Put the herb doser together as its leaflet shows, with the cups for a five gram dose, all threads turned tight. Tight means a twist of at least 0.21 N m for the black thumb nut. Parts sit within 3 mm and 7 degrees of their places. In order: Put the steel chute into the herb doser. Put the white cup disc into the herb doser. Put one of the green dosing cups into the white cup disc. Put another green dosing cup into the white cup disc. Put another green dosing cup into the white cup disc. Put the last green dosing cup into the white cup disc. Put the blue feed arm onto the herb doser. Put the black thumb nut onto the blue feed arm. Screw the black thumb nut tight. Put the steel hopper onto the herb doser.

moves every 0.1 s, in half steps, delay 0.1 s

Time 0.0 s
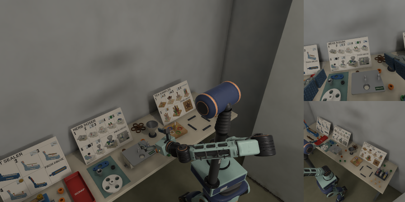C534 R487711474440529574575490565138e616676417

hold
R497494497501500502500
R494484493499500504500
R490466484496500509500
R485444473496502516500
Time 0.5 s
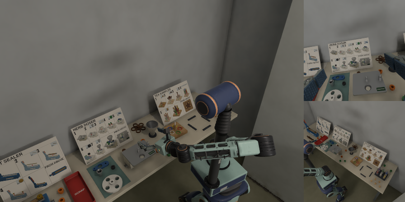C534 R486708473439528574575492565138e616676417

R481420460496502524500
R480400447496500530500
R484386440492500533500
R489380435491500536500e497520480
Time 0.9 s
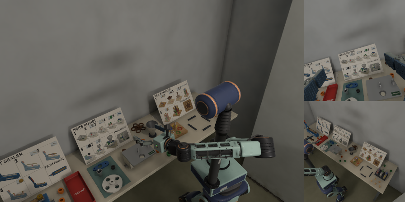C534 R482689464435519574576509565138e616677416

R496380433491500537500
R507380432493498537500
R515382432491496537500
R524384434489496538500
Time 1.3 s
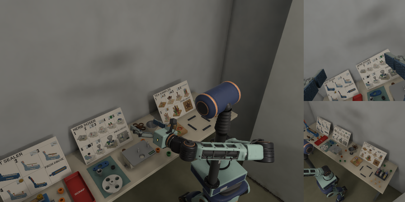C534 R482663449431507572570533563138e615680413

R531388432489496538500
R540386431488494539500
R549392437485494537500
R558392439484492540500
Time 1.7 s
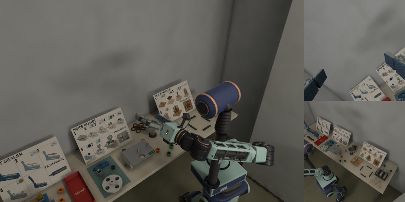C534 R490639434429494570555557561138e615682411

R567398441482490540500
R575402447480490541500
R584404457478488541500
R588408464474486542500
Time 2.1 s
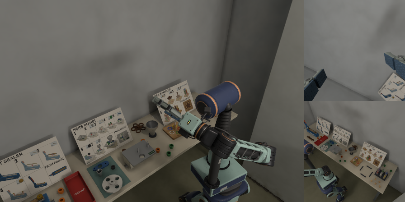C534 R505616422427482566530579554138e616683411

R599408476468484544500
R603412491464482543500
R604418511461480541500
R607420527458478542500
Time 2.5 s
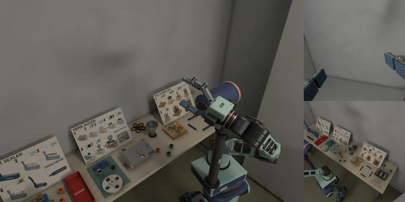C534 R527597418426475562496594533138e620682413

R601428545453478542500
R596432565447478543500
R583440586444478540500
R571448597444478538500
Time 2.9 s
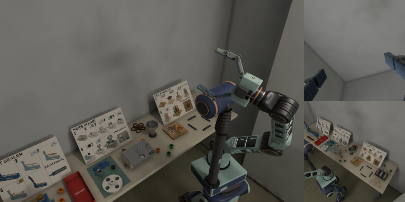C534 R549582429423473558463593493138e629678421

R557456613439480537500
R541468624438480533494
R521482631437482529500
R508492637437484527490
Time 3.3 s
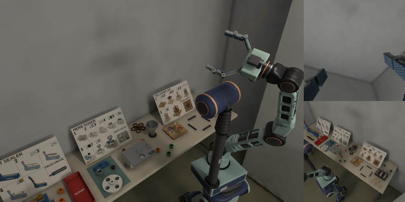C534 R560573454420479556446567448132e636672432

R491502635438488525500
R480514634440490522492
R471526632439492520500
R463534626443494517492
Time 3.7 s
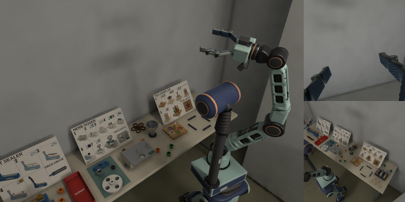C534 R558575483417490555444524421119e638668442

R457542619444496515500
R452550614445498513493
R453558610447500510500
R452566606449502510493
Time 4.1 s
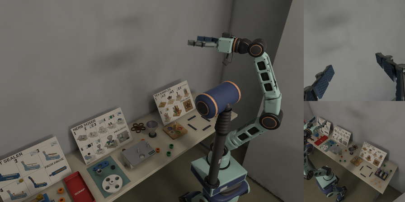C534 R549585510415504553447482417107e637663450

R450572600449504510500
R448580599446506508493
R451586596448506508500
R454590591450508507493
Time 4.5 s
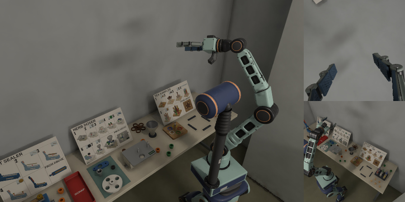C534 R538601532416519551447448433094e632659455

R458596584450510505500
R459602579450510505492
R462606576450512505500
R466612573450514505493
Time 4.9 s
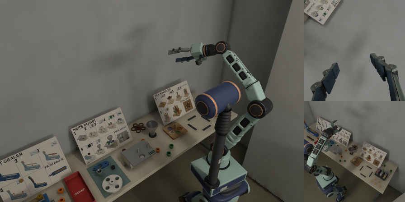C534 R529623550418533546448424461081e626655460

R469614564451514503500
R472618559451516503493
R478622556453518502500
R482624548452518500493
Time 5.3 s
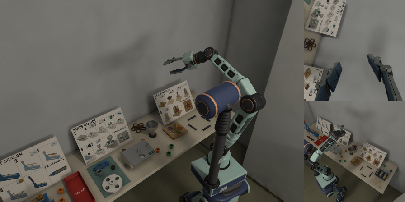C534 R522649565421547540448414498068e618652466

R486626541451520501500
R489632536451522501500
R494634531452522500500
R498626523454522500500
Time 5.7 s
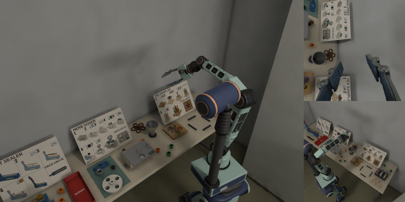C534 R520677573426559532452420536062e610649472

R502616516458522499500
R505598509464518497500
R503570503475514498500
R502544501483510498500
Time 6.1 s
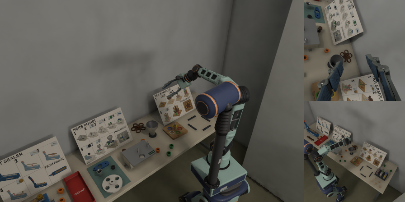C534 R520700576430567524460435564062e603648478

R502524499
hold
hold
hold
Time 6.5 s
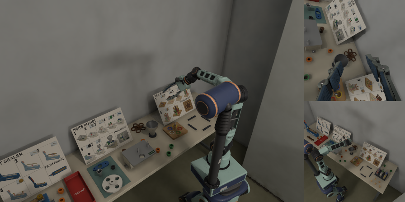C534 R520704576431569523462439569062e601648479

R498500501
R488502501
R472508503502498499500
R452514505504498499500
R433518504504498499500
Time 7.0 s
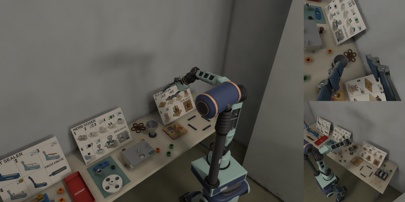C534 R517705577431569523461438568062e600648480

R413524500506496498500
R396534499506494500500
R378542491507494502500
R365550482505494503500
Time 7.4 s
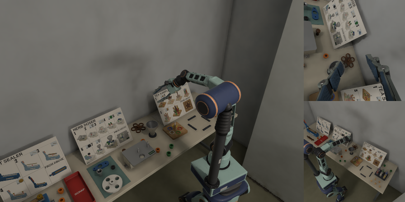C534 R499710577431569523458436565062e592648487

R351560467503494505500e433514545
R341568455502494508500e432520549
R339576441501496510500e427528551
R341580424497496511500e424534549
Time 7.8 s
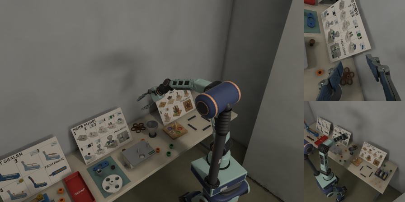C534 R468723572428566521457434561062e577651497

R342586406491496513500e420542550
R354586394487500514500e421548552
R363586383483504515500
R379578379479506516500
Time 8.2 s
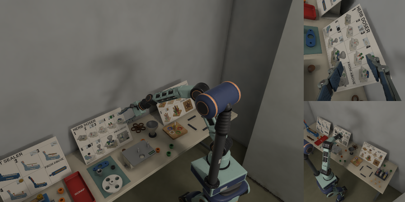C534 R434742554423562516460435564062e559660507

R397574376475508515500
R411568377472512512500
R428560385469516508500e439576543
R441556389468518504500e445580544
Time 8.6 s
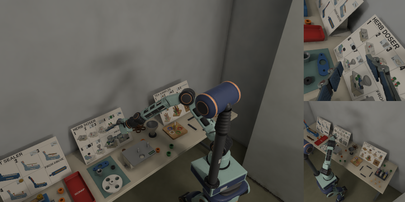C534 R411758528418557511471444577062e544674516

R459550408468520502500e453580542
R471544415467522499500e457578534
R482538426468522496500e465576530
R491536436469520494500e469572523
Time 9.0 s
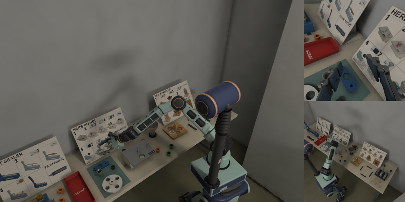C534 R401770506419558510485464592062e533690523

R499534449473520493500e474564517
R502530454473518491500e477560514
R504526462477516490500e482554511
R509522471481514491500e486546508
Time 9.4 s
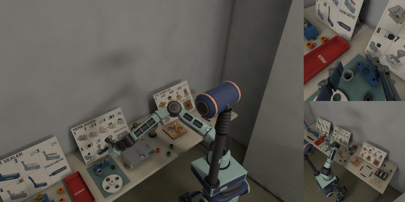C534 R400777494424565509498485599062e527705527

R508518477483510492500e489538507
R506514484488508493500e495526505
R506510490492506494500e495522503
R504506493495504497500e497514503
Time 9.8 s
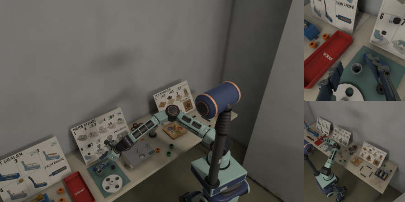C534 R402781489429570507507498600062e524713529

hold
hold
R498502501
R496520501500498500500
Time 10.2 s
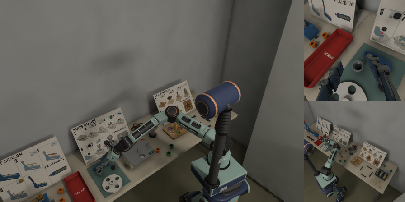C534 R402782488430572506509500600062e524715529

R492538500
R488548501
R486548502
R484548502
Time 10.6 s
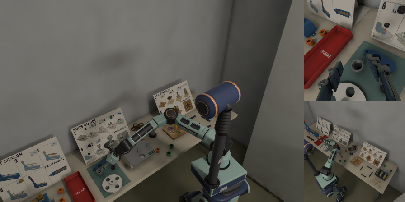C534 R400790488430572506508500600062e522718528

R484546502
R488536501
R492524502
R496512499
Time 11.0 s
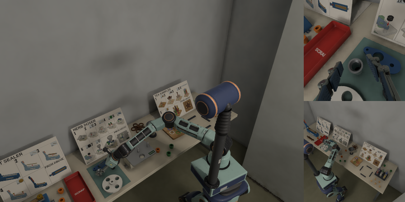C534 R397799489430572506508500600062e520724526

hold
hold
hold
R500500500500500500460
R500500500500500500460
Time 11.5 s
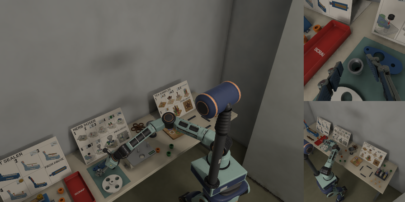C534 R397800489430572506508500600062e519725526

R500500500500500500460
R500500500500500500460
R500500500500500500461
hold
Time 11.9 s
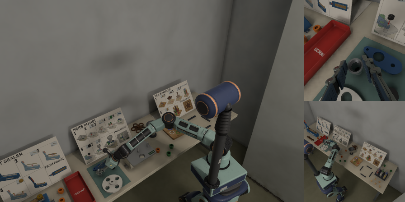C534 R397800489430571506508499600039e519725526

hold
hold
R500482500
R500460500
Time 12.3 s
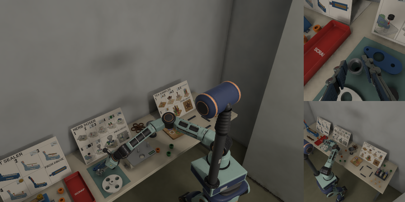C534 R397800489430572506508500600038e519725526

R504432501
R511414503500502500500e515456508
R525406508500504500500
R540408512500504500500
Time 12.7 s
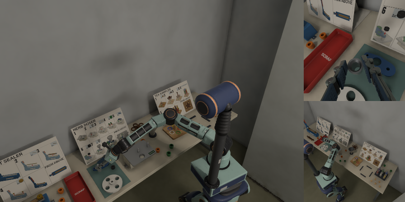C534 R398784489430571506509500600038e521718527

R560418517500504500500
R578436523
R590458526499504498500e566450546
R597474528499504498500e571458547
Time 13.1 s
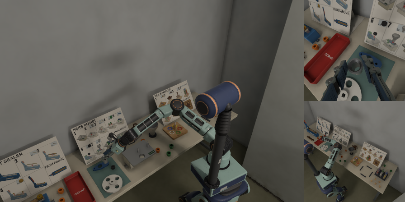C534 R413768493430571508511500599038e532704534

R603488528e576460546
R603498530501502498500e577464541
R603502530501504498500e579470539
R603504530
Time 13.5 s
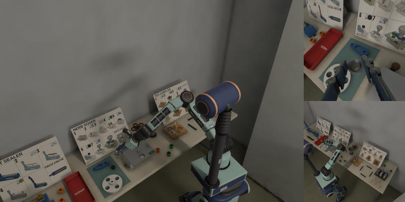C534 R435765499430571510513499599038e548696544

R605504530499502498500
R603506530499502498500e588480528
R599510529499504498500e586488527
R594514527e582492521
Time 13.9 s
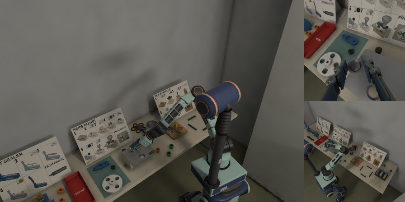C534 R457766505430571511515499599038e567690551

R574516520499504498500
R545518513
R520514507
R507506504500502500500
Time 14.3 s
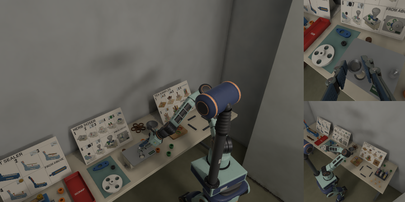C534 R471769509431571513517499598038e581689554

hold
hold
R502508499
R502518499
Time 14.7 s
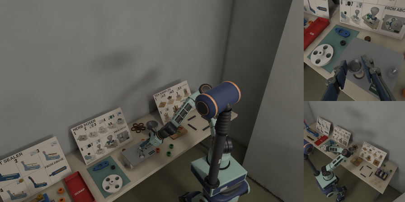C534 R471770509431571513518499598038e581689554

R502522499498500501500
R502520499
R502518499
R500516500
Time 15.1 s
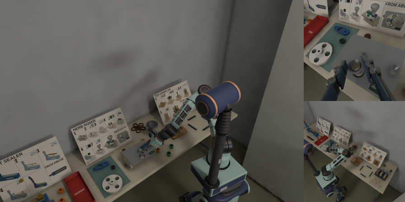C534 R472774509431571512518500598038e580692556

R500522500
R500530500
R500534500
R500534500e487532514
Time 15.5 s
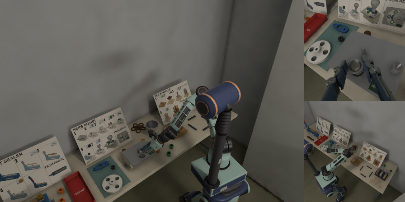C534 R472780509431571513518500598038e577695557

R500528500
R500522500
R502512499
hold
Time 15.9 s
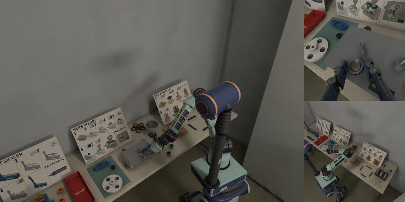C534 R472786509431571513518500598038e575701559

hold
R500500500500500500513
hold
hold
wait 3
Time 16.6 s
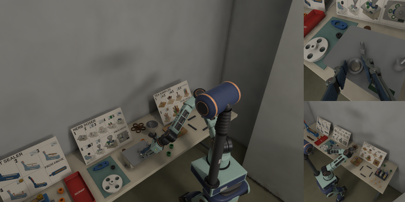C534 R472786509431571513518500598038e575701559

hold
hold
hold
hold
R506484498
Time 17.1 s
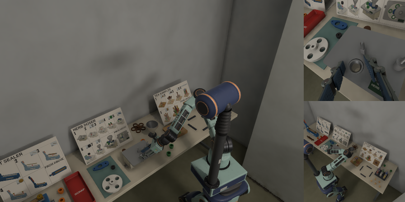C534 R472786509431571513518500598052e575701559

R509466495
R495460481500496500503
R472464464500492500504
R448478446500490500500
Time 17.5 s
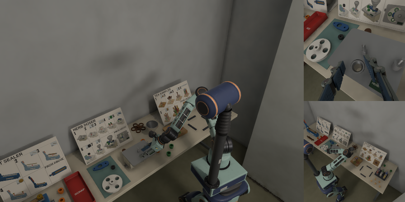C534 R472780507431571512517500599053e576696557

R430486432500492500500e414504471
R421496428500494500500e402514466
R421500428500494500500e405516461
R421504430501492502500e412520457
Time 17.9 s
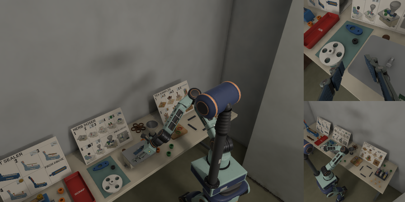C534 R458777494431572508511500599056e560696551

R419512430501492502504e414526457
R421524436500492500500e420536457
R422534442500490500500
R427550451499490502500
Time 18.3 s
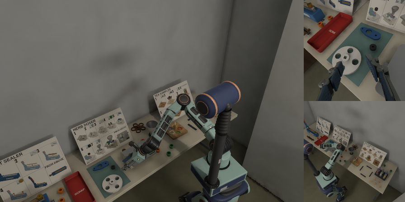C534 R441779479430572504505499600060e541701541

R439562465499490502500
R457558480501492502500
R475546492501494502500
R490524501
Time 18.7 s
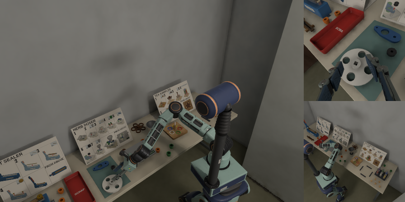C534 R427791471430572499499499600060e529711534

R497508503
hold
hold
R494518500
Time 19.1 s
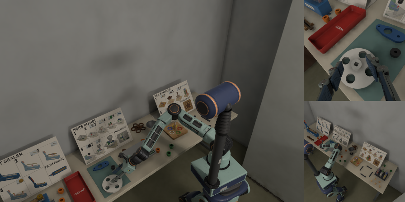C534 R426794471430571498497499600060e528714534

R485536500
R481546499e484540496
R483544498
R487536499
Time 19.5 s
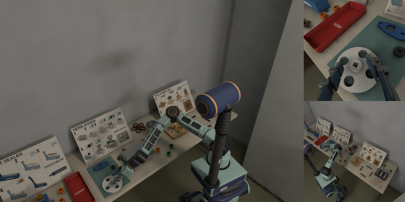C534 R423802471430571499497500600060e526719533

R491524498
R496512499
hold
hold
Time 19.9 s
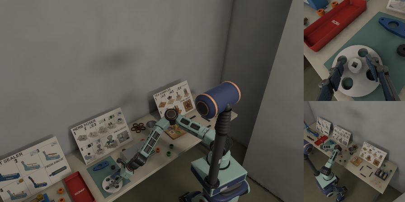C534 R421806471430571498497499600060e524723532

hold
R500500500500500500460
R500500500500500500460
R500500500500500500460
R500500500500500500460
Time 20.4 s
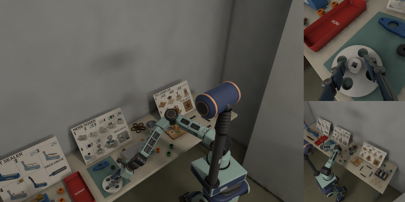C534 R421806471430571498497500600045e524723532

R500500500500500500462
hold
hold
hold
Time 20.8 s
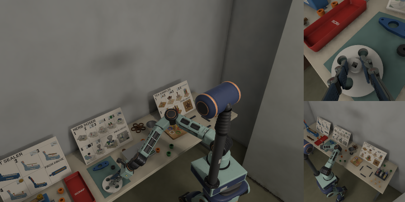C534 R421806471430571498497500600033e524723532

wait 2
R500482500
R500462500
R500434500500504500500
R502414499500506500500
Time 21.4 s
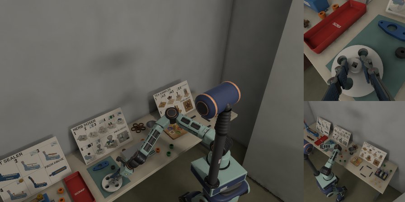C534 R421801471430571499498500600033e525720532

R505404503500506500500e518444499
R508398508500506500500
R518402520500508500500
R527406532501510502500
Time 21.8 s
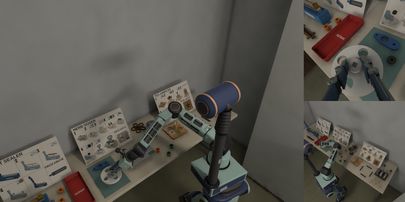C534 R423780472430572502503500600033e528708532

R542420547501510502500e555448527
R553438560500510500500e564458537
R562458570500510500500
R566476576500508500500
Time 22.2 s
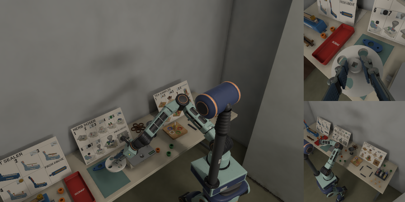C534 R433765483430571507510500599033e540696537

R568492577500506500500
R571500580500506500500e585486548
R571502580500506500500e587494545
R569504581500506500500e591494540
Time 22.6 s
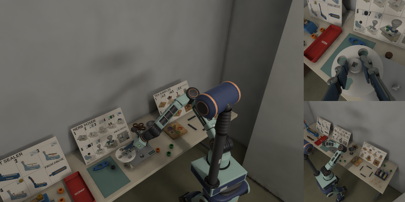C534 R448763499430571510515500599033e558691546

R568506577500506500500e589496532
R565508574500508500500e583498525
R547512554499508498500e556502516
R530514533501508498500
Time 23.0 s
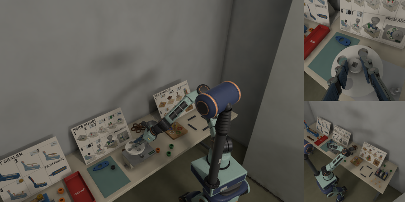C534 R462764515431571514520500598033e577690554

R514508515502506499500
R505502505
hold
hold
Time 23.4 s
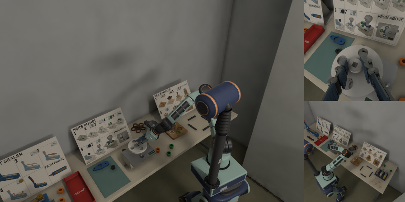C534 R465766518431571516523499597033e581690555

R500508500
R502516499
R502518499498502501500
R500514500
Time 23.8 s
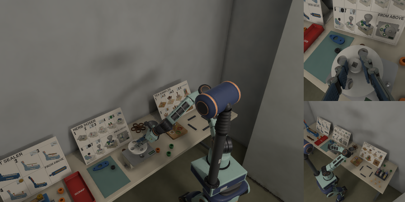C534 R465768518431571516523500597033e580691555

R500516500
R500520500
R502524499
R502524499
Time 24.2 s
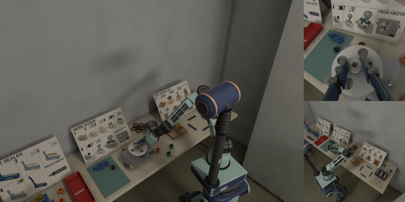C534 R465772518432571516524500597033e579693556

R502520499
R500518500
R500518500
R500522500e492522508
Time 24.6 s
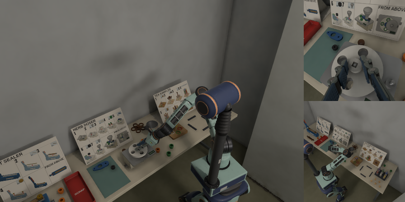C534 R465777518432571516523500597033e577696557

R502522499
R500518500
R500508500
hold
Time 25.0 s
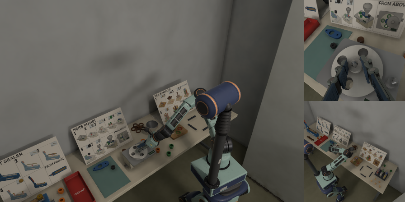C534 R465782518431571516523500597033e575700559

hold
R500500500500500500519
hold
hold
hold
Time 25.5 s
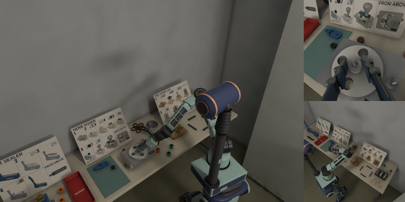C534 R465781518431571517523500597043e575700559

hold
hold
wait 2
R506486498
R512468497
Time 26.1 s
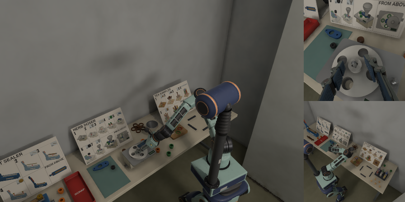C534 R465781518432571516523500597052e575700559

R515456494
R518450489
R532452471e527462485
R546460455e523466484
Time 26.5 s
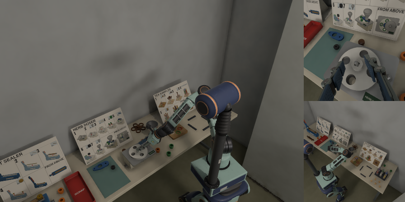C534 R469771516431571516523500597052e580693556

R542476456e513476486
R532488466e506484490
R516498481
hold
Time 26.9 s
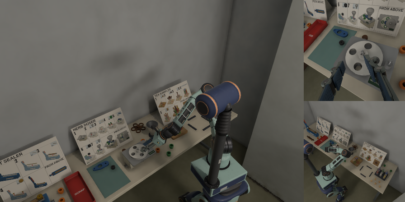C534 R477767507431571517524500597052e584688553

hold
hold
hold
B500498500
B501494500
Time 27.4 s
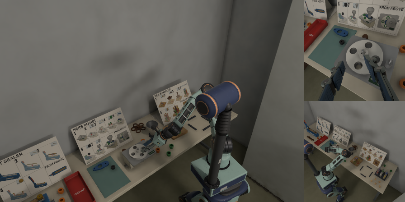C534 R477767507431571517524500597052e583687553

B503489500
B504485500
B504481500
B505477501
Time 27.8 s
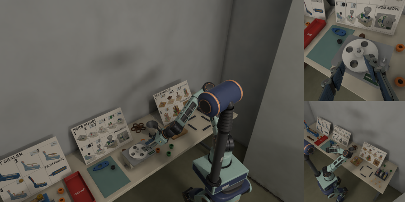C534 R481767510432571517524500597052e587687556

B506474501
B506471500
B507468500
B508465501
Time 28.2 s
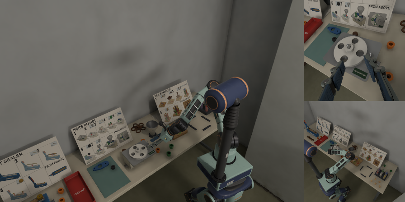C534 R490767517432571516523500597052e595687563

B508464501
B508463500
B508462500
B508462501
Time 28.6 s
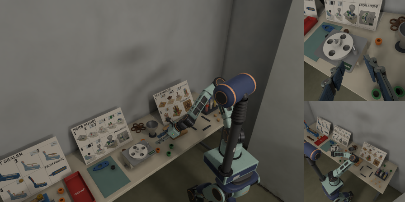C534 R503767527431571516523500597052e608687572

B508462501
B508464500
B508465500
B508466501
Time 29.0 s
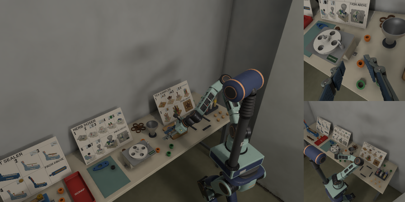C534 R516767537431571516523500597052e621687582

B507468501
B506471500
B506474500
B505478500
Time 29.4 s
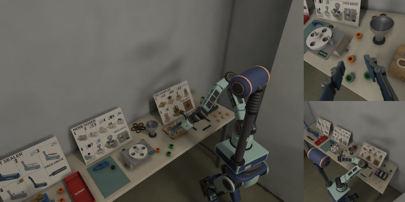C534 R527767545431571516523500597052e632687591

B504482500
B503485500
B503489501
B502494501
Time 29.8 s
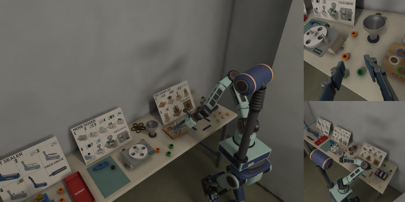C534 R534767550431571516523500597052e639687596

hold
hold
hold
hold
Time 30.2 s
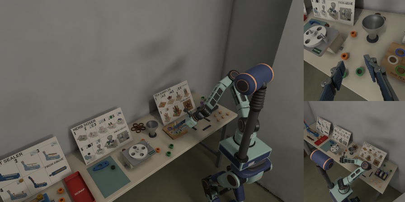C534 R534767550431571516523500597052e640687598

R497510488500498500500
R493524475
R489542459500496500500
R486554448500492500503
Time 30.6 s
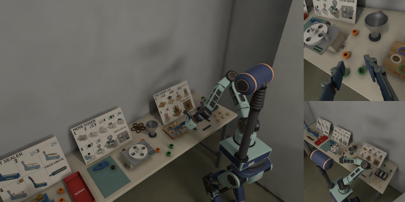C534 R533770546431571515522500598052e636688597

R483564443500490500500e417542497
R481568445500490500504e416552496
R479570452500490500500e424556495
R480566464500490500500e441554497
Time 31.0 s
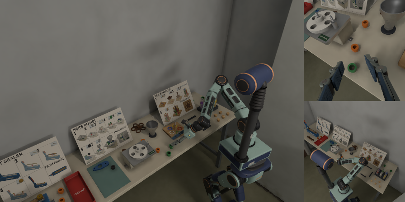C534 R529784535430571510515500599057e619696597

R484554479499490498500e465544501
R489536490499492498500
R495516497
hold
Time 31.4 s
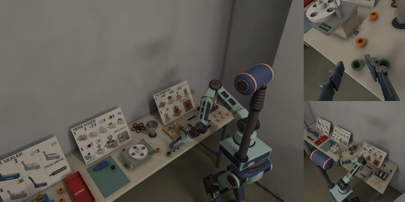C534 R526795531430571506508500600056e610706596

R500500500
hold
R498502501
R492516502
R486534504
R484544502
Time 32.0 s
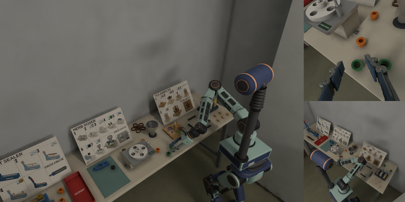C534 R525796531430571506508500600056e609707597

R486544502
R488536501
R492524502
R496512501
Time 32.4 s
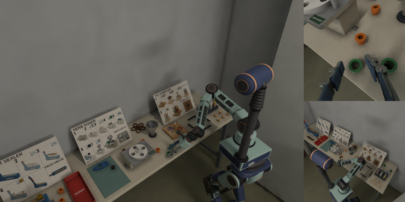C534 R522805531430572506508500600057e605715597

hold
hold
hold
R500500500500500500460
R500500500500500500460
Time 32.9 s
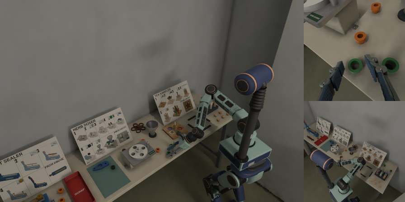C534 R521807531430571506508500600057e605716597

R500500500500500500460
R500500500500500500460
R500500500500500500461
hold
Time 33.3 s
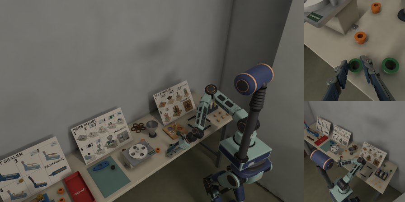C534 R521807531430571506508500600034e605716597

hold
hold
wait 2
R500480500
R500458500
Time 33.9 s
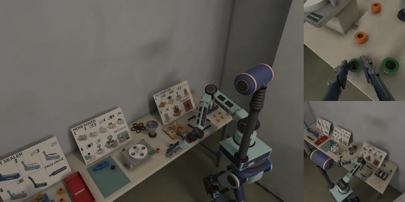C534 R521806531430572506508500600034e605716597

R498432499500502500500
R491412496e524434489
R481400491500504500500e520428480
R469402485500504500500e508434469
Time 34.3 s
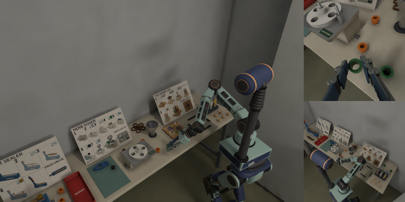C534 R520790531430572507509500600034e609705595

R448412475500504500500e487448460
R429432465500506500500e461470455
R413456459501506502500e441492450
R403476454501504502500e430510446
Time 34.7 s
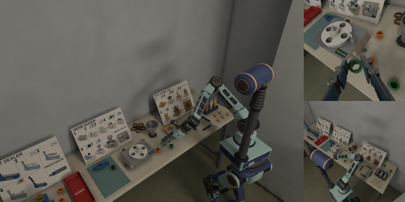C534 R507773525431572509513500599034e606694587

R400492452e425524443
R401500454501502502500e426532441
R401506456501504502500e430536438
R406510457e435540437
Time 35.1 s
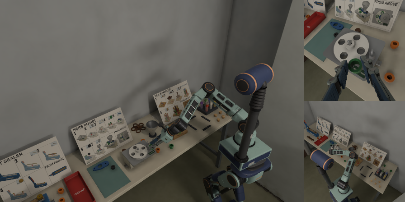C534 R486771515432572511516500599034e590698574

R429514467501504502500
R453516479
R477510492499502504500
hold
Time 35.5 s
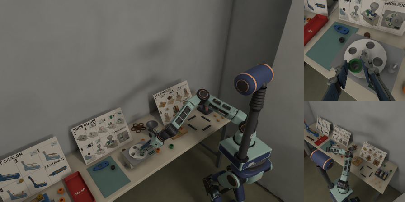C534 R472774509432572513518499598034e579704562

hold
hold
R499510502
R499516502501500498500
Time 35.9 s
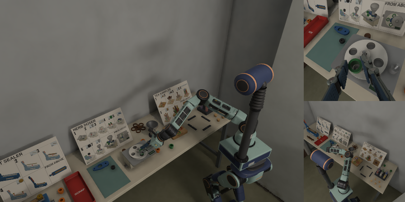C534 R472774509431571513519500598034e578705562

R499516502
R498514501
R498516501
R500518500
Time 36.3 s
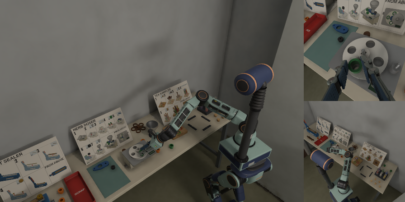C534 R471778509432572513519499598034e577707562

R502516499
R500514500
R500508500
hold
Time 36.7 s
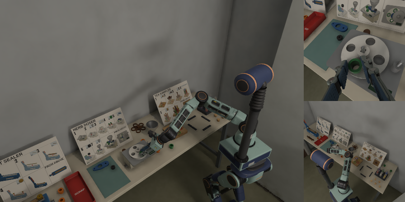C534 R471781509432572514519499598034e577708562

hold
hold
R500500500500500500511
hold
hold
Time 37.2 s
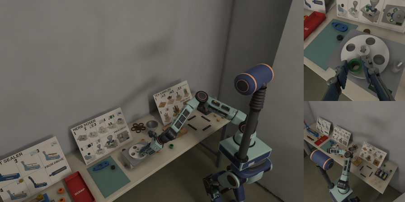C534 R471781509432572513519499598036e577708562

hold
hold
hold
R506484498
R512464499
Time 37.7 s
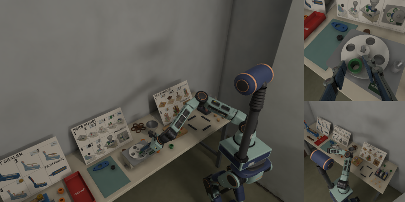C534 R472781509432572514519499598045e577708562

R520440497
R527428501e524460512
R539430521499506498500e533460524
R548444547497510497500
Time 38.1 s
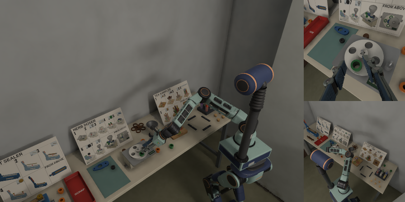C534 R477768509432572514519500598045e581701563

R555464572497510495500
R559484590498508494503
R559498596499508496500
R557500597499508496500e571486564
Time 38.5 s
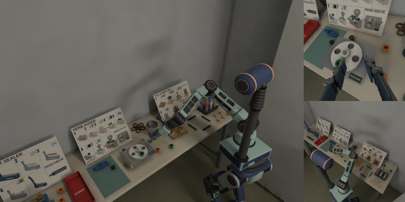C534 R489761525435574517525501597047e592693574

R556502595499508496500e570492560
R556506595499508496500e575492555
R558504594499508496500e577492548
R559504596498510494500e580494545
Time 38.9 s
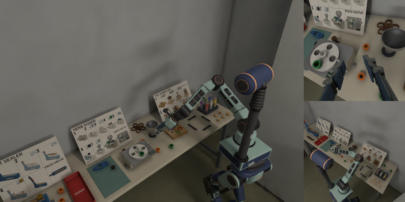C534 R502762545437575519531501595048e608690586

R559504596499510496500e581496540
R556504595499508496500e580500537
R556502595499508496500e581502532
R556504595498510494500e580502526
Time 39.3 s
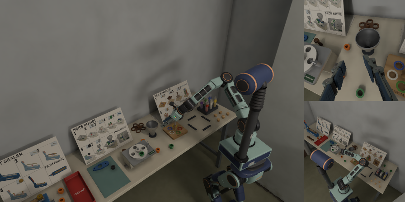C534 R514762566440577522537502593048e627690596

R558504594497510497500e582506521
R556504595497508497503e582508520
R558504594499508496500e576510515
R558502594499508496500e575512511
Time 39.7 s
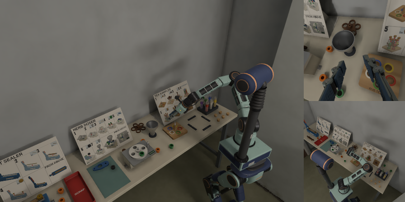C534 R527763586443579524542503591050e645691601

R558502594499510496500e572514508
R556502595499510496500e566516505
R556504595499508496500
R556504595499508496500
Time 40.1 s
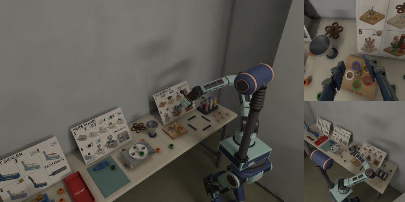C534 R540763607447580527548502588051e661695603

R556502593499510496500
R556502593499510496500e549520499
R559502596499508496500e546528502
R558504594499508496503
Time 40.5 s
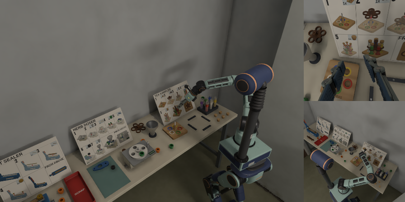C534 R553764627451582529554502584051e673698602

R559502596499510496500
R558502594499510496500
R558502594499508496500e525522502
R556504593499508496500e519526503
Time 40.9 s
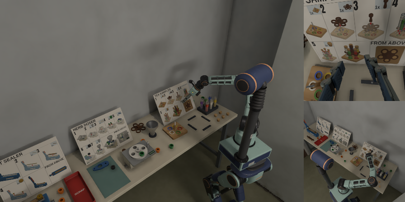C534 R566764647455584531559502581054e681703602

R559504596499510496500e513520503
R558502594499510496500e509520504
R556502593499508498500
R556504595499506498500
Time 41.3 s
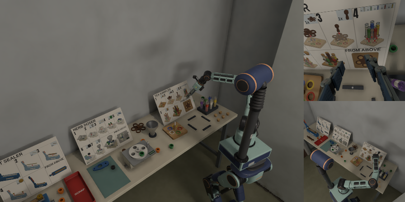C534 R579765668459585532564502577054e684708603

R556506593501506498500
R556506595501508498500
R554512595499510496500
R551520592499510496500
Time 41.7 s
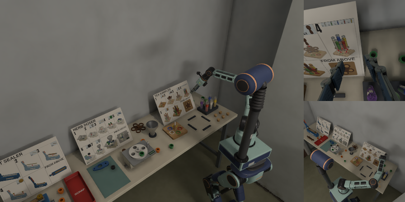C534 R592766688462586532567502574054e683713605

R535544576501510496500
R516566554501510496500
R500564531501508498500
R496552516e489530511
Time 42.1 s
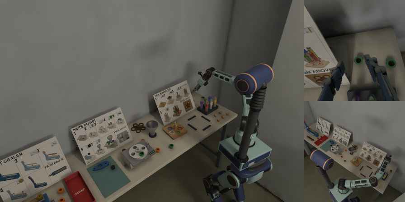C534 R598777702466588533572501570054e676719609

R495528505502502499500
hold
hold
hold
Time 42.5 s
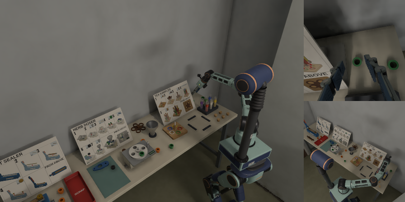C534 R598782703467588534573501569054e675723610

R500522500
R498544501
R495554505
R493550506
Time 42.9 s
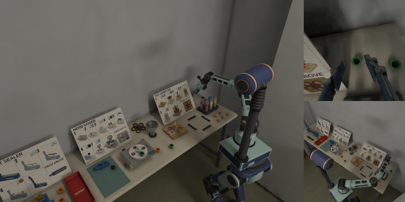C534 R597788704467588534573501569054e675725611

R493552506
R494550508
R492548508
R491546506
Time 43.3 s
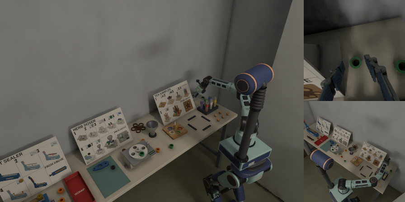C534 R596799705467588534573501569054e673731612

R495540505
R497528505
R499514502
hold
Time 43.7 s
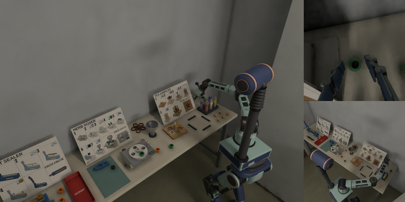C534 R595806706467588534573501569054e671735612

hold
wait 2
R498500501500500500460
R498500501500500500460
R500500500500500500460
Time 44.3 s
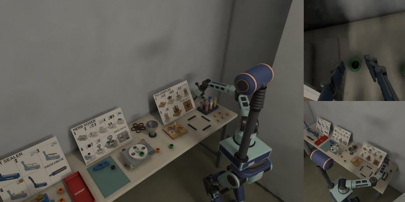C534 R595807706467588535573500569053e670736612

R500500500500500500460
R500500500500500500490
R500500500500500500490
R500500500500500500490
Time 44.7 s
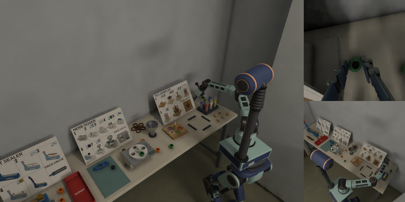C534 R595807706467588535573500569035e670736612

hold
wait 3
R500480500
R500458500
R501432498500496500500
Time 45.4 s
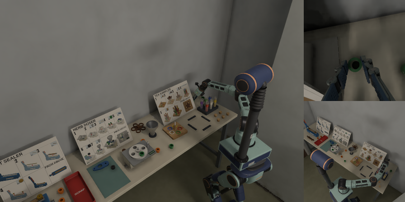C534 R594805706467588535573500569035e670735612

R500412500500492500500
R500400500500490500500e493462498
R498394499500490500500e487464499
R496392493500488500500e485456498
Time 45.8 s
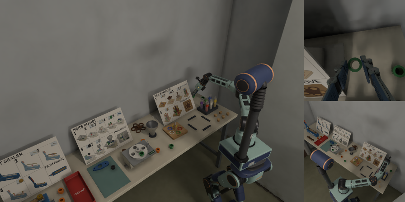C534 R595788706465588533569500572035e670727612

R490394486500488500500e484450494
R480398472500488500500e488452493
R472408456499486498500
R461426438500486500500
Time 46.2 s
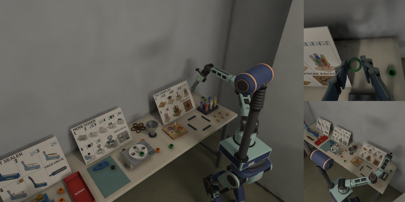C534 R592765703462588530563500578035e668717611

R451446426498486501500
R444466416498486501500
R441482410498488501500
R441494410500490500500
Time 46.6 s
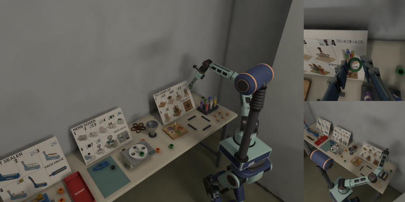C534 R582752688460588526555500584035e670709608

R440498408500490500500
R440500406498488501500e499490496
R440500408498488501500e493492498
R440502408498488501500e487490499
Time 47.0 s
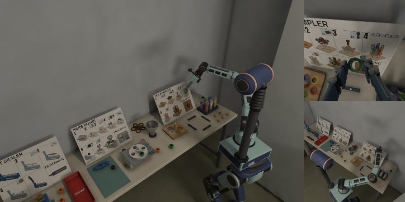C534 R569751668458588524548499588035e671705606

R440500408498490501500e483486498
R441500410498490501500e479486497
R441500410498488501500e473488499
R440500408500488500500e468486498
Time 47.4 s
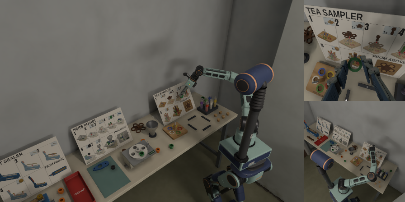C534 R556751648456588520541500591035e668702605

R440500408500490500500e464484497
R440502406498490501500e460484496
R441502410498490501500e456486497
R443500410500490500500e453488496
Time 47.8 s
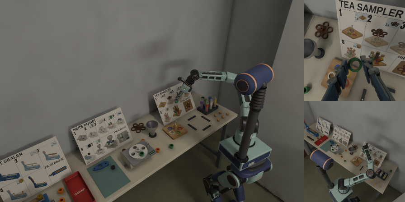C534 R542751629455588516534500594035e660698605

R440498408500490500500
R440500408500488500500
R440500408500488500500
R440500408499490502500
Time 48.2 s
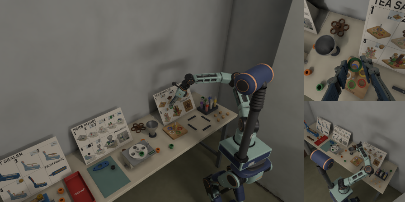C534 R529751609454588513527500596035e648695603

R440500406499490502500e437496488
R440500408500490500500e434498485
R441500410500490500500
R440500408500488500500
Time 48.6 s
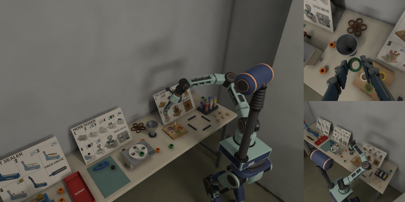C534 R516751589453588509520500598035e634693600

R442500408500488500500
R441500410501490502500
R440498408501490502500e429506467
R441500410499490502500
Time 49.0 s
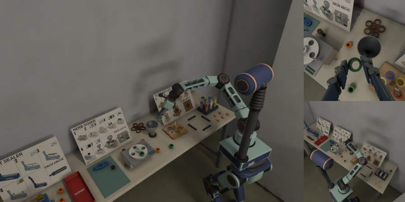C534 R503751570453588506511500599035e618692593

R440502408499490502500
R442508408501492502500
R442512408500492500500
R441522412500490500500
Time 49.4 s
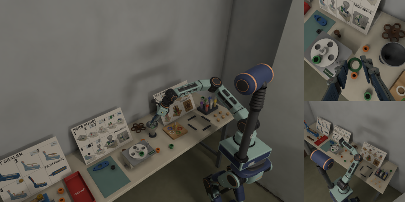C534 R489752550452588502504500600035e602694584

R444532416501488502500
R454542429501488502500e449536466
R464550443499488502500
R474556464499490502500
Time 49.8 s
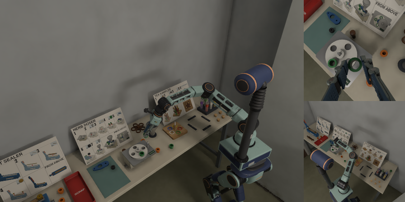C534 R478759532453588499496499600035e588700573

R483558474499490502500
R490552486501492502500
R497542495500492500500
R499524498
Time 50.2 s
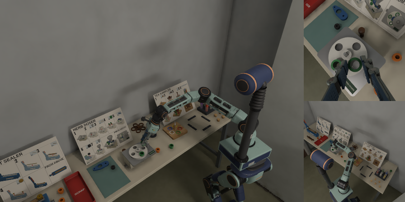C534 R473771526452588495489499599035e583706572

hold
hold
hold
R500508500
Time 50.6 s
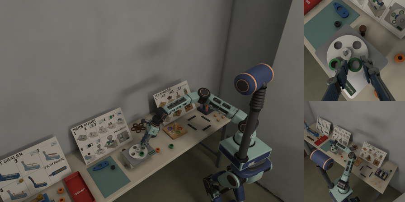C534 R473774525453588494487500599035e583708572

R499514498
R499516498
R500514500
R500516500
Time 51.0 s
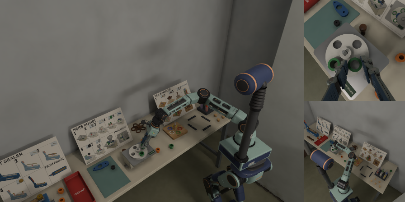C534 R473777525453588494487500599035e582709572

R500516500
R500516500
R500514500
R500510500
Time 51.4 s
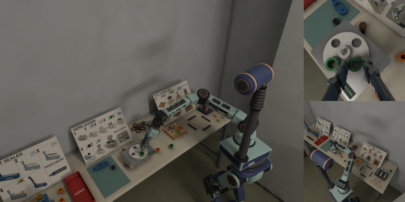C534 R473780525453588494487500599035e582710572

hold
hold
R500500500502500499510
hold
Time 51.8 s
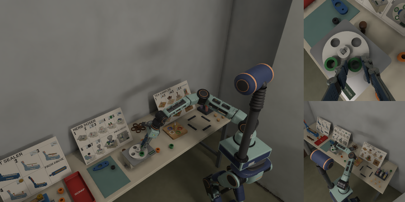C534 R473781525453588494487500599035e582711573

hold
hold
hold
hold
R504482501
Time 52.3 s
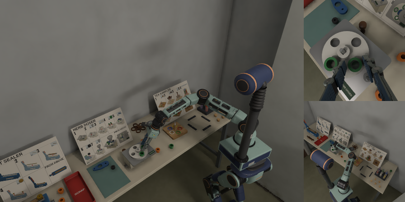C534 R473781525453588495487499599045e582711572

R509460502
R513436503e516474506
R518428506500502500500e518468506
R523436515500514500500e521460503
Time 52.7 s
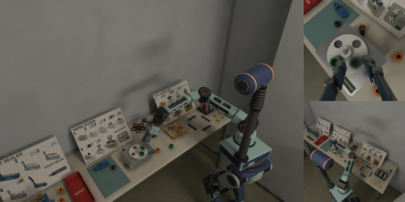C534 R475771526452588495487499599045e584707573

R528450528502526501500
R544470555502530501500
R558486578502528501503
R565494590502526501500
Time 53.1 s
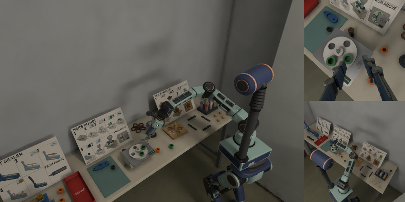C534 R483762534451587505505498600045e591697575

R565500588502522501500e566474545
R565506590502522499500
R564508591502524499500
R565506590504526499500
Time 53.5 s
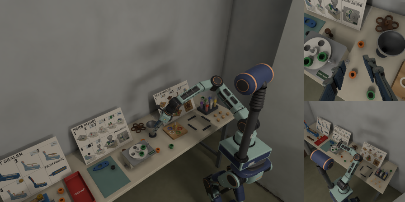C534 R498762554451586514523497597048e606691585

R565506590504528499500e564478522
R566506592502530501500e563482520
R563506589502528501500e560482515
R565506590504528499500e559480511
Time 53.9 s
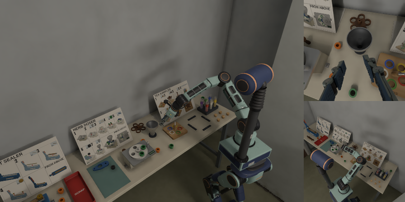C534 R512763573454585526542495590048e620685590

R568506592504528499500e556484510
R566506592502530501500
R565506590502530501503
R565506590504528499500
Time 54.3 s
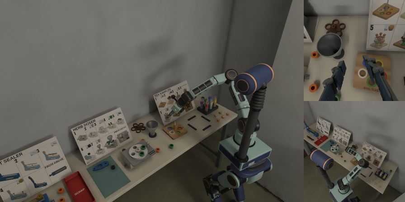C534 R527764592460584537561494579048e634682592

R565506588504528501500e549492504
R565506590502528501500e547498506
R565506590502528501500e542496503
R565506590502528501500e539496500
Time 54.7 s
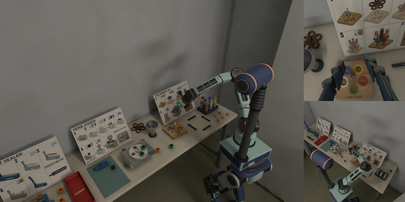C534 R541766612468583546576494565051e645680593

R564506586504528501500e535498499
R565506590504530501500e531500500
R566504592502530501500e530502502
R566504592502528501500e528504503
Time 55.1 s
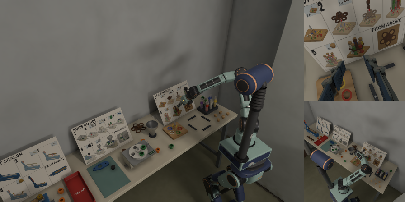C534 R556767631477581554588494547051e653680593

R567506590504528501500e524506504
R567506590504528501500e520508505
R565506588502528501503e519510507
R565506588502528501500e515514510
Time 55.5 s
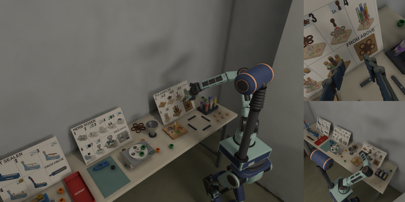C534 R571768650488580559596494528051e659681594

R565506588504528501500e513516511
R565504588505528503500e509518512
R565504588503528503504e507520512
R567506588502528501500e504522515
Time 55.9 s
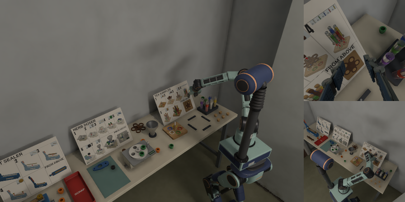C534 R585769669500579562600495507051e662685596

R567508590504526501500e503526518
R565510588504526501500e501530518
R564514586504526501500
R562522585504526501500
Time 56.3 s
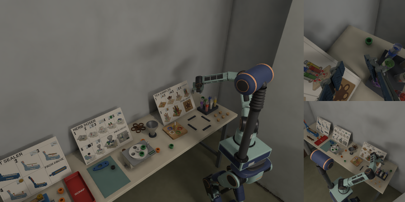C534 R600771689511578562599496486055e663690600

R562532585505528503500
R559544582505532503500
R553556575505534503500
R544566563505534503500
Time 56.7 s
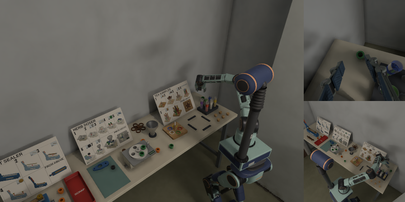C534 R614779706524577559593498464055e659700606

R536572550504532501500
R521562532504526501500
R509546516504518501500
R502522506
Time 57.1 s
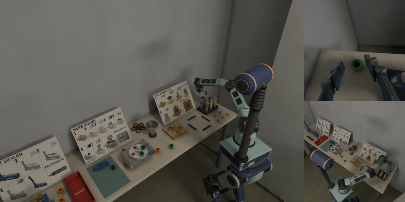C534 R621793716536576554583500445055e650716611

hold
hold
hold
hold
R503516505
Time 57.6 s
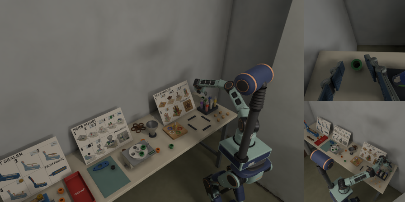C534 R621795716537575555582501443055e648718612

R507534511
R507546512
R507544512
R505534509
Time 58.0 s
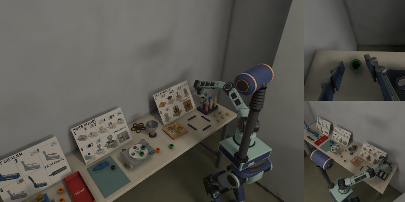C534 R622801718537575554582501443055e647722613

R504522507
R503512503
hold
hold
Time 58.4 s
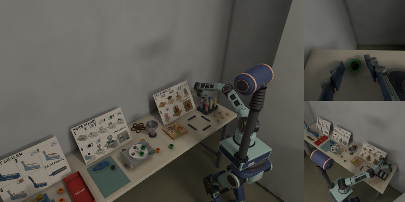C534 R623806719536575555582501443055e646726613

hold
R500500500500500500460
R500500500500502500460
R500500500500500500460
R498500501500500500460
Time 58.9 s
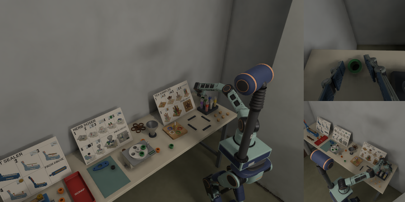C534 R623806719537575554582501443048e646727613

R500498500500500500464
hold
hold
hold
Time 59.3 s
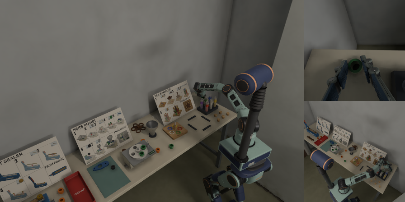C534 R623806719537575554582501443035e646726613

R500482500
R500460500500498500500
R497434497500490500500e529456494
R494416491500480500500e549440491
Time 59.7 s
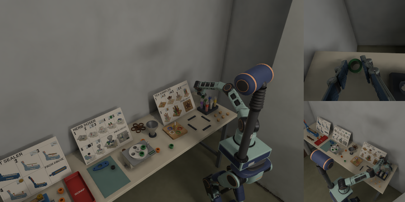C534 R623800719536575555583501445035e647724613

R485402481500474500500
R473402470498470501500
R460414453498468501500
R450430437500468500500
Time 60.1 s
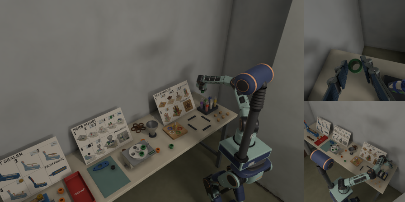C534 R619780714524575561593501463035e658708609

R441450425500470500500
R433468419498472501500
R430482415498474501500
R429490411498474501500e511468478
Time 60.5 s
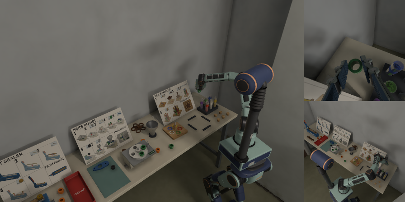C534 R605770698510575566599501484035e665694602

R429496411498474501500e506474482
R432496415498476501500e500476484
R429496413498476501500e494476485
R429496411498476501500e490478486
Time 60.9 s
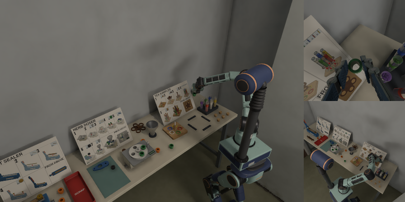C534 R590768679497575566600501503035e666687597

R429496411500476500500e489480489
R431496411500476500500e487484489
R431496411498474499500e483486490
R431496413498474499500e481488491
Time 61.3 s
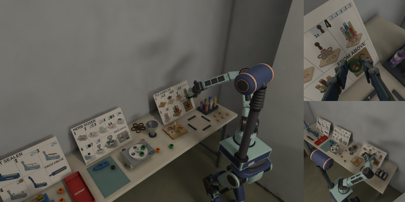C534 R575767660486575565598501521035e663682594

R429494411498476501500e478488494
R432494415500476500500e476490496
R431494413500476500500e472492495
R431496413500476500500e470494496
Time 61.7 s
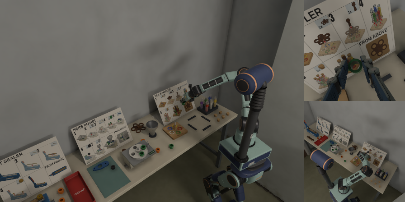C534 R559766642474575561592500538035e658679593

R431496413498474501500e468496498
R429494411498474501500e465498499
R431494411500476500500e460500498
R431496411500476500500e458502497
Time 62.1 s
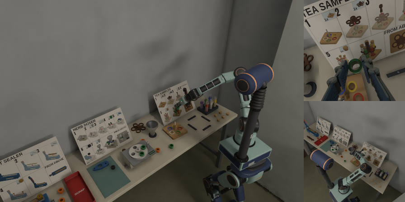C534 R544765623464575555584500555035e651678592

R431494413500474500500e458504497
R431494413498474501500e456504497
R434494414499476502500e454506498
R431494411501476502500e449508497
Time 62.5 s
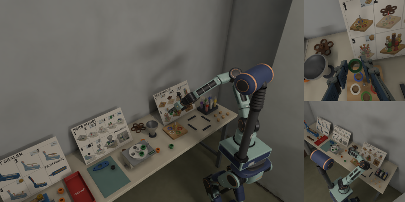C534 R529764604454575548572500569035e641679591

R431496411500476500500e447510494
R431496413500476500500e446512492
R433494412500474500500e446514492
R433494412501474502500e447514489
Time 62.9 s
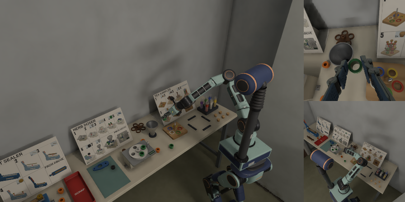C534 R513763585447575539559500581035e629681589

R431494413499474502500e445516488
R431494413498476501500e442518484
R434494414500476500500e442520483
R433494412501476502500e442522478
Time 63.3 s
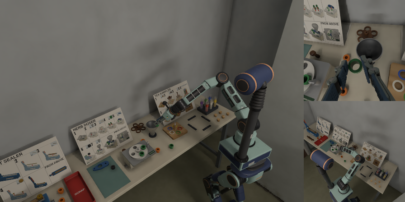C534 R498761566440575528543500590035e616684586

R433494412501474502500e442524476
R431492411501474502500e441526472
R431494411499478502500e437528467
R433494412498480501500e438528463
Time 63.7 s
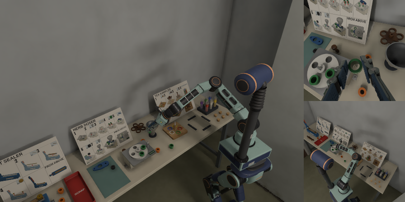C534 R483760547436575517526500597035e603690581

R433496410500482500500e436530455
R433496412501482502500e440532452
R434500414499480502500
R434504414499478502500
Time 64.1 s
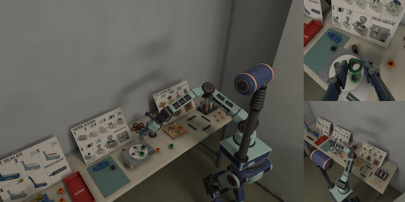C534 R468760528435576508512500599035e588696571

R438512423501472502500
R450520437501468502500
R469536463499476504500
R488550487499486504500
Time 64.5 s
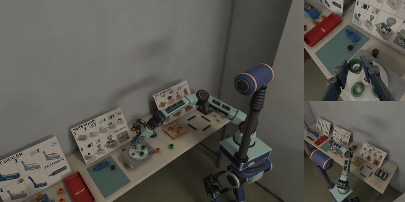C534 R456763512435576494491500600035e578705561

R500554500
R503546503
R501526502
hold
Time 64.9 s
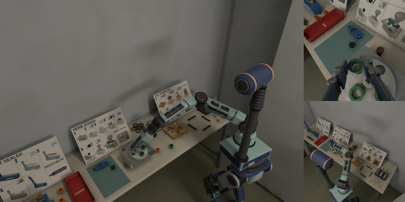C534 R456774512434575492487500599035e576711563

hold
hold
R500508500499500498500
R500514500
R500516500
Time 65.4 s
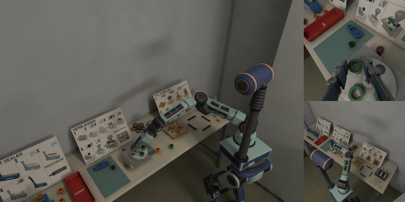C534 R456775512434575492487500599035e576712563

R500514500e497514503
R500516500
R500518500
R500516500
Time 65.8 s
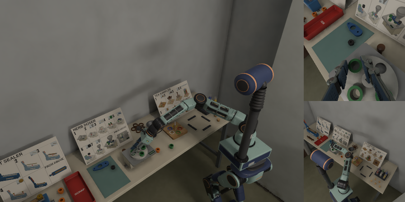C534 R455778512435575492487500599035e575714563

R500514500
R500508500
hold
hold
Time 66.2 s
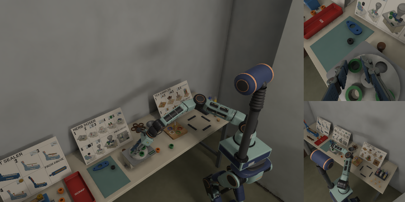C534 R455781512435575492487500599035e575715563

R500500500501500498510
hold
R500500500500500500500
hold
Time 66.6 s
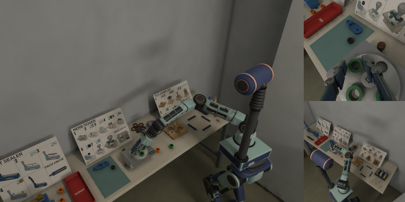C534 R455781512435576492487500599045e575715563

hold
hold
R504484501
R511464501
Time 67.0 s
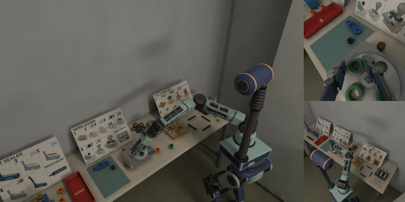C534 R456781512435576492487500599045e575715563

R519438503
R530428504500500500503
R548434516500504500500
R567450528500510500503
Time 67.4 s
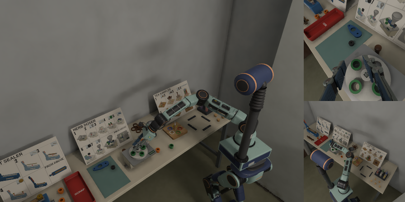C534 R461767513435575492488500599048e579708565

R585478537500510500500e559452550
R594498543499508498500e567460557
R598510548499508498500e571464556
R600514548499508498500e574464551
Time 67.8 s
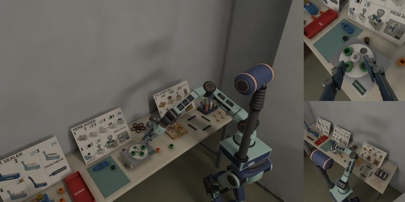C534 R480763521434575497495500600049e592697575

R600518548499506498500e574468544
R598520548499508498503e577472540
R598520548499508498500e578476537
R600522548501508498503e580480535
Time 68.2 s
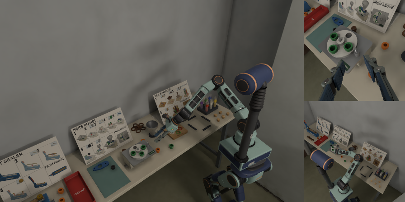C534 R501766531433574500501500600052e608689585

R598526548501508498500e577488533
R591536548499510498500
R586548550499510498500
R576562546499510498500e546522533
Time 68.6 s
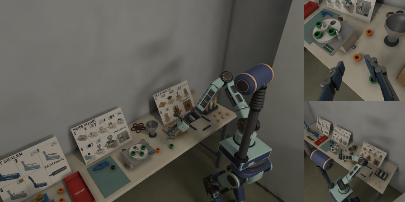C534 R522773541434575505507500600054e625687593

R556578539499512498500e514546536
R535590532500514500500e486562535
R511574518500510500500e473558522
R500552506501508498500e468542511
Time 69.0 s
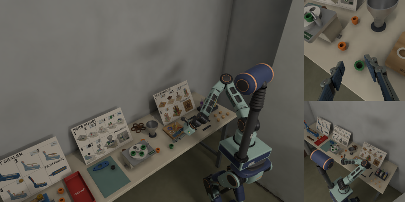C534 R533790549434574510516500599054e630696600

R497528503
hold
R501498502500500500500
hold
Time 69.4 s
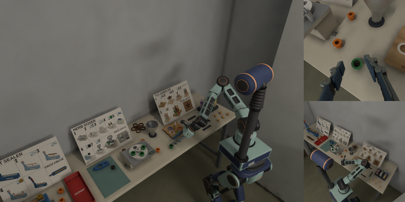C534 R532795549435575512518500598054e626702602

R498502501
R492518502
R486534504
R483542505
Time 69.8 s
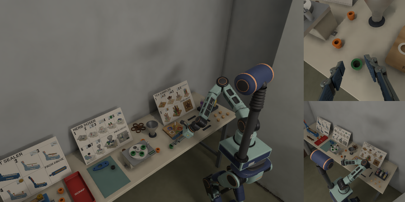C534 R531797550435575512518500598054e625703602

R483542505
R488536503
R492524500
R496512501
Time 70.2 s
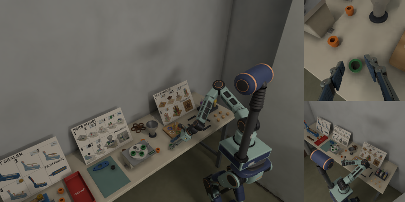C534 R528805551435575512518500598054e620710603

hold
hold
hold
R500500500500500500460
R500500500500500500460
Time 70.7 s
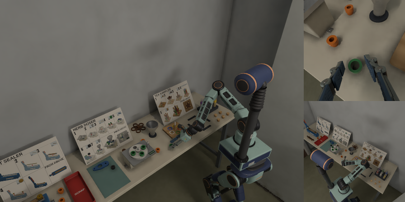C534 R528806551435575512518500598054e620712604

R500500500500500500460
R500500500500500500460
R500500500500500500466
hold
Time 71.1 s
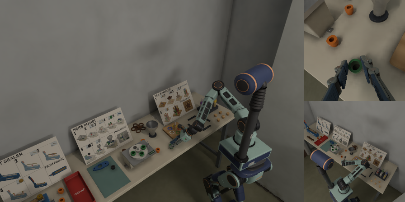C534 R528806551435575512518500598034e620712604

hold
hold
R499482498
R499458498
R498430499500504500500
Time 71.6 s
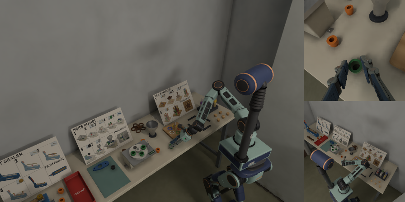C534 R528805551435575512518500598034e620711603

R491410498500506500500e521430478
R480400493500506500500e515428469
R463400487500506500500e500432463
R445410480500508500500e478448458
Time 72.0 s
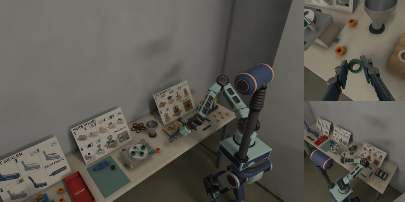C534 R525787550435575514522500598034e624696598

R429422473500508500500e457466456
R415438469501508502500e441482456
R408454467501506502500e430496455
R402468466501506502500e424510454
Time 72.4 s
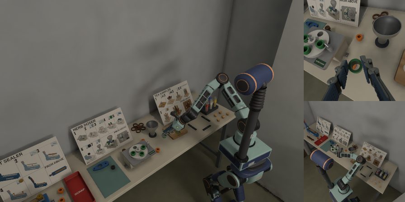C534 R511769545437575518527500596034e615688589

R397474463501506502500e419520451
R397480463501504502500e420526449
R395482464501504502500e423530444
R398486465501504502500e426534439
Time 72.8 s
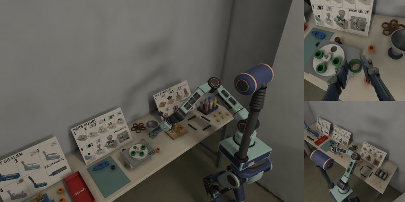C534 R489763537438575521531500595034e598692578

R398490465501504504500e429536434
R398496465501506504500e428542426
R402508466501508504500
R436534478501508504500
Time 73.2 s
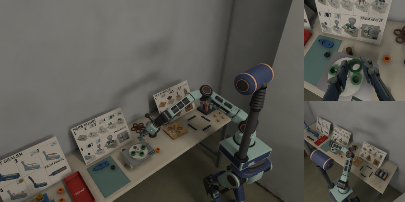C534 R466761530439576523535500594034e581700563

R473552493501504504500
R493556504
R499550502
R501530502
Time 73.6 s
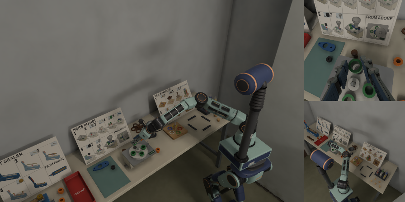C534 R458770527439575525538500592034e574707555

hold
hold
hold
R500508500
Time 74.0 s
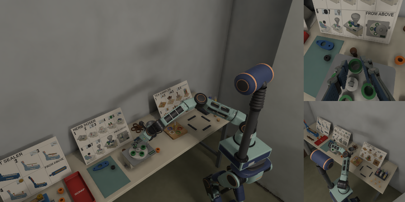C534 R458773527438575525538500593034e574709556

R500516500
R498518501502500499500
R498514501
R500514500
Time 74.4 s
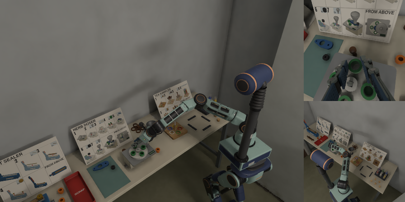C534 R458776527439575526538499593034e573710556

R500516500
R500516500
R500514500
hold
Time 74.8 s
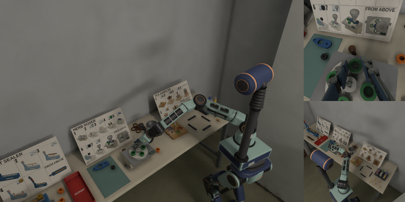C534 R457779527439575526538499592034e573711555

hold
hold
R500500500500502500511
hold
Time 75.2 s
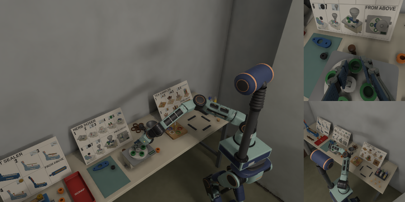C534 R458780527439575526538499592034e573711556

hold
hold
hold
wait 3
R506484498
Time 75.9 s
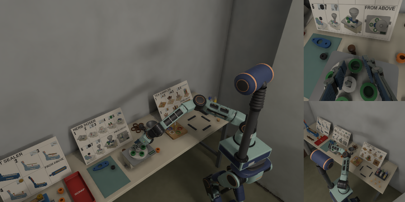C534 R458780527439575526539499592045e573712555

R511466495
R511450495
R509444495
R512450497e512480505
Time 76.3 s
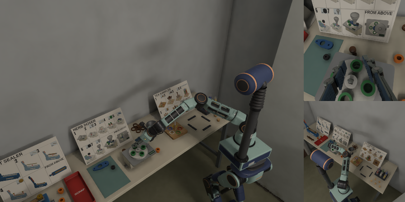C534 R459773526439574526539499592045e574708556

R513460494
R508478498
hold
hold
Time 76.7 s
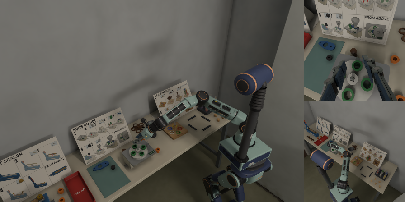C534 R461765525439575526539499592045e576704556

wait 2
B500501500
B499503500
B499506500
B498509500
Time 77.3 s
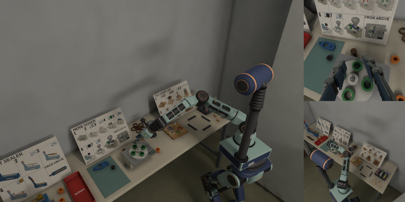C534 R461766525439575526539499592045e576704556

R500500500 B498511500
B497512500
B497515500
B497517500
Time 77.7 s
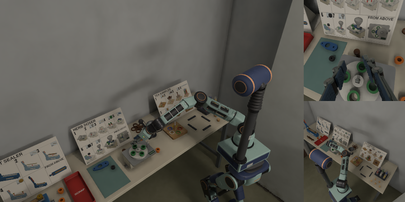C534 R457765522439575526539499592045e572704553

B496519500
B495521500
B495523500
B495525500
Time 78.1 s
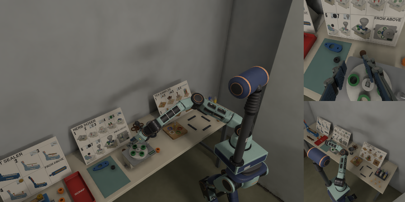C534 R451765517439575526539499592045e565704548

B495528500
B494529500
B494530500
B493532500
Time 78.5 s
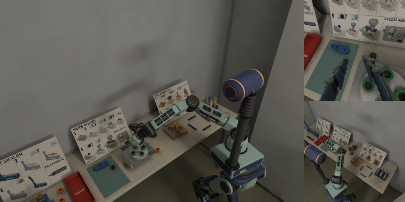C534 R441766510439575526539499592045e556704541

B493534500
B493535500
B493536500
B492536500
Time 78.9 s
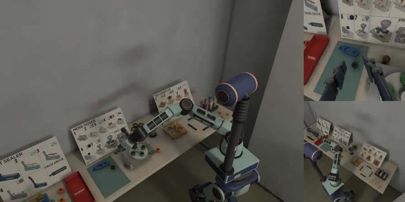C534 R430765501439575526539499592045e544704532

B492537500
B492539500
B492539500
B492540500
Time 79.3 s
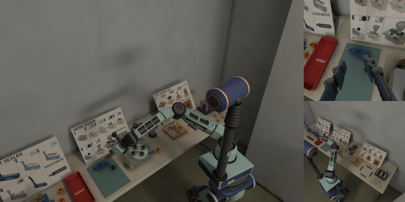C534 R416765491439575526539499592045e531704522

B492541500
B492540500
B491541499
B491540500
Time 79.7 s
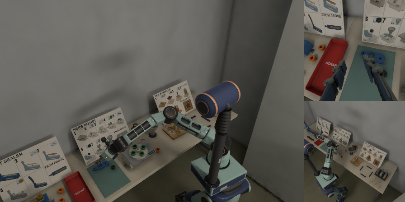C534 R402765481439575526539499592045e517704512

B492540500
B492540500
B492540500
B492538500
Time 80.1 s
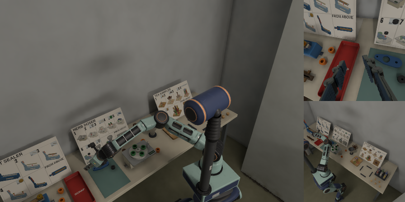C534 R388765470439575526539499592045e502704501

B492538500
B492537500
B492537500
B493536500
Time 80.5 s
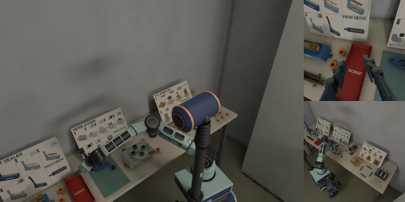C534 R374765460439575526539499592045e489704491

B493535500
B493534500
B494532500
B494530500
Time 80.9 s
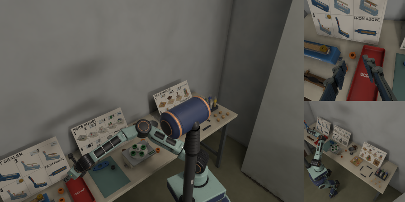C534 R362766450439575526539499592045e476704481

B494528500
B494527500
B495524500
B495523500
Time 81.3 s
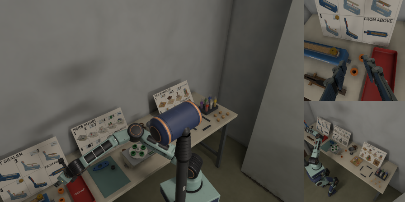C534 R352766443439575526539499592045e466704474

B496521500
B496519500
B497516500
B497514500
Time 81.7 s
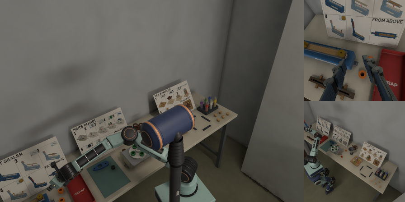C534 R344766437439575526539499592045e459704468

B498512500
B498510500
B498508500
B499505500
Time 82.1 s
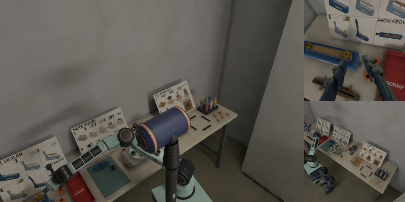C534 R340766434439575527539499592045e454704465

B499503500
hold
hold
hold
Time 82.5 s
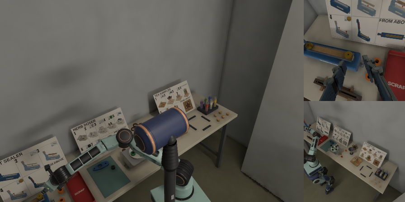C534 R338766433439575527539499592045e453704464

R500500500
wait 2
R512502515500496500503
R526504535499490498505
R541506560501484496500
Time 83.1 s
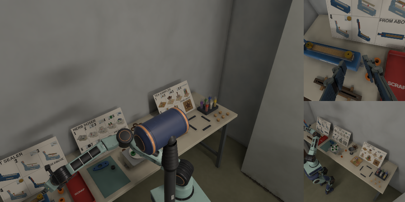C534 R339766434439575526538499593046e454703465

R551510575500480494504
R560510583500478494500
R565512588500476494504e579494593
R562512585500474494500e579504587
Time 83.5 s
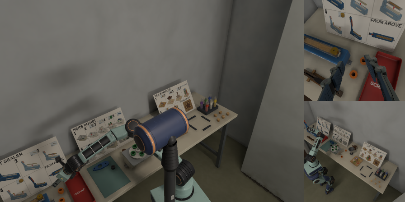C534 R350768449438577518525497597054e467699482

R563512587500474492503e581510580
R562510585500476492500e581514570
R560512585500476494504e581518563
R561512587500476494500e580526559
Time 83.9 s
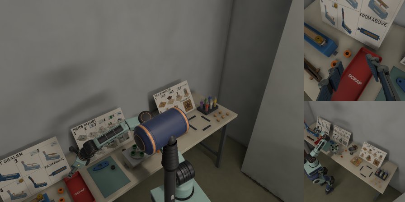C534 R364770467440579507506496600061e485701500

R563512589500478492503e578530554
R563516587500478494500e574536546
R563520587500478494504e571540541
R563524587502478493500e566548536
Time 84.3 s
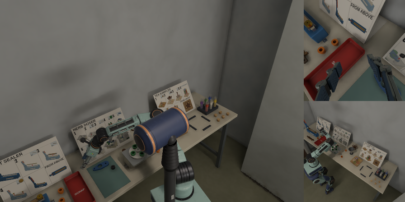C534 R378773485443582497489496599069e502707511

R558530584502476493505
R554546579502470491500
R548560572502468491500
R533572553502466491500
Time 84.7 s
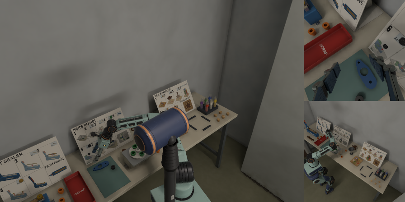C534 R391779503448585487470496595078e514718518

R517574533502468491500
R506566515502476491500
R499546504501484496500
R498522501501492498500
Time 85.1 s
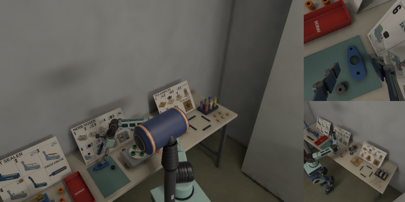C534 R396794511458587476449499586078e513730519

hold
R500500500
hold
R499502498
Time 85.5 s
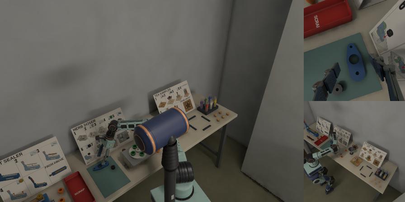C534 R396797511460588475446499584078e511732519

R497518495
R494536491
R493546489
R493546489
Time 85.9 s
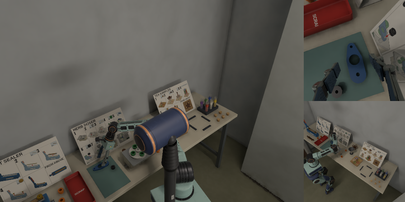C534 R395801510460588475446499584078e510733519

R494538493
R495526497
R498512499
hold
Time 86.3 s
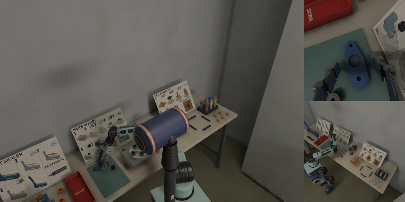C534 R394809509460588475446499584078e509737519

hold
hold
R500500500500500500460
R500500500500500500460
R500500500500500500460
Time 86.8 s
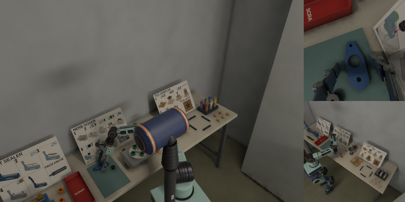C534 R394810508460588475446499584075e509738519

R500500500500500500460
R500500500500500500460
R500500500500500500490
R500500500500500500490
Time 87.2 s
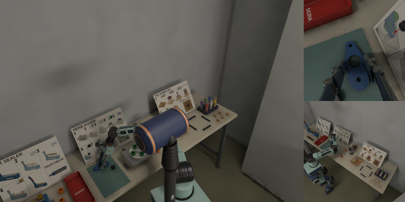C534 R394810508460588475446499584048e509738519

R500500500500500500490
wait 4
R500482500500502500500e504498501
R500466500500506500500
R500456500500516500500
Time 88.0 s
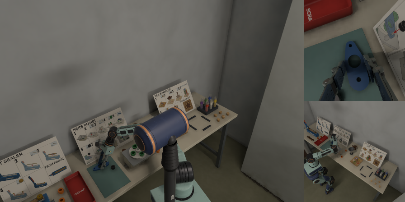C534 R394809508459588476447499585048e509737519

R500452500500528500500
R501450502500536500500
R500450500498538501500
R501452502498536501500
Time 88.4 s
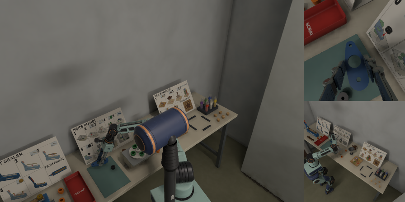C534 R394798509455588484464499593048e512728519

R501450502498536501500
R502454501500536500500
R506456500500538500500e505446486
R511458503500538500500
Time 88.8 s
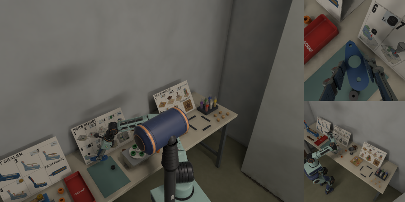C534 R394788509452588496491499600048e514716517

R511460503498538501500
R513464503498536499500
R516466504499538498500
R518468506500538500500
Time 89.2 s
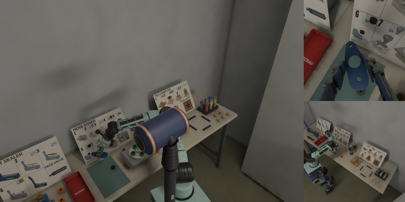C534 R396779510453588509519500598048e515704514

R522470506500538500500e503456479
R524474506499536498500e501462481
R526476505500538500500e501462479
R526476505500538500500e500460477
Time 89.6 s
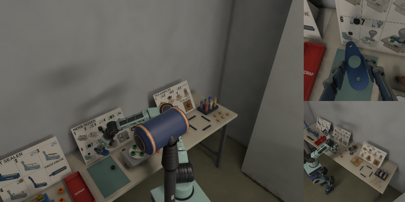C534 R401773511458588522546500589048e516694509

R529480507500536500500e500464475
R533482508498538499500e500466477
R536484509499538498500e500470477
R537486509500538500500e501472479
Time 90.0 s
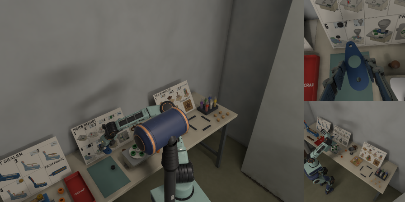C534 R408768512465588533569500572048e516686504

R539490506500536500500
R542492510499536498500
R544494511499538498500
R544496509500538500500
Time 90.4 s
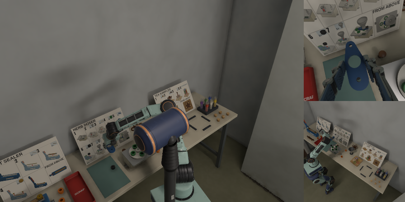C534 R416766514475588541586500551048e516680499

R548498510500536500500
R555500512499538498500
R559500511498536499500e514486490
R568500513500536500500e524486489
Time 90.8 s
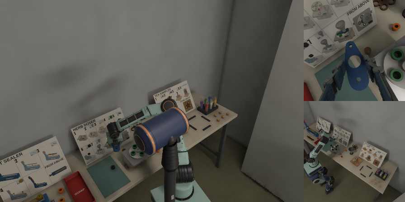C534 R427765516488588546597501524048e518676495

R577500517500536500500e531482485
R581502516499538498500e531480483
R576502515499538498500e525482485
R568502515499538498500e519486487
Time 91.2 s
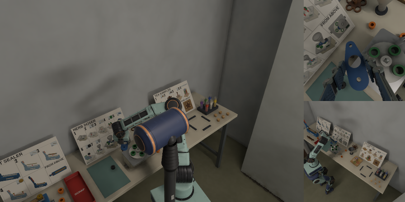C534 R443765519500588547600501497048e524672492

R561502513499538498500e516490490
R556504510498538501500e511492493
R551502511500538500500e507494494
R546502508499538498500
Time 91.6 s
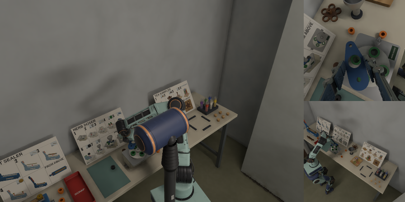C534 R456766521513588545595501470048e528669490

R539504506499538498500
R531504506500538500500
R526506505500536500500
R521506503500536500500
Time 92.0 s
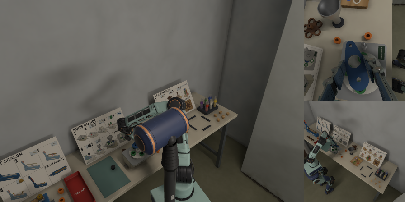C534 R465767523526588539582501443048e527669489

R515506502500536500500e487512514
R509504502500530500500
R504504501500526500500
R502502499500514500500
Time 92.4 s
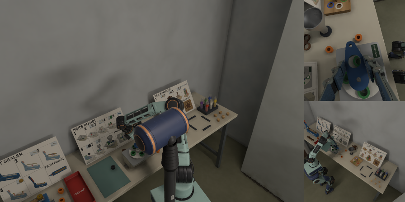C534 R469768524535588531565501424048e524671491

hold
hold
hold
R503506497
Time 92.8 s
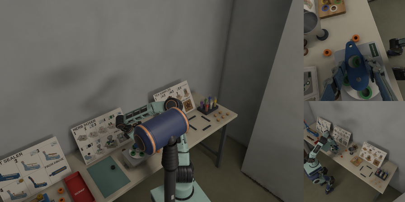C534 R469768524537588529560501420048e523671492

R507512494499500498500
R505514495
R501516498
R500514500
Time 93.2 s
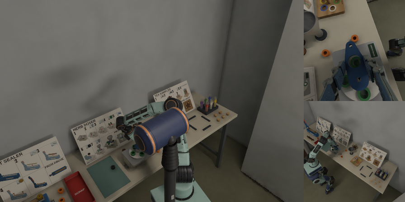C534 R470770523537588529560500420048e523672492

R500514500
R500518500
R500522500
R500520500
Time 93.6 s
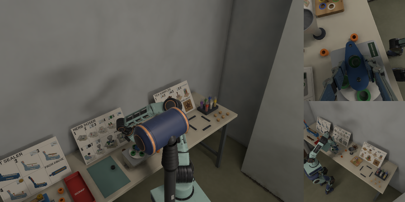C534 R470774523537588529560500420048e522673493

R500516500
R500510500
hold
hold
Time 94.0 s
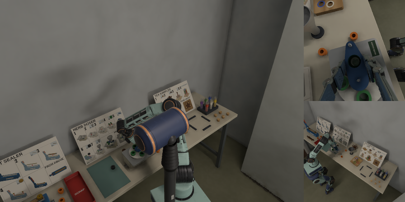C534 R470777523537588529560500420048e521674495

R500500500498500501514
hold
R500500500
hold
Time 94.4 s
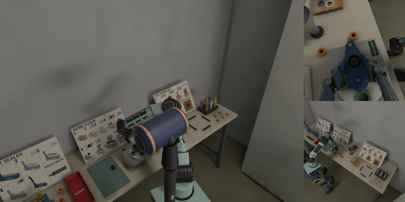C534 R470778523538588528560500420058e521675495

hold
R500500500
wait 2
R497482497e503498497
R495466495500498500500e506490492
R493468496498488499500
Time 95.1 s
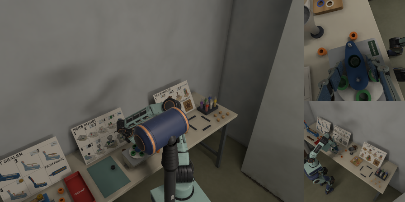C534 R470776522537588528560500420062e521674495

R488480495493476498500
R480488493489468499500
R475490490489466499497
R465492486489464499500
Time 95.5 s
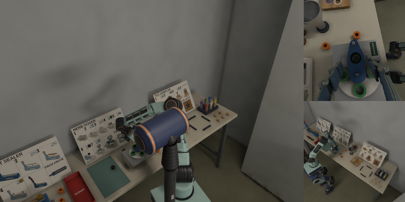C534 R467771521533589530572496431062e523672493

R454494483489464499500e492512510
R443496480489464499500e483518515
R439498479489464499500e473520515
R429500475490464501500e467522515
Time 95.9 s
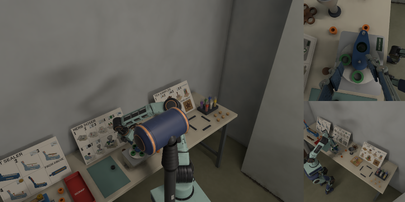C534 R458770518526592530588490453059e521675495

R429502475490466501500e462524514
R434504476490466501500e466524513
R443504480490464501497e473522514
R452508482489464499500e479522514
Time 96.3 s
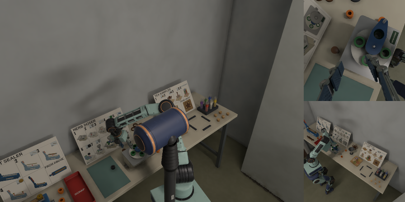C534 R443770513519594529597487478059e514680498

R454510483490464501500e481524513
R457514485490464501500
R459514486490464501500
R461518488490464501500
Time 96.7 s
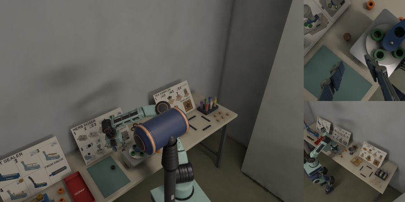C534 R433772509512596525599486506056e509685501

R463520487490464501500
R466522488489464499500
R470524489489466499500
R475528490490464501500e491536519
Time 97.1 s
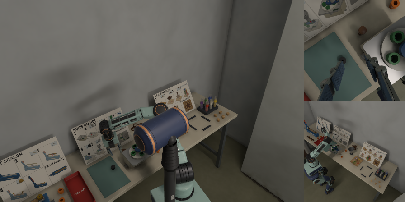C534 R424776507507598520593487534056e505691504

R477528492490464501500
R480532493490466501500
R481536493490466501500
R486538493489464499500
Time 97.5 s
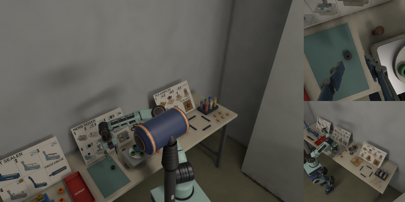C534 R419783505503599513581490558056e503698507

R489540497489464499500
R491542496490466501500
R493542498490466501500
R496536499492472500500e500540515
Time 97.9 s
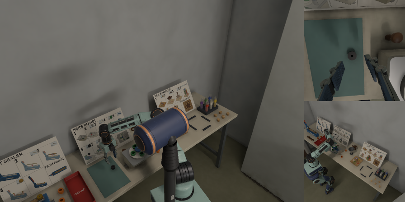C534 R416791504501600505562495578056e501706511

R498528499494480500500
R500516500496488501500
R500504500
hold
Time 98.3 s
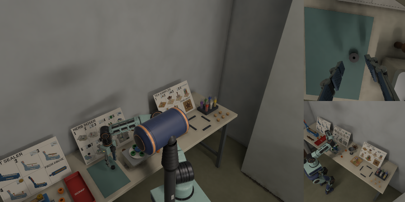C534 R416798504500600500549499587056e501713513

hold
R500508500500508500500
R500520500500514500500
R499530498500520500500
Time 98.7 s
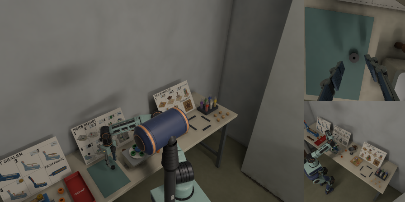C534 R416798504500600500550500586056e501713513

R499536496500524500500
R499536496500520500500
R499534498500510500500
R500528500500504500500
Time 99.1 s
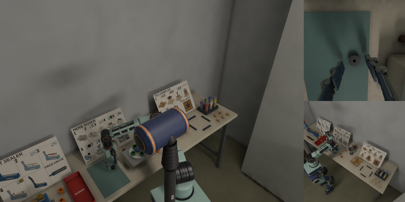C534 R416805503500600500563499578056e500715513

R501520502
R500510500
hold
hold
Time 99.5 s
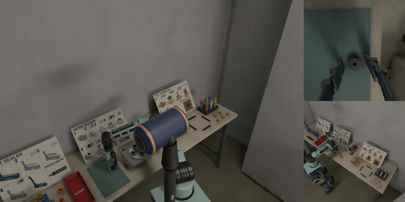C534 R416810503500600500564499577056e499717513

hold
R500500500500500500460
R500500500500500500460
R500500500500500500460
R500500500500500500460
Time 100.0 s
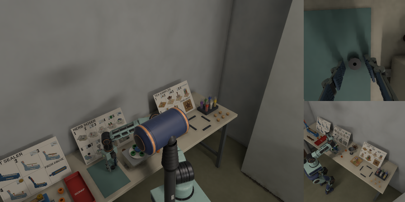C534 R416810503500600500564499577046e499717513

R500500500500500500467
hold
hold
hold
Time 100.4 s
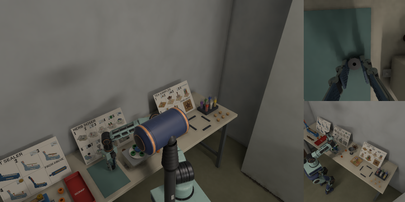C534 R416810503500600501564499577030e499717513

R500484500
R500464500500496500500
R501442502500486500500e508480498
R501428502500476500500e507476496
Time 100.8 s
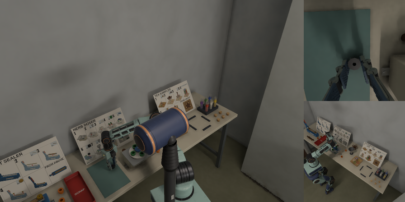C534 R416806503500600501563499577030e500715513

R502418501499470498500e511468493
R504412501499466498500e510466491
R512416505500464500500e517466493
R519424509500464500500e526470497
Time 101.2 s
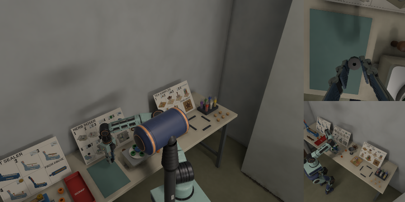C534 R416789503500600500546499589030e502709512

R528432513500464500500e529476501
R535440515499464498500e535480501
R544450519499464498500e542484503
R552460523499466498500e549488506
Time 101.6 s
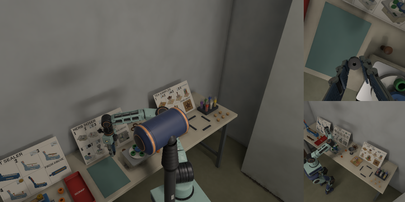C534 R422774506500600501520499598030e509703512

R561466527499464498500e560492509
R568476529499464498500e567498509
R577486533500466500500e575504509
R585492537499466498500e581510507
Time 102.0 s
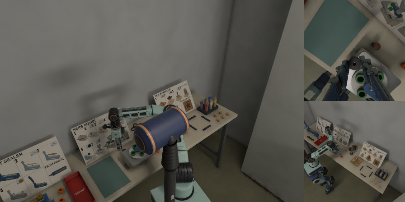C534 R435766511500600501493499600030e522701513

R592496542499470498500e586512504
R590502542499476498500e584512498
R594504541499476498500e588516495
R596502541499474498500e585518492
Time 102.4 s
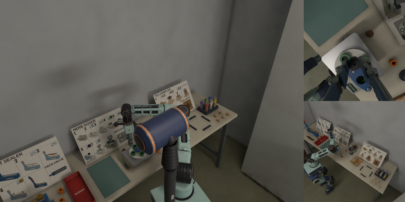C534 R454765520500600501471499596030e541703514

R592504542501470498500e582520488
R583506538501468498500e569524488
R565508528499466498500
R549510522499466498500
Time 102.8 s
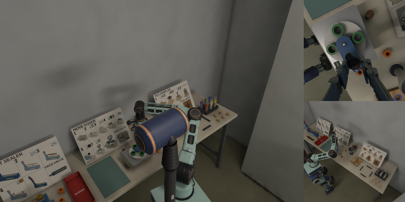C534 R474766528500600501451499587030e559708511

R529508515499470498500
R512508507499478498500
R505504503502488499500
R500502500502496499500
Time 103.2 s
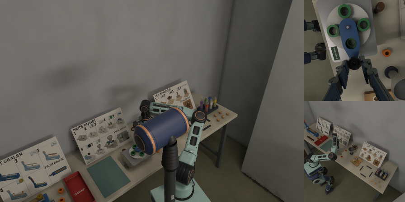C534 R481768531500600500433500574030e565712510

hold
hold
R499506498498500501500
R499512496
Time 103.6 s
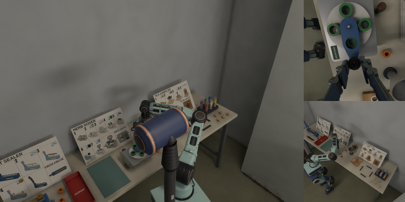C534 R481768531501600501431500573030e565712510

R499516498499500502500
R499514498
R500514500
R500514500
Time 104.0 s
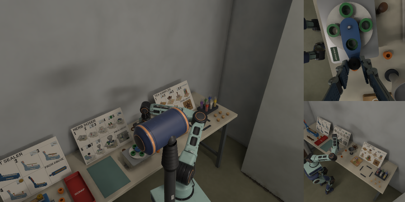C534 R481771531499600500431500573030e566713511

R500514500
R500518500
hold
hold
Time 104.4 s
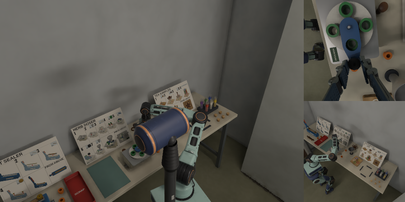C534 R481772531499600501431499573030e566714511

R500510500
R499500498e499506502
R499482498
R499480498
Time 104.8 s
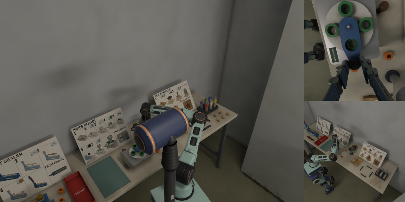C534 R481773531499600500431500573030e566714511

hold
R500496500
hold
hold
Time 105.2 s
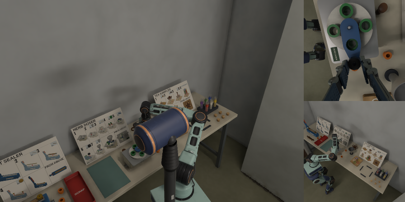C534 R481770531499600500431500573030e566713511

R501504502
R501510502498500501500
R501512502
R500514500
R500514500
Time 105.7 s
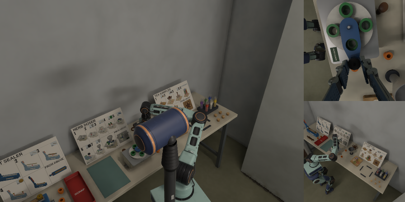C534 R481772531499600499431500573030e566714511

R500512500
R500506500
hold
R499502498
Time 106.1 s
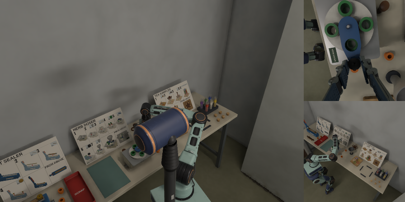C534 R481774531499600499431500573030e566715511

hold
R499502498500506500500
R499502498499542498500e499492498
R501502498499580498500
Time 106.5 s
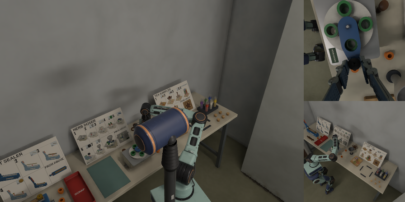C534 R481774531499600499436500577030e566715511

R501502498498598499500e502474491
R499502498498602499500
R499502498498602499500e497470490
R499502498498600499500
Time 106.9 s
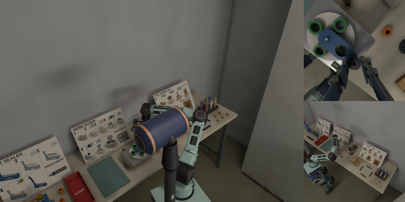C534 R481774531499600500502500600030e566709509

R499502496498602499500e495468489
R499502496498602499500
R499502496496602499500
R499502496496602499500e490466486
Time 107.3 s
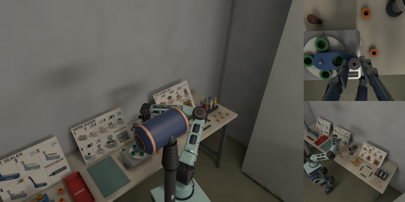C534 R481774531500600500571500570030e565702506

R499502496496600499500
R499502496496600501500e490468486
R499502496498602501500
R499502496498600499500e485466483
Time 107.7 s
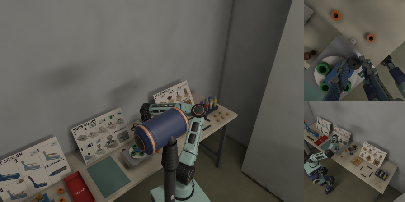C534 R481774531500600500600500502030e563694503

R497502497498602499500
R497502497498602501500
R497502497498602501500e480464480
R497504497498602499500
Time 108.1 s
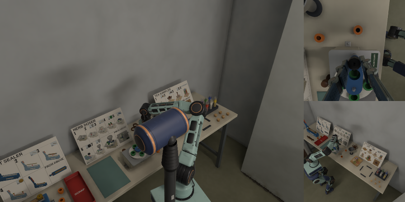C534 R481774531500600500574500432030e560685498

R497504497498600499500
R497504497498602501500e475466478
R498504499496602501500
R498504499496592499500
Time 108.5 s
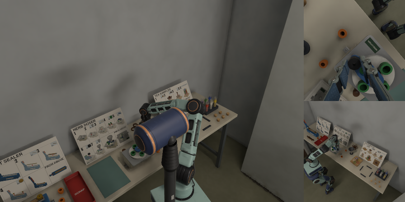C534 R481774531500600500507500400030e555676493

R498504499498558499500
R498504499498522501500
hold
hold
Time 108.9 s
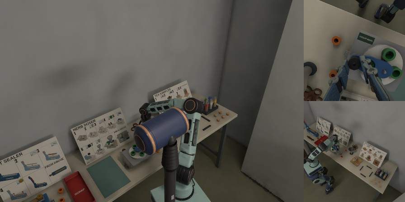C534 R481774531499600500471499404030e551672489

R498504499498498501512
hold
R498502499
hold
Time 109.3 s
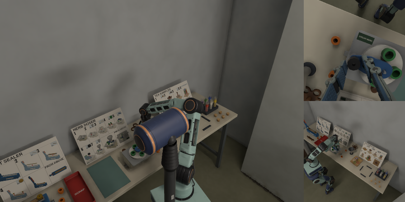C534 R481775531499600499471499404042e551672489

R500498500500476500500e511512510
R500500500500434500500
R501500502501402502500
R501500502501394502500e531540529
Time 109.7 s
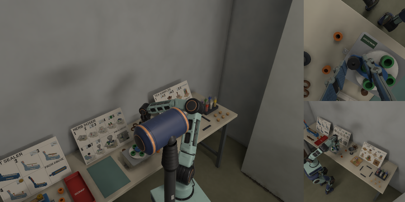C534 R481775531500600499503499400042e553675491

R500500500502392501500
R500500500502392499500e524544527
R500500500500392500500
R501500502500392500500
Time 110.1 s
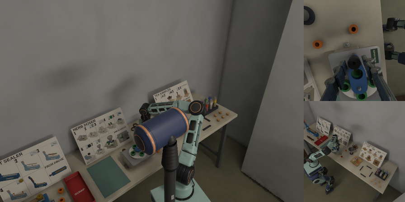C534 R481774531500600499575499434042e559683497

R502500499501394502500e518542522
R499500498501394502500
R500500500502394501500e514544521
R500500500502394501500
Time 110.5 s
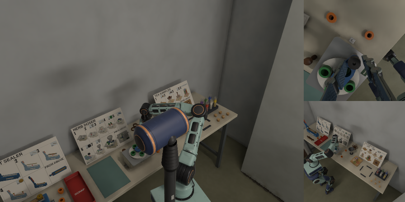C534 R481774531499600499600501508042e563693502

R500500500500392500500
R501500502500392500500e505540519
R500500500500390500500
R500500500501394502500e504540515
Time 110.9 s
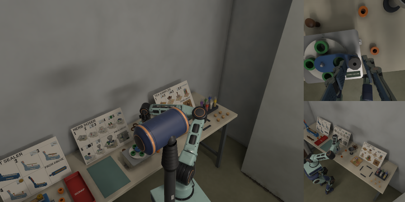C534 R481774531500600499563501578042e565702506

R500500500502394501500
R500500500502392501500e502538514
R500500500500392500500
R500502500500390500500
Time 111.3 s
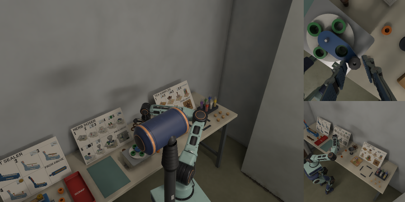C534 R481774531499600499489501599042e566710509

R500500500500390500500e499532511
R500498500501392502500
R501500502501392502500
R500500500502394499500e500500500
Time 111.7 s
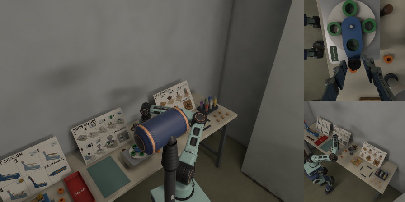C534 R481774531499600499419500559042e566716511

R499500498502394499500
R500500500502392499500
R502500501501390502500e501494498
R500500500501392502500
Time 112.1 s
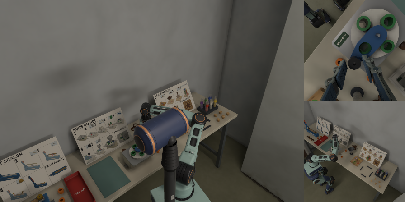C534 R481774531500600499401499484042e565718512

R500500500500416500500
R500500500500462500500
R500500500500490500500
hold
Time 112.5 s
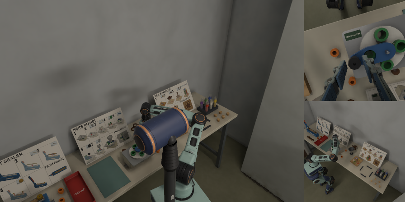C534 R481774531499600499420499440042e566718512

R500500500500500500460
R500500500500500500460
R500500500500500500460
hold
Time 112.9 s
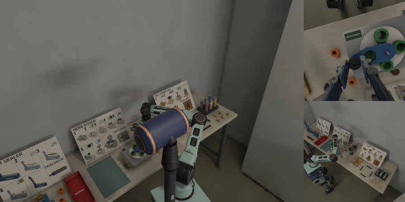C534 R481774531499600499421499439030e566718512

hold
hold
R500500500500524500500
R500500500500568500500e501484496
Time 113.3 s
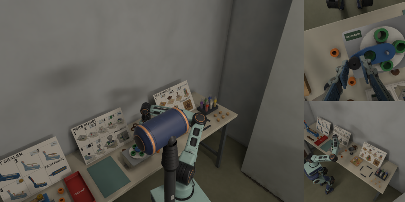C534 R481774531499600499419499441030e566718512

R500500500499596498500
R500500500499608498500
R500500500499610498500e499468490
R500500500498608499500
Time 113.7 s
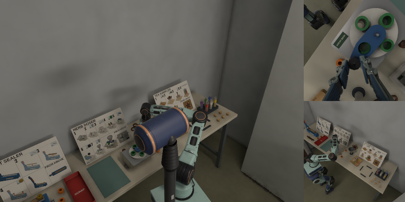C534 R481774531499600499400499508030e566712510

R501500502498606499500
R500500500499606498500e495466489
R500500500499608498500
R500500500498606499500
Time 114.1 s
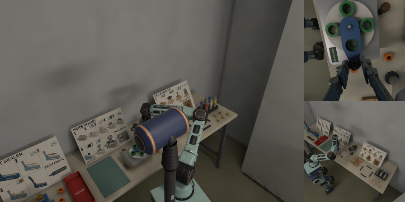C534 R481774531499600500437500577030e566706508

R500500500497608497500e490462486
R502500499497608497500
R502500499498606499500
R502500499498608499500e487462483
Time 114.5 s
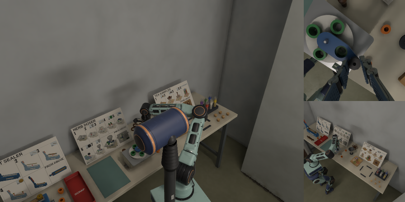C534 R481774531499600500513500599030e564697504

R502502499498606499500
R502502499498608499500
R499502498498608499500e480462480
R499502498498610499500
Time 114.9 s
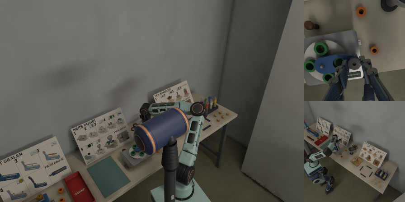C534 R481774531499600500580500560030e561688499

R499502498496608499500
R499502498498606499500
R499502498498608499500e475464476
R499502498498608499500
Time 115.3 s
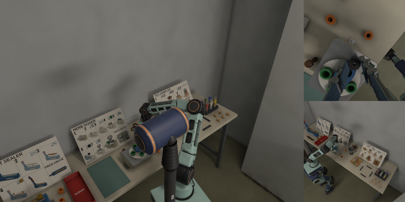C534 R481774531500600499599500484030e556678494

R499502498498608499500
R499502498498608499500e468466473
R499502498498608499500
R499502498497606497500
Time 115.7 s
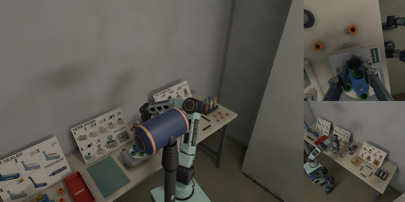C534 R481774531499600499556500417030e550671488

R498502499497608497500e463476479
R498502499497606497500
R498502499498584499500
R498502499498542499500
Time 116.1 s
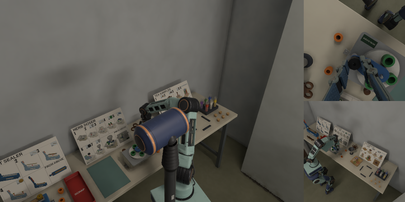C534 R481774531499600499481499402030e542665482

hold
hold
R498502499498498501512
hold
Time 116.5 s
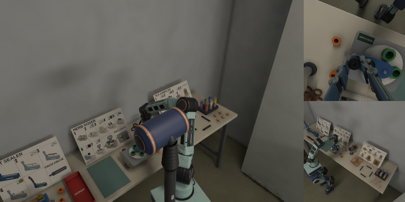C534 R481774531500600499471499404030e540663481

hold
R501500502500500500500
R501500502500492500500
R500500500500454500500
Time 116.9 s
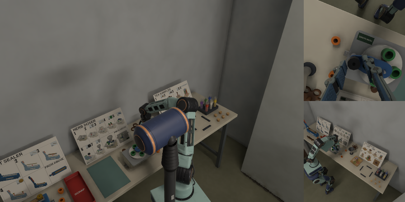C534 R481774531500600499472499404042e540664481

R500500500501414502500e531520523
R502500499501398502500
R502500499501392502500
R500500500502394499500e535532530
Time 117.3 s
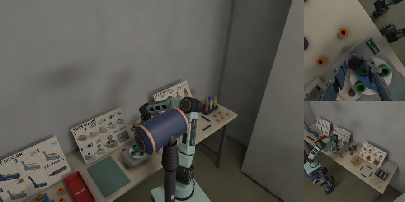C534 R481774531499600498533499406042e546667485

R499500502502392501500
R501500502501392502500
R500500500500394500500
R500500500500394500500e528540528
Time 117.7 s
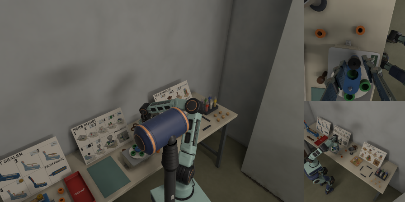C534 R481774531500600499591500458042e553674491

R500500500501392502500
R500500500501392502500
R500502500502390499500e524544527
R500502500502394499500
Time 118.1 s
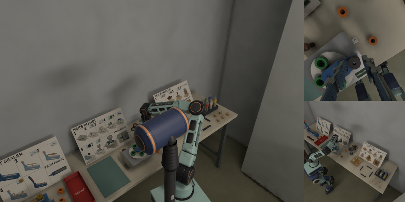C534 R481774531500600499593501537042e559683497

R500500500501392502500
R500500500501392502500e516546523
R500500500500394500500
R500502500500394500500
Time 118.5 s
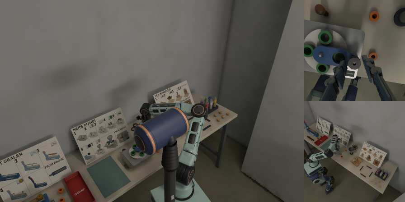C534 R481774531499600499537501593042e563693502

R500500500501392502500e510542520
R500500500501392502500
R500500500502392499500e505540517
R500502500502392499500
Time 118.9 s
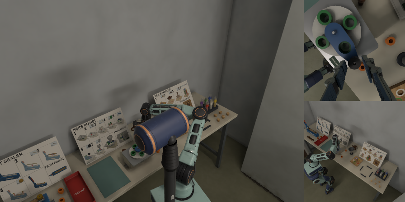C534 R481774531499600499458501591042e565701506

R500502500500394500500
R500500500501392502500e502538514
R500500500500392500500
R500500500500394500500
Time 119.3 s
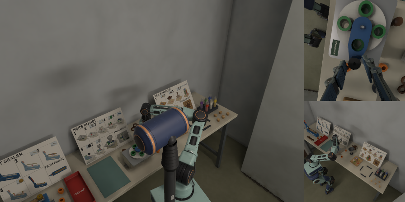C534 R481774531499600499405499533042e566709509

R498500501501394502500e499534511
R500500500501392502500
R502502499502400499500
R500500500502436499500e496520507
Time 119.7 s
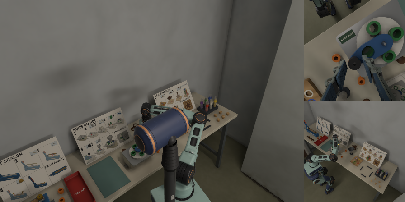C534 R481774531499600499410498455042e566716511

R500500500500478500500
hold
R500500500500500500460
R500500500500500500460
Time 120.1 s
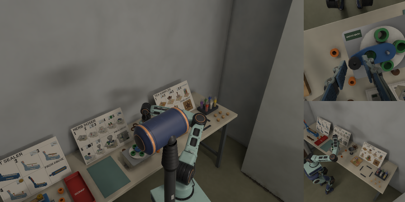C534 R481774531499600499420499439042e566719512

R500500500500500500460
hold
hold
hold
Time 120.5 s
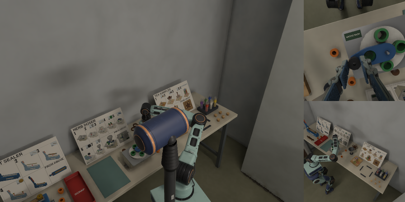C534 R481774531499600499421498439030e566719512

R500500500500508500500
R500500500499546498500
R500500500499584498500
R500500500499604498500e502470491
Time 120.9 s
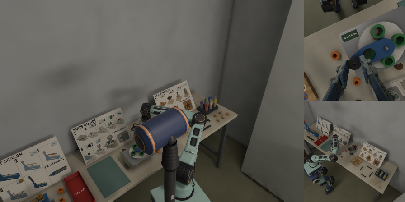C534 R481774531499600499409499459030e566718512

R500500500499608498500
R500500500499606498500e499468490
R500500500499608498500
R500500500498606499500e497466488
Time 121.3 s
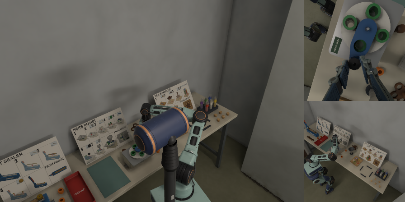C534 R481774531499600500407499537030e566711509

R500500500498608499500
R500500500498606499500e493464488
R500500500497608497500
R500500500497606497500e489466489
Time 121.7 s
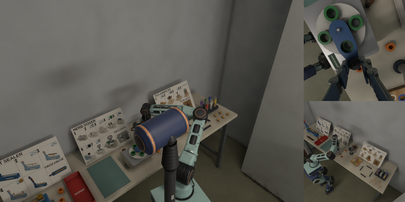C534 R481774531499600500463500593030e566703506

R500500500498606499500
R500500500498608499500
R500500500498608499500e485462483
R500500500498608499500
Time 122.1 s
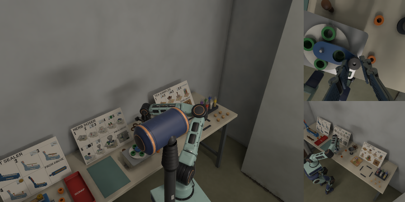C534 R481775531499600500542500591030e564694503

R500500500498606499500
R499500498498608499500e482460478
R499500498498606499500
R499500498498610499500
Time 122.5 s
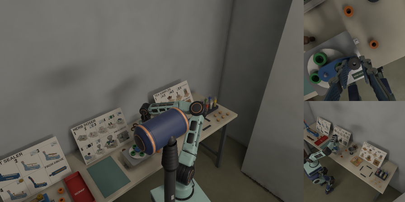C534 R481775531500600500594500533030e560685498

R499500498498606499500e477462477
R499500498498608499500
R499500498498608499500
R499502498499606498500
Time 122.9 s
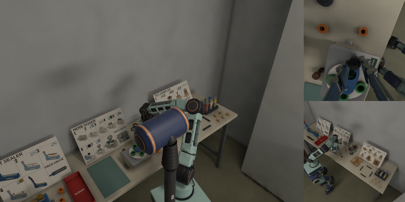C534 R481775531499600499589500454030e555677493

R499502498499606498500e469468475
R499502498498608499500
R499502498498608499500
R499502498498608499500
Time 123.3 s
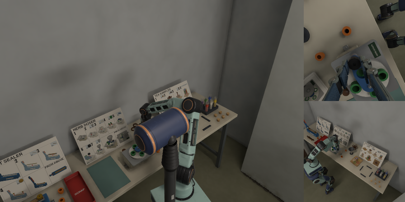C534 R481775531499600500528500404030e548669486

R498502499497598497500e469482484
R498502499498564499500
R498502499498522499500
hold
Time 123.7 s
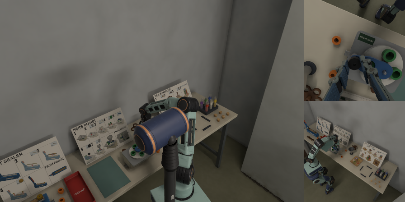C534 R481775531500600500471500404030e541664482

hold
R499502498498498501512
hold
hold
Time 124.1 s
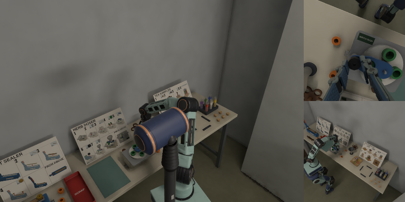C534 R481775531500600499471499404033e541664482

hold
R501498502500492500500
R501498502501456502500
R501500502501416502500
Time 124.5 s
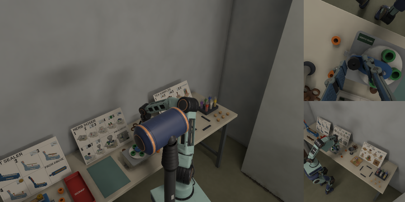C534 R481775531500600499477499403042e541664482

R501502502500394500500
R500500500500392500500e535532530
R500500500501390502500
R502500499501392502500
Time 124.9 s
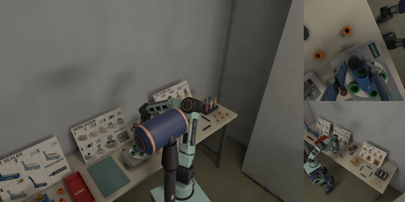C534 R481775531500600499551499414042e548669487

R500500500502392501500e532538529
R498500501502394501500
R500500500500394500500
R500500500500394500500
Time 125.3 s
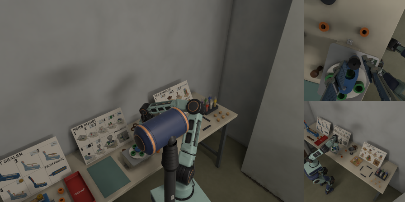C534 R481775531500600499597500478042e555677493

R500502500501392502500e526546528
R502502499501392502500
R500500500500392500500
R498500501500394500500e515544525
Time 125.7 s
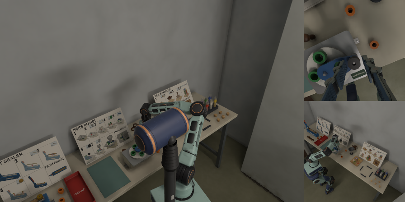C534 R481775531499600499583501555042e561686499

R500500500501394502500
R502500499501392502500
R500500500502392501500e510544520
R498502501502392499500
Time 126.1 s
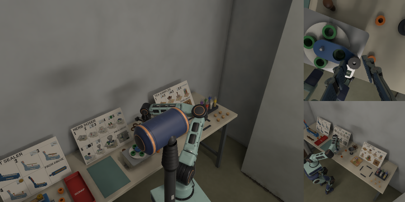C534 R481774531499600499518501598042e564695503

R500502500500392500500
R500500500500394500500e505540517
R500500500501394502500
R500500500501394502500
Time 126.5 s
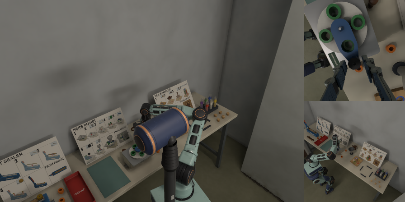C534 R481775531499600499441500581042e565704507

R500500500500392500500e501532512
R500500500502392499500
R500500500502392499500e499536513
R500500500500394500500
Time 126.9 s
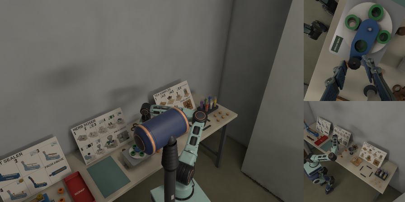C534 R481775531499600499401499513042e566711510

R500502500500392500500
R500502500501398502500e498530509
R500500500501438502500
R500500500500476500500
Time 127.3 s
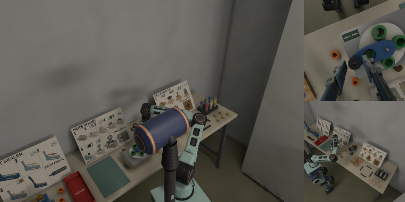C534 R481775531499600499418498443042e566718512

hold
R500500500500502500460
R500500500500502500460
R500500500500500500460
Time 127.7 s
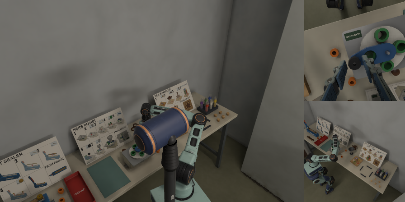C534 R481775531499600499420498440038e566719512

hold
hold
hold
R500500500500508500500
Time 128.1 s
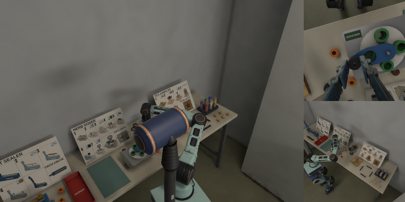C534 R481775531499600499421498439030e566719512

R500500500499546498500
R500500500499586498500e500478494
R500500500499602498500
R500500500499606498500e500470492
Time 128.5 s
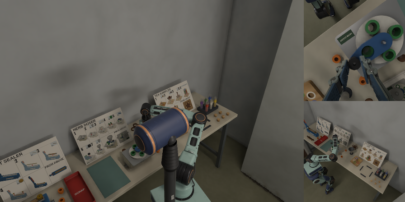C534 R481775531499600499402499478030e566717511

R500500500499608498500
R500500500499608498500
R500500500498610499500e495466489
R500500500498610499500
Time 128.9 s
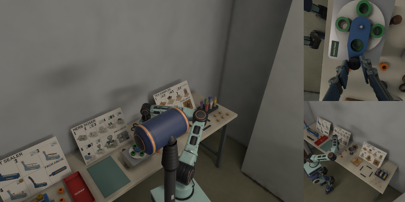C534 R481775531499600500417499555030e566709509

R500500500497606497500e493468489
R500500500497606497500
R500500500497608497500
R500500500498608499500e490462486
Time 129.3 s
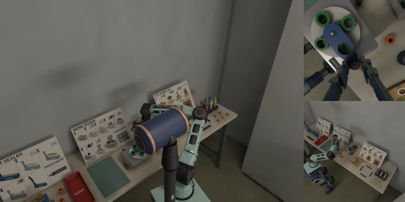C534 R481775531499600500482500598030e565702506

R502500499498606499500
R502500499498608499500
R500500500498608499500e485464483
R500500500498610499500
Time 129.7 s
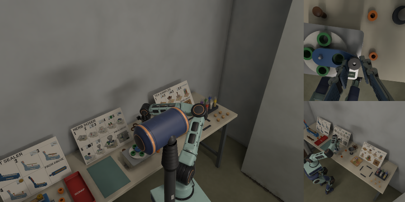C534 R481775531499600500559500581030e563692502

R499500498498608499500
R499502498498606499500
R499502498498606499500e480464478
R499502498498608499500
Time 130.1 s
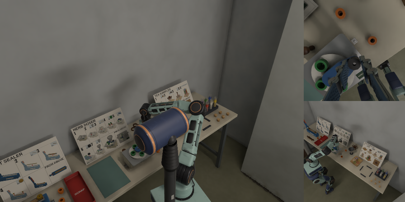C534 R481775531500600500599500514030e559683497

R499502498498608499500
R499502498498606499500e472464474
R499502498498608499500
R499502498498606499500
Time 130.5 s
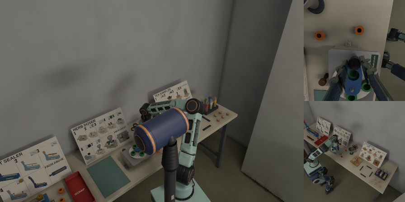C534 R481775531499600499578500437030e554675492

R499502498498606499500e467470478
R499502498498610499500
R498502499497608497500
R498502499497600497500e466480482
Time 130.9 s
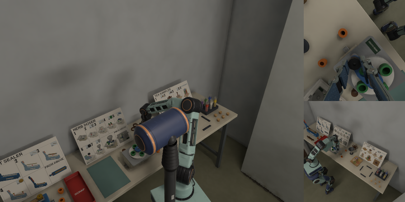C534 R481775531499600500509500400030e547668485

R498502499498562499500
R498502499498524501500
hold
hold
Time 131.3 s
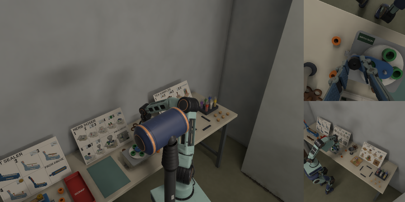C534 R481775531500600500471500404030e542664482

R498502501498498501512
hold
R500500500
hold
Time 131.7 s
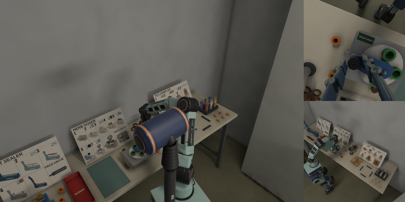C534 R481775531500600499471499404042e542665483

R500500500500476500500
R500500500500432500500
R501500502501402502500
R501500502501392502500e539532529
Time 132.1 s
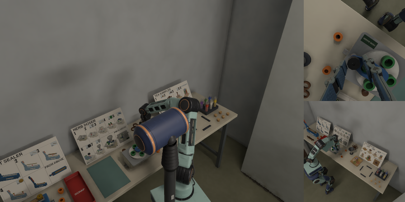C534 R481775531500600499504499400042e544666484

R500500500500394500500
R500500500500394500500
R500500500501394502500e534536528
R500500500501394502500
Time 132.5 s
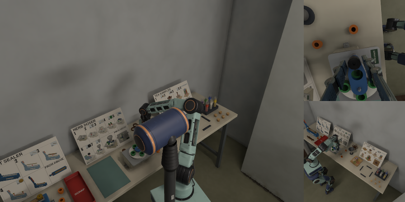C534 R481775531500600499575499434042e551673490

R500502500502394501500
R500502500502394501500e528542528
R500500500500394500500
R500500500500392500500
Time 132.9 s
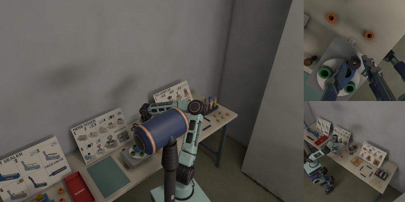C534 R481775531500600499600500508042e558681496

R500500500501394502500e521544523
R502500499501392502500
R500502500500392500500
R498502501500392500500e512544522
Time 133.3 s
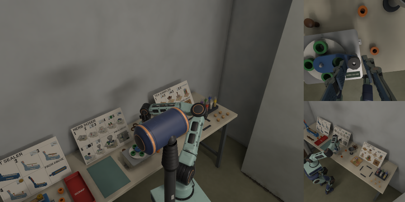C534 R481775531499600499563501578042e562691501

R500500500501392502500
R502500499501394502500
R500500500502394499500e507540519
R498500501502394499500
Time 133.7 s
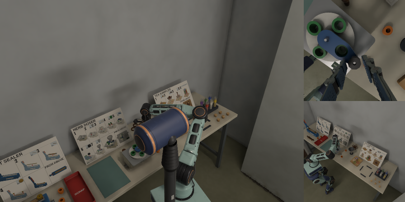C534 R481775531499600499488501599042e565699505

R500502500500392500500
R500502500501394502500e504538514
R500500500501392502500
R500500500500392500500e499536513
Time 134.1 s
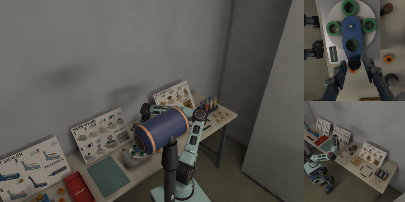C534 R481775531499600499420500560042e566708509

R499500498502390499500
R500500500502392499500e499532511
R500500500500394500500
R501502502500394500500
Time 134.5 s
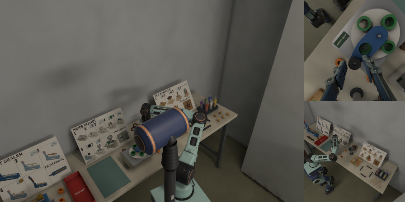C534 R481775531499600499401499483042e566715511

R500500500501418502500e498524507
R500500500500460500500
R500500500
hold
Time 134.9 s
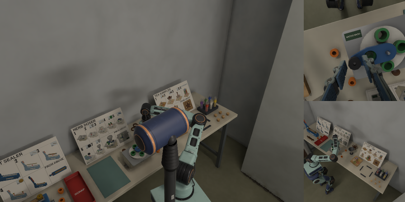C534 R481775531499600499421499439042e566720512

R500500500500502500460
R500500500500500500460
R500500500500500500460
hold
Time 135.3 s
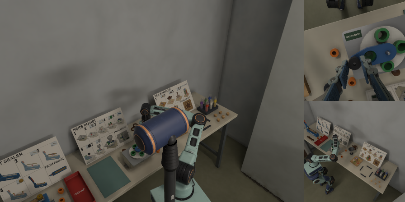C534 R481775531500600499421499439030e565720512

hold
hold
R500500500500524500500
R500500500500566500500
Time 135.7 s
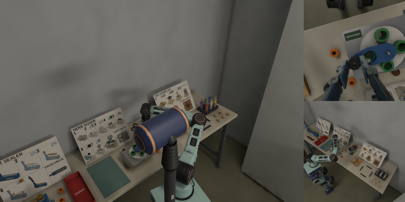C534 R481775531500600499419499441030e565720512

R500500500500594500500e502478493
R500500500499606498500
R500500500498606499500
R500500500498606499500e499470490
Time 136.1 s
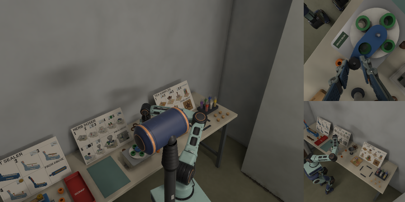C534 R481775531499600499400499506030e566715511

R500500500499606498500
R500500500499604498500e497470490
R500500500499604498500
R500500500498604499500
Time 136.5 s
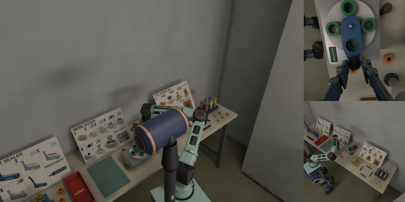C534 R481775531499600500434499575030e566708508

R500500500498606499500e493464488
R500500500497604497500
R500500500497606497500e488464487
R500500500498606499500
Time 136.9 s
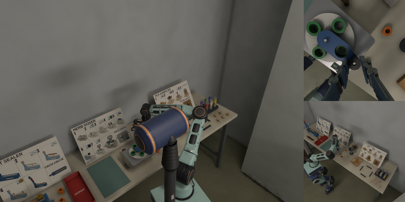C534 R481775531499600500507500600030e565700505

R500500500498604499500
R500500500498606499500e487462483
R500500500498606499500
R500500500498608501500
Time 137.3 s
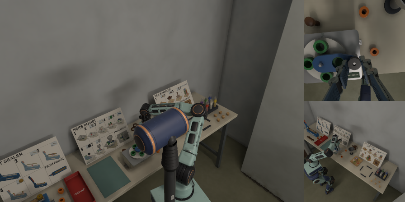C534 R481775531500600500576500565030e562691501

R499500498498604501500e484464479
R499502498498604499500
R499500498498594499500
R499500498498582501500
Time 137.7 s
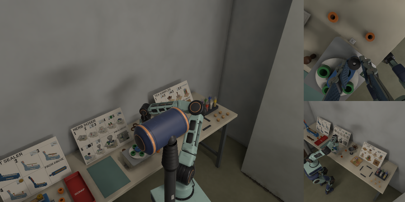C534 R481775531500600499600500494030e558683497

R499500498498564501500e486480487
R499500498500550500500
R499500498500532500500
R499500498500516500500
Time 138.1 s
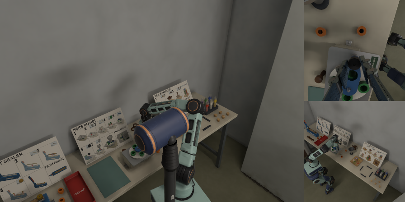C534 R481775531499600499588500452030e555677493

hold
hold
R499500498498502501512
hold
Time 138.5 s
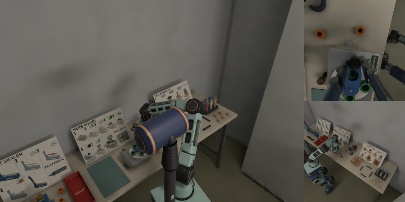C534 R481775531499600499586500449030e555676492

hold
hold
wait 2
R501482502
R501466502502498499514
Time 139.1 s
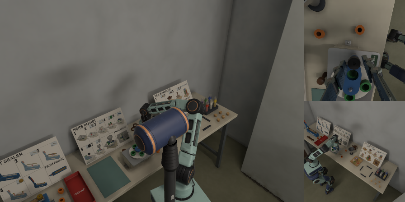C534 R481775531499600499586500449042e555676493

R502466508510490497500
R503476518518480497528
R506484540524476496500
R510486560524474496520e505498495
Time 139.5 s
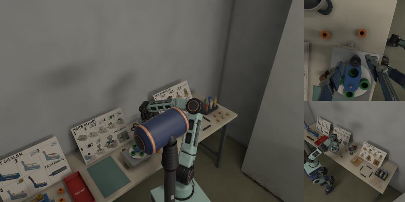C534 R481769533500600506589502455065e555673489

R511490580524474496500e508510506
R516494597524474498522e509514512
R518498605524474498500e509518516
R516500607526476497524e510522520
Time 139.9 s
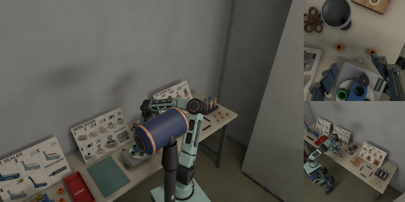C534 R484767549500597523596506474090e556674489

R514506600526476497500
R513508596526474497525
R512512584526472497500
R508516570528472497518
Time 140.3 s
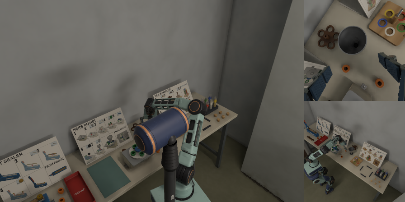C534 R488768571497592539600506494121e558679494

R506520554528474497500
R503524541526476497500
R501522527522478498500
R499518513516482500500
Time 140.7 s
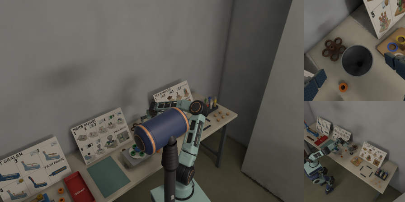C534 R489772584490583555599502515138e561682495

R499510504510490499500
hold
hold
hold
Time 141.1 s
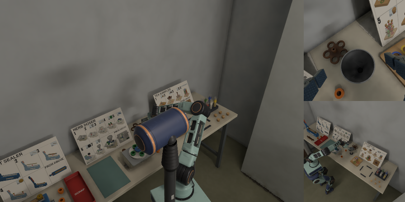C534 R489774586486578561597499523138e562682495

R501518504
R501536510e501526520
R500548515
R499546513
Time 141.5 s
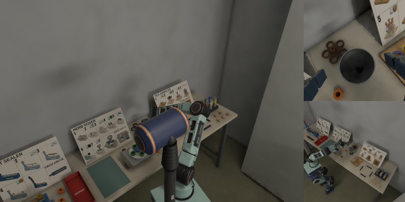C534 R489778587486578560597499523138e562685497

R499536511
R498524507
R499512502
hold
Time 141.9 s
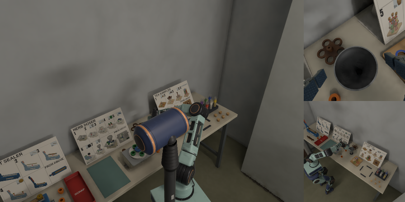C534 R489786589486578560597499523138e561690501

hold
R500500500500500500460
R500500500500500500460
R500500500500500500460
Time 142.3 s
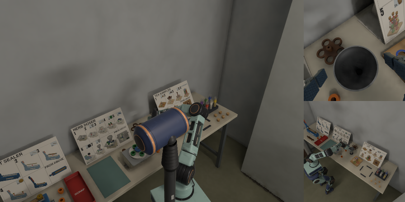C534 R489786589486578561597499523132e561690501

R500500500500500500460
R500500500500500500460
R500500500500500500490
R500500500500500500490
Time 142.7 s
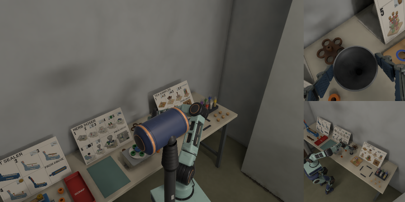C534 R489786589486578561597499523103e561690501

R500500500500500500490
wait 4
R500480500
R500460500
R500442500e505474480
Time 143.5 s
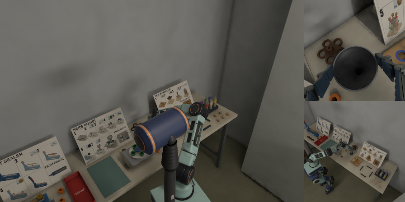C534 R489784589486578561597500523103e561689501

R499432498500498500500e508474475
R498412492500494500500e512466466
R497396482500490500500
R491394467500488500500
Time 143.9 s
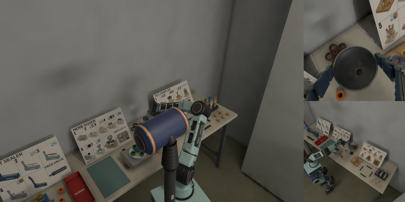C534 R489767588484579560597500526103e563683495

R487402452500488500500
R482416432500488500500
R480428416500488500500e519464441
R477448405500488500500e519468441
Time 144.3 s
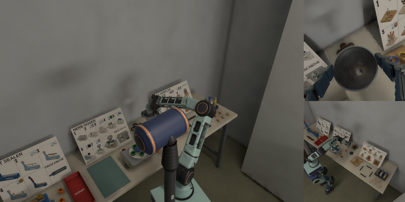C534 R486747576479578558594500535103e566673483

R475464397500490500500e515468440
R474474393500492500500
R475480391499492498500
R475484391498492499500
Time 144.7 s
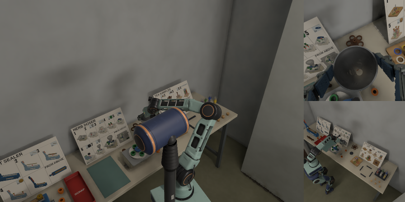C534 R480739554475578557591499541103e569666469

R474486389498492501500
R475494391498490501500
R475506399498488501500
R482530434498488501500
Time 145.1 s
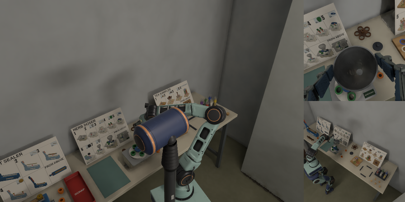C534 R474737530471578555588499547103e573663459

R492552471498492501500
R498558492498494501500
R499548498
R501526498
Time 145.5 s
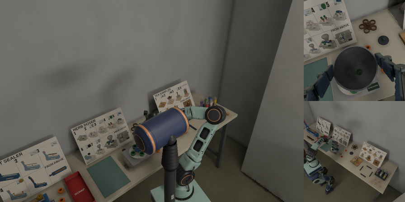C534 R472747524468578553585500552103e573663458

hold
R502500499
hold
hold
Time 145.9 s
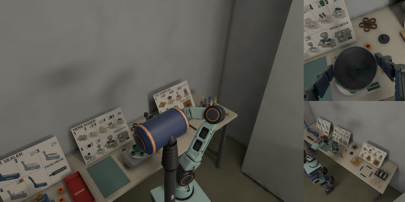C534 R473750524468579553585500552103e571662459

R499506502
R499514504499500498500
R499516502
R500516500
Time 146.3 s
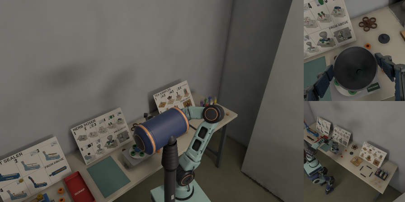C534 R472752525469579553585499552103e570662459

R500516500
R500514500
R500508500
hold
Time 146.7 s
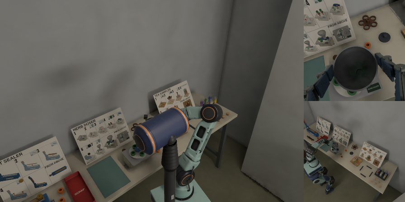C534 R472755525469579553585499552103e567660459

hold
R500500500500500500527
hold
hold
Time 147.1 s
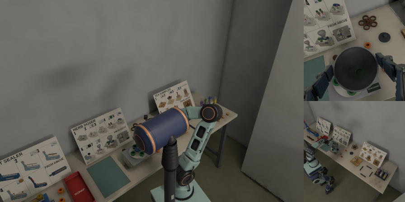C534 R472755525469579553585499552111e567660459

hold
hold
hold
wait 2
R503484495
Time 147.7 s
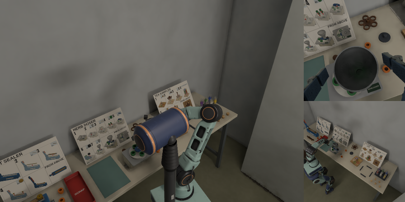C534 R472755525469579553585499552130e567660459

R506466490
R512446484
R517434477
R523428463
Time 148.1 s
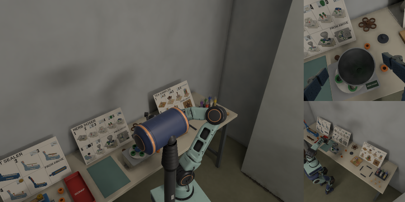C534 R474746522469579553585499552131e573663458

R527428455
R525440460
R519460470e524514483
R508482485e509504487
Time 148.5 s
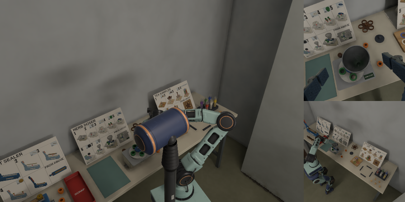C534 R479732514468579553585499552130e585670455

Re501500496
hold
hold
R499500498
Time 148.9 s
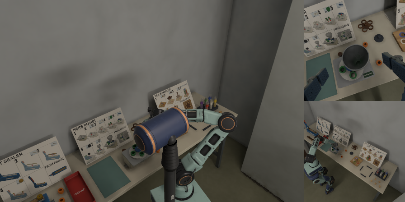C534 R480731513469579553585499552131e587671453

hold
hold
hold
hold
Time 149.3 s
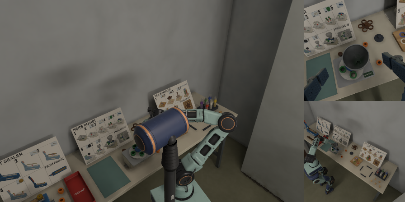C534 R480731512469579553585499552130e586671453

hold
hold
hold
hold
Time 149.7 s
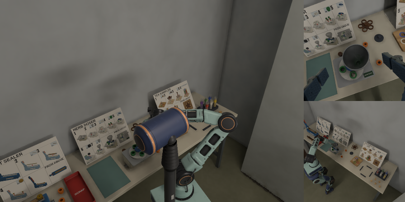C534 R480731512469579553585499552130e586671453

done
